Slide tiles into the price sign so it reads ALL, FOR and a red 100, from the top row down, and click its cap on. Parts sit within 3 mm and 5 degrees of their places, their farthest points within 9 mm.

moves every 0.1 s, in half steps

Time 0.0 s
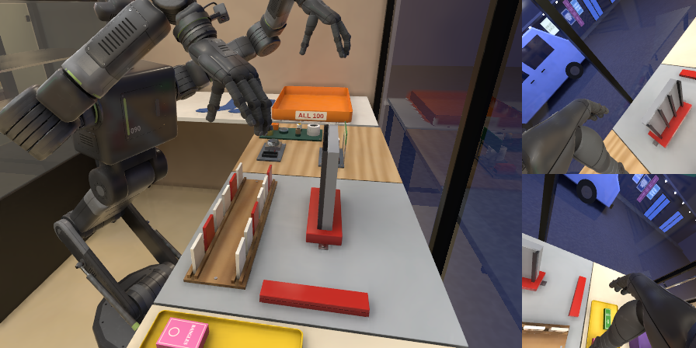C526 R493548394500600500587500450096t515488623i521606624m504606625r487607622l472604602e411545384 L543532499500600500413500550096t515512623i521394624m504394625r487393622l472396602e502528573

R498498500 L498498500
B499499505
B496496518
B492493536
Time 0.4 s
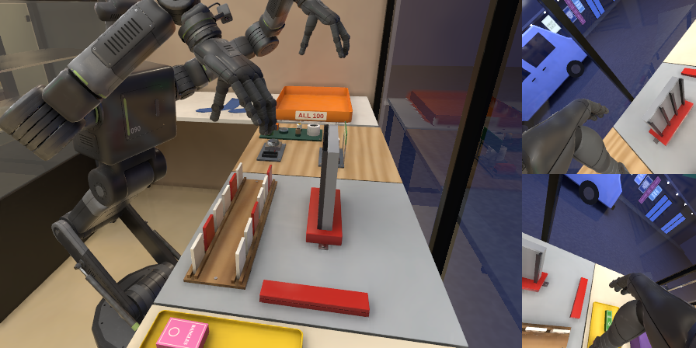C526 R495548397499600500588501453096t515488623i521606624m504606625r487607622l472604602e413545384 L543532504499600500412499547096t515512623i521394624m504394625r487393622l472396602e500528575

B489490552
B487487562
B485485568
B485485569
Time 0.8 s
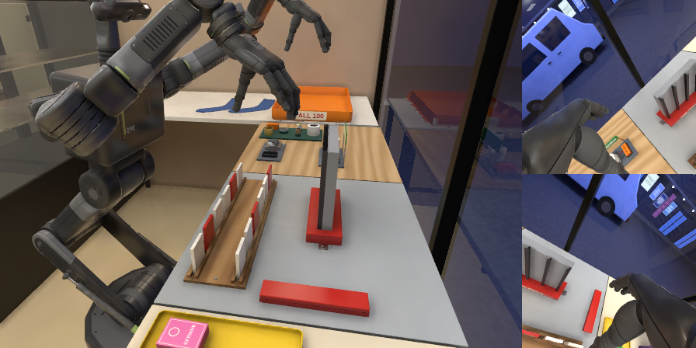C526 R505548415500600500595500470096t515488623i521606624m504606625r487607622l472604602e426545387 L533532529500600500405500530096t515512623i521394624m504394625r487393622l472396602e480528590

B486487564
B489489554
B492492538
B496496521
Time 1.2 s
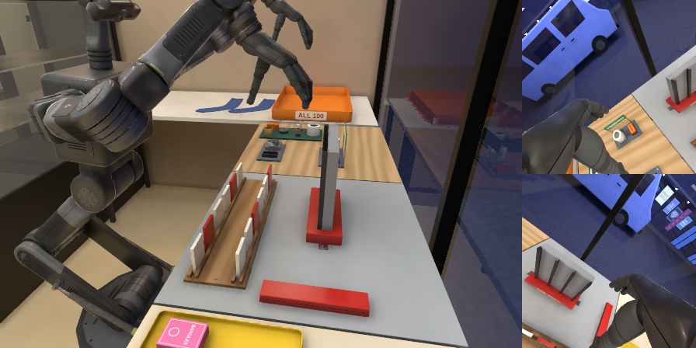C526 R512548430500600500599500483096t515488623i521606624m504606625r487607622l472604602e438545392 L523532546500600500401500517096t515512623i521394624m504394625r487393622l472396602e460528600

hold
L498498500
hold
hold
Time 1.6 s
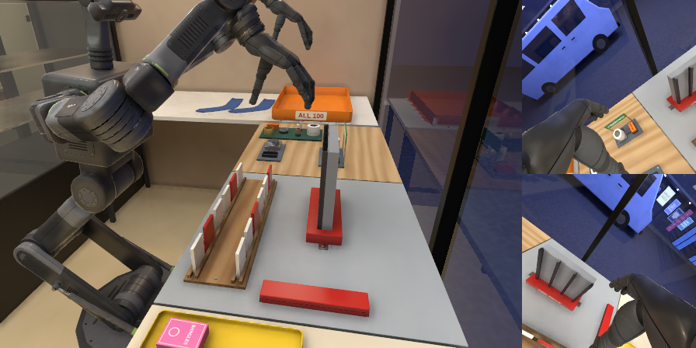C526 R513548431500600500599500483096t515488623i521606624m504606625r487607622l472604602e439545392 L524532547500600500401500517096t515512623i521394624m504394625r487393622l472396602e459528601

hold
hold
hold
hold
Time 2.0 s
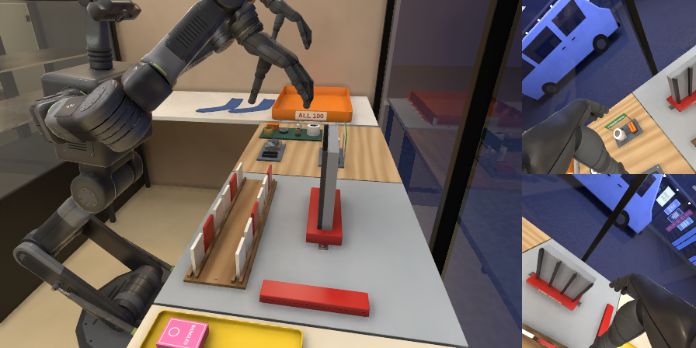C526 R512548430500600500599500483096t515488623i521606624m504606625r487607622l472604602e439545392 L523532547500600500401500516096t515512623i521394624m504394625r487393622l472396602e458528601

R482504501t500503501i500497501m500497500r500497500l500498501
R460510503t500508501i500492501m500491500r500491500l500494503
R432518505500498500500t500512501i500489501m500488500r500488500l500492504e462506460
R414524508500496500500t500511500i500488500m500488500r500488500e450506452
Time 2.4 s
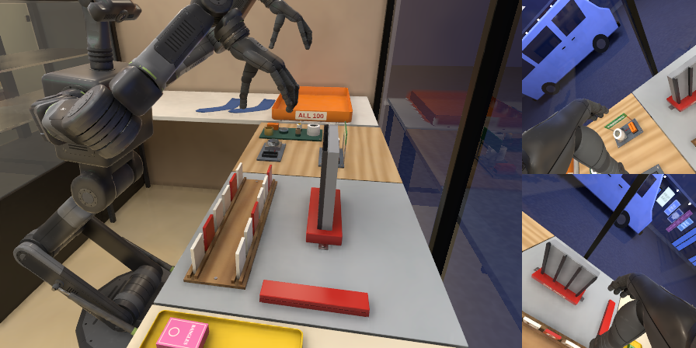C526 R503551431500600500599500484083t515498624i521596626m504596625r488596622l472598606e435546388 L523532547500600500401500516096t515512623i521394624m504394625r487393622l472396602e458528601

R400528509500496500500t500511500i500489500m500488500r500488500l501496502e439502448
R392532510500496500500t500512500i500489500m500488500r500488500l501493503e434500449
R390534508t500512500i500489500m500488500r500489500l501488503
R392534510500496502500t500510500i500496500m500499500r500495500l500490502
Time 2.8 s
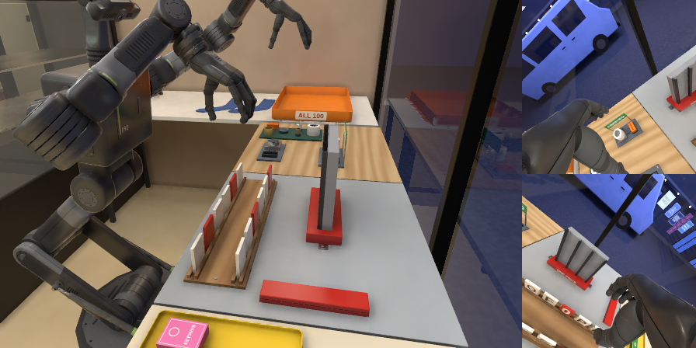C526 R482557433501600499599499486055t515511624i521582626m504582625r488582622l473587609e423547378 L523532547500600500401500516096t515512623i521394624m504394625r487393622l472396602e458528601

R398532511t500501500m500499500l500498500 L498498500
R410526509500496502500t500499500i500499500m500499500r500498500l500497500
R430520507t501512498i500492499m500494499
R450512505t500501500i500498500m500498500l500498500
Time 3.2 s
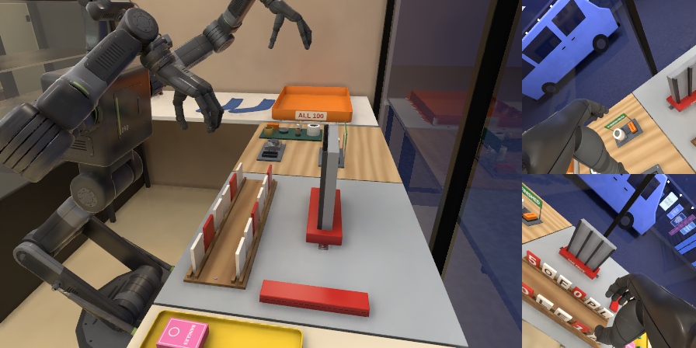C526 R466563435501600499599499489046t516518624i521578625m504580625r488580622l473583609e413549373 L523532546500600500401500517096t515512623i521394624m504394625r487393622l472396602e458528601

R474506503t500506500i500497500m500498500l500498500
Rt499495501i500502501
Ri500501500
hold
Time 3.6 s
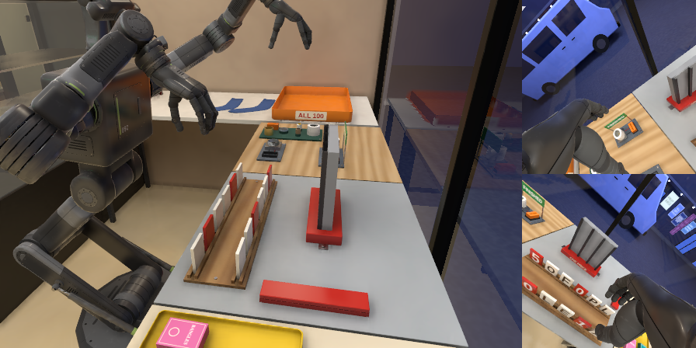C526 R464564435500600500599500489049t515515625i521579626m504579625r488580622l473582609e412550372 L523532546500600500401500516096t515512623i521394624m504394625r487393622l472396602e458528601

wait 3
R496496503
hold
R496496501
hold
hold
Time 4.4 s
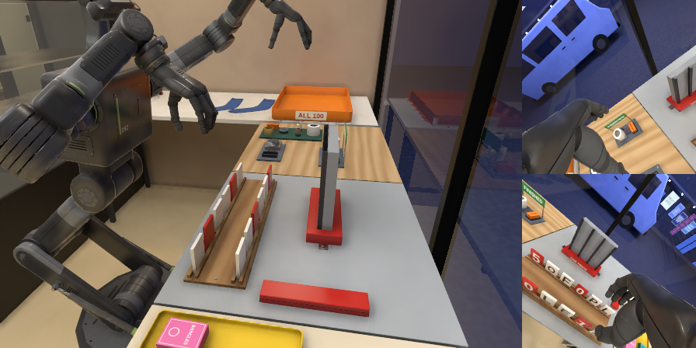C526 R463563435500600500599500489049t515515625i521579625m504579625r488580622l473582609e412549372 L523532546500600500401500517096t515512623i521394624m504394625r487393622l472396602e458528601

hold
R499516496t500506500i500494500m500495500r500494500l500495500
R504536491t500511500i500489500m500489500r500489500l500490500
R507564484t500512500i500488500m500488500r500488500l500489500
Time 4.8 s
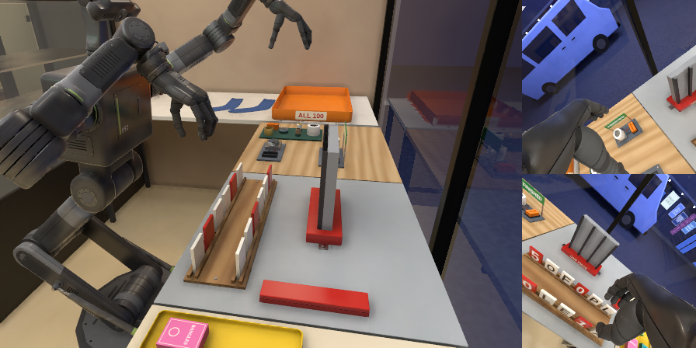C526 R464568434500600500599500489035t515521625i521572626m504572625r488572622l473575609e411551371 L523532547500600500401500517096t515512623i521394624m504394625r487393622l472396602e458528601

R510584480t500504499i500498500m500499500r500494500l500494500
R514602475t501515496i500492498m500496499r500496500l500495500
R515610473t500503500i500497500m500497500
R514612475t501509498i500493499m500496499r500498500
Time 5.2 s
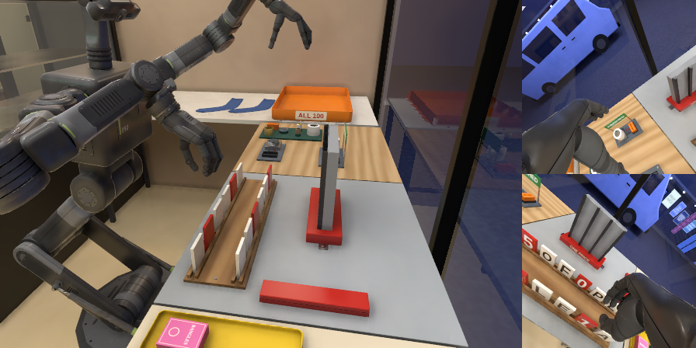C526 R467589429500600500599500489019t515531623i521565625m504567625r488567622l473568609e403561368 L523532546500600500401500516096t515512623i521394624m504394625r487393622l472396602e458528601

R512606477t500495502i500501501m500499501
R509600484t500503500i500498500m500499500e466524490
R506592489t501513496i500493498m500496499
R501582496t500498500i500501500m500499500
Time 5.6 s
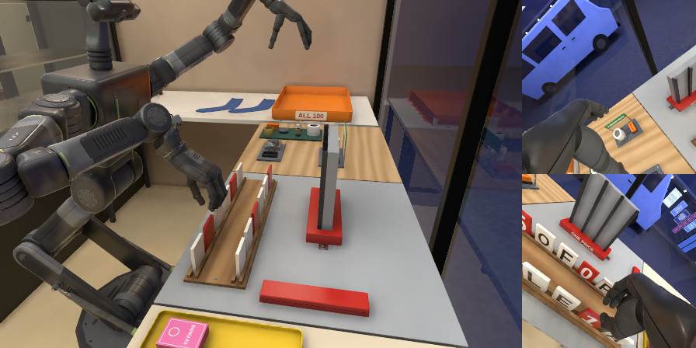C526 R470609425500600500599500489009t516538622i521560624m504564624r488566622l473568609e396567366 L523532546500600500401500516096t515512623i521394624m504394625r487393622l472396602e459528601

R500574498
R498558500
R498542500
R498522502t500498501
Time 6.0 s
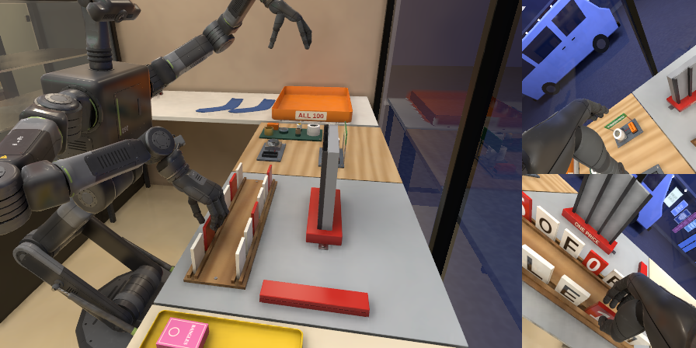C526 R470620425500600500599500489021t515529624i521565625m504565625r488566622l473568609e395571366 L523532546500600500401500516096t515512623i521394624m504394625r487393622l472396602e459528601

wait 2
R498498500
hold
R498500500t500506500i500496500m500495500r500495500l500495500
R500506500
R500508498i500496500m500495500r500494500l500494500
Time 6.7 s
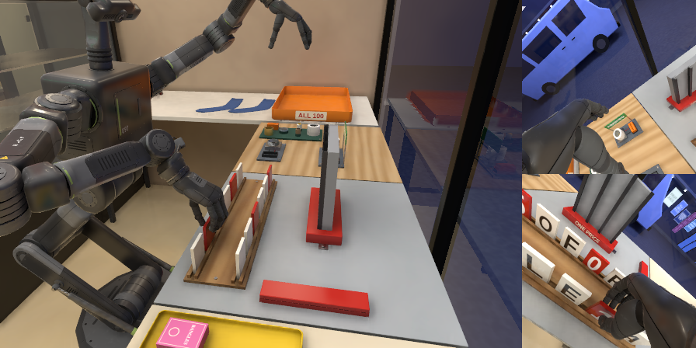C526 R470622425500600500599500489015t515532625i521563625m504562625r488563622l472564609e395571366 L523532546500600500401500517096t515512623i521394624m504394625r487393622l472396602e459528601

Rt500505500i500496500m500495500r500494500l500494500
Rt500505500i500496500m500495500r500495500l500494500
Rt500505500i500495500m500495500r500494500l500494500
Rt500505500i500495500m500495500r500494500l500494500
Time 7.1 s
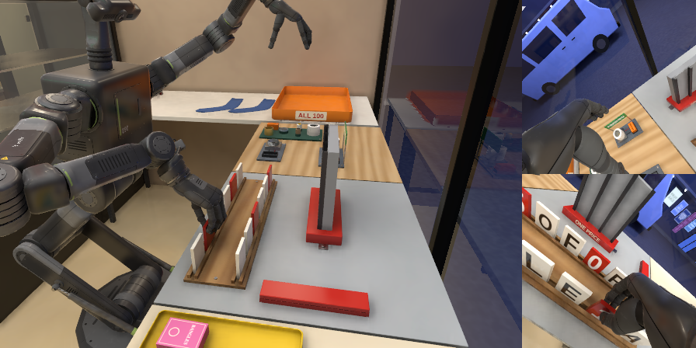C526 R470623425500600500599500489006t515536625i521559625m504557626r488557622l472558610e395571366 L523532546500600500401500516096t515512623i521394624m504394625r487393622l472396602e459528601

Rt500500499i500495500m500500499r500495500
Rt500506498i500499499m500499499r500499499
R498496500t501511496i500498498m500498498r500498499
R498484500t501517495i499497498m500496499r500498499
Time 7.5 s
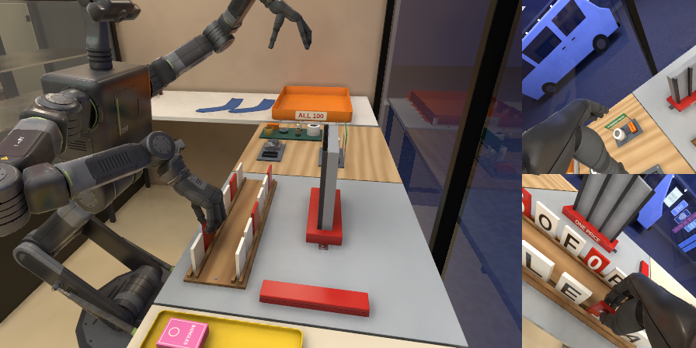C526 R470623425500600500599500489005t515536625i521557625m504556625r487554622l472553610e395571366 L523532546500600500401500516096t515512623i521394624m504394625r487393622l472396602e459528601

R498466500t501515495i499495498r500498499
R500442502t501513495r501497499
R500416502t501512496i500493498r501497499
R508400511m501496498
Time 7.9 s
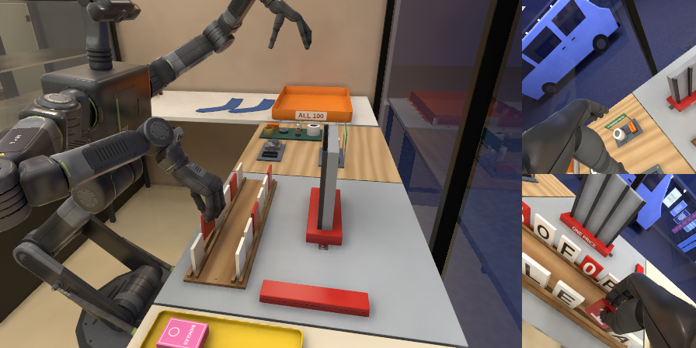C526 R470612425500600500599500489003t516539624i521558625m504555626r488553622l472553610e395568366 L523532546500600500401500516096t515512623i521394624m504394625r487393622l472396602e459528601

R525398524
R546408540
R565426555e606476535
R575438563
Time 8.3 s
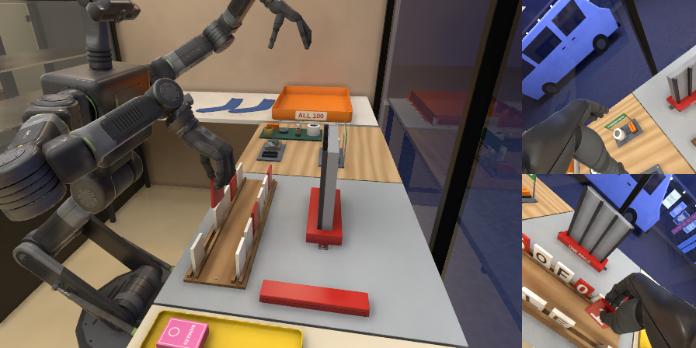C526 R478594432500600500599500489003t516538624i521558626m505555625r488553622l472553610e411564370 L523532546500600500401500516096t515512623i521394624m504394625r487393622l472396602e459528601

R580442568500500500500
R578442567
R578442567t499512496
R577444565
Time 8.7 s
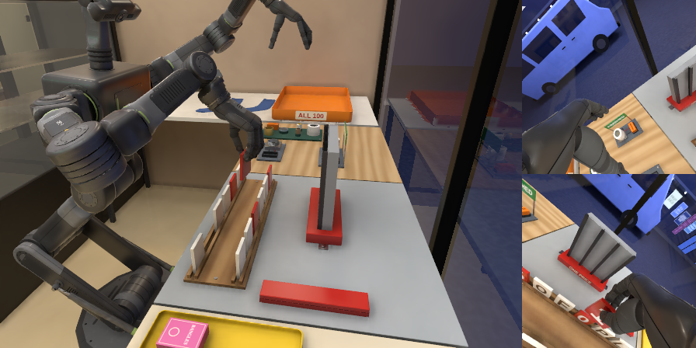C526 R495583445499600500599501489003t516538624i521558626m505555625r488553622l472553610e432558383 L523532547500600500401500516096t515512623i521394624m504394625r487393622l472396602e458528601

R580444567
R577444565
R577444565
R577444565
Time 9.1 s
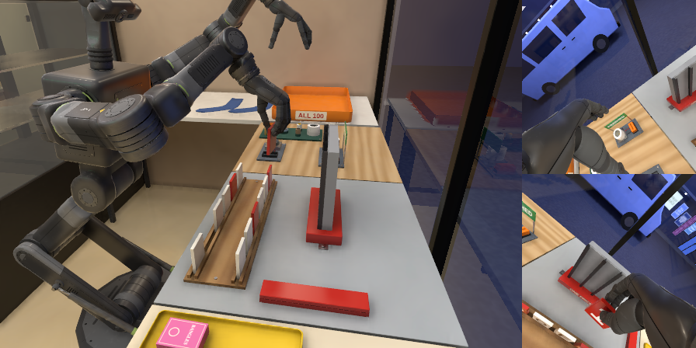C526 R511572459499600500599501489003t516538624i521558626m505555625r488553622l472553610e446551399 L523532547500600500401500516096t515512623i521394624m504394625r487393622l472396602e458528601

R577442565
R580446560
R588450557
R593466542
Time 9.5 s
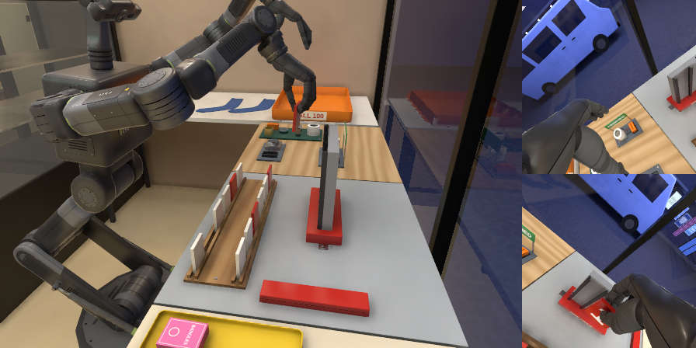C526 R528561472499600500599501489003t516538624i521558626m505555625r488553622l472553610e455542420 L523532547500600500401500516096t515512623i521394624m504394625r487393622l472396602e458528601

R592484524
R582500505
R560506495
R535506489t498512496m500496498
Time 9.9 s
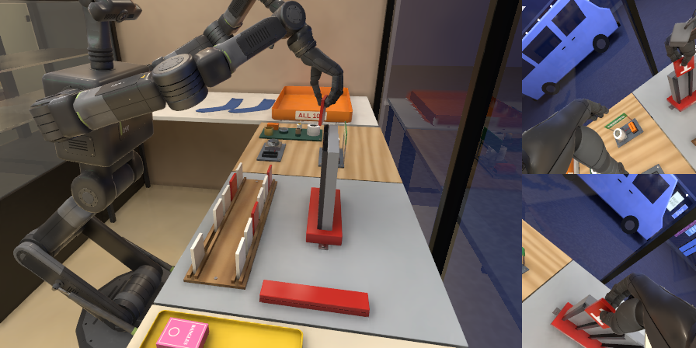C526 R545560476499600500599501489003t516538624i521558626m505555625r488553622l472553610e458539438 L523532547500600500401500516096t515512623i521394624m504394625r487393622l472396602e458528601

R513502492
hold
hold
hold
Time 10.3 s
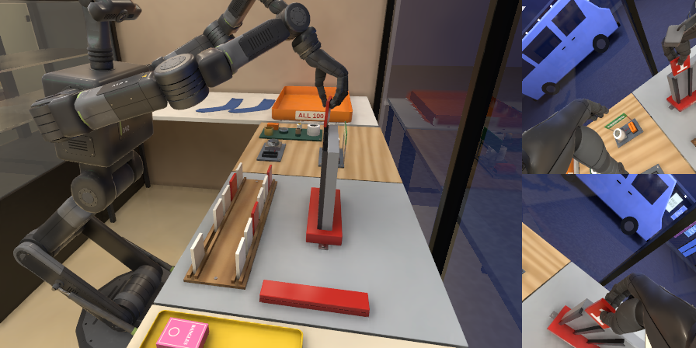C526 R547561475500600500599500489003t516538624i521557625m504555625r488553622l472553610e458539439 L523532547500600500401500517096t515512623i521394624m504394625r487393622l472396602e458528601

hold
hold
R497498496
R497498494
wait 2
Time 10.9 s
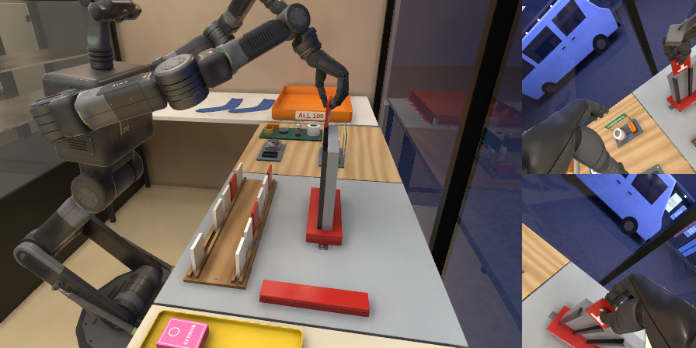C526 R547561474500600500599500489003t516538624i521557625m504555625r488553622l472553610e458539438 L523532547500600500401500516096t515512623i521394624m504394625r487393622l472396602e458528601

hold
R494506501499486496500
R492514501499474492500
R494520499499480492500
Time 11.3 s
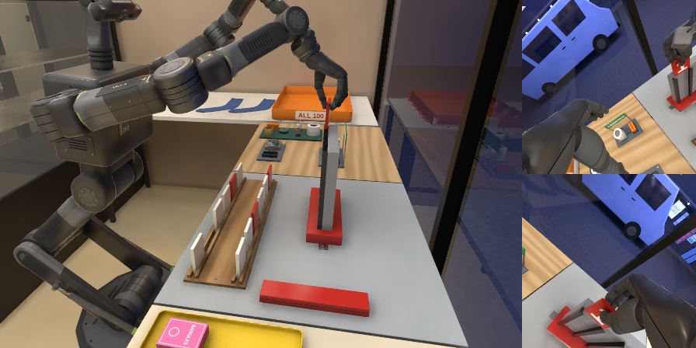C526 R546562475502600499600498497003t516538624i521557625m504555625r488553622l472553610e458542434 L523532547500600500401500516096t515512623i521394624m504394625r487393622l472396602e458528601

R495522497499492496500
R496530499500498500500
R496538499
R498542498
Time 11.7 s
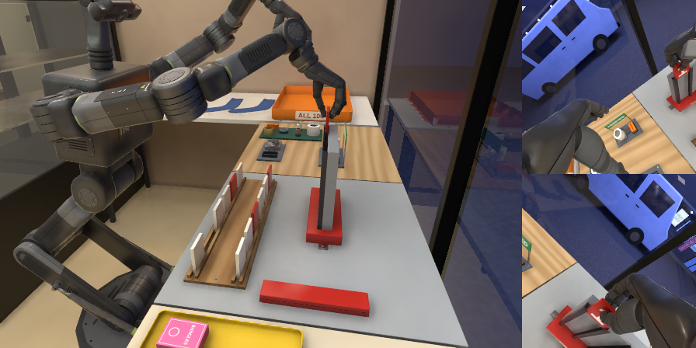C526 R546569475504600499600496501003t516538624i521557625m504555625r488553622l472553610e459546430 L523532547500600500401500516096t515512623i521394624m504394625r487393622l472396602e458528601

R498538498
R498520498
R496506499
hold
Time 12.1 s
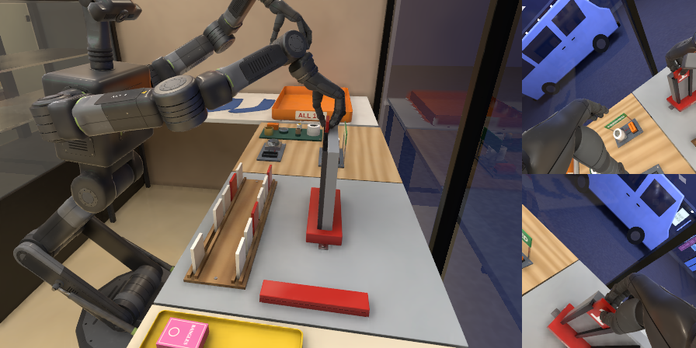C526 R546574475504600499600496501003t516538624i521557625m504555625r488553622l472553610e459549429 L523532547500600500401500517096t515512623i521394624m504394625r487393622l472396602e458528601

hold
hold
R498496498t499506498i500496499m500498499r500499500
Rt499500500i500499500m500499500r500499500
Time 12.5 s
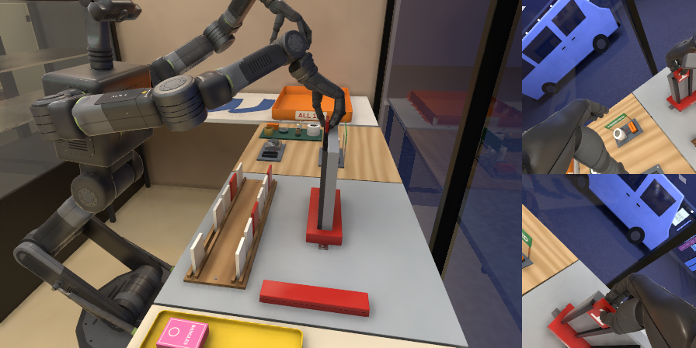C526 R546574475504600499600496501004t516538625i521558626m504555625r488553622l472553610e459549429 L523532547500600500401500516096t515512623i521394624m504394625r487393622l472396602e458528601

R498494498t500499500i500501500m500501500r500501500l500501500
R498494498t500499500i500502500m500502500r500502500l500502500
R498492498t500499500i500503500m500503500r500503500l500503500
R496490499t500498500i500503500m500503500r500504500l500504500
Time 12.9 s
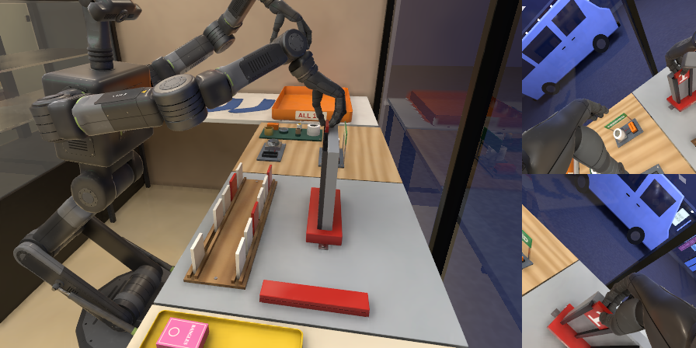C526 R546573475504600499600496501008t516535625i521560626m504558625r488555622l472555609e459548429 L523532547500600500401500516096t515512623i521394624m504394625r487393622l472396602e458528601

R496476499t500492500i500507500m500508500r500511500l500508500
R491464498i500505500r500511500l500508500
R470458502l500507500
R442464507l500507500
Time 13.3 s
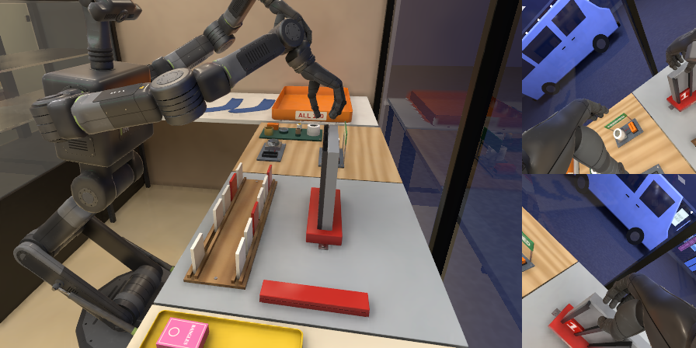C526 R544568475504600499600496501021t516528625i521565626m504565625r488566622l472563610e458545429 L523532547500600500401500517096t515512623i521394624m504394625r487393622l472396602e458528601

R415486512e486504448
R399512513t499500500e487522441
R395538514500502502500
R399552513500506502500
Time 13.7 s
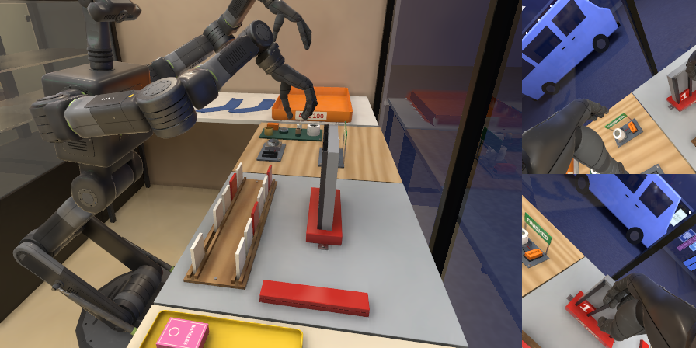C526 R523570478504600499600496500022t515528625i521565626m504565625r488566622l472568610e455548417 L523532547500600500401500516096t515512623i521394624m504394625r487393622l472396602e458528601

R403562514501506504500
R405566512501506504500
R408568511501506504500
R406570509501508504500
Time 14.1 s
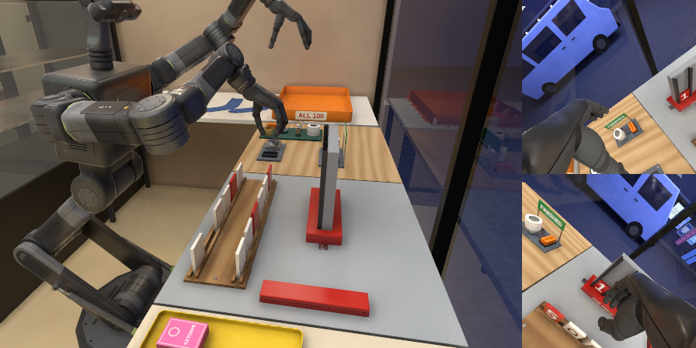C526 R505584481503600499600497495022t515528625i521565626m504565625r488566622l472568610e453554410 L523532547500600500401500516096t515512623i521394624m504394625r487393622l472396602e458528601

R408568511501506504500
R408570511501506504500
R412570510501506504500
R418572509501508504500
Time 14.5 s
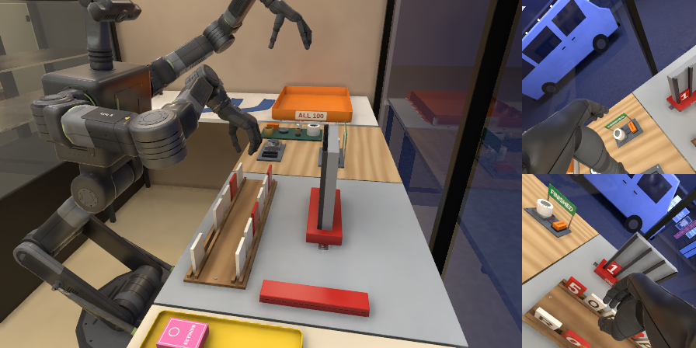C526 R487598483501600500600499491022t515528625i521565626m504565625r488566622l472568610e452561407 L523532547500600500401500516096t515512623i521394624m504394625r487393622l472396602e458528601

R438574507e501550504
R458578506
R478576502
R490568500
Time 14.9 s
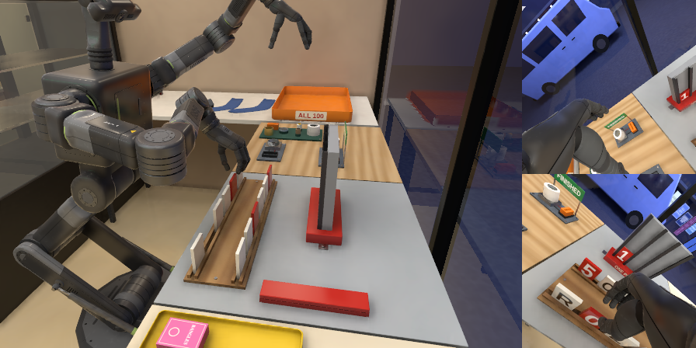C526 R480614484500600500599500489022t515528625i521565626m504565625r488566622l472568610e452570408 L523532547500600500401500516096t515512623i521394624m504394625r487393622l472396602e458528601

R496556499
R498540498
R498522498
hold
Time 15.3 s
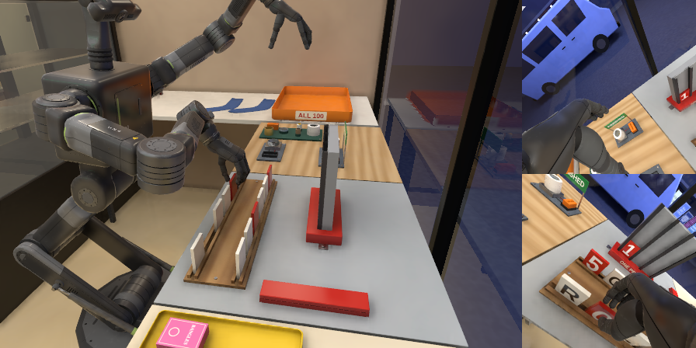C526 R479621484500600500599500489022t515528625i521565626m504565625r488566622l472568610e451575408 L523532547500600500401500517096t515512623i521394624m504394625r487393622l472396602e458528601

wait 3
R500502498t500505500i500496500m500497500r500496500l500496500
R499508496t500507500i500494500m500495500r500494500l500494500
R497508496i500493500m500495500r500494500l500494500
Rt500506500i500493500m500495500r500494499l501494500
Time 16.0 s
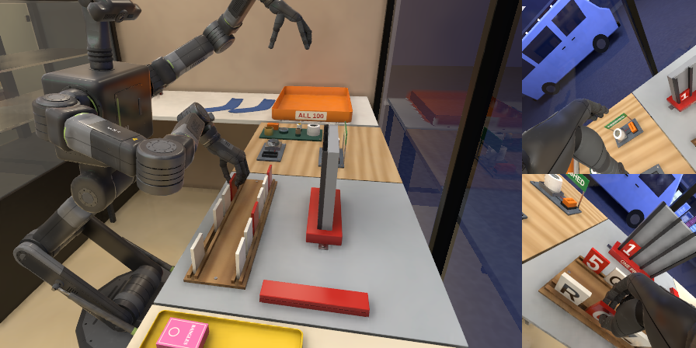C526 R480622484500600500599500489012t515534625i521560626m504561625r488561622l472563610e451576407 L523532547500600500401500516096t515512623i521394624m504394625r487393622l472396602e458528601

Rt500506500i500493500m500495500r500494499l501494500
Rt500506500i500493500m500495500r500494500l500494500
Rt500501499i500498499m500495500r500495500l500494500
Rm500494500r500495500l500495500
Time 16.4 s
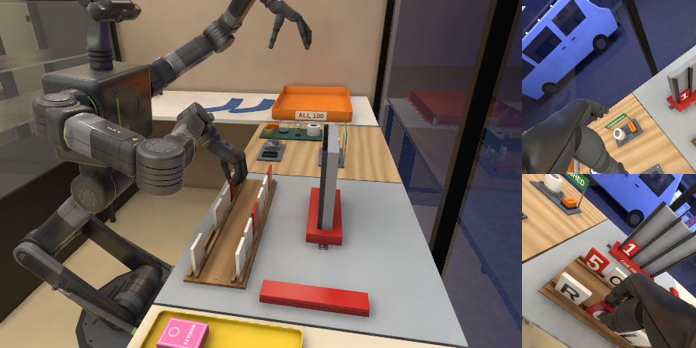C526 R480622484500600500599500489005t515536626i521556627m504556626r488555622l472556610e451576407 L523532547500600500401500516096t515512623i521394624m504394625r487393622l472396602e458528601

R498498498t501510497i499494498m500499499r500493500l500494500
R498490498t501516496i499492498
R498474498t502520494i499490497m500500498r500498499
R498454498m500498499r501495498
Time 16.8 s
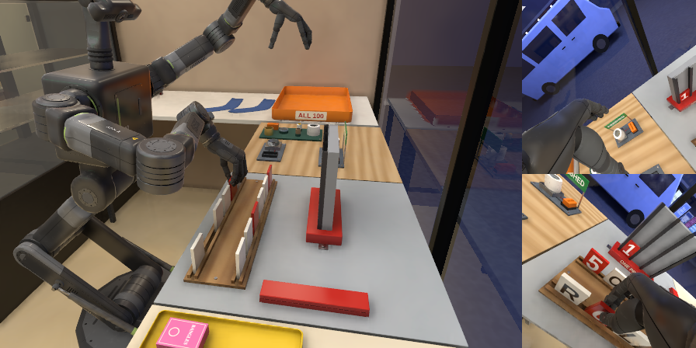C526 R479621484500600500599500489004t515536625i521555626m504555625r487553623l472550610e451575407 L523532547500600500401500516096t515512623i521394624m504394625r487393622l472396602e458528601

R500426498t501518494r501494497
R504404497r501496498e506434499
R520392488i500488496m500498499r501496498e500414492
R539394480
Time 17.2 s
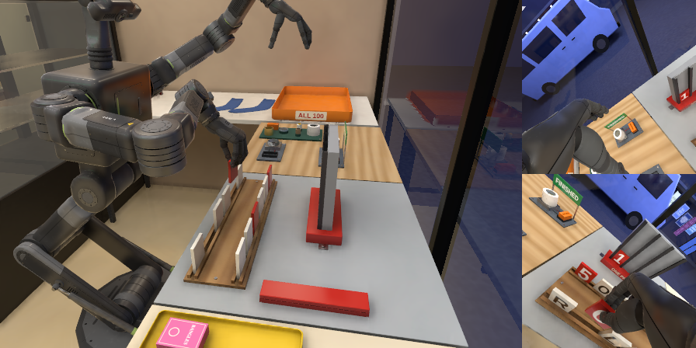C526 R481604483500600500599500489003t515537625i521556627m504554625r487551622l472550610e452563407 L523532547500600500401500517096t515512623i521394624m504394625r487393622l472396602e458528601

R561404468500498500500
R577414463
R584422458502496500500
R584424458
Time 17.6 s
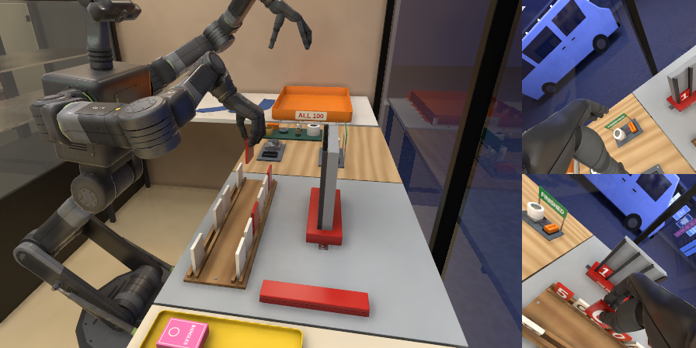C526 R496586477500600500600500491003t516537625i522555627m504554625r487551622l472550610e449553404 L523532547500600500401500516096t515512623i521394624m504394625r487393622l472396602e458528601

R584424458
R584424460500498498500
R584424458500496498500
R584426460t499517494i498489496m500499499
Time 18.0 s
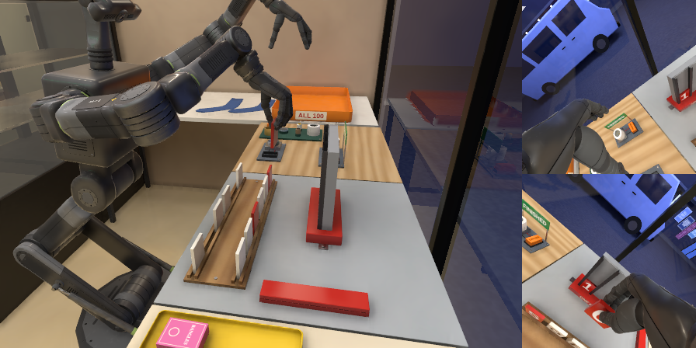C526 R511573470499600500600501492003t516537625i522555627m504554625r487551622l472550610e449547405 L523532547500600500401500517096t515512623i521394624m504394625r487393622l472396602e458528601

R590430459500498498500
R593442462500496498500
R595464464
R590486471
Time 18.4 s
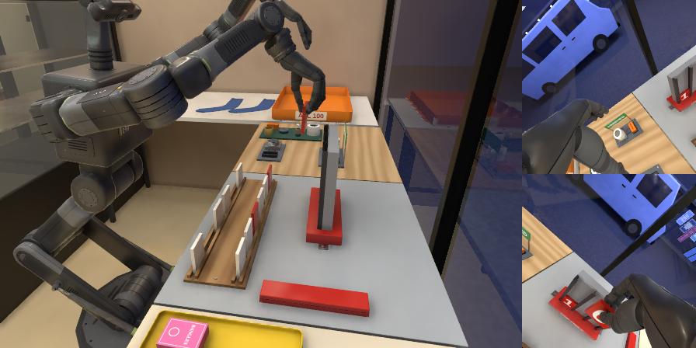C526 R532560461499600500600501495003t515537625i522555627m504555625r487551622l472550610e452541414 L523532547500600500401500516096t515512623i521394624m504394625r487393622l472396602e458528601

R570504481
R549508489
R524506496
hold
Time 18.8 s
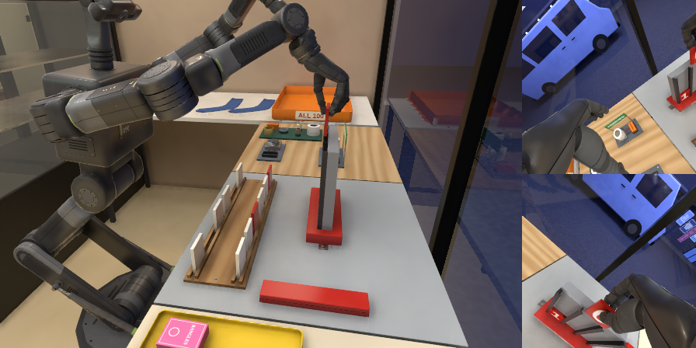C526 R544561459500600500600500495003t515537625i522555627m504555625r487551622l472550610e455540422 L523532547500600500401500517096t515512623i521394624m504394625r487393622l472396602e458528601

hold
hold
Rt498517494m500499500
R498502498500498498500
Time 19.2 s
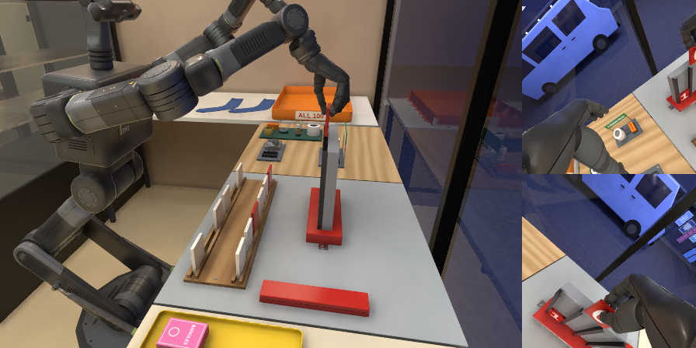C526 R544561458500600500600500495003t515537625i522555627m504555625r487551622l472550610e455541422 L523532547500600500401500517096t515512623i521394624m504394625r487393622l472396602e458528601

R497510496502494498500
R497516496502492498500
R497520496
R498526498r501495497
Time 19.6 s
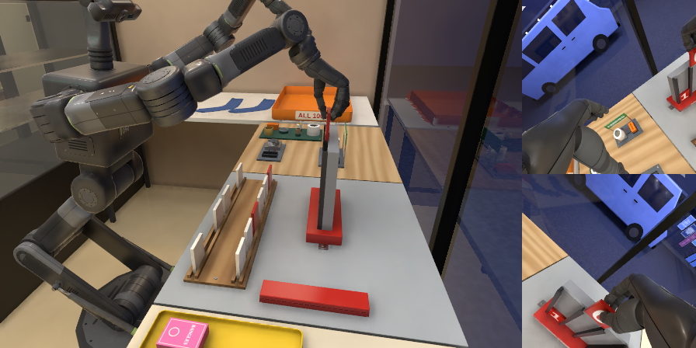C526 R544564458502600501600498499003t515537625i522555627m504555625r487551622l472550610e455543419 L523532547500600500401500516096t515512623i521394624m504394625r487393622l472396602e458528601

R496536499
R498540498
R498540498
R498528498
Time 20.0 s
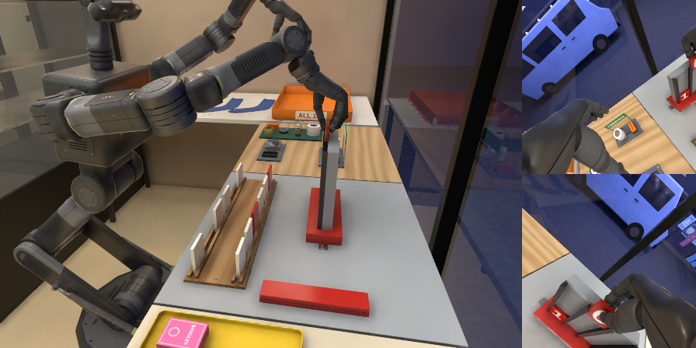C526 R544572458501600501600499499003t515537625i522555627m504555625r487551622l472550610e455547417 L523532547500600500401500517096t515512623i521394624m504394625r487393622l472396602e458528601

R498512498
hold
R498498498
hold
Rt498513496i499492497m500500501r501497498
Rt499504499i500497499m500500501r500499500
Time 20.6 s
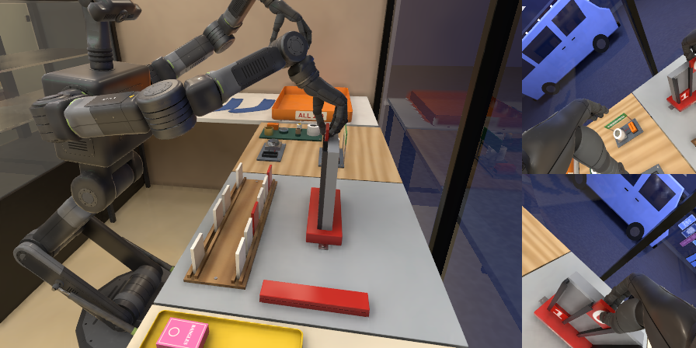C526 R544574458501600501600499499003t515537625i521555627m504555625r487551622l472550610e455548417 L523532547500600500401500516096t515512623i521394624m504394625r487393622l472396602e458528601

R495496497t500499500i500501500m500501500r500501500l500501500
Rt500499500i500501500m500501499r500501500l500502500
Rt500498500i500502500m500502499r500502500l500503500
Rt500498500i500502500m500503500r500503500l500503500
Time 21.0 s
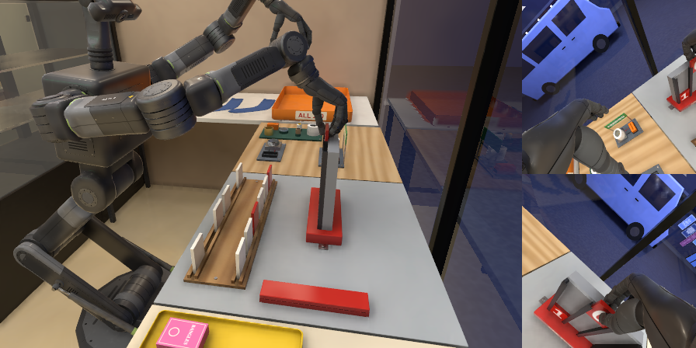C526 R544574458501600501600499499007t515534626i521557627m504556625r487553622l472552610e455548416 L523532547500600500401500516096t515512623i521394624m504394625r487393622l472396602e458528601

Rt500495499i500506499m500506500r500507500l500507500
Rt500493499i500510499m500510500r500513500l500515500
Rt500495499i500507499m500507500r500511500
hold
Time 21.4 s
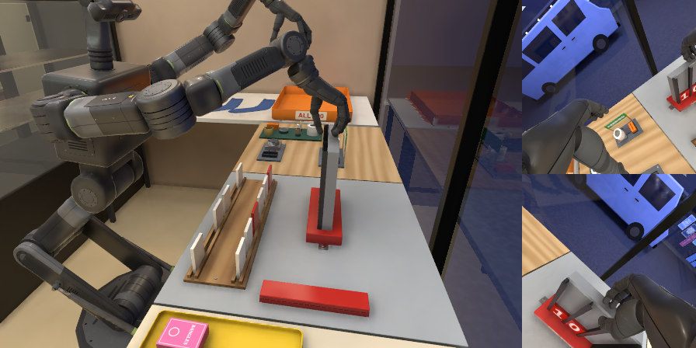C526 R544574458501600501600499499019t515529625i521564626m504563625r487562622l472562610e455548416 L523532547500600500401500517096t515512623i521394624m504394625r487393622l472396602e458528601

hold
hold
hold
hold
R496498499t500501500i499499500
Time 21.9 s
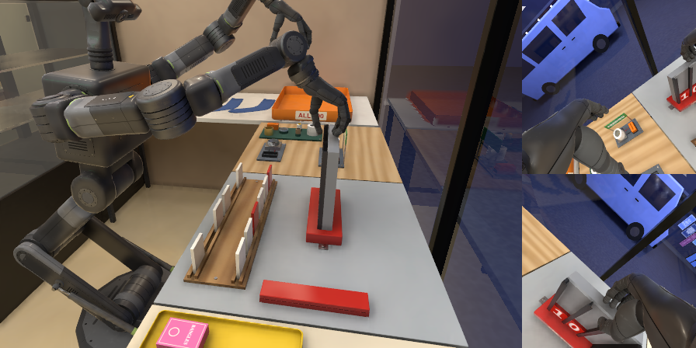C526 R544574458501600501600499499023t515528624i522566626m504565625r487566622l472568610e455548416 L523532547500600500401500516096t515512623i521394624m504394625r487393622l472396602e458528601

R494496499
R494496499
R496494499
R498490498
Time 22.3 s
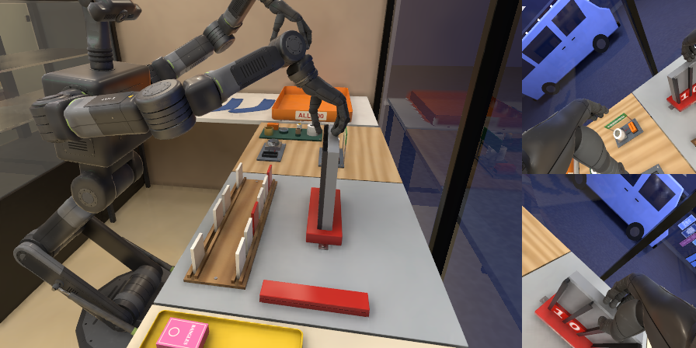C526 R543573458501600501600499499021t515528624i521565626m504565625r487566622l472568610e455548416 L523532547500600500401500516096t515512623i521394624m504394625r487393622l472396602e458528601

R498476498
R492462500
R468458504
R440464507
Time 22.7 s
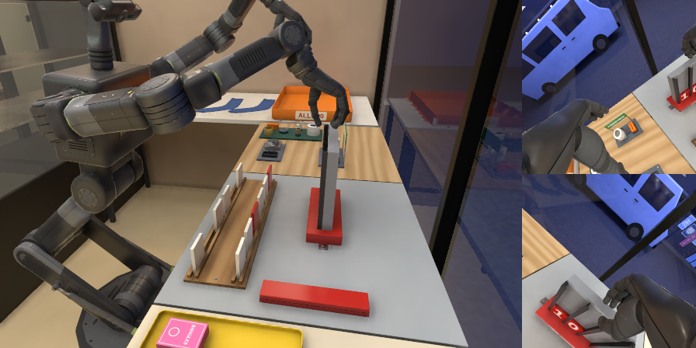C526 R541568459501600501600499499021t515529624i521565626m504565625r487566622l472568610e454545416 L523532547500600500401500516096t515512623i521394624m504394625r487393622l472396602e458528601

R413490504
R402518498
R405550483500504502500e464540425
R417570469500506502500
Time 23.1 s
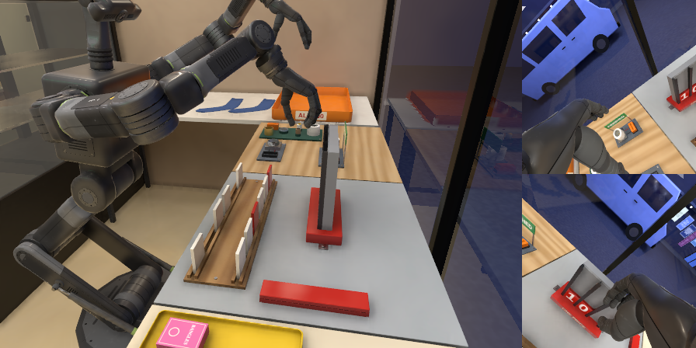C526 R524570459502600501600498498021t515529624i521565626m504565625r487566622l472568610e448548403 L523532547500600500401500517096t515512623i521394624m504394625r487393622l472396602e458528601

R429580458500508502500
R432582454500506502500
R434582451500506502500
R436582453501506504500
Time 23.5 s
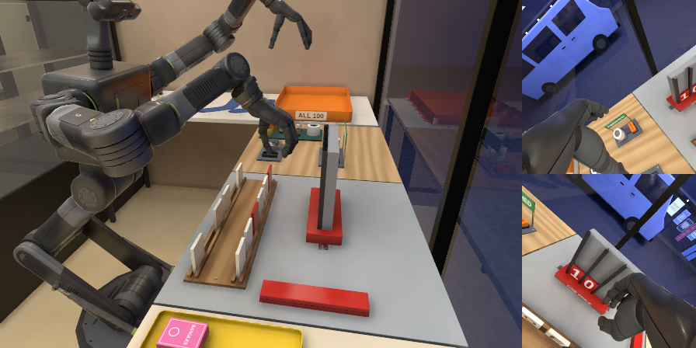C526 R510587450502600501600498493021t515529624i521565626m504565625r487566622l472568610e438557389 L523532547500600500401500517096t515512623i521394624m504394625r487393622l472396602e458528601

R439584455499508504500
R446582461498508502500
R458582471
R472580481
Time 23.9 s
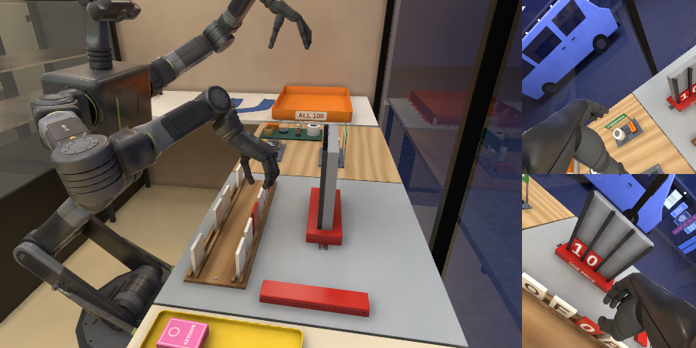C526 R499604442500600500599500488021t515529624i521565626m504565625r487566622l472568610e428565380 L523532547500600500401500516096t515512623i521394624m504394625r487393622l472396602e458528601

R484576491
R493570495
R498556498
R498542500
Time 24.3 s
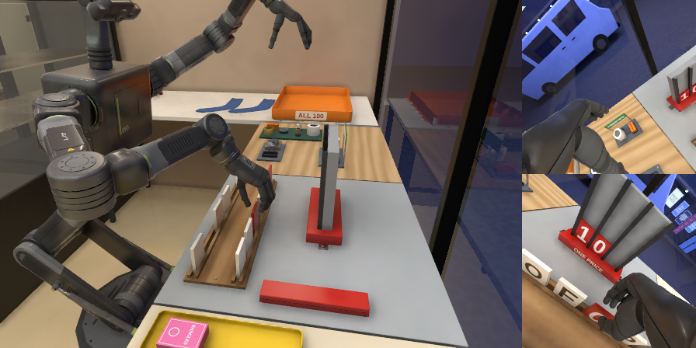C526 R497618441500600500599500489021t515529624i521565626m504565625r487566622l472568610e426572379 L523532547500600500401500516096t515512623i521394624m504394625r487393622l472396602e458528601

R498522500
hold
hold
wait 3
R500496502
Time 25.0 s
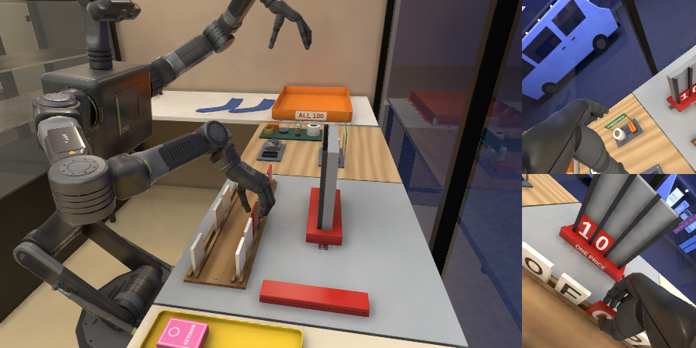C526 R497621441500600500599500489021t515529624i521565626m504565625r487566622l472568610e425573379 L523532547500600500401500517096t515512623i521394624m504394625r487393622l472396602e458528601

hold
hold
hold
R498502500t500505500i500494500m500496500r500494500l500494500
R496508501
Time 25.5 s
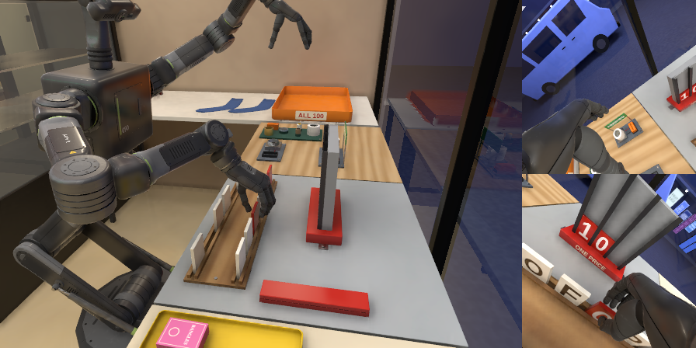C526 R498621441500600500599500489020t515529625i521564626m504565625r487565622l472567610e426573379 L523532547500600500401500516096t515512623i521394624m504394625r487393622l472396602e458528601

Rt500505500i500494500m500495500r500494500l501494500
R498502498t500505500i500494500m500495500r500494500l501493500
Rt500505500i500494500m500495500r500494500l500494500
Rt499505500i500493500m500495500r500494500l500494499
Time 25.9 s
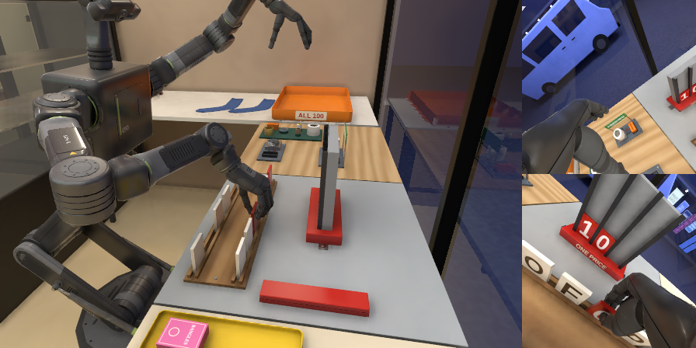C526 R498623441500600500599500489007t516535625i521557626m504558625r487557622l472558610e425574379 L523532547500600500401500516096t515512623i521394624m504394625r487393622l472396602e458528601

Rt499500500i500498499m500495500r500494500l500495499
Rm500495500
R498498500m500495500r500499499
R498492500t501509498i500494499m500500499r500498499l500496500
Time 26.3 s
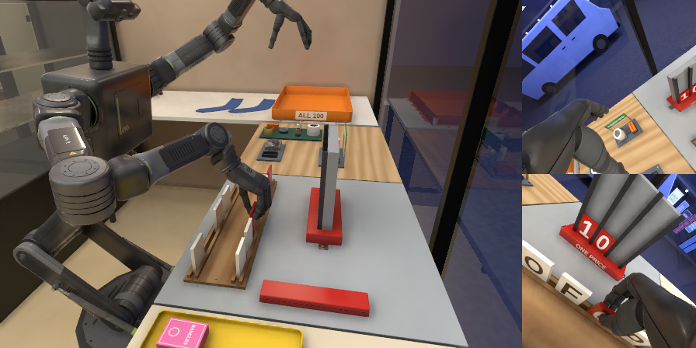C526 R498623441500600500599500489006t515533625i521555625m504553626r487552622l472553609e425574379 L523532547500600500401500516096t515512623i521394624m504394625r487393622l472396602e458528601

R498476500t501515496i500491498
R498458500t501518494i500490497m500500498
R498432500t501516495m500498499r501497499
R500410500
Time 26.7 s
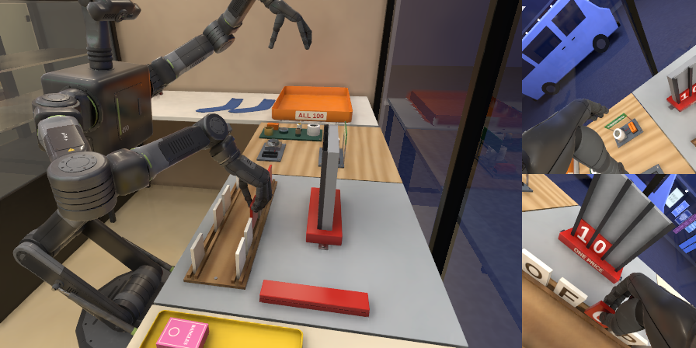C526 R498615441500600500599500489003t515536625i522554626m504555625r487553622l472549609e426571379 L523532546500600500401500517096t515512623i521394624m504394625r487393622l472396602e458528601

R508394500i499490496r501496498
R521392504500498500500
R538394507500496500500
R552400507500496500500
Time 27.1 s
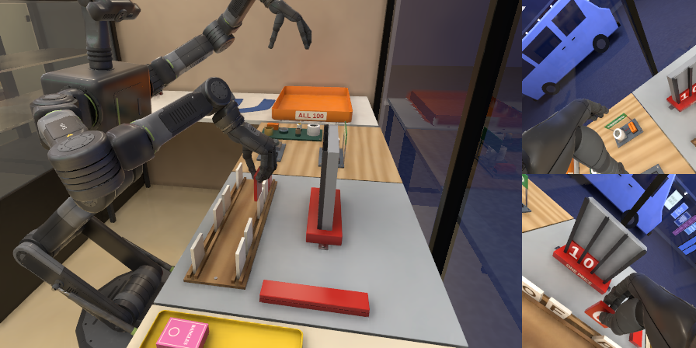C526 R502594441500600500599500490003t516536625i522554626m504554625r487552622l472549609e430562381 L523532547500600500401500516096t515512623i521394624m504394625r487393622l472396602e458528601

R561400509500494500500
R561404509500494500500
R563402509
R562406507500496498500
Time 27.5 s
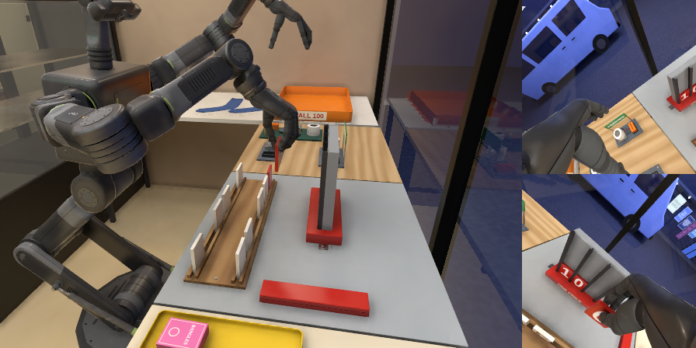C526 R515575443500600500600501493003t516536625i522554626m504554625r487552622l472549609e439552390 L523532547500600500401500516096t515512623i521394624m504394625r487393622l472396602e458528601

R568412506500494498500
R576424504500494498500i498489496r500498499
R583452499
R584478492
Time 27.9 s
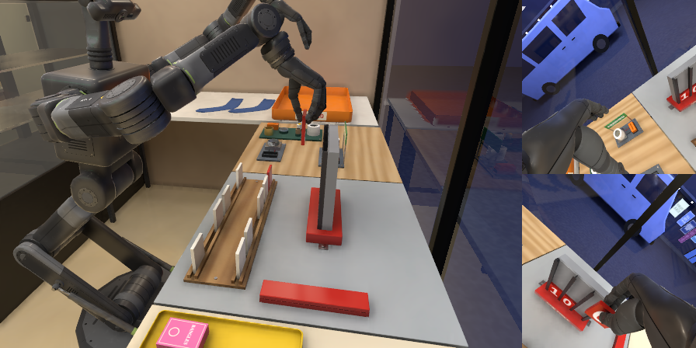C526 R528561444500600500600500497003t516536625i521554626m504554625r487552622l472549609e447544403 L523532547500600500401500516096t515512623i521394624m504394625r487393622l472396602e458528601

R567500489
R545506490500500498500
R521506492
hold
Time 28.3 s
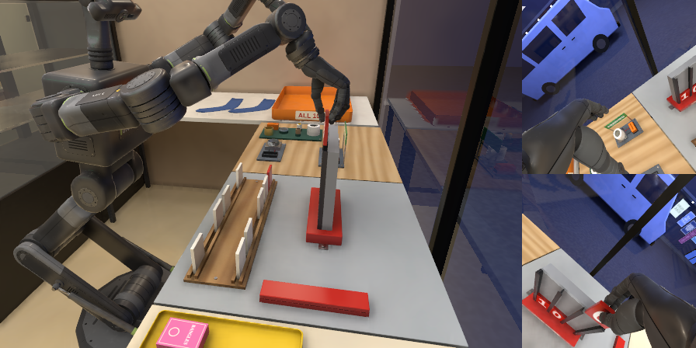C526 R541561443500600500600500497003t516536625i521554626m504554625r487552622l472549609e451543411 L523532547500600500401500516096t515512623i521394624m504394625r487393622l472396602e458528601

hold
hold
hold
hold
R500506500502504500500
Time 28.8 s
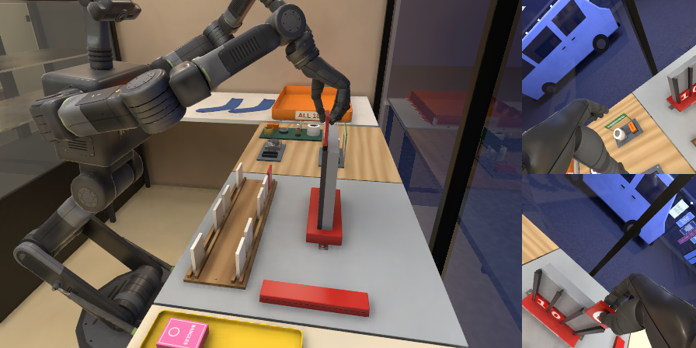C526 R541561443500600500600500497003t516536625i521554626m504554625r487552622l472549609e451543410 L523532547500600500401500516096t515512623i521394624m504394625r487393622l472396602e458528601

R502514500506506497500
R502520498
R500520498t499515495i499488496m501500500
R498530498
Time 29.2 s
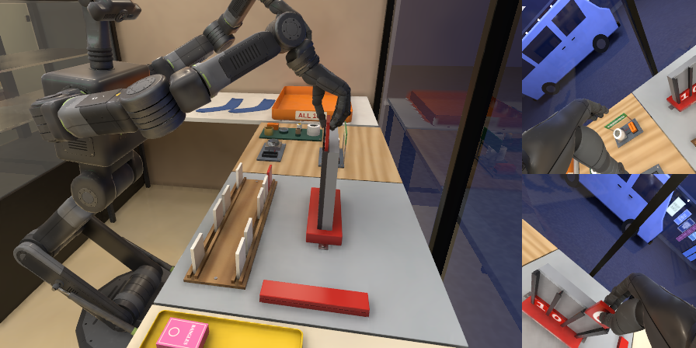C526 R542565443501600503600499494003t515536625i520554626m504554625r487552622l472549609e451545409 L523532547500600500401500516096t515512623i521394624m504394625r487393622l472396602e458528601

R498540498
R498542498
R498536498
R496522499
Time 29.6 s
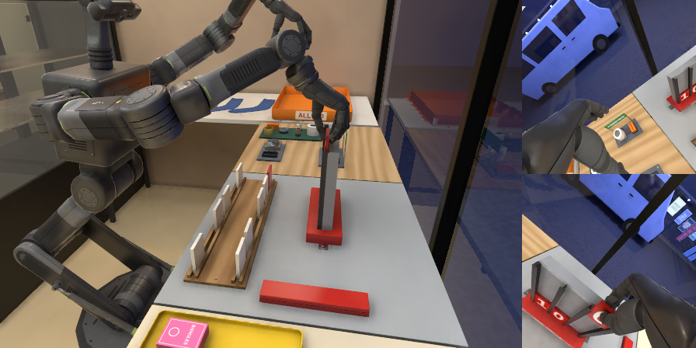C526 R542573443501600502600499494003t515536625i520554626m505554625r487552622l472549609e451550407 L523532547500600500401500517096t515512623i521394624m504394625r487393622l472396602e458528601

hold
R498498500
hold
hold
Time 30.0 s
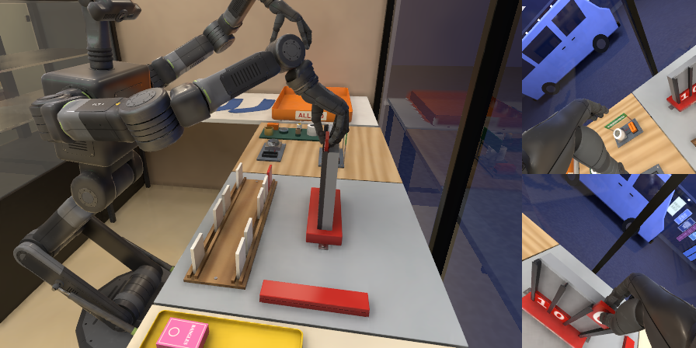C526 R542574443501600503600499494003t515536625i520554627m505554625r487552622l472549609e450550406 L523532547500600500401500517096t515512623i521394624m504394625r487393622l472396602e458528601

Rt500507498i500494498r500499500
R496496499t501500500i500499500r500500501
Rt500499500i500501500m500501500r500501500l500501500
R494496499t500499500i500502500m500502500r500502499l500502500
R494496499t500498500i500503500m500503500r500503499l500503500
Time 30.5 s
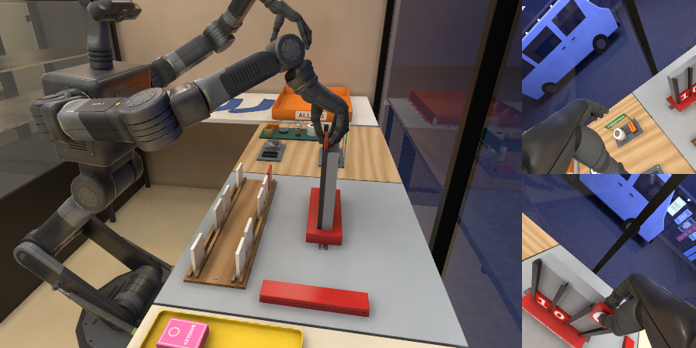C526 R541574443502600502600499494006t515533625i520555627m505555625r487552622l472550609e450550406 L523532547500600500401500516096t515512623i521394624m504394625r487393622l472396602e458528601

R494494499t500498499i500507501m500504500r500504500l500504500
R494494499t500494499i500512499m500509500r500511500l499511500
R496490501i500515498r501509500l500514500
R496478501t500497500i501508496r501508500l500510500
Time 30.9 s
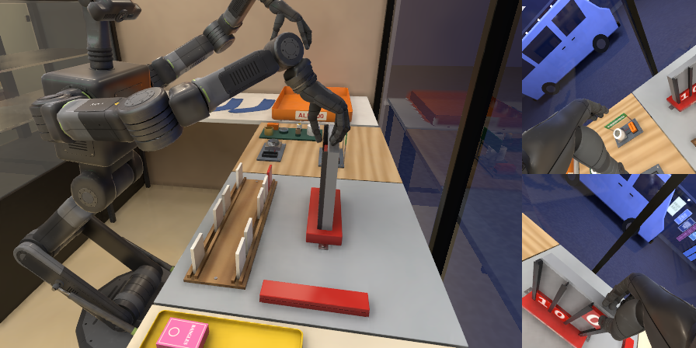C526 R541573443501600502600499494019t515529624i520563626m505563625r487562621l472560609e450550406 L523532547500600500401500516096t515512623i521394624m504394625r487393622l472396602e458528601

R494464501i501503499l500508500
R474458503r500502500l501504500
R449462508i500498501
R421486513m499500500
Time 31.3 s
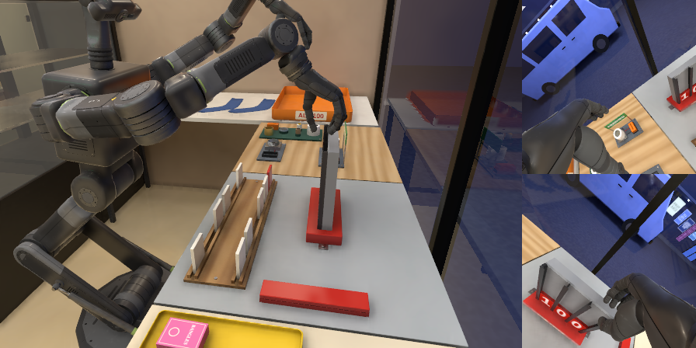C526 R536566444502600502600499494022t515528625i521566625m505565625r488566621l473568609e448547404 L523532547500600500401500516096t515512623i521394624m504394625r487393622l472396602e458528601

R408514517i500499500
R411546523500502502500
R424566528498504502500
R435584534
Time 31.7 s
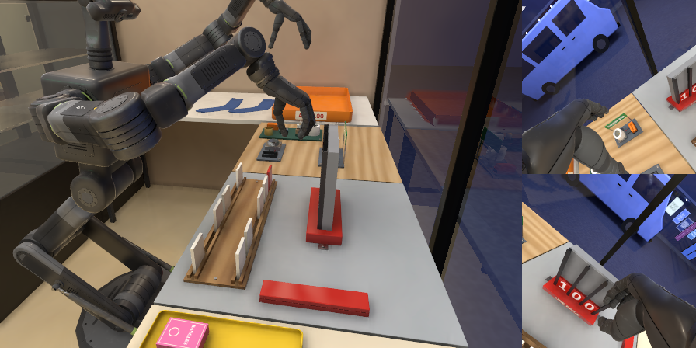C526 R519573448502600502600498493022t515528625i521565625m504565625r488566621l473568609e442551394 L523532547500600500401500517096t515512623i521394624m504394625r487393622l472396602e458528601

R442588537498504502500
R444586537
R443586535498504502500
R449584532498504502500
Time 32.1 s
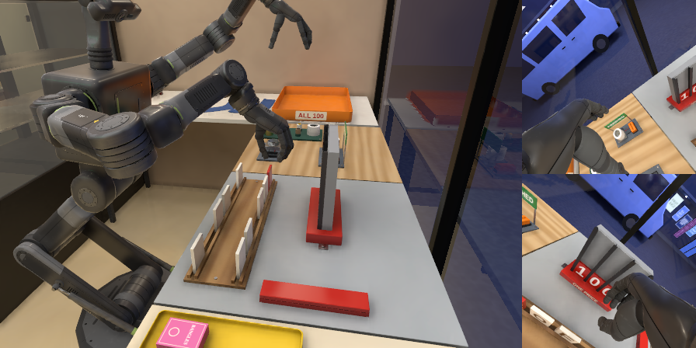C526 R508591456501600501600499490022t515528625i521565625m504565625r488566621l473568609e441559392 L523532547500600500401500517096t515512623i521394624m504394625r487393622l472396602e458528601

R456584528
R469582520500502502500
R480578512
R489574506
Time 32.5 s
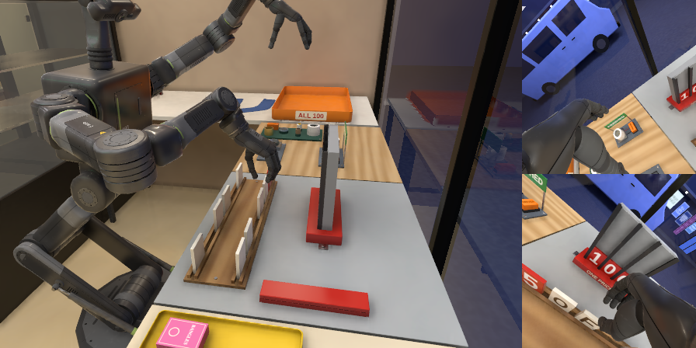C526 R501608460500600500599500489022t515528625i521565625m504565625r488566621l473568609e441567392 L523532547500600500401500516096t515512623i521394624m504394625r487393622l472396602e458528601

R494566503
R496554499
R498538498
R498520498
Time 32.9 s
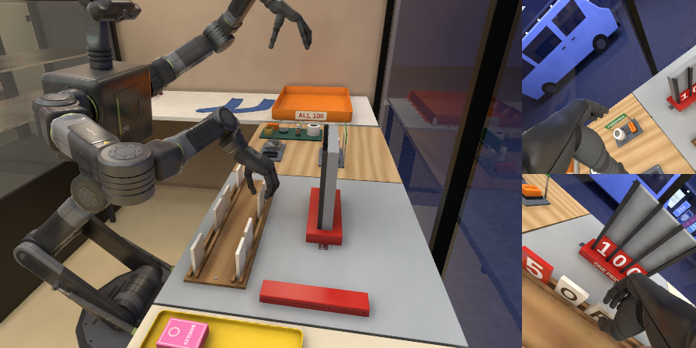C526 R501620461500600500599500489022t515528625i521565625m504565625r488566621l473568609e440572392 L523532547500600500401500516096t515512623i521394624m504394625r487393622l472396602e458528601

hold
hold
hold
R500502498t500506500i500495500m500495500r500495500l500496500
R500506498
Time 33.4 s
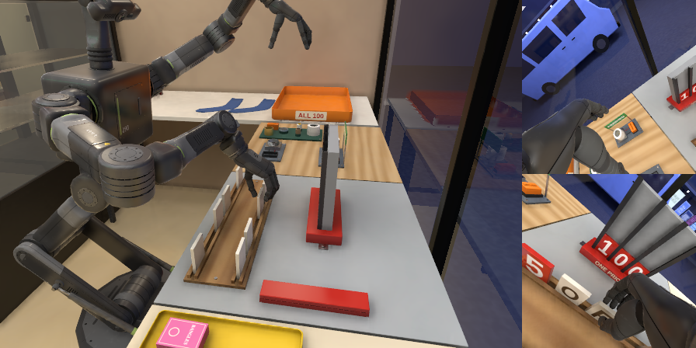C526 R501622461500600500599500489017t515531625i521563626m504563625r488564621l473566609e440573392 L523532547500600500401500516096t515512623i521394624m504394625r487393622l472396602e458528601

R500508498t500506500i500495500l500496500
Rt500505500i500494500m500495500r500495500l500496500
Rt500505500i500495500m500495500r500495500l500496500
Rt500505500i500494500m500495500r500495500l500496500
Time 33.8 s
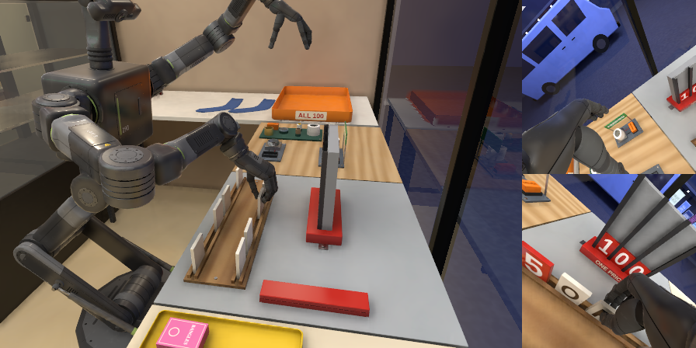C526 R501623460500600500599500489006t515536625i521557626m504557625r488557622l473561609e440574392 L523532547500600500401500516096t515512623i521394624m504394625r487393622l472396602e458528601

Rt500501500i500497500m500495500r500495500l500496500
Rt500504499i500497499m501500500r500494500l500494500
R498496498t501509497i500496498m501499499l500493500
R498490498t501515495i500495498r500499499
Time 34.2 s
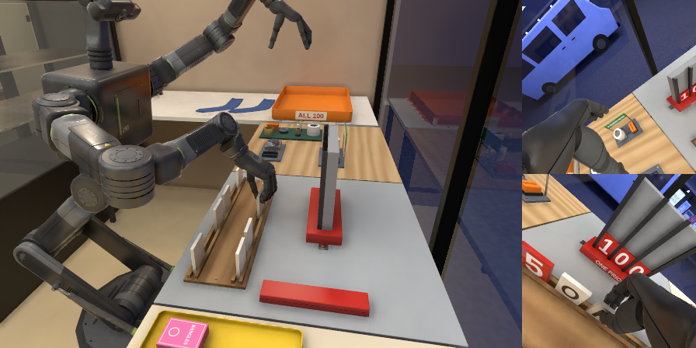C526 R501622460500600500599501489004t515536625i521556626m504556625r487553622l472554609e440574392 L523532547500600500401500516096t515512623i521394624m504394625r487393622l472396602e458528601

R498474498t501515495i500494498m500498499r500498499
R498456500r501497499
R500428500i499493497r501497499
R502408502i499492497m500497499
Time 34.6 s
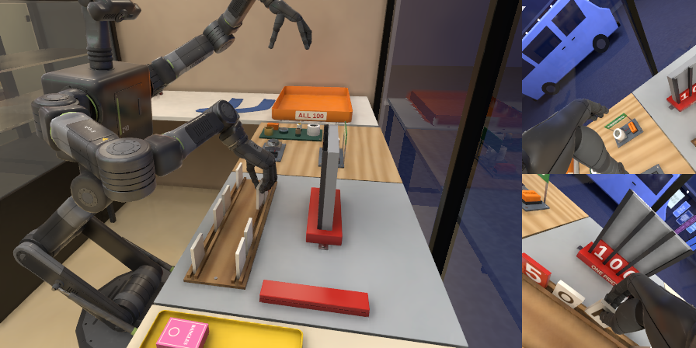C526 R501612460500600500599500489003t516538625i521557626m504556625r488553622l472552609e440570392 L523532547500600500401500517096t515512623i521394624m504394625r487393622l472396602e458528601

R511392506
R525390514500498500500
R543394523
R556398530500496500500
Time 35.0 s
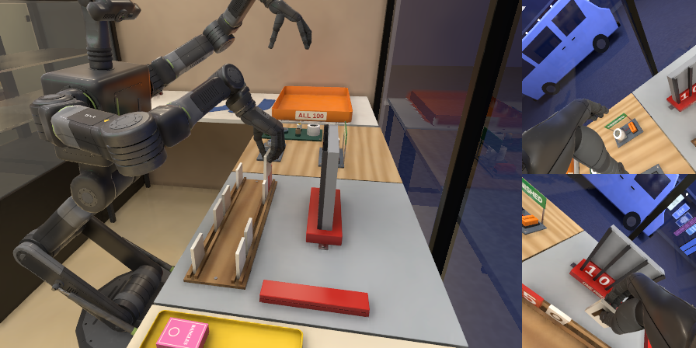C526 R508591464500600501599500490003t516538625i521557626m504555625r488553622l472552609e444559396 L523532547500600500401500516096t515512623i521394624m504394625r487393622l472396602e458528601

R561406533500496500500
R564408535500496498500
R565408535500496498500
R565408535500496498500
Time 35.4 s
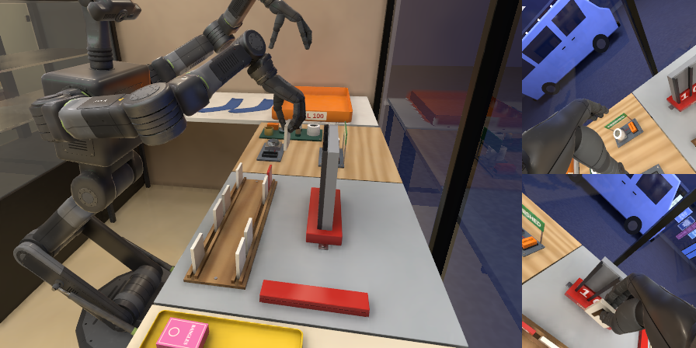C526 R521573471499600500600501493003t516538625i521557626m504555625r488553622l472552609e451549409 L523532547500600500401500516096t515512623i521394624m504394625r487393622l472396602e458528601

R571412530500494498500
R578422526
R586450512500498498500
R586476502
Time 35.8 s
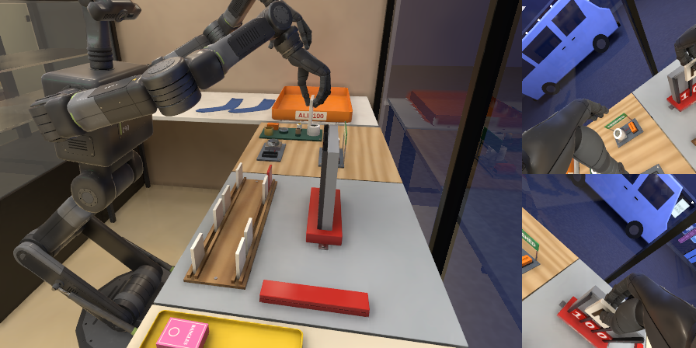C526 R538560476499600500600501496003t516538625i521557626m504555625r488553622l472552609e456539426 L523532547500600500401500516096t515512623i521394624m504394625r487393622l472396602e458528601

R570498493
R547506491
R522506490
hold
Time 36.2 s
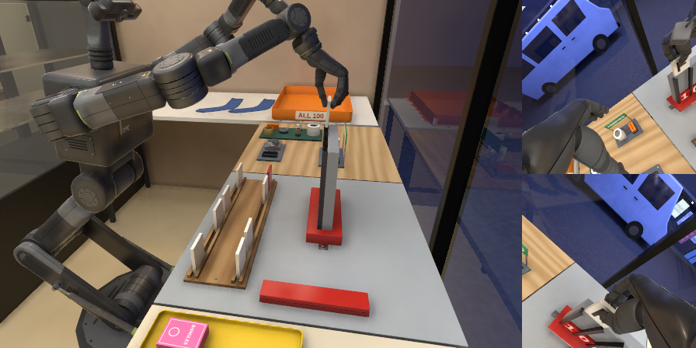C526 R547561475500600500600500496003t516538625i521557626m504555625r488553622l472552609e458539437 L523532547500600500401500516096t515512623i521394624m504394625r487393622l472396602e458528601

R497498496t499512496
hold
hold
R496506499499498496500
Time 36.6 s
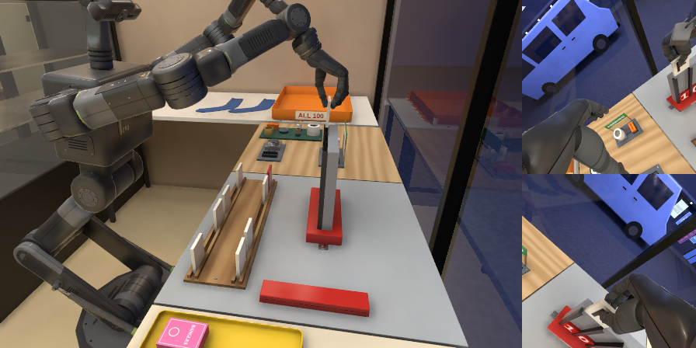C526 R547561475500600500600500495003t515538625i521557626m504555625r488553622l472552609e458539437 L523532547500600500401500517096t515512623i521394624m504394625r487393622l472396602e458528601

R493514497499496494500
R495520495
R495522497
R496532499
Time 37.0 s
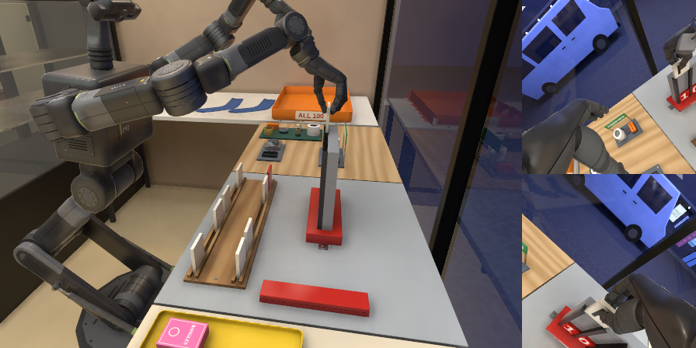C526 R546565475503600499600497497003t515538625i521557626m504555625r488553622l472552609e458541433 L523532547500600500401500517096t515512623i521394624m504394625r487393622l472396602e458528601

R496540499
R498542498
R498534498
R498520498
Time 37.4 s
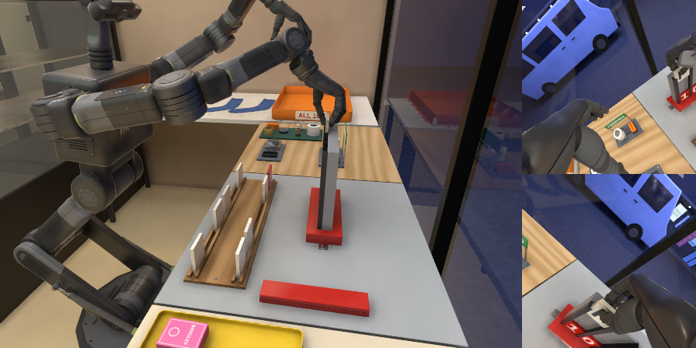C526 R546573475503600499600497497003t515538625i521557626m504555625r488553622l472552609e459546430 L523532547500600500401500516096t515512623i521394624m504394625r487393622l472396602e458528601

hold
R498498498
hold
hold
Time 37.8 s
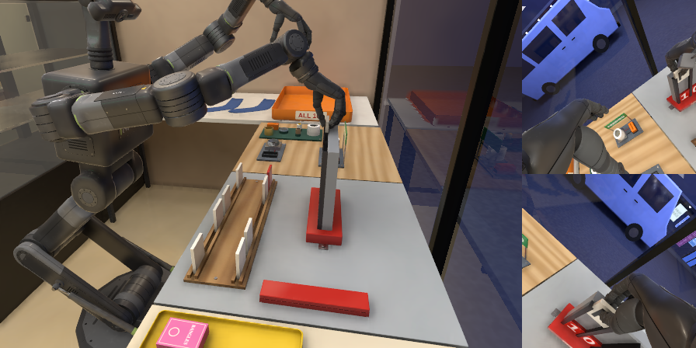C526 R546574475503600499600497497003t515538625i521557626m504555625r488553622l472552609e459546430 L523532547500600500401500517096t515512623i521394624m504394625r487393622l472396602e458528601

hold
hold
R495496497
hold
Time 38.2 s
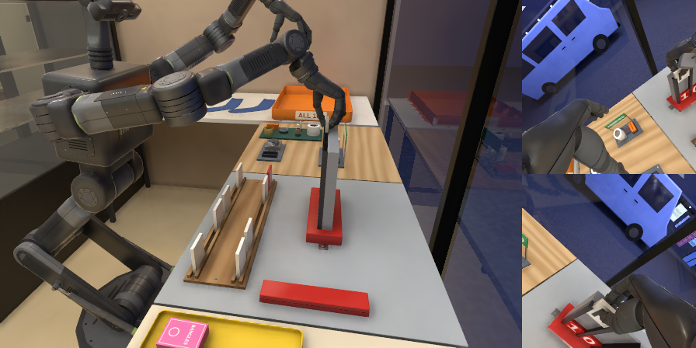C526 R546574475503600499600497497003t515538625i521557626m504555625r488553622l472552609e459546430 L523532547500600500401500516096t515512623i521394624m504394625r487393622l472396602e458528601

hold
hold
Rt500506498i500496499m500499499r500499499
R496496499t499500500i500499500m500499500r500499500
Rt500499500i500501500m500501500r500501500l500501500
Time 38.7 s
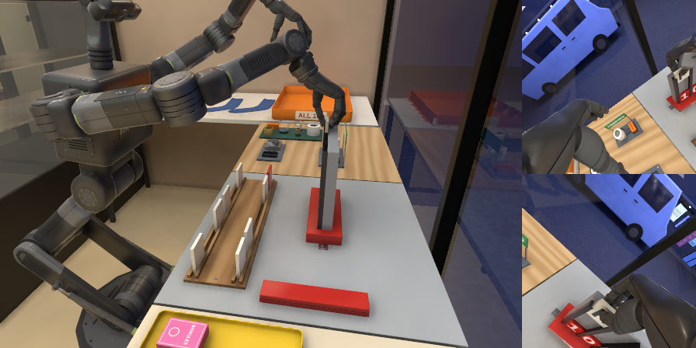C526 R546574475503600499600497497004t515537625i521557626m504556625r488553622l472552609e459546429 L523532547500600500401500516096t515512623i521394624m504394625r487393622l472396602e458528601

R496494499t500499500i500502500m500502500r500502500l500502500
R498494498t500498500i500503500m500503500r500503500l500503500
R498490498t500498500i500503500m500503500r500504500l500504500
R498476498t500492499i500507499m500508500r500511500l500509500
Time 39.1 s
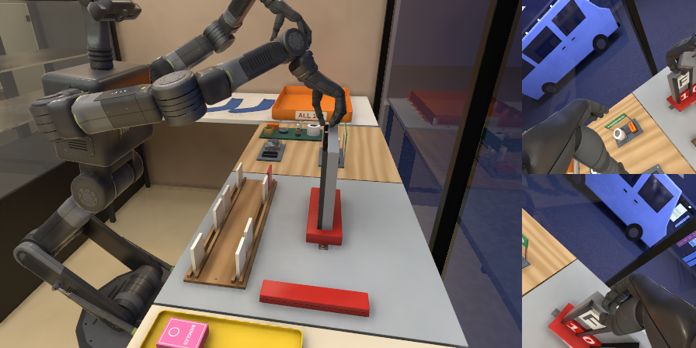C526 R546573475503600499600497497010t515535625i521560626m504558625r488556622l472555609e459546430 L523532547500600500401500517096t515512623i521394624m504394625r487393622l472396602e458528601

R491460498r500509500l500509500
R464456503t500495500i500504500r500507500l500508500
R430468509i500501500l500507500
R406498511e487512439
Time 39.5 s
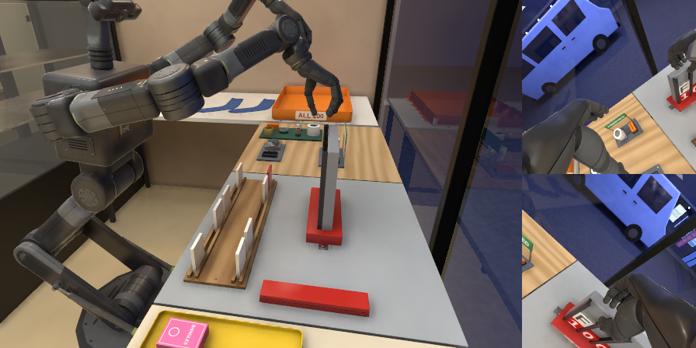C526 R540566476503600499600497497022t515528625i521566626m504565625r488565622l472565609e457542426 L523532547500600500401500516096t515512623i521394624m504394625r487393622l472396602e458528601

R397530513e486526435
R405564512500504502500
R418584509501506504500
R428598507501506504500
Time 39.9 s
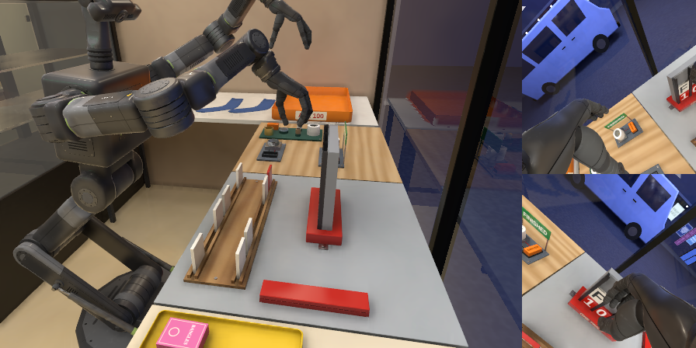C526 R521576478503600499600497495022t515528625i521565625m504565625r488566622l472568609e454548414 L523532547500600500401500517096t515512623i521394624m504394625r487393622l472396602e458528601

R430602507501506504500
R434602504503508504500
R440600503503508504500
R452596503
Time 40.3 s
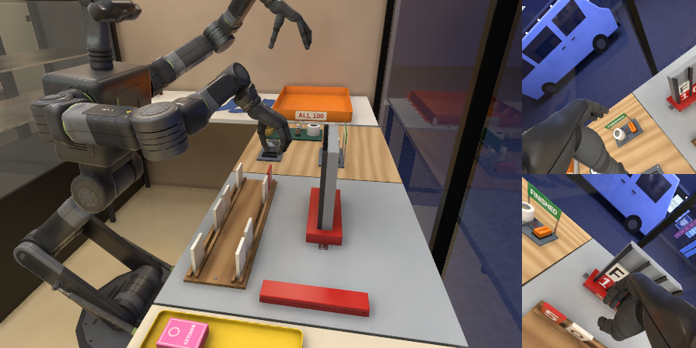C526 R508597480501600500599499490022t515528625i521565625m504565625r488566622l472568609e453559409 L523532547500600500401500516096t515512623i521394624m504394625r487393622l472396602e458528601

R468590502500502502500
R482586501
R492576500
R496560499
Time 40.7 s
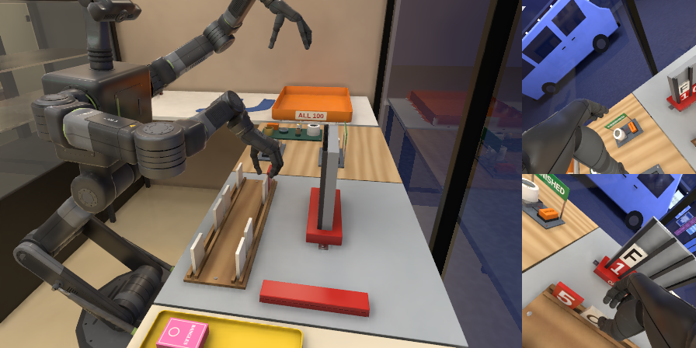C526 R504615480500600500599500489022t515528625i521565625m504565625r488566622l472568609e452568408 L523532547500600500401500516096t515512623i521394624m504394625r487393622l472396602e458528601

R498544498
R498524498
hold
hold
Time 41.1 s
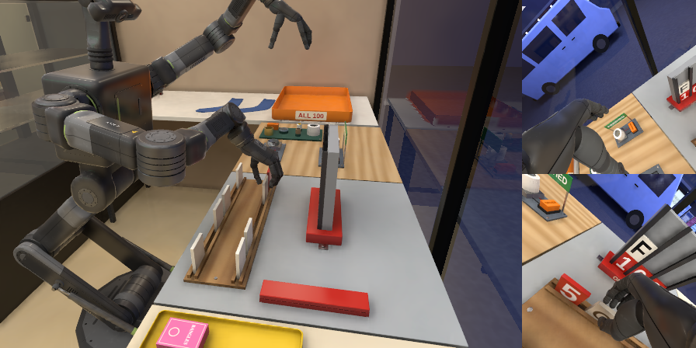C526 R504621480500600500599500489022t515528625i521565625m504565625r488566622l472568609e452571408 L523532547500600500401500517096t515512623i521394624m504394625r487393622l472396602e458528601

R498502498t500505499i500498500m500497500r500497500l500498500
R500506498t500507499i500496500m500495500r500495500l500495500
R500506498i500496500r500495500
Rt500504500i500495500m500495500r500495500l500496500
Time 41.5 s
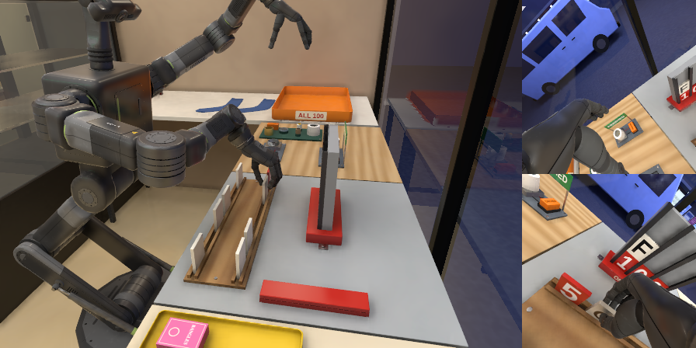C526 R504622480500600500599500489012t515534624i521561625m504561625r488561622l472564609e452571408 L523532547500600500401500516096t515512623i521394624m504394625r487393622l472396602e458528601

Rt500503500i500495500m500495500r500495500l500496500
Ri500495500m500495500r500495500l500496500
Rt500503500i500495500m500495500r500495500l500496500
Rt500499500i500495500m500495500r500495500l500496500
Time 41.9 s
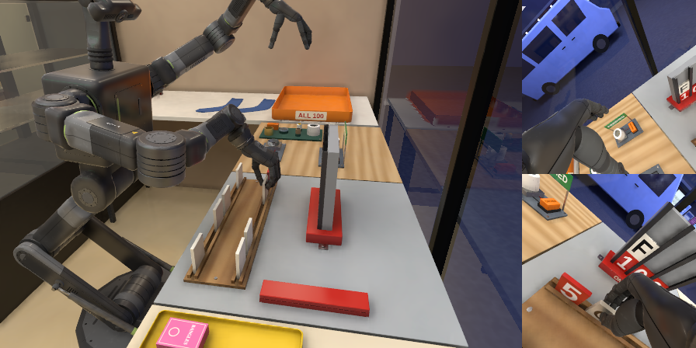C526 R504622480500600500599500489005t515535624i521556626m504556626r488555622l472559609e452571408 L523532547500600500401500516096t515512623i521394624m504394625r487393622l472396602e458528601

R498496498t500501500i500499500m500499500r500495500l500494500
R498492498t500507498i500498499m500500499l501494500
R498476498t501513496i500497498m500500499
R498456498t501514495i500496498m500498498r500497499e502486502
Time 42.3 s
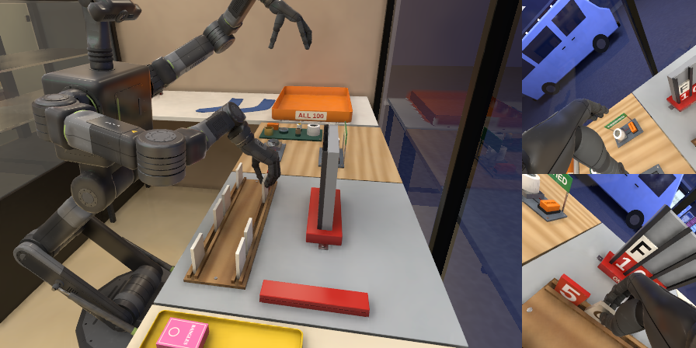C526 R504620480500600500599500489004t516536624i521556625m504555625r487553623l473553609e452571408 L523532547500600500401500516096t515512623i521394624m504394625r487393622l472396602e458528601

R498430498t501513496i499494498m500496498l500499500
R500410498i499492497r500496498
R509394492t500510497
R519392484
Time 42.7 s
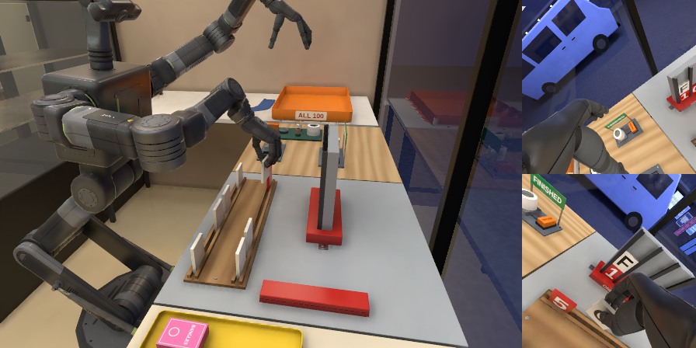C526 R505602479500600500599500489003t516537624i521556625m504554625r487551622l472552609e452563408 L523532547500600500401500517096t515512623i521394624m504394625r487393622l472396602e458528601

R533392471500498500500t500511496r501498499
R544400463500496500500
R551402458500494500500
R553404456500494500500
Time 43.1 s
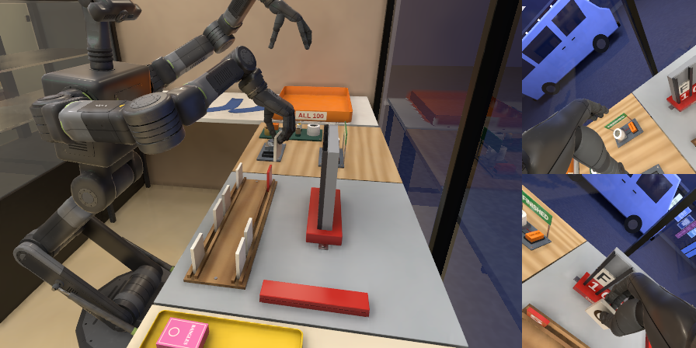C526 R515582472500600500600500492003t516537624i521556625m504554625r488551622l472552609e451552407 L523532547500600500401500516096t515512623i521394624m504394625r487393622l472396602e458528601

R553406458
R553408458500496498500
R561414458500494498500
R570422459500494498500
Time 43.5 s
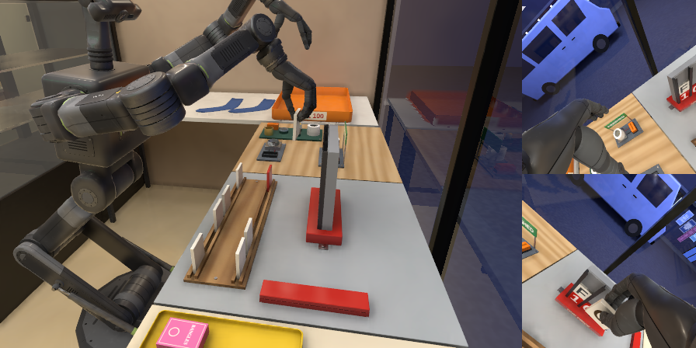C526 R527564464500600500600500496003t516537624i521556625m504554625r488551622l472552609e451544410 L523532547500600500401500516096t515512623i521394624m504394625r487393622l472396602e458528601

R577450465t499511496m500498499r500499500
R578478473
R566498482
R544506488
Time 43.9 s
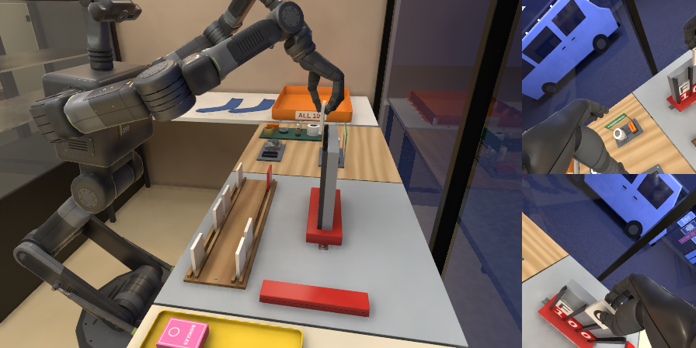C526 R542560459500600500600500497003t516537624i521556625m503554625r487551622l472552609e454540420 L523532547500600500401500516096t515512623i521394624m504394625r487393622l472396602e458528601

R521504492r500497499
hold
hold
R496500499
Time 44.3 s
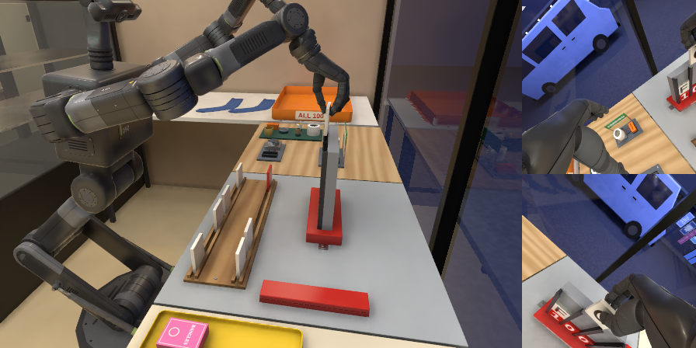C526 R544560459500600500600500496003t516537624i521556625m503554625r487551622l472552609e455540422 L523532547500600500401500517096t515512623i521394624m504394625r487393622l472396602e458528601

hold
R498504498500496498500
R498510498497490496500
R496516499497488494500
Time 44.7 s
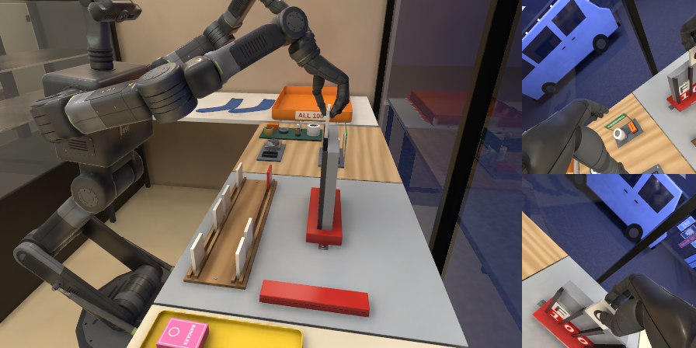C526 R544562459502600499600498501003t516537624i521556625m503554625r487551622l472552609e455541421 L523532547500600500401500516096t515512623i521394624m504394625r487393622l472396602e458528601

R496520499t498511497m501498500r501498499
R496526499
R498536498
R498542498
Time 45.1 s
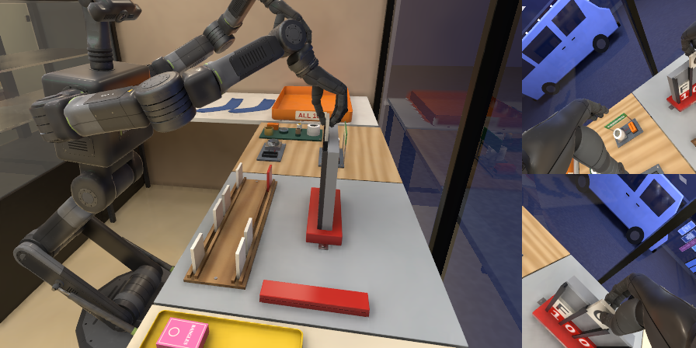C526 R544569459503600499600497503003t516537624i521556625m504554625r487551622l472552609e455545418 L523532547500600500401500517096t515512623i521394624m504394625r487393622l472396602e458528601

R498540498
R498530498
hold
hold
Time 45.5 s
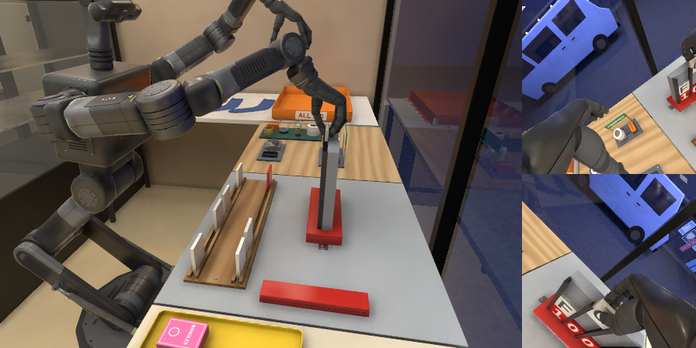C526 R544574459503600499600497502003t516537624i521556625m504554625r487551622l472552609e455548416 L523532547500600500401500516096t515512623i521394624m504394625r487393622l472396602e458528601

hold
R496496499t499509497i500494498m500499499
R494496499t499503499i500498499m500499500r500499500
Rt500499500i500501500m500501500r500501500
R496494499t500499500i500501500m500501500r500502500l500502500
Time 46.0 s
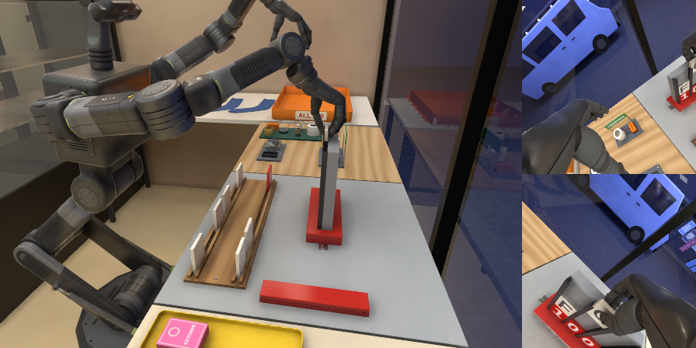C526 R543574459503600499600497502005t516536624i521557625m504555626r487551622l472552609e455548415 L523532547500600500401500516096t515512623i521394624m504394625r487393622l472396602e458528601

R496494499t500498500i500502500m500502500r500502500l500503500
R496490499t500498500i500502500m500503500r500503500l500504500
R496478499t500495500i500506500m500507500r500507500l500506500
R494462499t500494500i500507500m500509500r500514500l500509500
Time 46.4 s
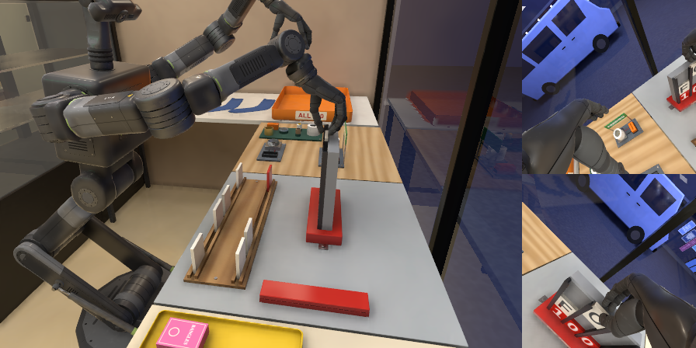C526 R543572459503600499600497502011t516533625i521560626m504558626r487555622l472556609e455547416 L523532547500600500401500516096t515512623i521394624m504394625r487393622l472396602e458528601

R472456503i500505500r500511499
R447462508l500509500
R419486515e479502455
R402508522e479512451
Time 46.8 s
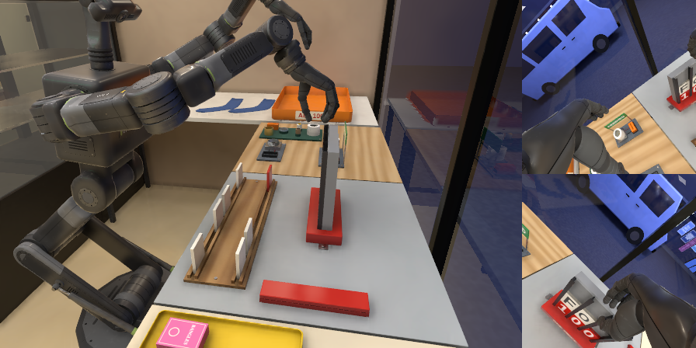C526 R534566461504600499600496503022t516529624i521565626m504565626r487566621l472567609e452544411 L523532547500600500401500517096t515512623i521394624m504394625r487393622l472396602e458528601

R403532536500502502500t499500500e485518464
R414544551500504502500e495520483
R424554561501506504500
R429556566501506504500
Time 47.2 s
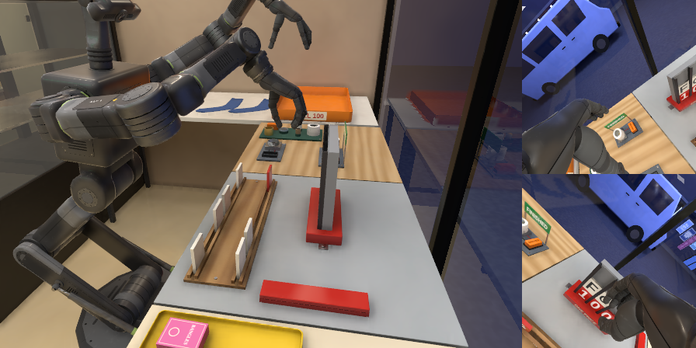C526 R516574470503600499600497500022t515528624i521565626m504566626r487566621l472568609e450548406 L523532547500600500401500516096t515512623i521394624m504394625r487393622l472396602e458528601

R431556566500506502500
R429558566500506502500
R431556564500506502500
R431556566503506504500
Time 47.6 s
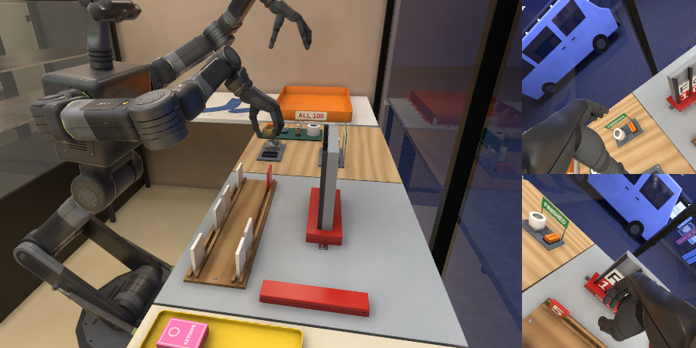C526 R503586484502600499600498496022t515528624i521565626m504566626r487566621l472568609e453552411 L523532547500600500401500517096t515512623i521394624m504394625r487393622l472396602e458528601

R433556565502506502500
R433556565500506502500
R434558561500506502500
R439560556500506502500e519520556
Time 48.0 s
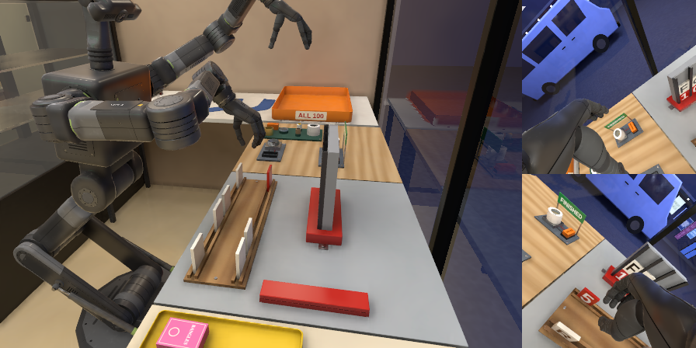C526 R490598497501600499600499491022t515528624i521565626m504566626r487566621l472568609e458556421 L523532547500600500401500516096t515512623i521394624m504394625r487393622l472396602e458528601

R453568541e514512540
R469572528500502500500e510518531
R484572511
R493566503
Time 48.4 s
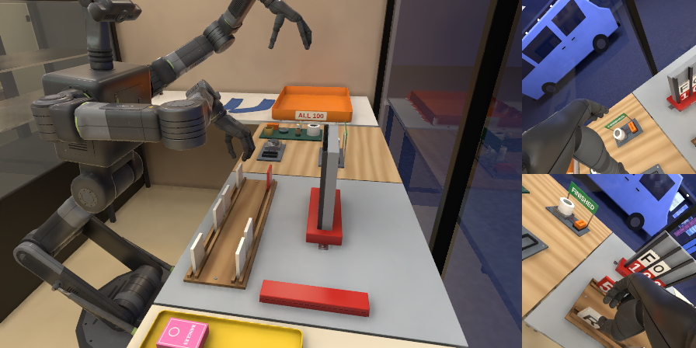C526 R483612504500600499599500489022t515528624i521565626m504566626r487566621l472568609e460561427 L523532547500600500401500516096t515512623i521394624m504394625r487393622l472396602e459528601

R496554499
R498540498
R498520498
hold
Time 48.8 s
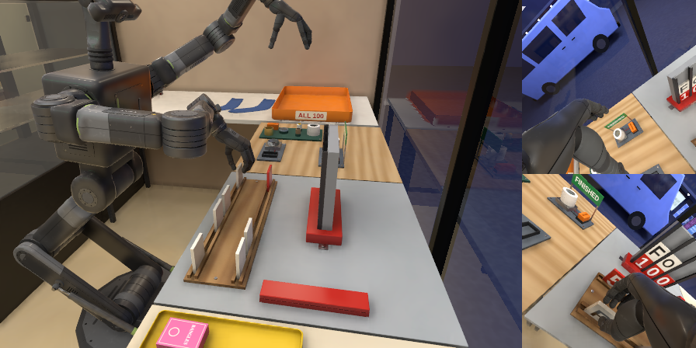C526 R482621504500600499599500489022t515528624i521565626m504566626r487566621l472568609e460566428 L523532547500600500401500517096t515512623i521394624m504394625r487393622l472396602e459528601

hold
hold
R500502498t500505500i500494500m500494500r500496500l500495500
R502506498
Rt500505500i500494500m500494500r500496500l500495500
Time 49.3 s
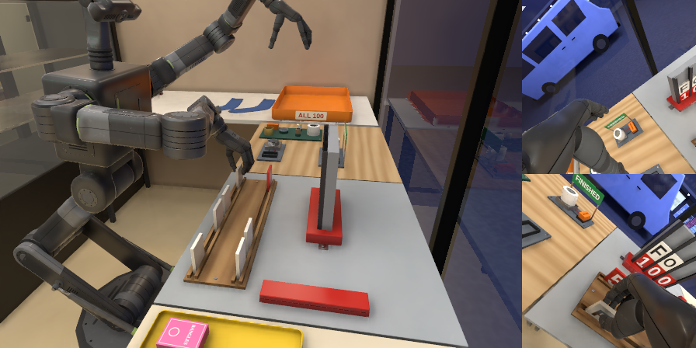C526 R483622504500600499599500489013t515532625i521560626m504561626r487563621l472564609e460566428 L523532547500600500401500516096t515512623i521394624m504394625r487393622l472396602e459528601

R500502498t500505500i500494500m500494500r500495500l500495500
Rt500505500i500494500m500494500l500496500
Rt500505500i500494500m500494500r500495500l500495500
Rt500501499i500498499m500496499r500495500l500495500
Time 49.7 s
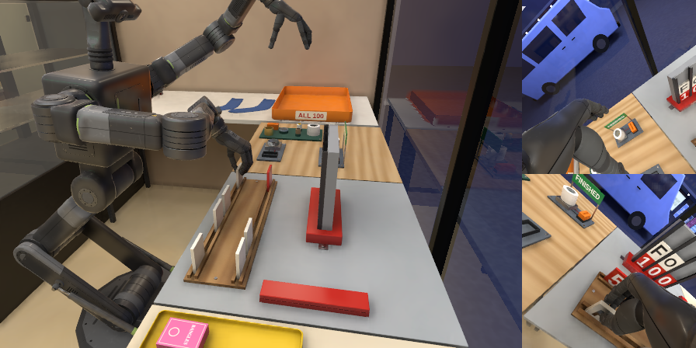C526 R483623504500600499599500489005t515535625i521556626m504555626r487557621l472558609e460566428 L523532547500600500401500516096t515512623i521394624m504394625r487393622l472396602e459528601

R498496498t501506498i500496499m500499499r500491500l500492500
R498494498t501511496i499495497m500498498
R498490500t501515495i499493497
R498476500r501497499
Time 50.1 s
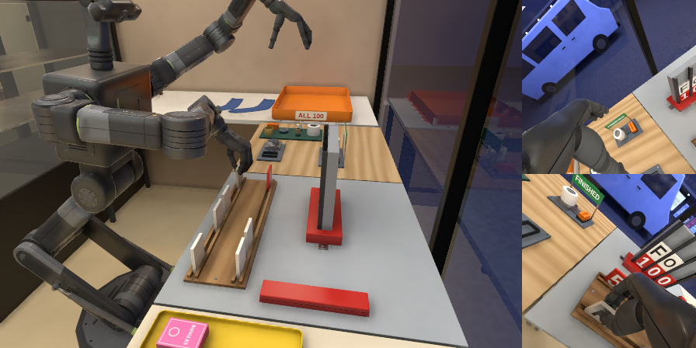C526 R483622504500600499599500489004t515536624i521555625m504555625r487553623l472551609e460566428 L523532547500600500401500516096t515512623i521394624m504394625r487393622l472396602e459528601

R498458498m500497499r501496498
R498434498
R499414496t501513496i500492498r500497499
R509402484m500498499r500498499
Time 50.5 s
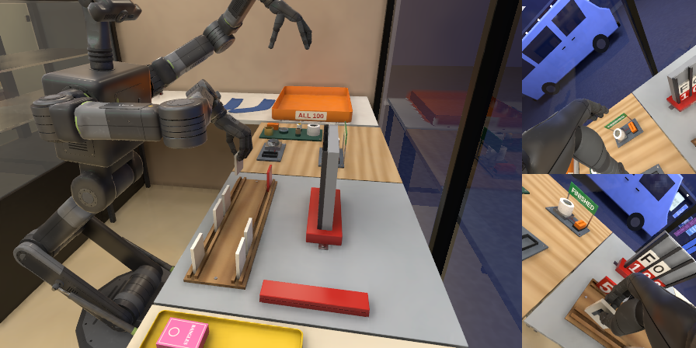C526 R483608504500600500599500489003t516537624i521556626m504554625r487551622l472551609e460559427 L523532547500600500401500517096t515512623i521394624m504394625r487393622l472396602e459528601

R520402468
R537412446
R548426432502498500500
R555438423502496500500
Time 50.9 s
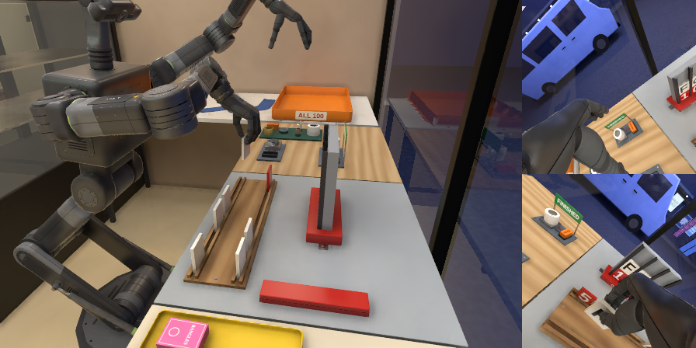C526 R491591493500600500599500490003t516537624i521556626m504554625r487551622l472551609e456550418 L523532547500600500401500517096t515512623i521394624m504394625r487393622l472396602e459528601

R556442420500496500500
R556440420500496500500t499512496
R555442423500496500500
R556440420
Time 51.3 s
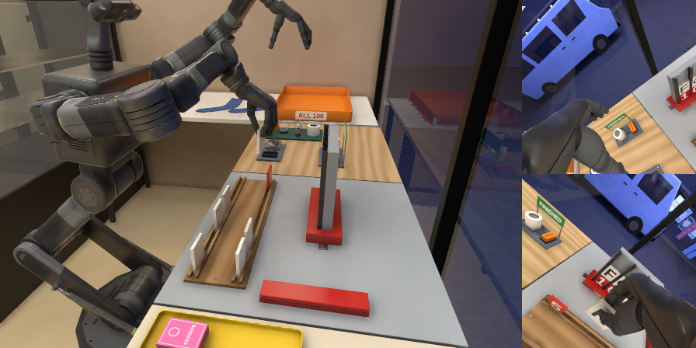C526 R503580477500600500600500493003t516537624i521556626m504554625r487551622l472551609e450546407 L523532547500600500401500516096t515512623i521394624m504394625r487393622l472396602e458528601

R556442420500498500500
R556442420500496500500
R555442423
R556442420500496498500
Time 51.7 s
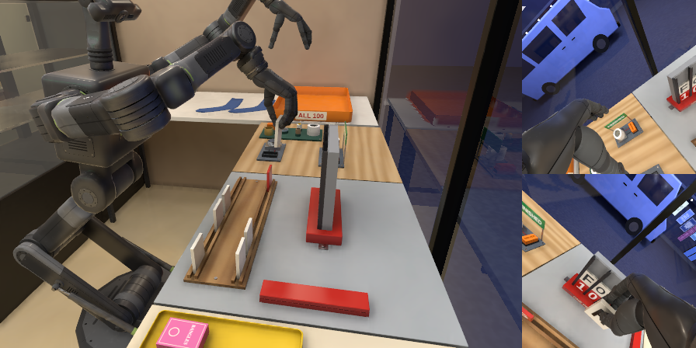C526 R515569461499600500600501495003t516537624i521556626m504554625r487551622l472551609e446544401 L523532547500600500401500516096t515512623i521394624m504394625r487393622l472396602e458528601

R557442422
R565448423500498498500
R571460432500498500500
R576478447
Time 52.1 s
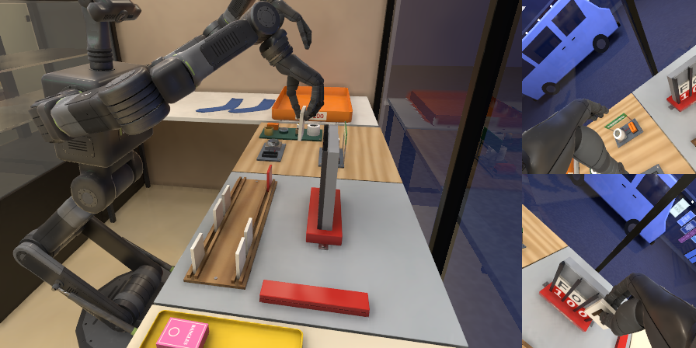C526 R529559446499600501600501497003t516537624i521556626m504554625r487551622l472551609e446541402 L523532547500600500401500516096t515512623i521394624m504394625r487393622l472396602e458528601

R577494463500498498500
R561506478
R541508490t498512496i499491496
R520504496
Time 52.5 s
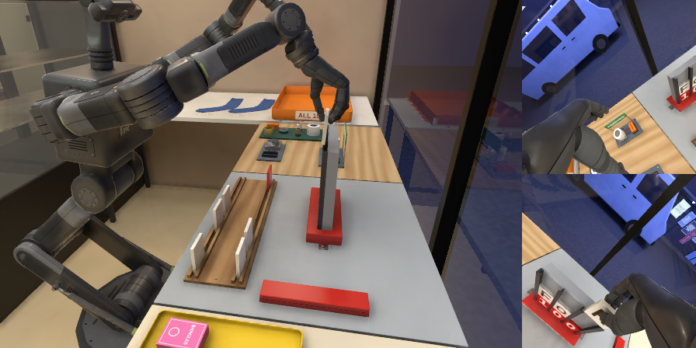C526 R541560443499600500600501498003t515536624i521556626m504554625r487551622l472551609e450540410 L523532547500600500401500517096t515512623i521394624m504394625r487393622l472396602e458528601

hold
hold
hold
hold
hold
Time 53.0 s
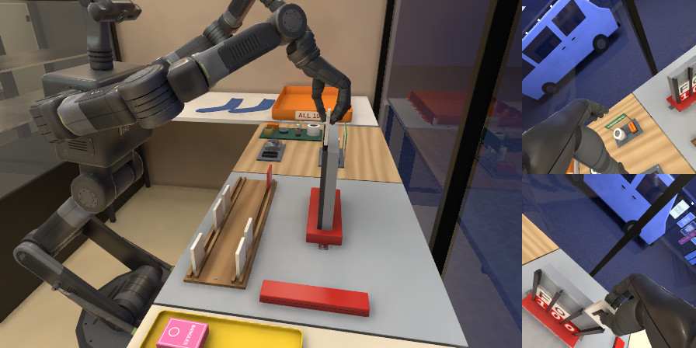C526 R541561442500600500600500498003t515536624i521556626m504554625r487551622l472551609e450541410 L523532547500600500401500516096t515512623i521394624m504394625r487393622l472396602e458528601

R496508501497500496500
R496516503495498495500
R496520501495498497500
R498522498
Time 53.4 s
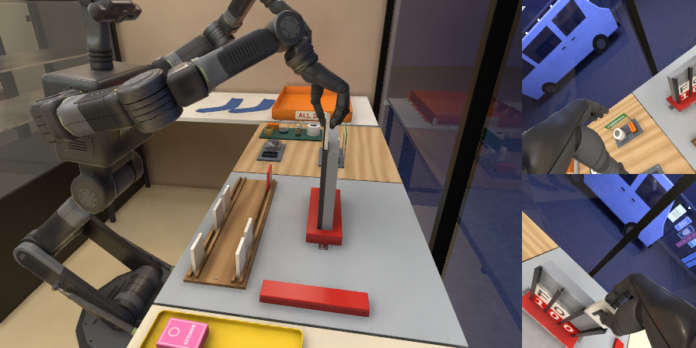C526 R541564443502600497600498499003t515536624i521556626m504554625r487551622l472551609e450542409 L523532547500600500401500516096t515512623i521394624m504394625r487393622l472396602e458528601

R498530498
R498540498t498512496m500499499r501497499
R496542499
R498536498
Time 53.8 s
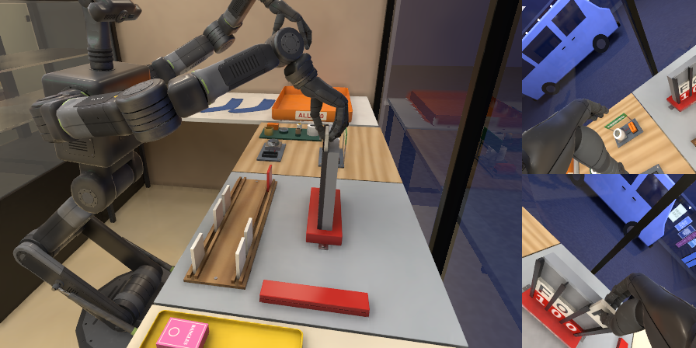C526 R541572443502600497600498499003t515537624i521556626m504555625r487551622l472551609e450546406 L523532547500600500401500516096t515512623i521394624m504394625r487393622l472396602e458528601

R498520500
hold
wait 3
Rt498509497i500494498m500499500
R496496499t499503499i500498499r500499500
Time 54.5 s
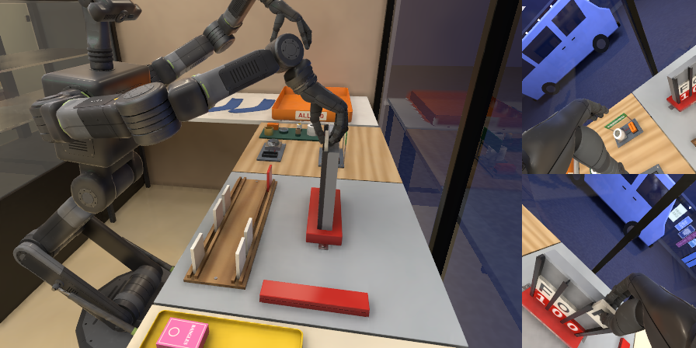C526 R541574443502600497600498499003t515536624i521556626m504555625r487551622l472551609e450548406 L523532547500600500401500517096t515512623i521394624m504394625r487393622l472396602e458528601

R494496499t500499500i500501500m500501500r500501500
R494494499t500499500i500501500m500502500r500502500l500502500
Rt500498500i500502500m500503500r500502500l500503500
R496490501t500498500i500502500m500503500r500503500l500504500
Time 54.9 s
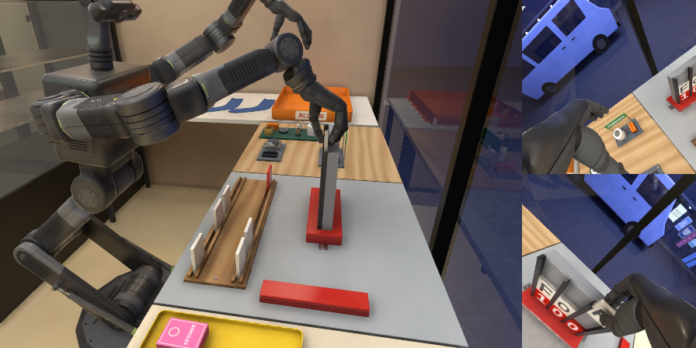C526 R541574443502600497600498499007t515535624i521558626m504556625r487553622l472553609e449547405 L523532547500600500401500516096t515512623i521394624m504394625r487393622l472396602e458528601

R496476501t500495500i500506500m500506500r500507500l500506500
R492460500t500494500i500507500m500508500r500513500l500510500
R468458504r500510499l500512500
R438466507
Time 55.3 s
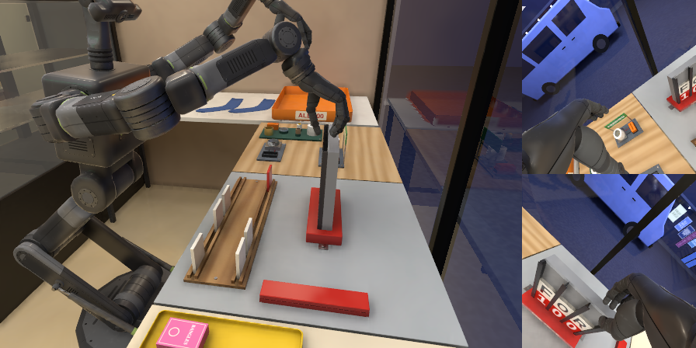C526 R539568443502600497600498499020t515529624i521565626m504564625r487564622l472563609e449544405 L523532547500600500401500516096t515512623i521394624m504394625r487393622l472396602e458528601

R409490505
R393514496
R394534475500502502500
R400546456502504502500
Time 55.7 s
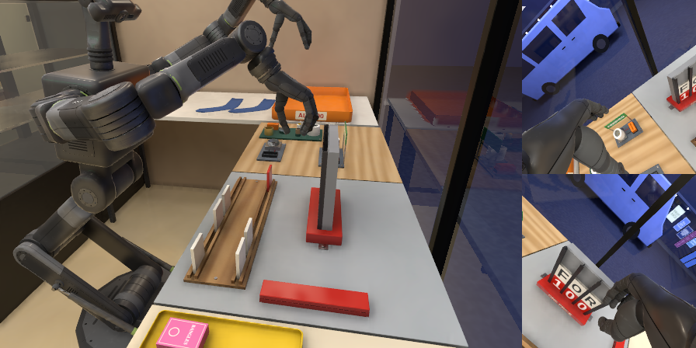C526 R520569443503600497600497498022t515528624i521566626m504565625r487566621l472567609e439546392 L523532547500600500401500517096t515512623i521394624m504394625r487393622l472396602e458528601

R408554442503506504500
R411556439
R413554437501504504500
R413552439502504502500
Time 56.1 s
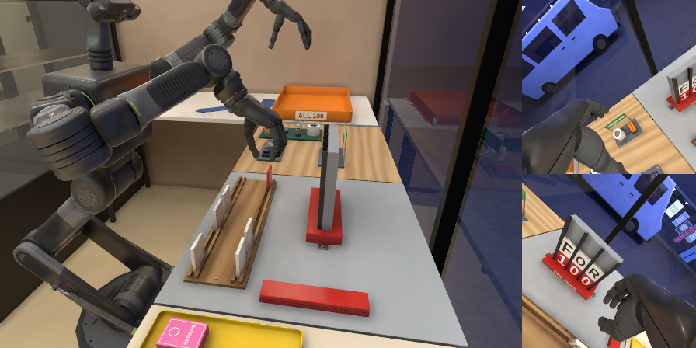C526 R502580431502600498600498495022t515528624i521566626m504565625r487566621l472567609e423553377 L523532546500600500401500517096t515512623i521394624m504394625r487393622l472396602e458528601

R413554439502504502500
R413554439500504502500
R414554441500504502500
R414554441500504502500
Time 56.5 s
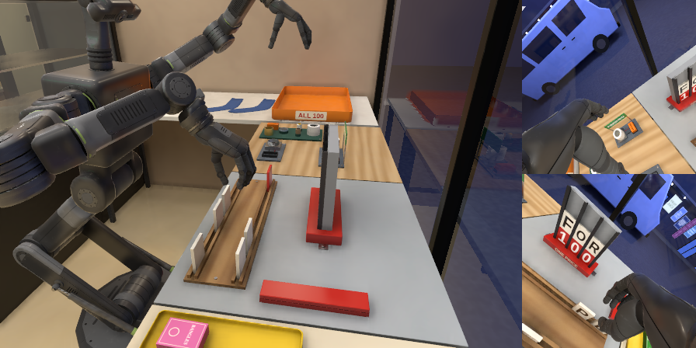C526 R484591418501600499600499492022t515528624i521566626m504565625r487566621l472567609e402559367 L523532546500600500401500517096t515512623i521394624m504394625r487393622l472396602e459528601

R416554442502504502500
R420558444502504502500
R437566455500504502500
R456572470
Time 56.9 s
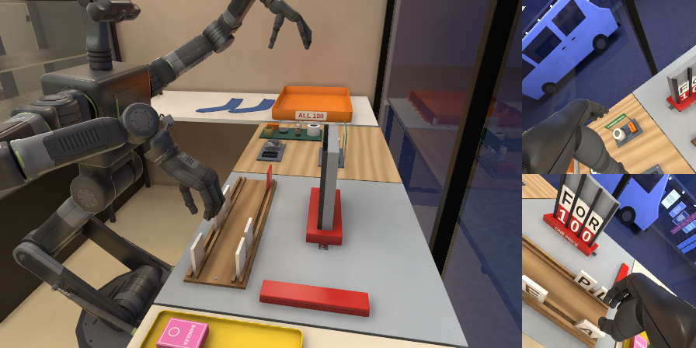C526 R469604407501600500599499489022t515528624i521566626m504565625r487566621l472567609e380562364 L523532546500600500401500517096t515512623i521394624m504394625r487393622l472396602e459528601

R477574486
R491572496
R498558500
R498544500
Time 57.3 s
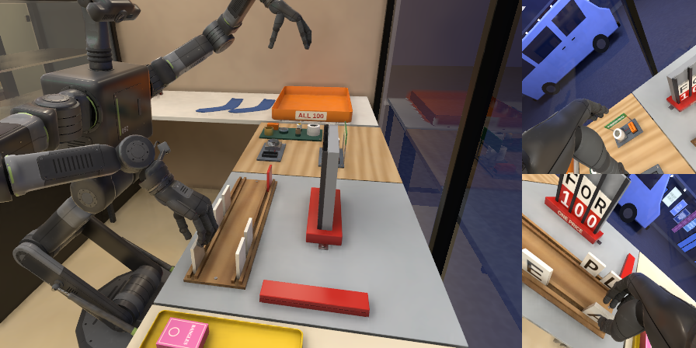C526 R466618405500600500599500489022t515528624i521566626m504565625r487566621l472567609e376563364 L523532546500600500401500516096t515512623i521394624m504394625r487393622l472396602e459528601

R498522500
hold
R500498502
hold
hold
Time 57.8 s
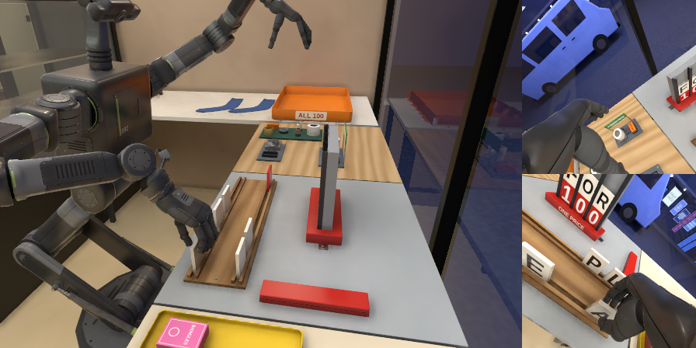C526 R466621405500600500599500489022t515528624i521566626m504565625r487566621l472567609e376564364 L523532546500600500401500517096t515512623i521394624m504394625r487393622l472396602e459528601

hold
hold
R501498504
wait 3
R500502500t500506500i500493500m500495500r500496500l501495500
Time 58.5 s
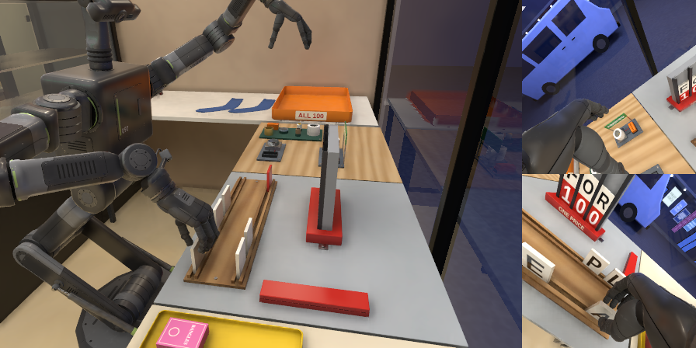C526 R466621406500600500599500489022t515528624i521566626m504565625r487566621l472567609e376564364 L523532546500600500401500516096t515512623i521394624m504394625r487393622l472396602e459528601

R500506500
Rt500506500i500493500m500495500r500496500
Rt500505500i500493499m500494500r500496500l500496500
Rt500505500i500493500m500494500r500496500l500496500
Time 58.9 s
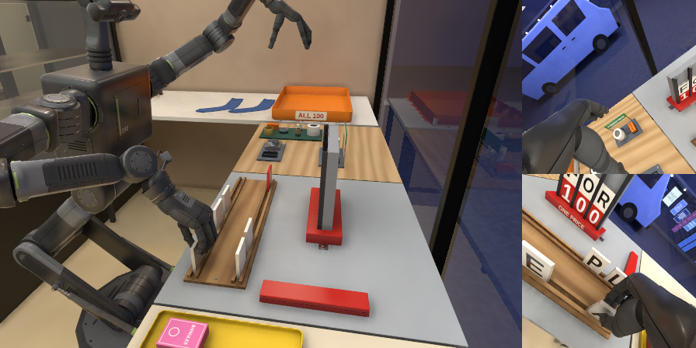C526 R466622405500600500599500489009t515534625i521557626m504559626r487561621l473562609e377564364 L523532546500600500401500516096t515512623i521394624m504394625r487393622l472396602e459528601

Rt500505500i500493500m500494500r500496500l500496500
Rt500500499i500499499m500494499r500495500l500496500
Rt501505498i500495498m500499499r500493500l500493500
R498498500t501510497i500494498m501499499r500491500l500492500
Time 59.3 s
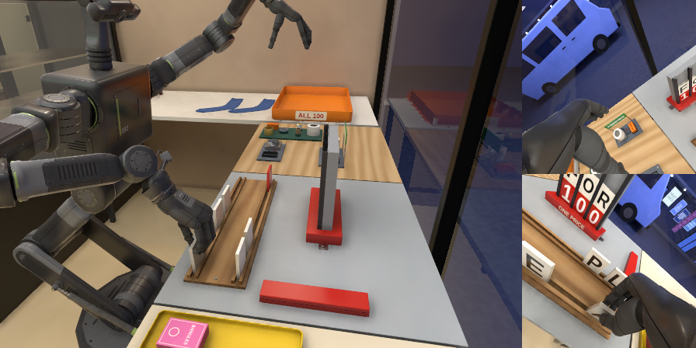C526 R466622405500600500599500489005t515534625i521555626m503554626r487555621l472556609e377564364 L523532546500600500401500516096t515512623i521394624m504394625r487393622l472396602e459528601

R500492500t501516495i500492497
R500474500i499491497m500498499r501498499
R498454502m500498499r501496498
R498426502
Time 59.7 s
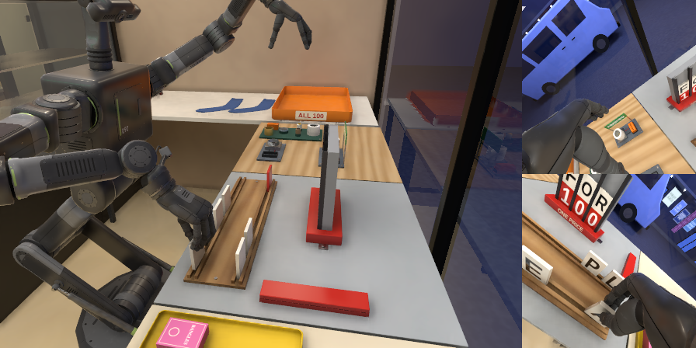C526 R467618405500600500599500489003t515536624i521555626m504554625r487552622l472550609e376564364 L523532546500600500401500516096t515512623i521394624m504394625r487393622l472396602e459528601

R503408506r501498499
R518400521i499490496r501498499
R536402540
R554420561500498500500e605486507
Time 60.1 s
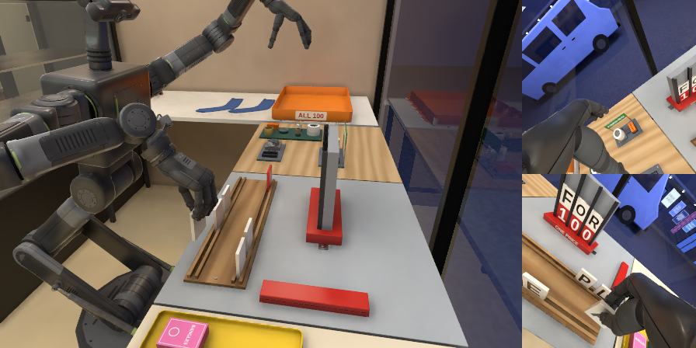C526 R470599409500600500599500489003t515536624i521555626m504554625r487552622l472550609e383562364 L523532546500600500401500516096t515512623i521394624m504394625r487393622l472396602e459528601

R567436575e621478516
R572448580500496500500
R574450582
R572452580500498500500
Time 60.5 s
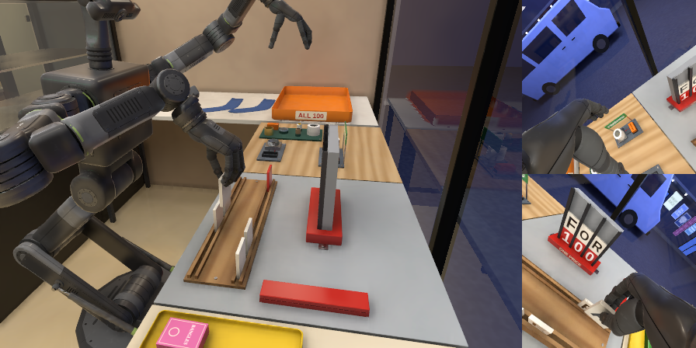C526 R484588424500600500600500491003t515536624i521555626m504554625r487552622l472550609e408558369 L523532546500600500401500517096t515512623i521394624m504394625r487393622l472396602e458528601

R572448582500498500500
R570450581500496500500
R572450582
R572450580500498498500
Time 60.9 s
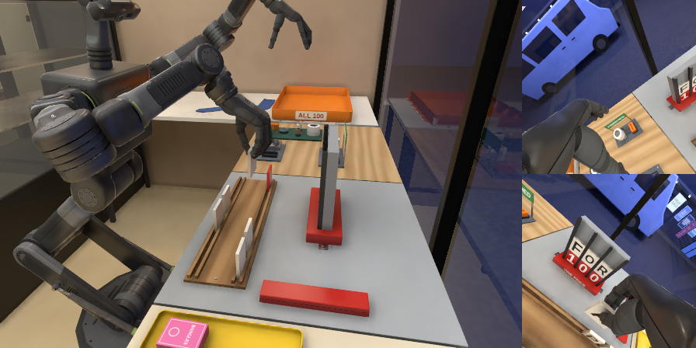C526 R499578441499600500600501493003t515536624i521555626m504554625r487552622l472550609e429552382 L523532546500600500401500516096t515512623i521394624m504394625r487393622l472396602e458528601

R572450580500498498500
R572450578500496498500
R572450580
R572448578502498498500
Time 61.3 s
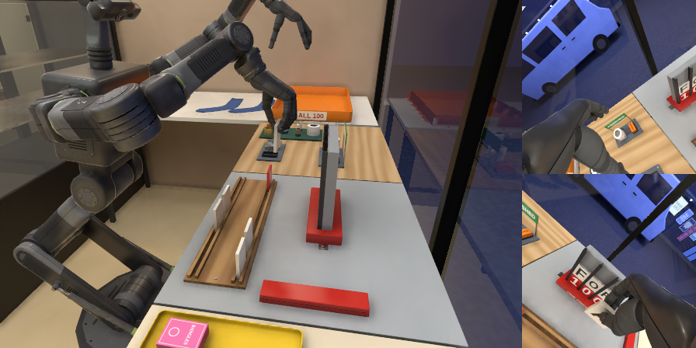C526 R515569457499600500600501495003t515536624i521555626m504554625r487552622l472550609e444546398 L523532547500600500401500516096t515512623i521394624m504394625r487393622l472396602e458528601

R572450578502498498500
R577454573502496498500
R584462566
R587478543500498498500t500513496m500499500
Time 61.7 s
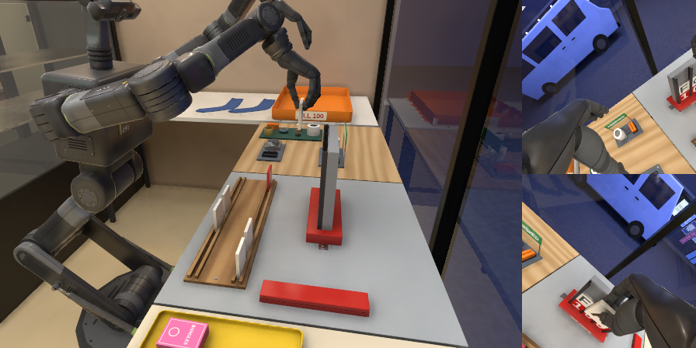C526 R531560472499600500600501497003t515536624i521555626m504554625r487552622l472550609e454539420 L523532547500600500401500516096t515512623i521394624m504394625r487393622l472396602e458528601

R587494520
R571506501
R550508493
R524506489
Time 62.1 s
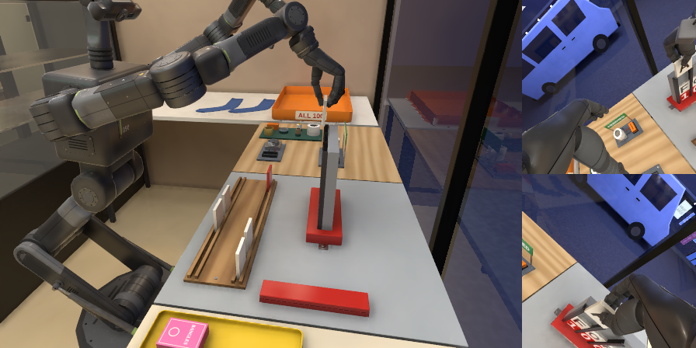C526 R545560476499600500600501498003t515536624i521555626m504554625r487552622l472550609e458538436 L523532547500600500401500516096t515512623i521394624m504394625r487393622l472396602e458528601

hold
hold
hold
hold
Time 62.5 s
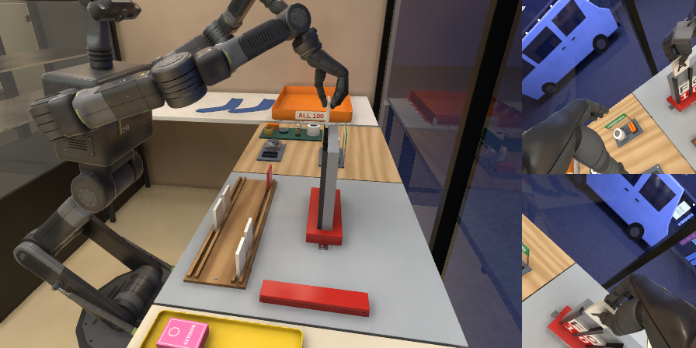C526 R547561475500600500600500497003t515536624i521555626m504554625r487552622l472550609e458538437 L523532547500600500401500517096t515512623i521394624m504394625r487393622l472396602e458528601

hold
hold
R495496497t499513496m500499499r501497498
hold
hold
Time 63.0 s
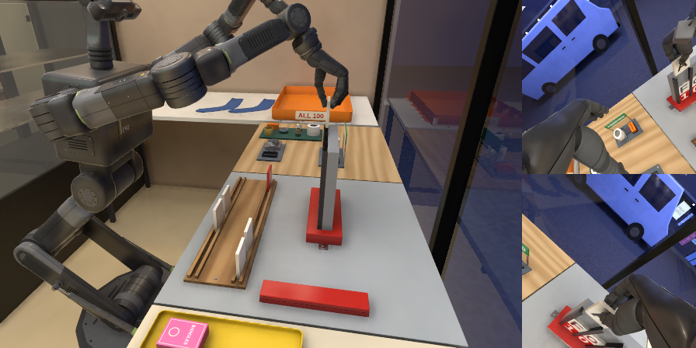C526 R547561475500600500600500497003t515536625i521555626m504554625r488551621l472550609e458538436 L523532547500600500401500516096t515512623i521394624m504394625r487393622l472396602e458528601

R497498496
hold
hold
R496506499502502500500
R496514499
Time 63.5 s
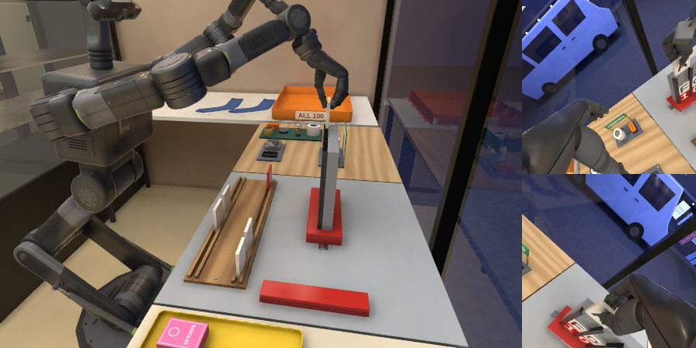C526 R546562475500600501600500497003t515536625i521555626m504554625r488551621l472550609e458538436 L523532547500600500401500516096t515512623i521394624m504394625r487393622l472396602e458528601

R498520498
R498522498
R498532498
R495540497
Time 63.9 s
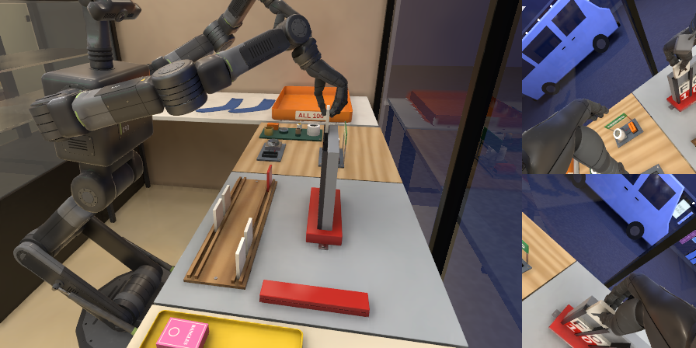C526 R547568475500600501600500497003t515536625i521555626m504554625r488551621l472550609e458541434 L523532547500600500401500517096t515512623i521394624m504394625r487393622l472396602e458528601

R497542496
R498536498r500498499
R496520499
R496506499
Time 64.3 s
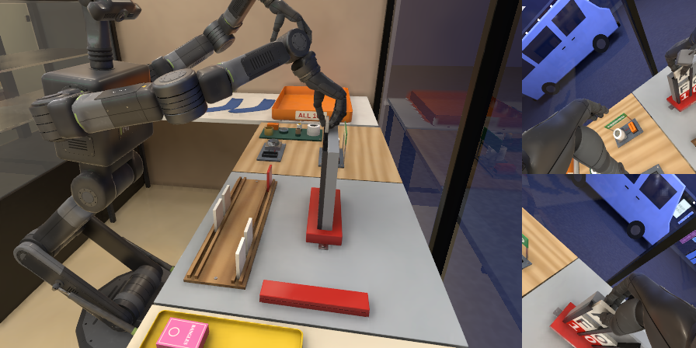C526 R546574475500600501600500497003t515536625i521555626m504554625r488552621l472550609e459545431 L523532547500600500401500517096t515512623i521394624m504394625r487393622l472396602e458528601

hold
hold
R496496499t500506498i500495498m500499500r500499499
Rt501500500i500499500m500499500r500499500
R494494499t500499500i500501500m500501500r500501500l500501500
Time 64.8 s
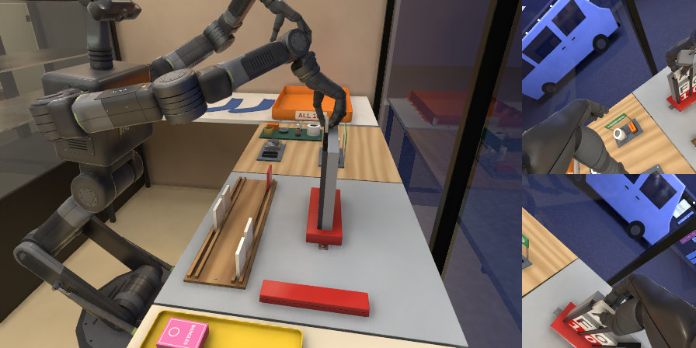C526 R546574475500600501600500497005t515535625i521556626m504554625r487552621l472550609e459545431 L523532547500600500401500516096t515512623i521394624m504394625r487393622l472396602e458528601

Rt500499500i500502500m500502500r500502500l500502500
R496494499t499498500i500502500m500503500r500503500l500503500
R496490499t500497500i500502500m500503500r500503500l500504500
R496476499t500493500i500509499m500508500r500508500l500509500
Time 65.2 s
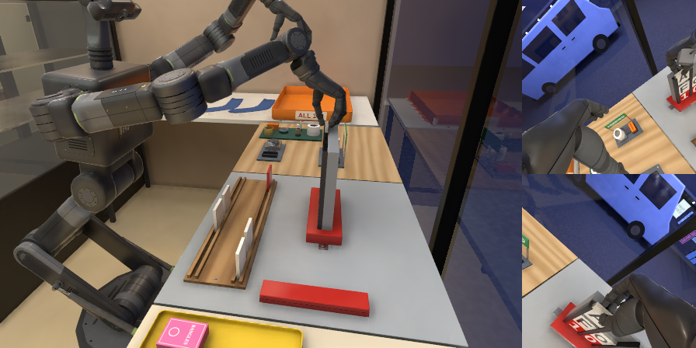C526 R546573475500600501600500497010t515533625i521558627m504557625r487555621l472553609e458545431 L523532547500600500401500517096t515512623i521394624m504394625r487393622l472396602e458528601

R492462500t500495500i500508499m500508500r500509500l500513500
R468458502i500506499r500509500
R438464507l500508500
R410488507
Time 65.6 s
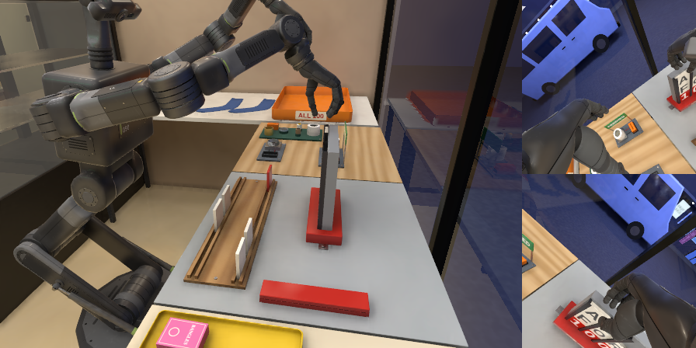C526 R540566476500600501600500497022t515528625i521566625m504565625r487565621l472566609e457541427 L523532547500600500401500516096t515512623i521394624m504394625r487393622l472396602e458528601

R395514503500502500500
R391540494
R396554487500504502500
R399564480500504502500
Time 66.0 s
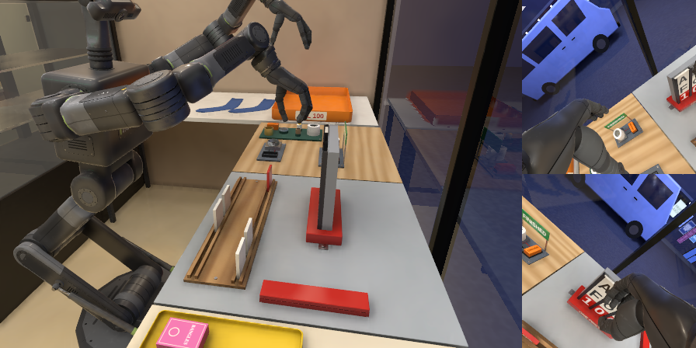C526 R520572475501600501600499495022t515528625i521566625m504565625r487566621l472568609e452544412 L523532547500600500401500517096t515512623i521394624m504394625r487393622l472396602e458528601

R402566478500504502500
R404568475500504502500
R401568474498504502500
R403566473498504502500
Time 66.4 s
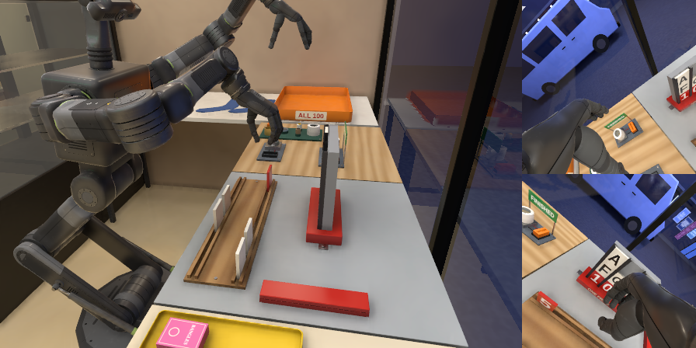C526 R501586471501600500600499492022t515528625i521566625m504565625r487566621l472568609e446550399 L523532547500600500401500517096t515512623i521394624m504394625r487393622l472396602e458528601

R404566475500504502500
R408568476500504502500
R415568479500504502500
R434572484
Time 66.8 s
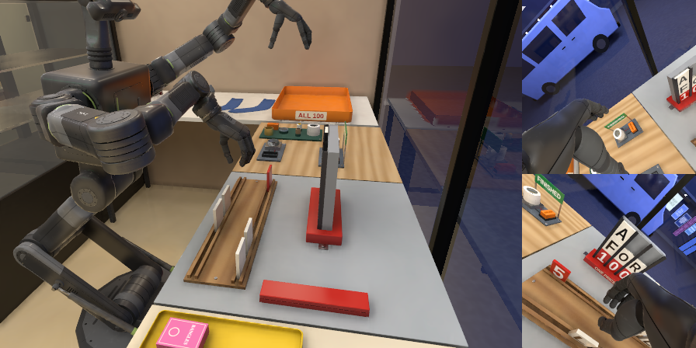C526 R483599466501600500599499489022t515528625i521566625m504565625r487566621l472568609e440557391 L523532547500600500401500517096t515512623i521394624m504394625r487393622l472396602e458528601

R453578488
R474578493
R487572498
R496558499
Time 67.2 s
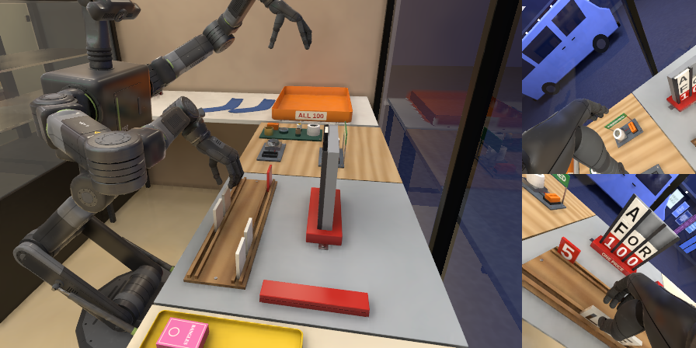C526 R476615465500600500599500489022t515528625i521566625m504565625r487566621l472568609e438566389 L523532547500600500401500516096t515512623i521394624m504394625r487393622l472396602e458528601

R498542500
R500522498
hold
hold
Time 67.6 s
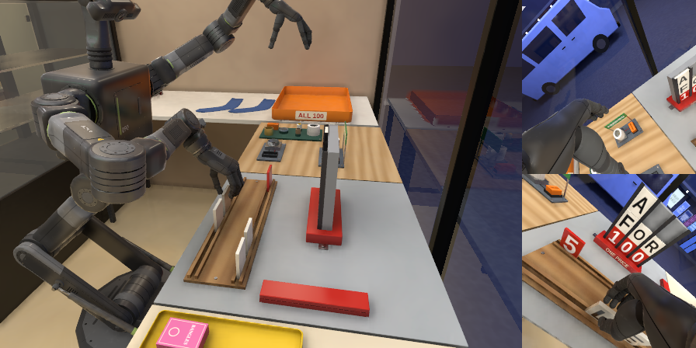C526 R476621465500600500599500489022t515528625i521566625m504565625r487566621l472568609e438569389 L523532547500600500401500517096t515512623i521394624m504394625r487393622l472396602e458528601

R498498500
hold
R498500500t500507500i500495500m500495500r500495500l500495500
R498504498
R498506498t500507500i500495500m500495500r500495500l500495500
R500504498t500506500i500495500m500495500r500495500l500495500
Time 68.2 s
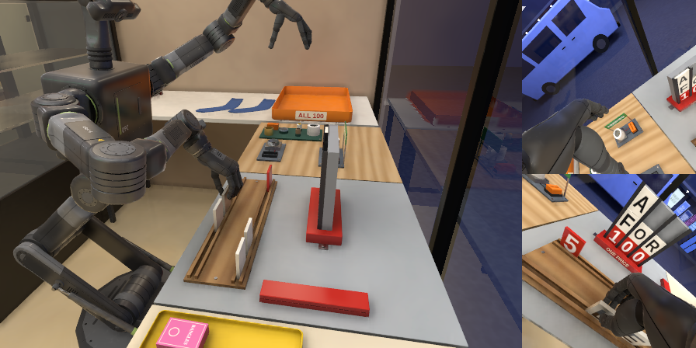C526 R476622465500600500599500489011t515534625i521561625m504561625r487561621l472563609e437570389 L523532547500600500401500516096t515512623i521394624m504394625r487393622l472396602e458528601

Rt500506500i500495500m500495500r500495500l500495500
R498500500t500506500i500495500m500495500r500495500l500495500
Rt500503499i500497500m500499500r500495500l500495500
Rt501508497i500497499m500499499r500495500l500495500
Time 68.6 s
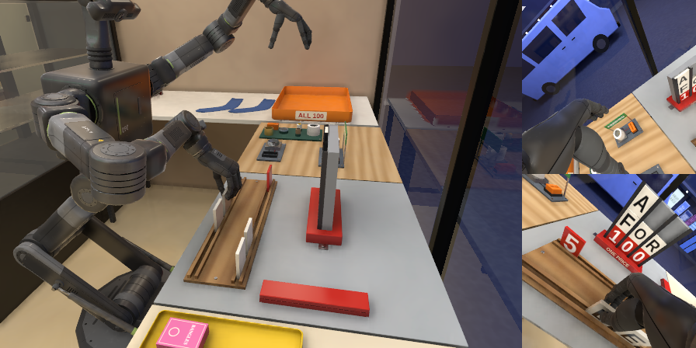C526 R476622465500600500599500489005t515537626i521557626m504557626r487556622l472557609e438570389 L523532547500600500401500516096t515512623i521394624m504394625r487393622l472396602e458528601

R498498498t501513495i500495498m500498498r500499499
R498494498t501516494i500494497m500497498r500498499
R498482500r501497499
R500466500r501498499
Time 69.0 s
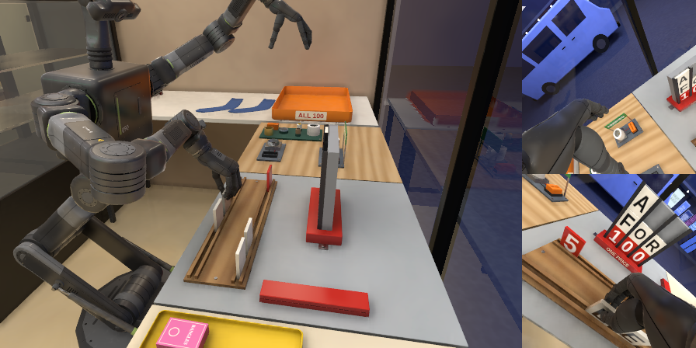C526 R476622465500600500599500489003t515539625i521557625m504557625r487556622l472553609e438570389 L523532547500600500401500516096t515512623i521394624m504394625r487393622l472396602e458528601

R500442500t501513496i499493498r501497499
R500416498
R510396498
R528392497
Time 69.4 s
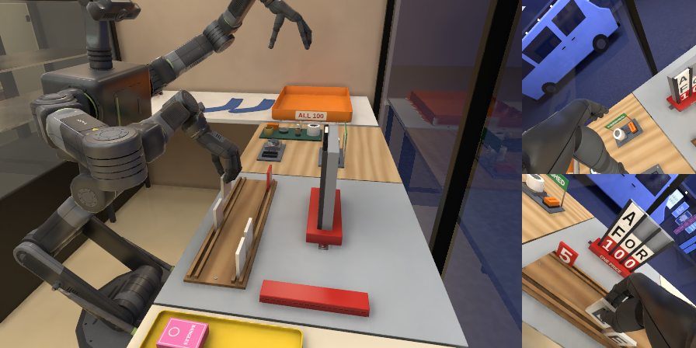C526 R477607464500600500599500489003t516539625i521558626m504557625r488554622l472553609e438561389 L523532547500600500401500517096t515512623i521394624m504394625r487393622l472396602e458528601

R552398496500498500500
R572410495500496500500
R586418494500496500500i500491497
R590422493500496500500
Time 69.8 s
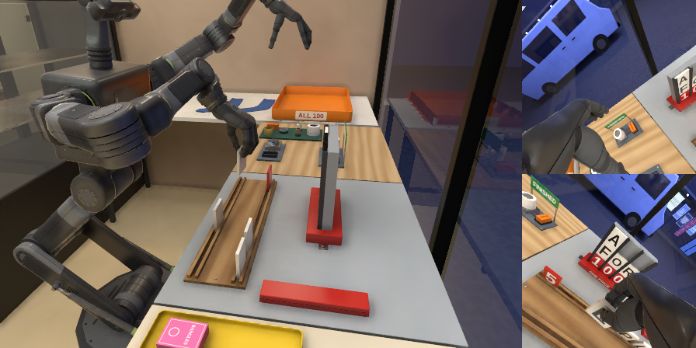C526 R491588464499600500600501491003t516539625i521558626m504557625r488554622l472553609e440552391 L523532547500600500401500516096t515512623i521394624m504394625r487393622l472396602e458528601

R590422493500496498500
R590424493500496498500
R590424493500496498500
R590424491500496498500
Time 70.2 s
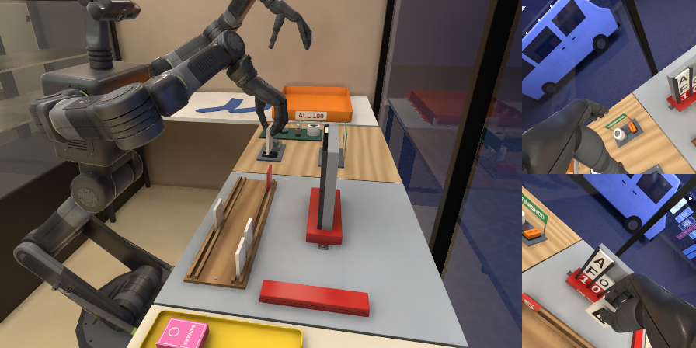C526 R510573462499600500600501494003t516539625i521558626m504557625r488554622l472553609e445545399 L523532547500600500401500516096t515512623i521394624m504394625r487393622l472396602e458528601

R592428491500496498500
R598434490500496498500
R600452489t499512495
R597476488
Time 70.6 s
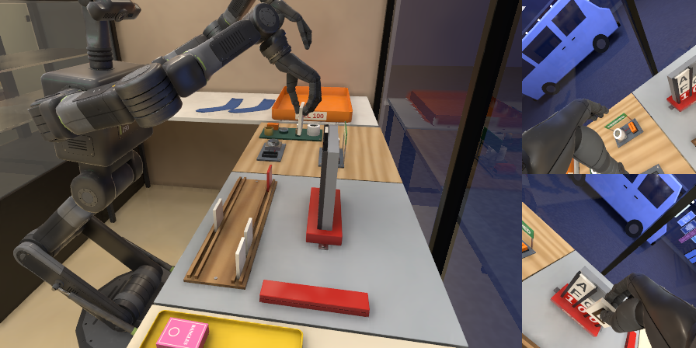C526 R530560461499600500600501497003t516539625i521558626m504557625r488554622l472553609e451539411 L523532547500600500401500516096t515512623i521394624m504394625r487393622l472396602e458528601

R583496487
R561506487
R535506489
R513504493
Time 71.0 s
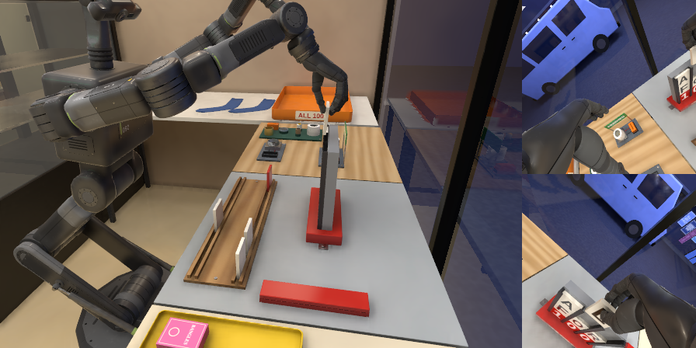C526 R543560459499600500600501497003t515539624i521558626m504557625r488554622l472553609e455539422 L523532547500600500401500516096t515512623i521394624m504394625r487393622l472396602e458528601

hold
hold
hold
R497506496501500494500
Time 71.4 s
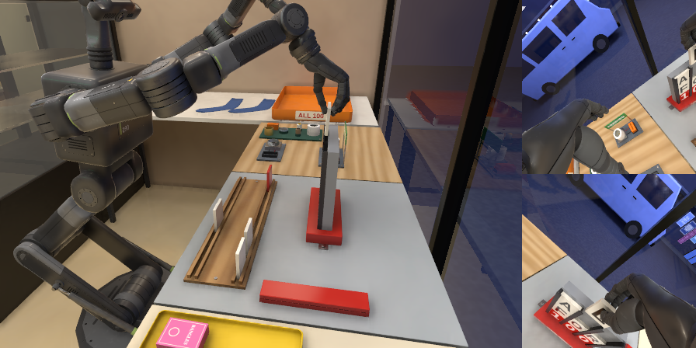C526 R544561459500600500600500496003t515539624i521558626m504557625r488554622l472553609e455539422 L523532547500600500401500517096t515512623i521394624m504394625r487393622l472396602e458528601

R495514497500498490500
R493520497
R495522497
R496530499
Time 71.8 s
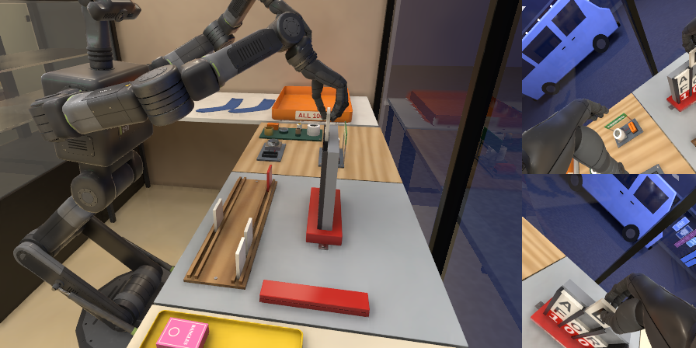C526 R543565458504600500600496497003t515539624i521558626m504557625r488554622l472553609e454542417 L523532547500600500401500516096t515512623i521394624m504394625r487393622l472396602e458528601

R498540498
R498542498
R498536498
R496522499
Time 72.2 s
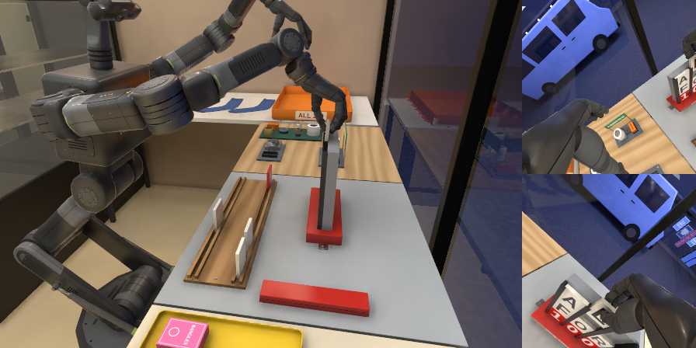C526 R543573459504600500600496497003t515539624i521558626m504557625r488554622l472553609e454546415 L523532547500600500401500517096t515512623i521394624m504394625r487393622l472396602e458528601

hold
R498496498
hold
hold
Rt499506498i500496498m500499500
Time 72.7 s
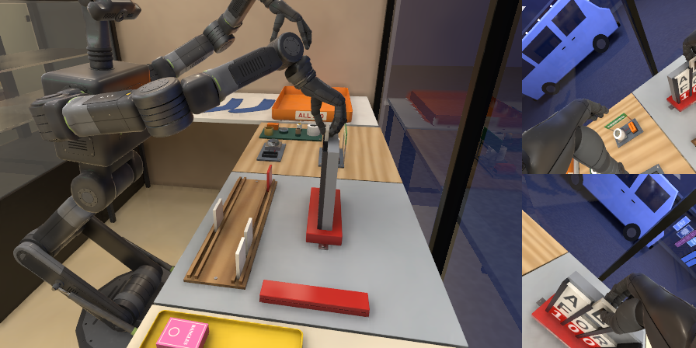C526 R543574459504600500600496497003t515539624i521558626m504557625r488554622l472553609e454547415 L523532547500600500401500516096t515512623i521394624m504394625r487393622l472396602e458528601

R498496498t499500500i500499500m500499500r500499500
R498494498t500499500i500501500m500501500r500501500l500501500
Rt500499500i500502500m500502500r500502500l500502500
R496494499t500499500i500503500m500503500r500503500l500503500
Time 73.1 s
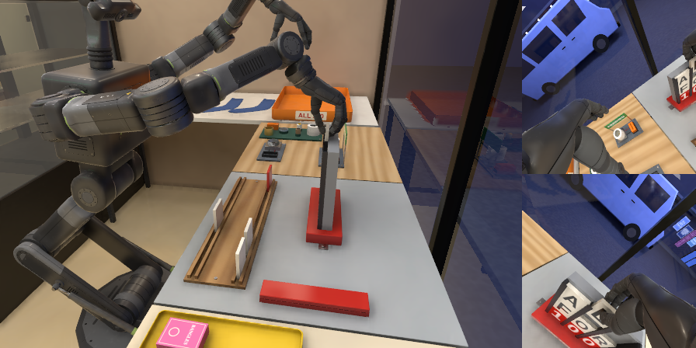C526 R543574459504600500600496497007t515536625i521560626m504558625r488556622l472555609e454547415 L523532547500600500401500516096t515512623i521394624m504394625r487393622l472396602e458528601

R496490499t500498500i500503500m500504500r500504500l500504500
R496476499t500492500i500507500m500508500r500509500l500508500
R492462500i500505500m500506500r500509500l500511500
R468458504i500503500l501508500
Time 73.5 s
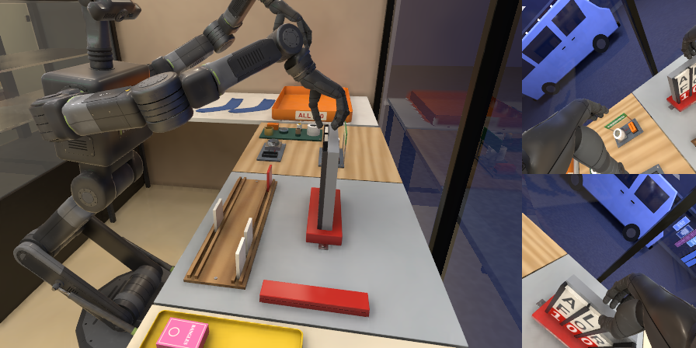C526 R542568459504600500600496497020t515530625i521566626m504565625r488565622l472564609e454544415 L523532547500600500401500516096t515512623i521394624m504394625r487393622l472396602e458528601

R438466507l501506500
R412490498
R400514486
R406536456500502500500
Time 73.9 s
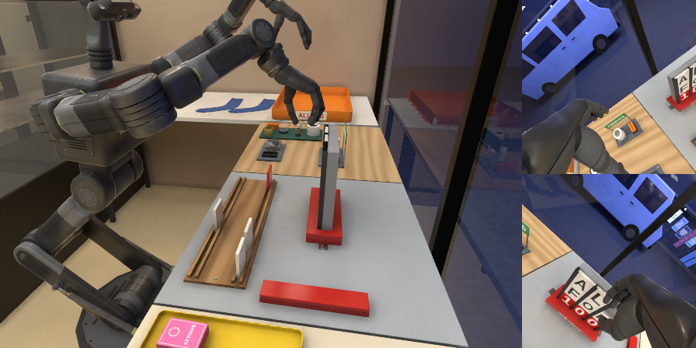C526 R525568458505600500600495497022t515529625i521566626m504565625r488566622l473568609e448543405 L523532547500600500401500517096t515512623i521394624m504394625r487393622l472396602e458528601

R426548430500504502500
R439556414501504504500
R445556411501504504500
R447554410501504504500
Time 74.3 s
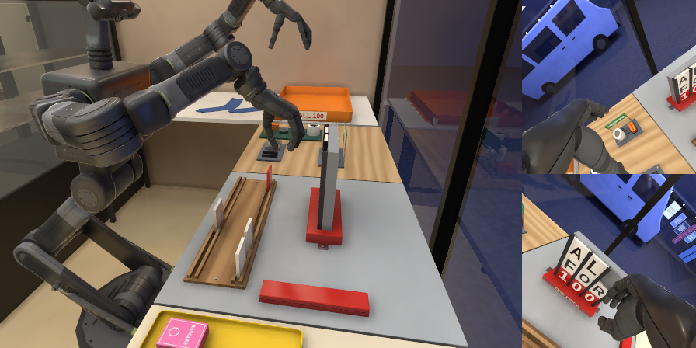C526 R513579441504600500600496494022t515529625i521566626m504565625r488566622l473568609e436550388 L523532547500600500401500517096t515512623i521394624m504394625r487393622l472396602e458528601

R448552408501504504500
R448552408
R448554408500504502500
R447554410500504502500
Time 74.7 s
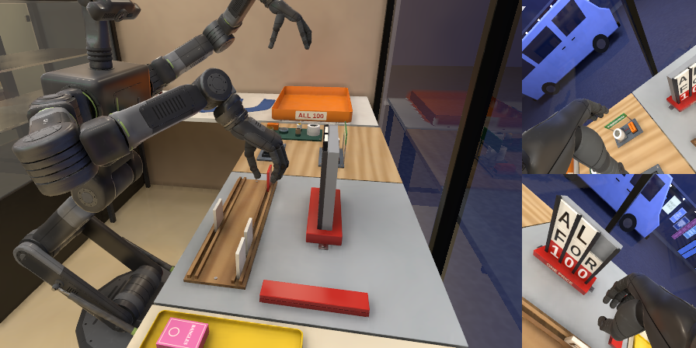C526 R505589425503600500600497492022t515529625i521566626m504565625r488566622l473568609e420557375 L523532546500600500401500517096t515512623i521394624m504394625r487393622l472396602e458528601

R447554410501504504500
R449554414
R454556419498504502500
R464564436
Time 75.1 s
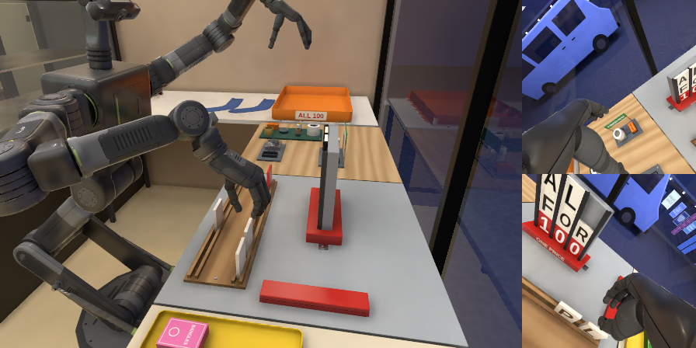C526 R494602405501600500599499489022t515529625i521566626m504565625r488566622l473568609e403562368 L523532546500600500401500516096t515512623i521394624m504394625r487393622l472396602e458528601

R473572456
R486576478
R495570493
R498558498
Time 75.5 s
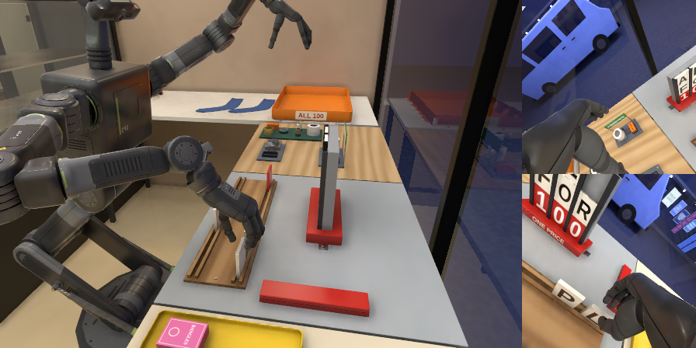C526 R491617401500600500599500489022t515529625i521566626m504565625r488566622l473568609e397566366 L523532546500600500401500516096t515512623i521394624m504394625r487393622l472396602e458528601

R498542500500500500500
R498522502
hold
hold
hold
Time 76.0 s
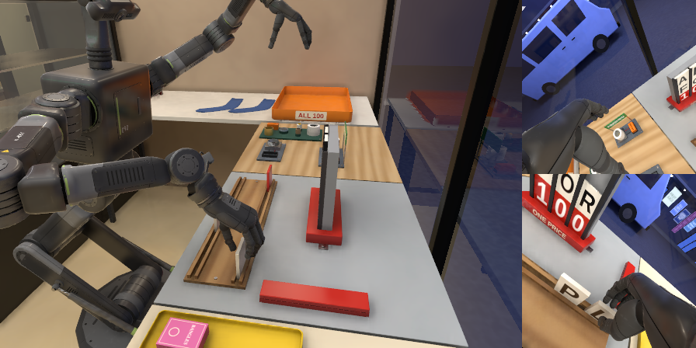C526 R491621401500600500599500489022t515529625i521566626m504565625r488566622l473568609e397567366 L523532546500600500401500517096t515512623i521394624m504394625r487393622l472396602e458528601

hold
hold
R499496504
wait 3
R498502500t500504500i500496500m500497500r500497500l500498500
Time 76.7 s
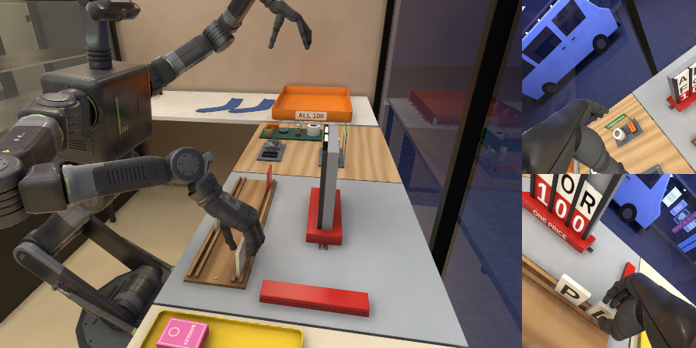C526 R491621401500600500599500489022t515529625i521566626m504565625r488566622l473568609e397567366 L523532546500600500401500516096t515512623i521394624m504394625r487393622l472396602e458528601

R498506500t500506500i500494500m500495500r500494500l500496500
R498508500t500506500i500493500l500496500
Rt500506500i500493500m500495500r500494500l500496500
Rt500505500i500493500m500495500r500494500l500496500
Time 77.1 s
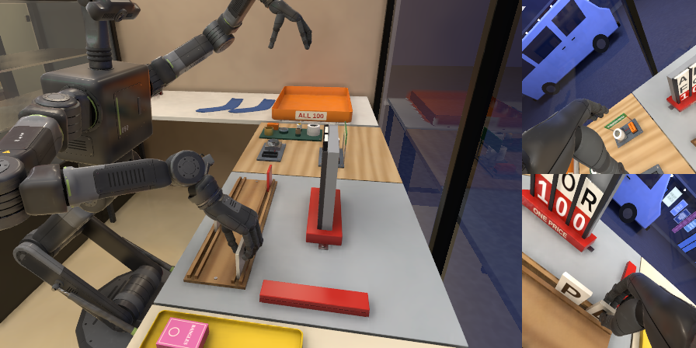C526 R491623401500600500599500489008t515535625i521558626m504560625r488559622l473563609e397568366 L523532546500600500401500516096t515512623i521394624m504394625r487393622l472396602e458528601

Rt500505499i500493499m500495500r500494500l500496500
Rt500501499i500498499m500495500r500494500l500496500
Rm500495500r500495499l500496500
R498494500m500495500r500498499l500496500
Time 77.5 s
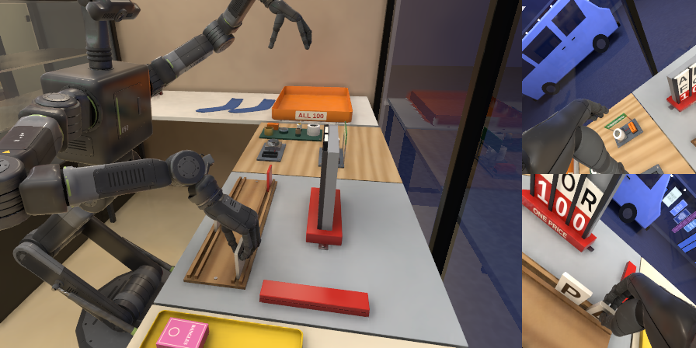C526 R491623401500600500599500489005t515534625i522556626m503554626r487553622l473558609e397568366 L523532546500600500401500516096t515512623i521394624m504394625r487393622l472396602e458528601

R498490500t500507498i499495499m501500499l500492500
R498474500t500513496i499493498
R498454502t501516495i499492497m501499498
R498426502
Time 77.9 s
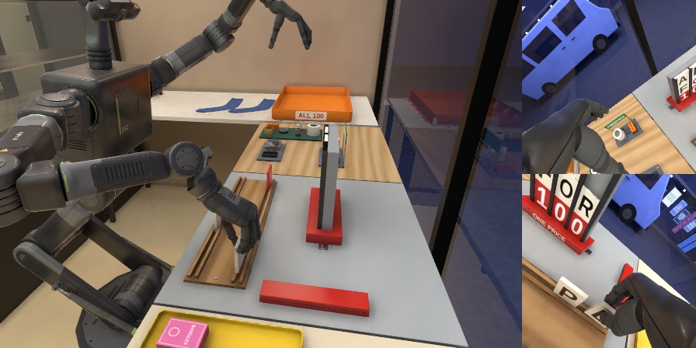C526 R491617401500600500599500489003t515536624i521555626m504555625r487554622l472551609e397567366 L523532546500600500401500517096t515512623i521394624m504394625r487393622l472396602e458528601

R501404506t501513496m500497499
R514394518i499491497e527468505
R527394536500498500500
R542404553
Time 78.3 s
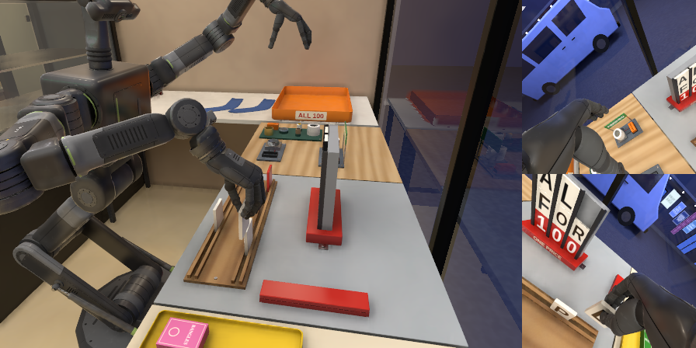C526 R495596406501600500599499489003t515537624i521555626m504555625r487554622l472551609e402561367 L523532546500600500401500516096t515512623i521394624m504394625r487393622l472396602e458528601

R553416567500496500500
R559424574500496500500
R559424574500496500500
R556426573500496500500
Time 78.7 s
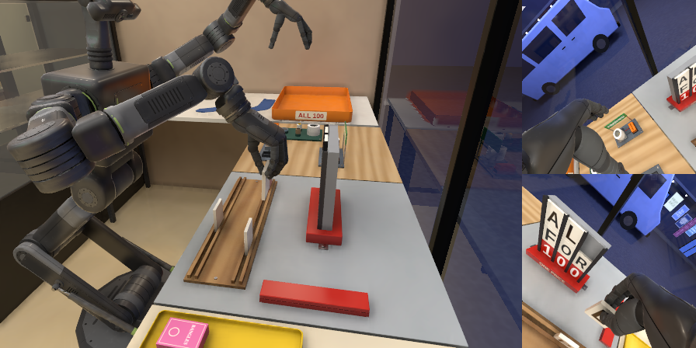C526 R507581420500600500600500492003t515537624i521555626m504555625r487554622l472551609e419555375 L523532546500600500401500516096t515512623i521394624m504394625r487393622l472396602e458528601

R559424574500496500500
R559426574500496498500
R561426574500496498500
R564430569500496500500
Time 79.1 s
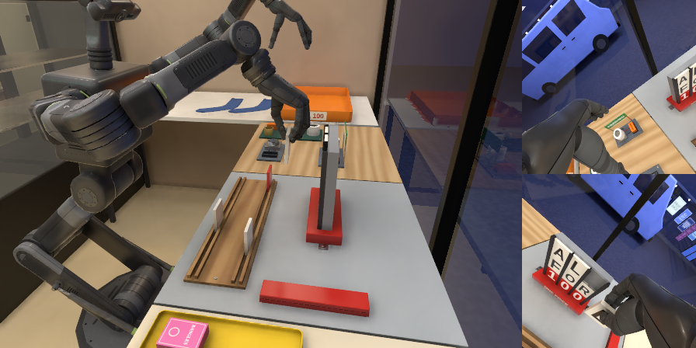C526 R520566435500600500600500495003t515537624i521555626m504555625r487554622l472551609e436547388 L523532547500600500401500516096t515512623i521394624m504394625r487393622l472396602e458528601

R571436562500496500500
R581460544500496498500
R586482525
R570502503
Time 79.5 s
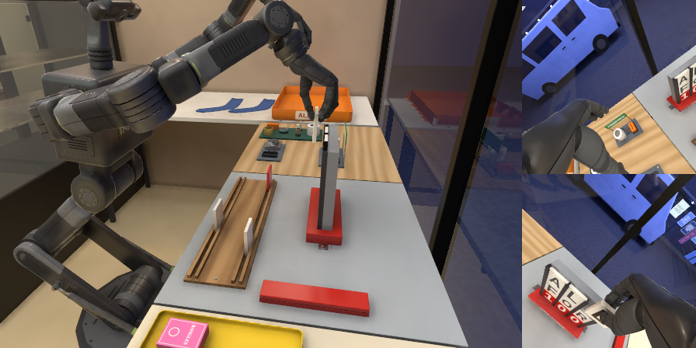C526 R536559444500600500600500497003t515537624i521555626m504555625r487554622l472551609e448541405 L523532547500600500401500516096t515512623i521394624m504394625r487393622l472396602e458528601

R548506495
R523506492
hold
hold
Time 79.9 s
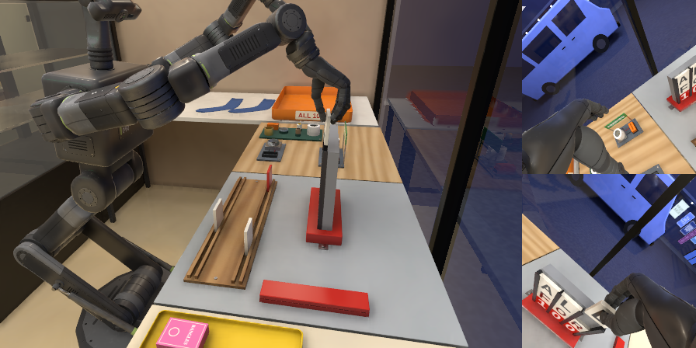C526 R541561443500600500600500497003t515537624i521555626m504555625r487554622l472551609e451541410 L523532547500600500401500517096t515512623i521394624m504394625r487393622l472396602e458528601

hold
hold
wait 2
R497498496
hold
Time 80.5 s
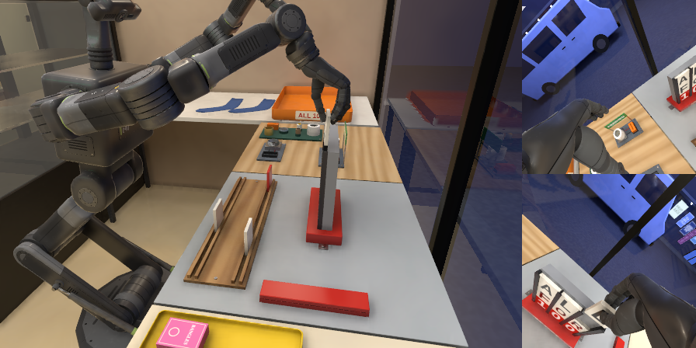C526 R541561443500600500600500497003t515537624i521555626m504555625r487554622l472551609e450541410 L523532547500600500401500516096t515512623i521394624m504394625r487393622l472396602e458528601

R497498496
hold
hold
hold
R496506501497506496500
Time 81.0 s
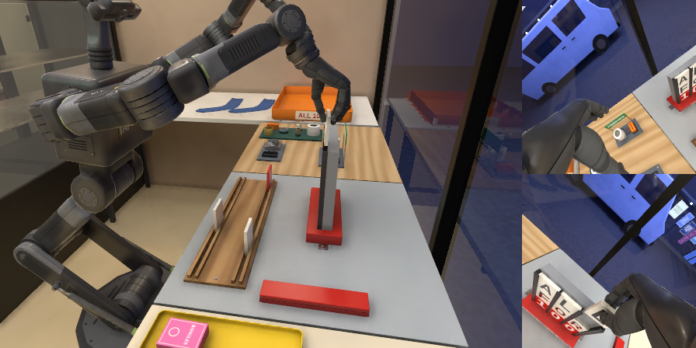C526 R541561442501600500600499497003t515537624i521555626m504555625r487554622l472551609e450541410 L523532547500600500401500517096t515512623i521394624m504394625r487393622l472396602e458528601

R496514503495510495500
R496520501495508495500
R498520498
R498530498
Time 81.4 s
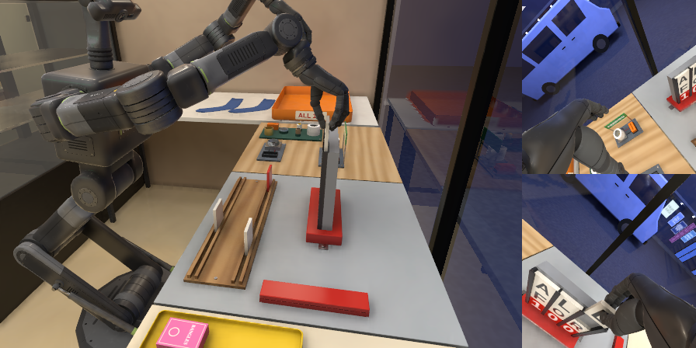C526 R541565443503600497600496492003t515537624i521555626m504555625r487554622l472551609e450543408 L523532547500600500401500517096t515512623i521394624m504394625r487393622l472396602e458528601

R498540500
R498542498
R498534498
R496520499
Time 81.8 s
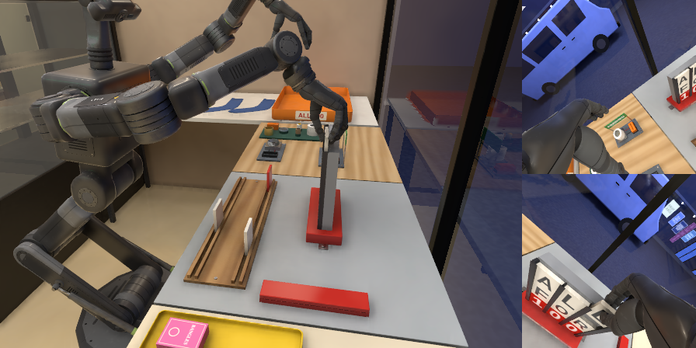C526 R541574443503600497600497492003t515537624i521555626m504555625r487554622l472551609e450547406 L523532547500600500401500516096t515512623i521394624m504394625r487393622l472396602e458528601

hold
hold
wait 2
Rt500506498i500495498m500499499r500499500
Rt500501500i500499500m500499500r500499500
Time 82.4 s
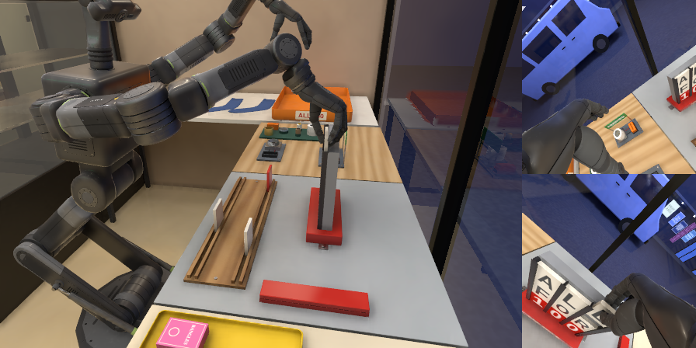C526 R541574443503600497600497492003t515536624i521555626m504555625r487554622l472551609e450547406 L523532547500600500401500517096t515512623i521394624m504394625r487393622l472396602e458528601

R496494499t500499500i500501500m500501500r500501500l500501500
Rt500499500i500502500m500502500r500502500l500502500
R496494499t500498500i500502500m500503500r500503500l500503500
R498490500t500497500i500503500m500503500r500504500l500504500
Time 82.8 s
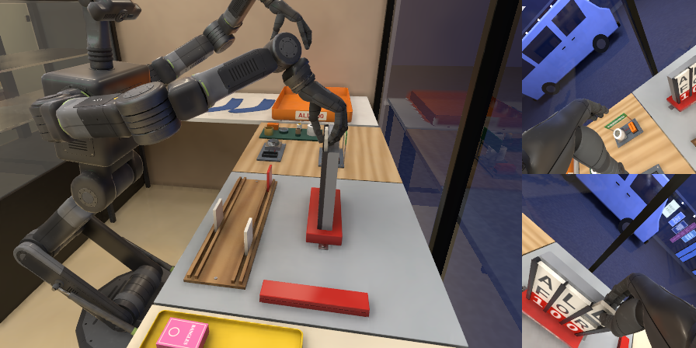C526 R541573443503600497600497492008t515534625i521558626m504557625r487555622l472553609e450547406 L523532547500600500401500516096t515512623i521394624m504394625r487393622l472396602e458528601

R498476500t500492500i500509500m500509500r500511500l500510500
R497460496t500488500i500514499m500513500l500515500
R493448485502504500500t500484500i500517499m500513500r500513500l498520501
R489446472504510499500t500482500i500517500m500515500r500514500l499519501
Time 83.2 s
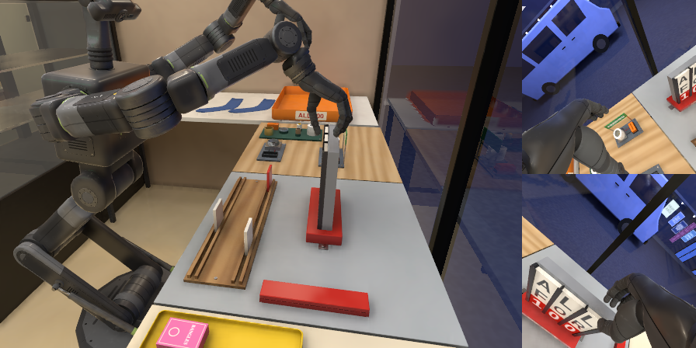C526 R541567442503600497600497492032t515523625i521571625m504569625r487567622l472568609e449544407 L523532547500600500401500516096t515512623i521394624m504394625r487393622l472396602e458528601

R483460450510520498500t500482500i500517500m500516500r500519500l498522500
R477482433513530495500t500486500i500514500m500517500l501517498
R475496421515534495500m500512500r500514500l502510498
R472500418513536495500l502504499
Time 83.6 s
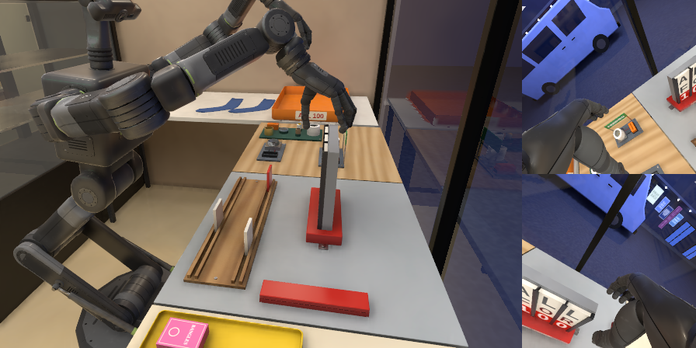C526 R537562430506600505596495473069t515505625i521589626m504588625r487586622l472590609e445543400 L523532547500600500401500517096t515512623i521394624m504394625r487393622l472396602e458528601

R472500416514536497500
R472500418516536497500
R475504421515534495500
R476510425513534495500
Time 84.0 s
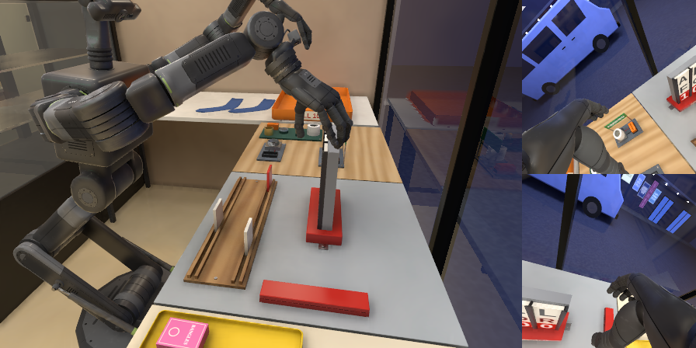C526 R533562416510599512588497452072t515503625i521590625m504590625r487591622l472591609e438545391 L523532547500600500401500517096t515512623i521394624m504394625r487393622l472396602e458528601

R479522429514536497500
R482528438512536498500
R487534450506536499500
R490534459502538498500
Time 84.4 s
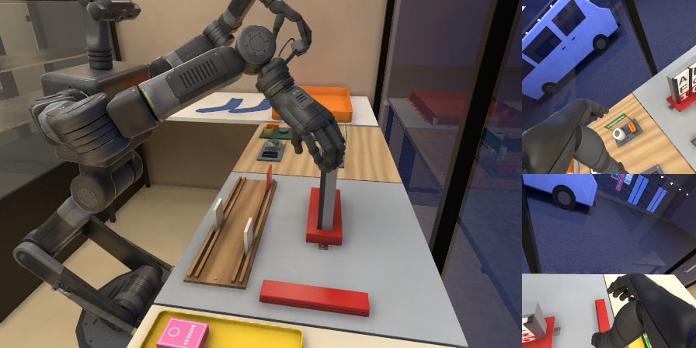C526 R529568401517597517571500430072t515503625i521590625m504590625r487591622l472591609e433548385 L523532546500600500401500516096t515512623i521394624m504394625r487393622l472396602e458528601

R491542465500538500500
R494546469500538500500
R497552472500538500500
R497556474500538500500
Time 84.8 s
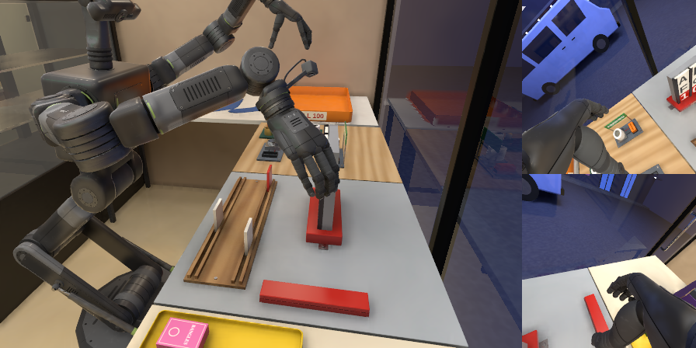C526 R529577394521597513550500413072t515503625i521590625m504590625r487591622l472591609e433551385 L523532546500600500401500516096t515512623i521394624m504394625r487393622l472396602e458528601

R497560474498540500500
R497560474498540500500
R497560474500538500500
R497560474500538500500
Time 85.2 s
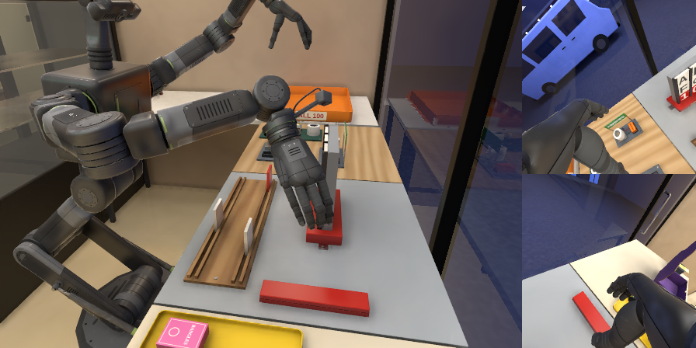C526 R529590388524597506524500403072t515503625i521590625m504590625r487591622l472591609e436556387 L523532546500600500401500517096t515512623i521394624m504394625r487393622l472396602e458528601

R499558474500538500500
R500558476500538500500
R498554480500538500500
R497552482500538500500
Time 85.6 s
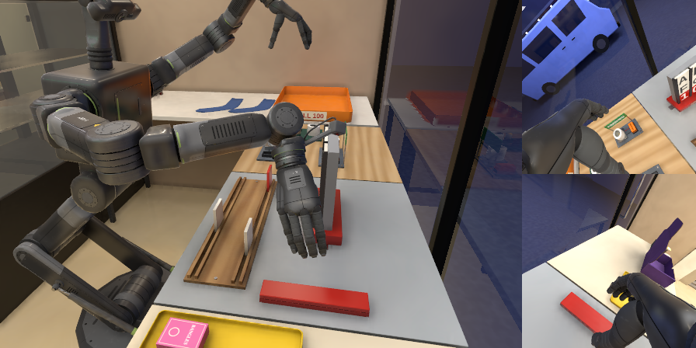C526 R529603383524597500497500400072t515503625i521590625m504590625r487591622l472591609e440561391 L523532546500600500401500516096t515512623i521394624m504394625r487393622l472396602e458528601

R499556484500528500500
R497570486500518500500
R498578488
R497578494
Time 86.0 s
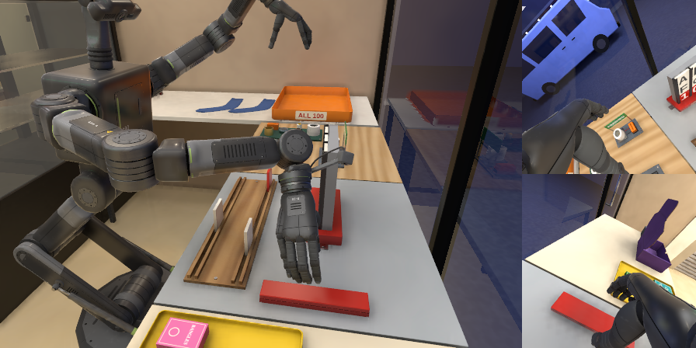C526 R529616380524597496483501402072t515503625i521590625m504590625r487591622l472591609e443567394 L523532547500600500401500516096t515512623i521394624m504394625r487393622l472396602e458528601

R497562496
R498544500
R498520500
R498506502
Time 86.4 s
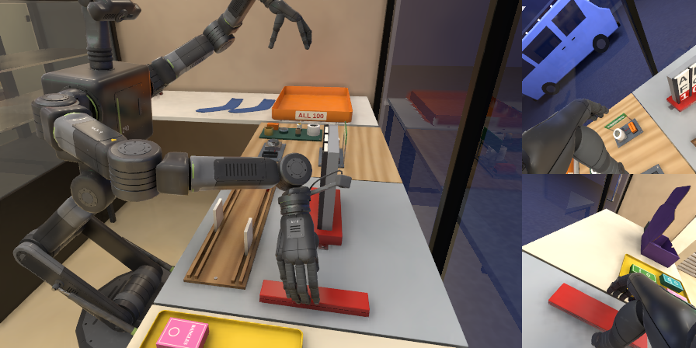C526 R529627380524597496483500401072t515503625i521590625m504590625r487591622l472591609e443572395 L523532546500600500401500516096t515512623i521394624m504394625r487393622l472396602e458528601

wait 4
R498496502
hold
hold
hold
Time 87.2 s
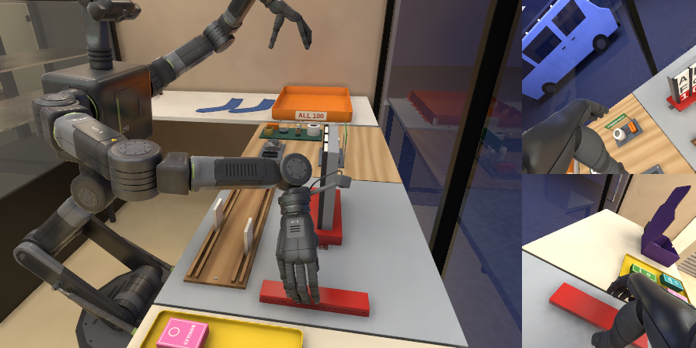C526 R529627380524597496483500401072t515503625i521590625m504590625r487591622l472591609e443572395 L523532547500600500401500516096t515512623i521394624m504394625r487393622l472396602e458528601

R500514498t500503500i500495500m500495500r500496500l500495501
R501530496l500495501
R499540496t500503500m500495500r500496500l500496500
R499534496t500503500i500495500m500495500r500496500l499501499
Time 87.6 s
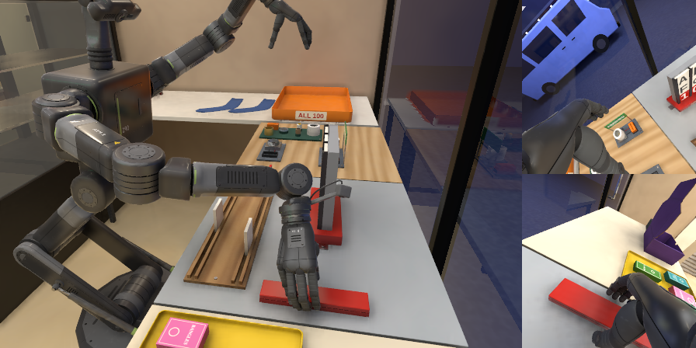C526 R529633380524597496483501401064t515506625i521585625m504585625r487587622l473582611e444574396 L523532546500600500401500516096t515512623i521394624m504394625r487393622l472396602e458528601

R498518498498502500500t500503500i500495500m500495500r500495500l499503498
Rt500503500i500495500m500495500l499505498
R498498500t500503500i500495500m500495500r500495500l499508498
Rt500503500i500495500m500495500r500495500
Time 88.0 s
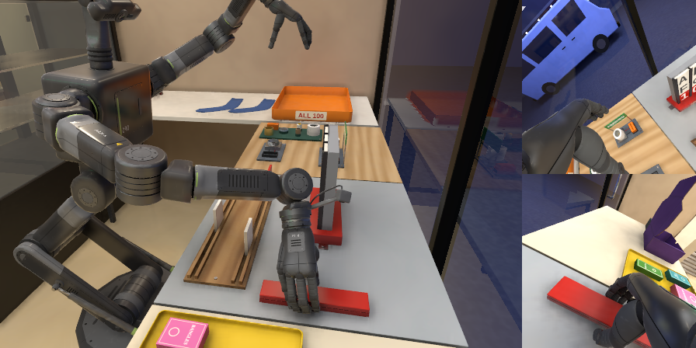C526 R529634379524597495482500402054t515510625i521579625m504579625r487581622l473586610e444575397 L523532547500600500401500517096t515512623i521394624m504394625r487393622l472396602e458528601

Rt500504500i500495500m500495500r500495500
Rt500504500i500495500m500495500r500495500
Rt500504500i500495500m500495500r500494500
Rt500505500i500495500m500495500r500494500
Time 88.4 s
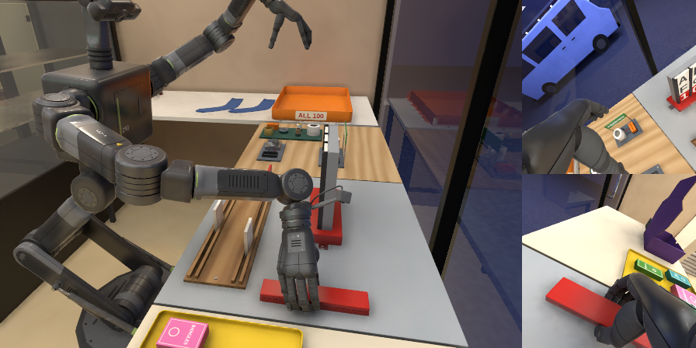C526 R529635379524597495482500402044t515514625i521573626m504573626r487575622l472590609e444575397 L523532546500600500401500517096t515512623i521394624m504394625r487393622l472396602e458528601

Ri500495500m500495500r500494500
Rt500501500i500499500m500499500r500493500
Rt501515497i500493498m500497498
Rt502530493i500487496m500494497r500496499l500499500
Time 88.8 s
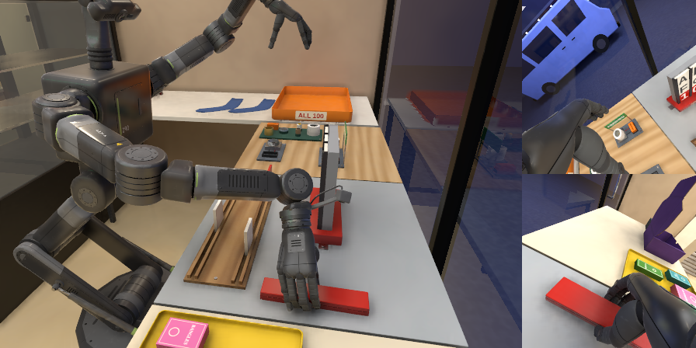C526 R529635379524597495482500402041t516515625i521571625m504571625r487570622l472590609e444575397 L523532547500600500401500516096t515512623i521394624m504394625r487393622l472396602e458528601

Rt503539489i500482495m500491497r501494498
Rt502537489i500481495l500499500
Rt501537488i499479494m500489497l500498501
R496486501
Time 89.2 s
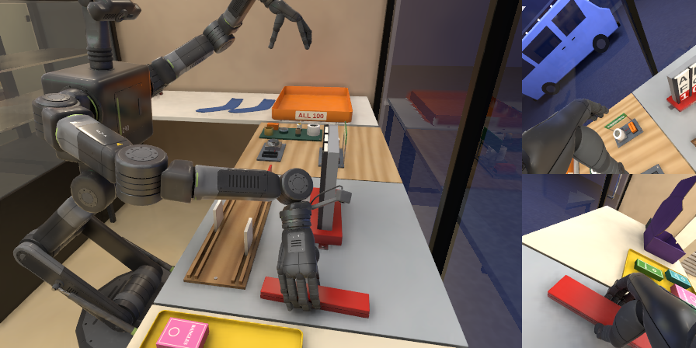C526 R529635379524597495482500402039t517517624i521571625m504571625r488570622l472588609e444575398 L523532547500600500401500516096t515512623i521394624m504394625r487393622l472396602e458528601

R496470501t500537489
R498442500l500501500
R498416502
R497400505500496500500
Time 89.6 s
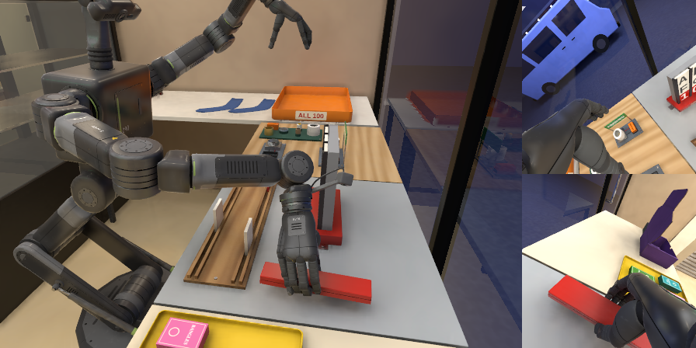C526 R529622379524597495482500402039t517517624i520571625m503571625r487570622l472588610e444571396 L523532546500600500401500517096t515512623i521394624m504394625r487393622l472396602e458528601

R496402513500490500500
R497414517500480500500
R499428518502470500500
R498432521502464500500
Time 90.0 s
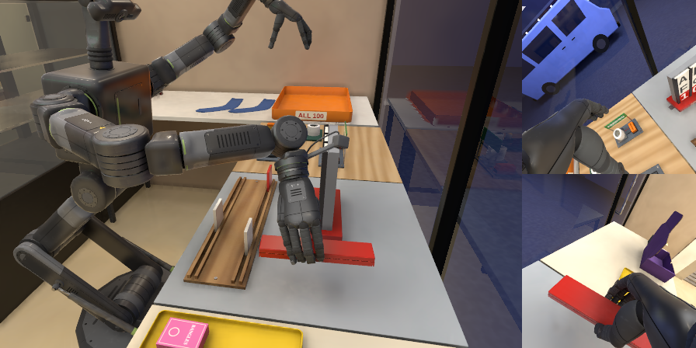C526 R529606383524597500498500400039t517517624i520571625m503571625r487570622l472588610e441563392 L523532547500600500401500516096t515512623i521394624m504394625r487393622l472396602e458528601

R496432523500460500500t499537488m501489497
R497428527500460500500
R497426529500460500500
R499426529500460500500
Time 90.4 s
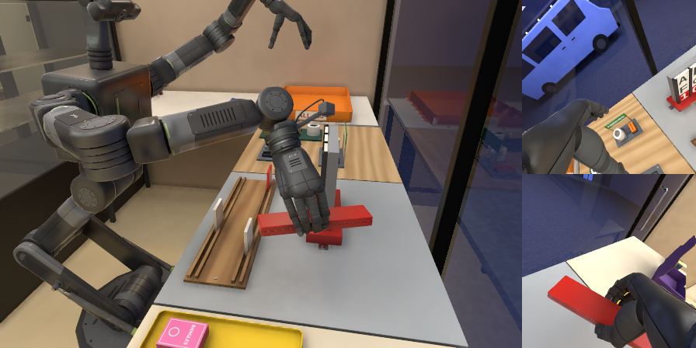C526 R529592389523597506526500403039t516517624i520571625m504571625r487570622l472588610e436557387 L523532546500600500401500516096t515512623i521394624m504394625r487393622l472396602e458528601

R499426527500460500500
R497426527500460500500
R497428529500460500500
R500430531502460500500
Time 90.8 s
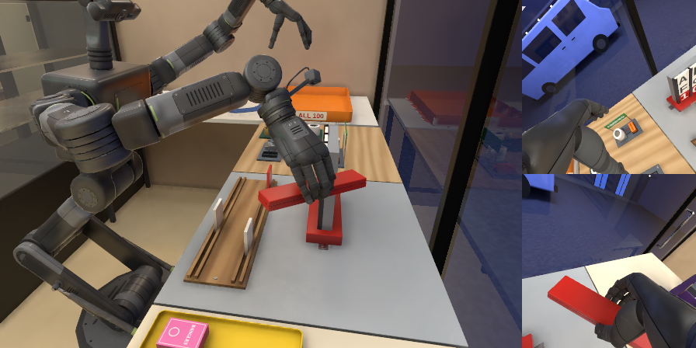C526 R529578394520597512552500414039t516517624i520571625m504571625r487570622l472588610e433552385 L523532546500600500401500516096t515512623i521394624m504394625r487393622l472396602e458528601

R502434534502460500500t499537488
R503442538500462500500
R506448544500462498500
R511454561500460498500
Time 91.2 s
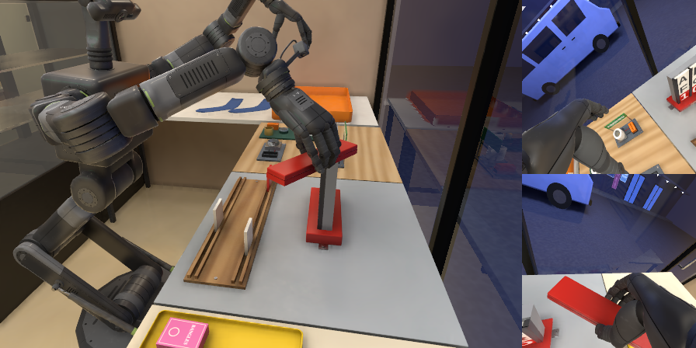C526 R530567403517597518573500432039t515517624i520571625m504571625r487571622l472588610e433548385 L523532546500600500401500516096t515512623i521394624m504394625r487393622l472396602e458528601

R520460584500462500500
R528472605500462500500
R532486614500466500500
R533496614500468500500
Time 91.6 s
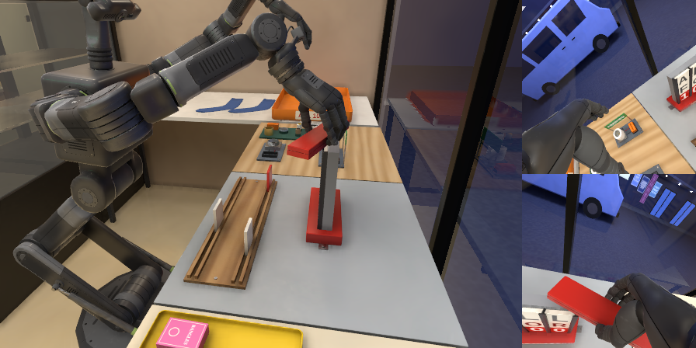C526 R536562424511597521588500453039t515517624i520571625m504571625r487571622l472588610e440545393 L523532547500600500401500516096t515512623i521394624m504394625r487393622l472396602e458528601

R533500612500468500500
R531500612502468500500
R531500612502468498500
R529506602502470498500
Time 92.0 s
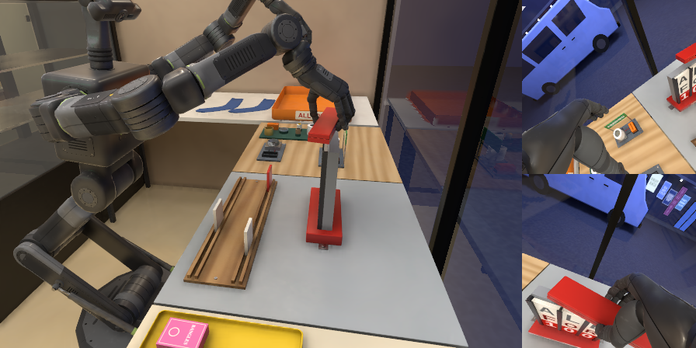C526 R543563447506597524597500474039t515517624i520571625m504571625r487571622l472588610e449544405 L523532547500600500401500516096t515512623i521394624m504394625r487393622l472396602e458528601

R524518583500476500500
R516528552500484500500
R507532527
R501528508
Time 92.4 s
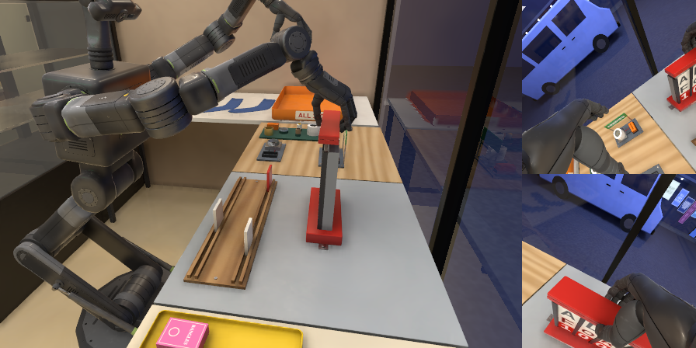C526 R546569457504597524599500484039t515517624i520571625m504571625r487571622l472588610e453547413 L523532547500600500401500516096t515512623i521394624m504394625r487393622l472396602e458528601

hold
hold
hold
R496498499
Rt499537488
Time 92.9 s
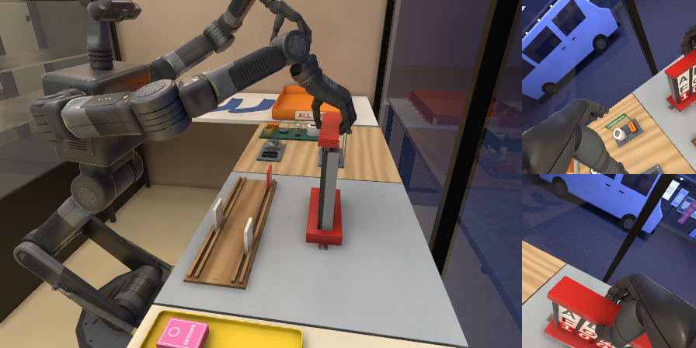C526 R546570457504597524599500483039t515517624i520571625m504571625r487571622l472588610e453548413 L523532547500600500401500517096t515512623i521394624m504394625r487393622l472396602e458528601

hold
hold
hold
R497496496
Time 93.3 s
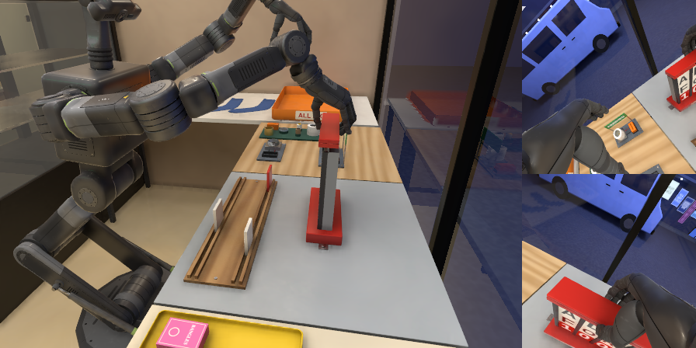C526 R546570457504597524599500483039t514517624i520571625m504571625r487571622l472588610e453548412 L523532547500600500401500516096t515512623i521394624m504394625r487393622l472396602e458528601

hold
hold
hold
R500506498500498498500
R502514500501496496500
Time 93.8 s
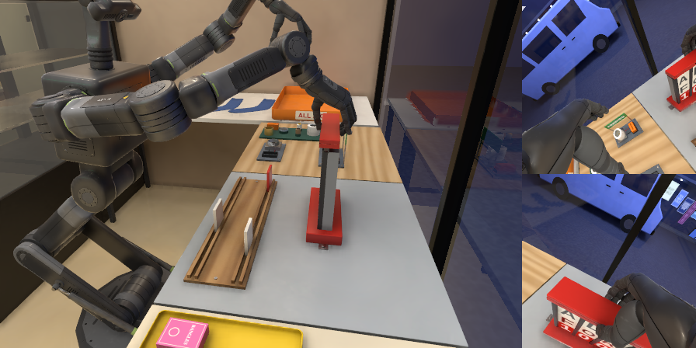C526 R546571457504597524599499484039t514517624i520571625m504571625r487571622l472588610e453548412 L523532547500600500401500516096t515512623i521394624m504394625r487393622l472396602e458528601

R502518500501496496500
R500516498
R498516498
R496516499
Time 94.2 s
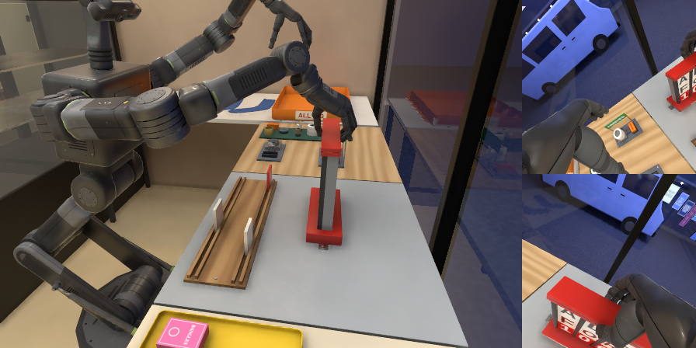C526 R547575457506597525599498485039t514517624i520571625m504571625r487571622l472588610e453551411 L523532547500600500401500516096t515512623i521394624m504394625r487393622l472396602e458528601

hold
hold
R498512498
R498522498
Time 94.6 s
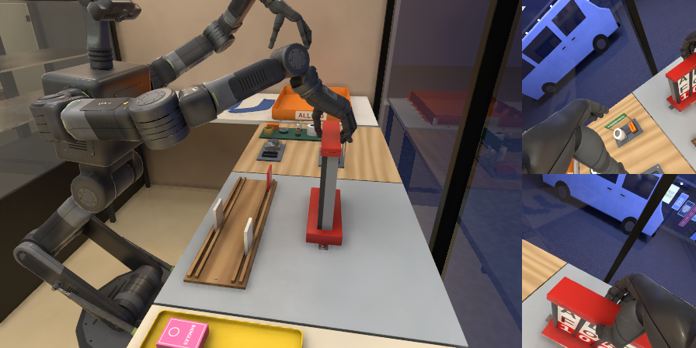C526 R547576457506597525599498485039t514517624i520571625m504571625r487571622l472588610e453551410 L523532547500600500401500517096t515512623i521394624m504394625r487393622l472396602e458528601

R498530498
R498538498t501536489i500479494r500493498
R498538498t504537488r500494498
R498536498
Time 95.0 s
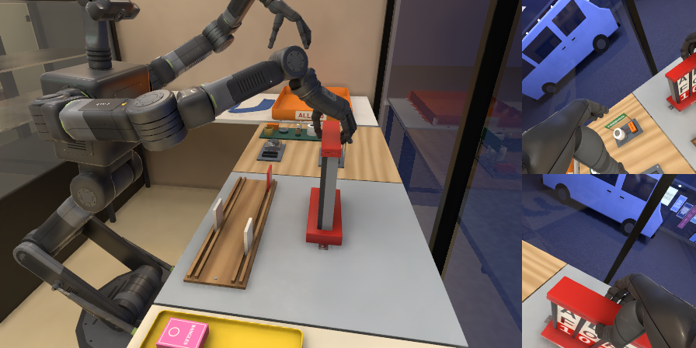C526 R547577457507597525599496486039t516517624i521571625m504571625r487571621l472588610e453552410 L523532547500600500401500516096t515512623i521394624m504394625r487393622l472396602e459528601

R498526498499500504500
R498516498r501496499
R498508498
R498502498
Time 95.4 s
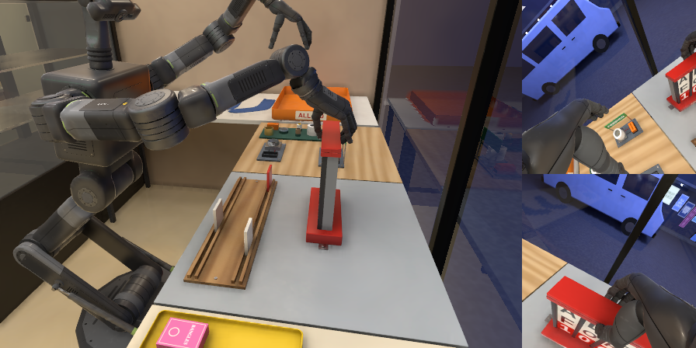C526 R547576457506597525599497486039t516517624i521571625m504571625r488571621l472588610e453552410 L523532547500600500401500516096t515512623i521394624m504394625r487393622l472396602e459528601

R496502499
R496502499
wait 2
R496498499
R496494499
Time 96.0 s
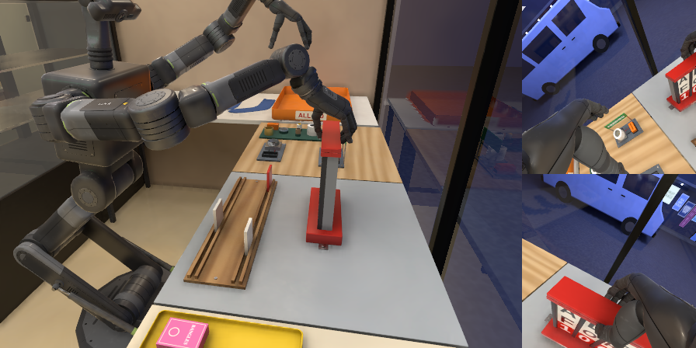C526 R547576457506597524599498486039t516517624i521571625m504571625r488571621l472588610e453552410 L523532547500600500401500517096t515512623i521394624m504394625r487393622l472396602e458528601

R498492500
hold
R496492499
hold
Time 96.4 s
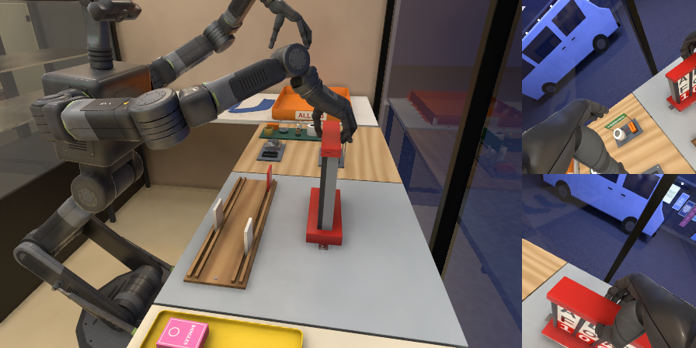C526 R547576457505597524599498486039t516517624i521571625m504571625r488571621l472588610e453551410 L523532547500600500401500517096t515512623i521394624m504394625r487393622l472396602e458528601

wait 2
R496496499t501519496i500489497m500494498r500498500
Rt500499500i500499500m500499500r500499500l500501500
Ri500501500m500501500r500501500
R498498498t500499500i500501500m500501500r500502500l500502499
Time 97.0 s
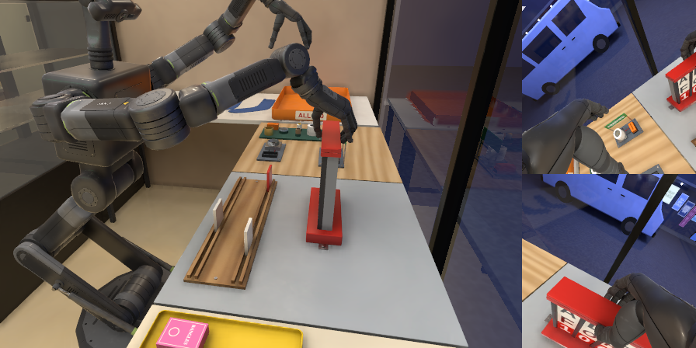C526 R547576457506597524599498486043t516515624i521573626m504573626r488573622l472588610e453551410 L523532547500600500401500516096t515512623i521394624m504394625r487393622l472396602e458528601

Rt500499500i500502500m500502500r500503500l500502499
R496496499t500498500i500502500m500503500r500503500l500503499
R498484498t500494500i500508500m500509500r500508500l500507498
R498466498t500490500i500513500m500513500r500513500l500511495
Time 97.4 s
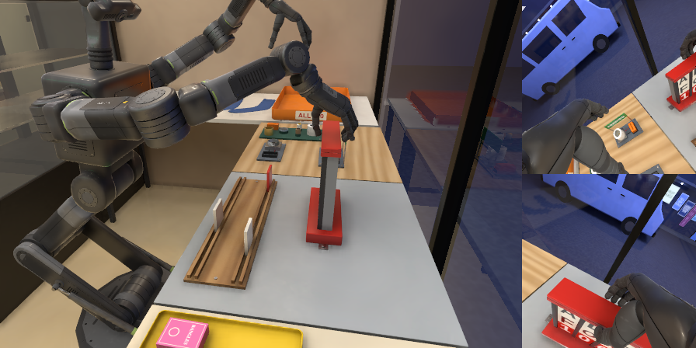C526 R547574457506597524599498486053t515511624i521578626m504579626r488579622l472594607e453551411 L523532547500600500401500516096t515512623i521394624m504394625r487393622l472396602e458528601

R496442499t500488500i500516500m500515500r500515500l500510495
R487428496498500500500t500492500r500511500
R459430489494500501500l499506497
R429446481488500502500m500502499
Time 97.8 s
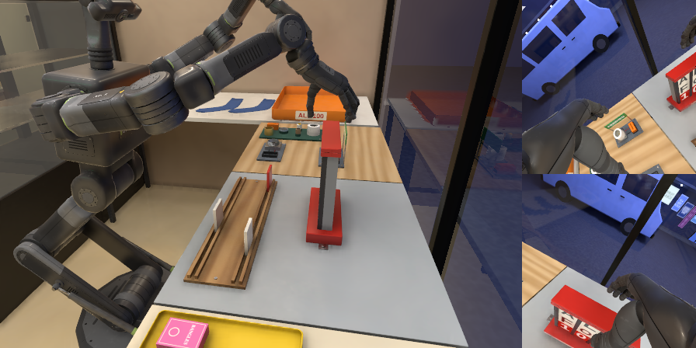C526 R542561456505597522599498486075t515501624i521592626m504591626r488592622l472601604e452544412 L523532547500600500401500517096t515512623i521394624m504394625r487393622l472396602e458528601

R406466475485502505500l500502499
R399480472483502505500t500501500
R397484472483502505500l500498501
R399486472483502505500l500497502
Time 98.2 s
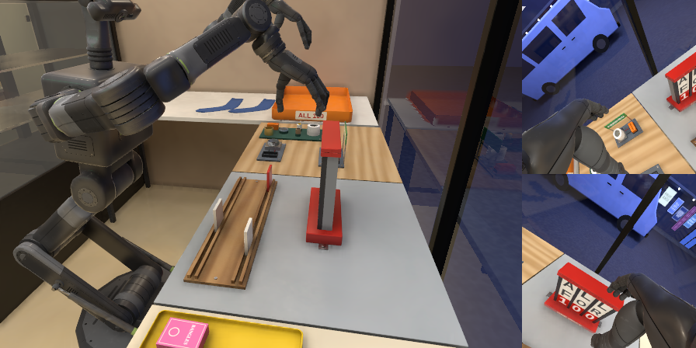C526 R522557450503599510599499484075t515502624i521592626m504592625r488592622l472601604e444540400 L523532547500600500401500517096t515512623i521394624m504394625r487393622l472396602e458528601

R406486475483502505500l500497502
R417490479485502505500l500497502
R436492485491500504500l500497502
R457494490494500503500l500496502
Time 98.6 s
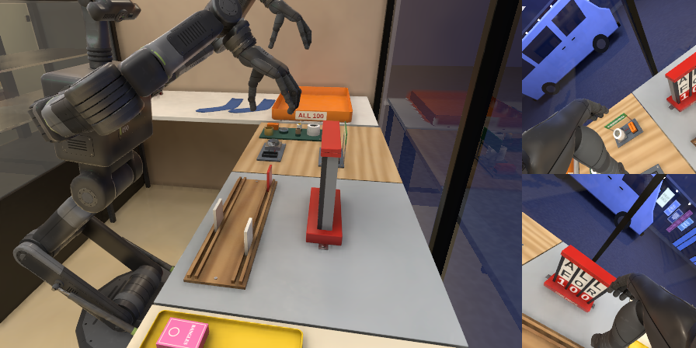C526 R508555446501600501599499484075t515502624i521592626m504592625r488592622l472596606e437537393 L523532547500600500401500516096t515512623i521394624m504394625r487393622l472396602e458528601

R479496494496500503500
Rl500498501
hold
hold
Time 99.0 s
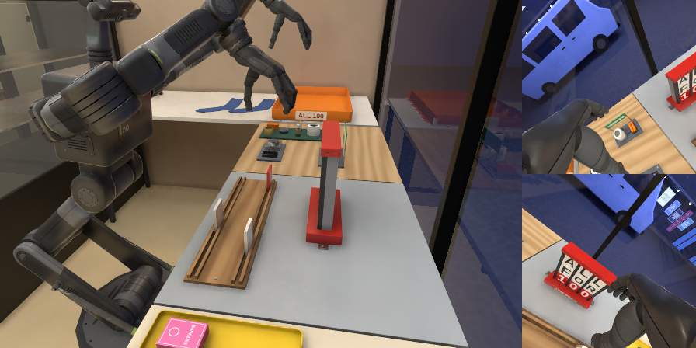C526 R506555445500600500599500484075t515502624i521592626m504592625r488592622l472594607e436537392 L523532547500600500401500516096t515512623i521394624m504394625r487393622l472396602e458528601

hold
hold
hold
hold
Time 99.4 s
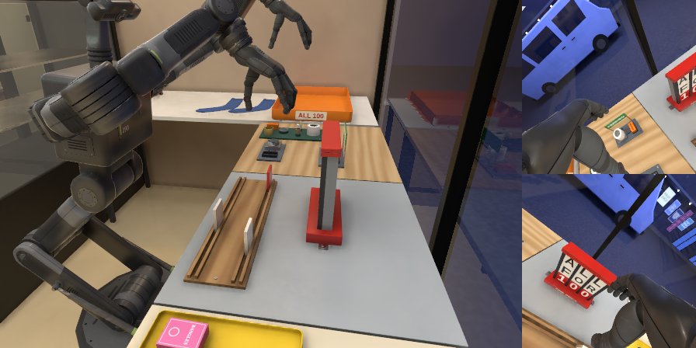C526 R506555445500600500599500484075t515502624i521592626m504592625r488592622l472594608e436537392 L523532547500600500401500517096t515512623i521394624m504394625r487393622l472396602e458528601

hold
hold
hold
hold
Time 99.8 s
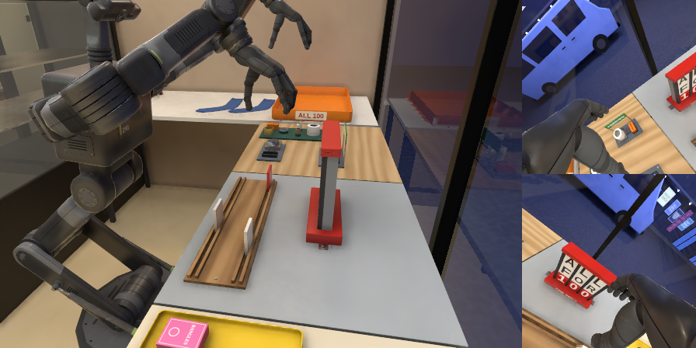C526 R506555445500600500599500484075t515502624i521592626m504592625r488592622l472594608e436537392 L523532547500600500401500517096t515512623i521394624m504394625r487393622l472396602e458528601

done
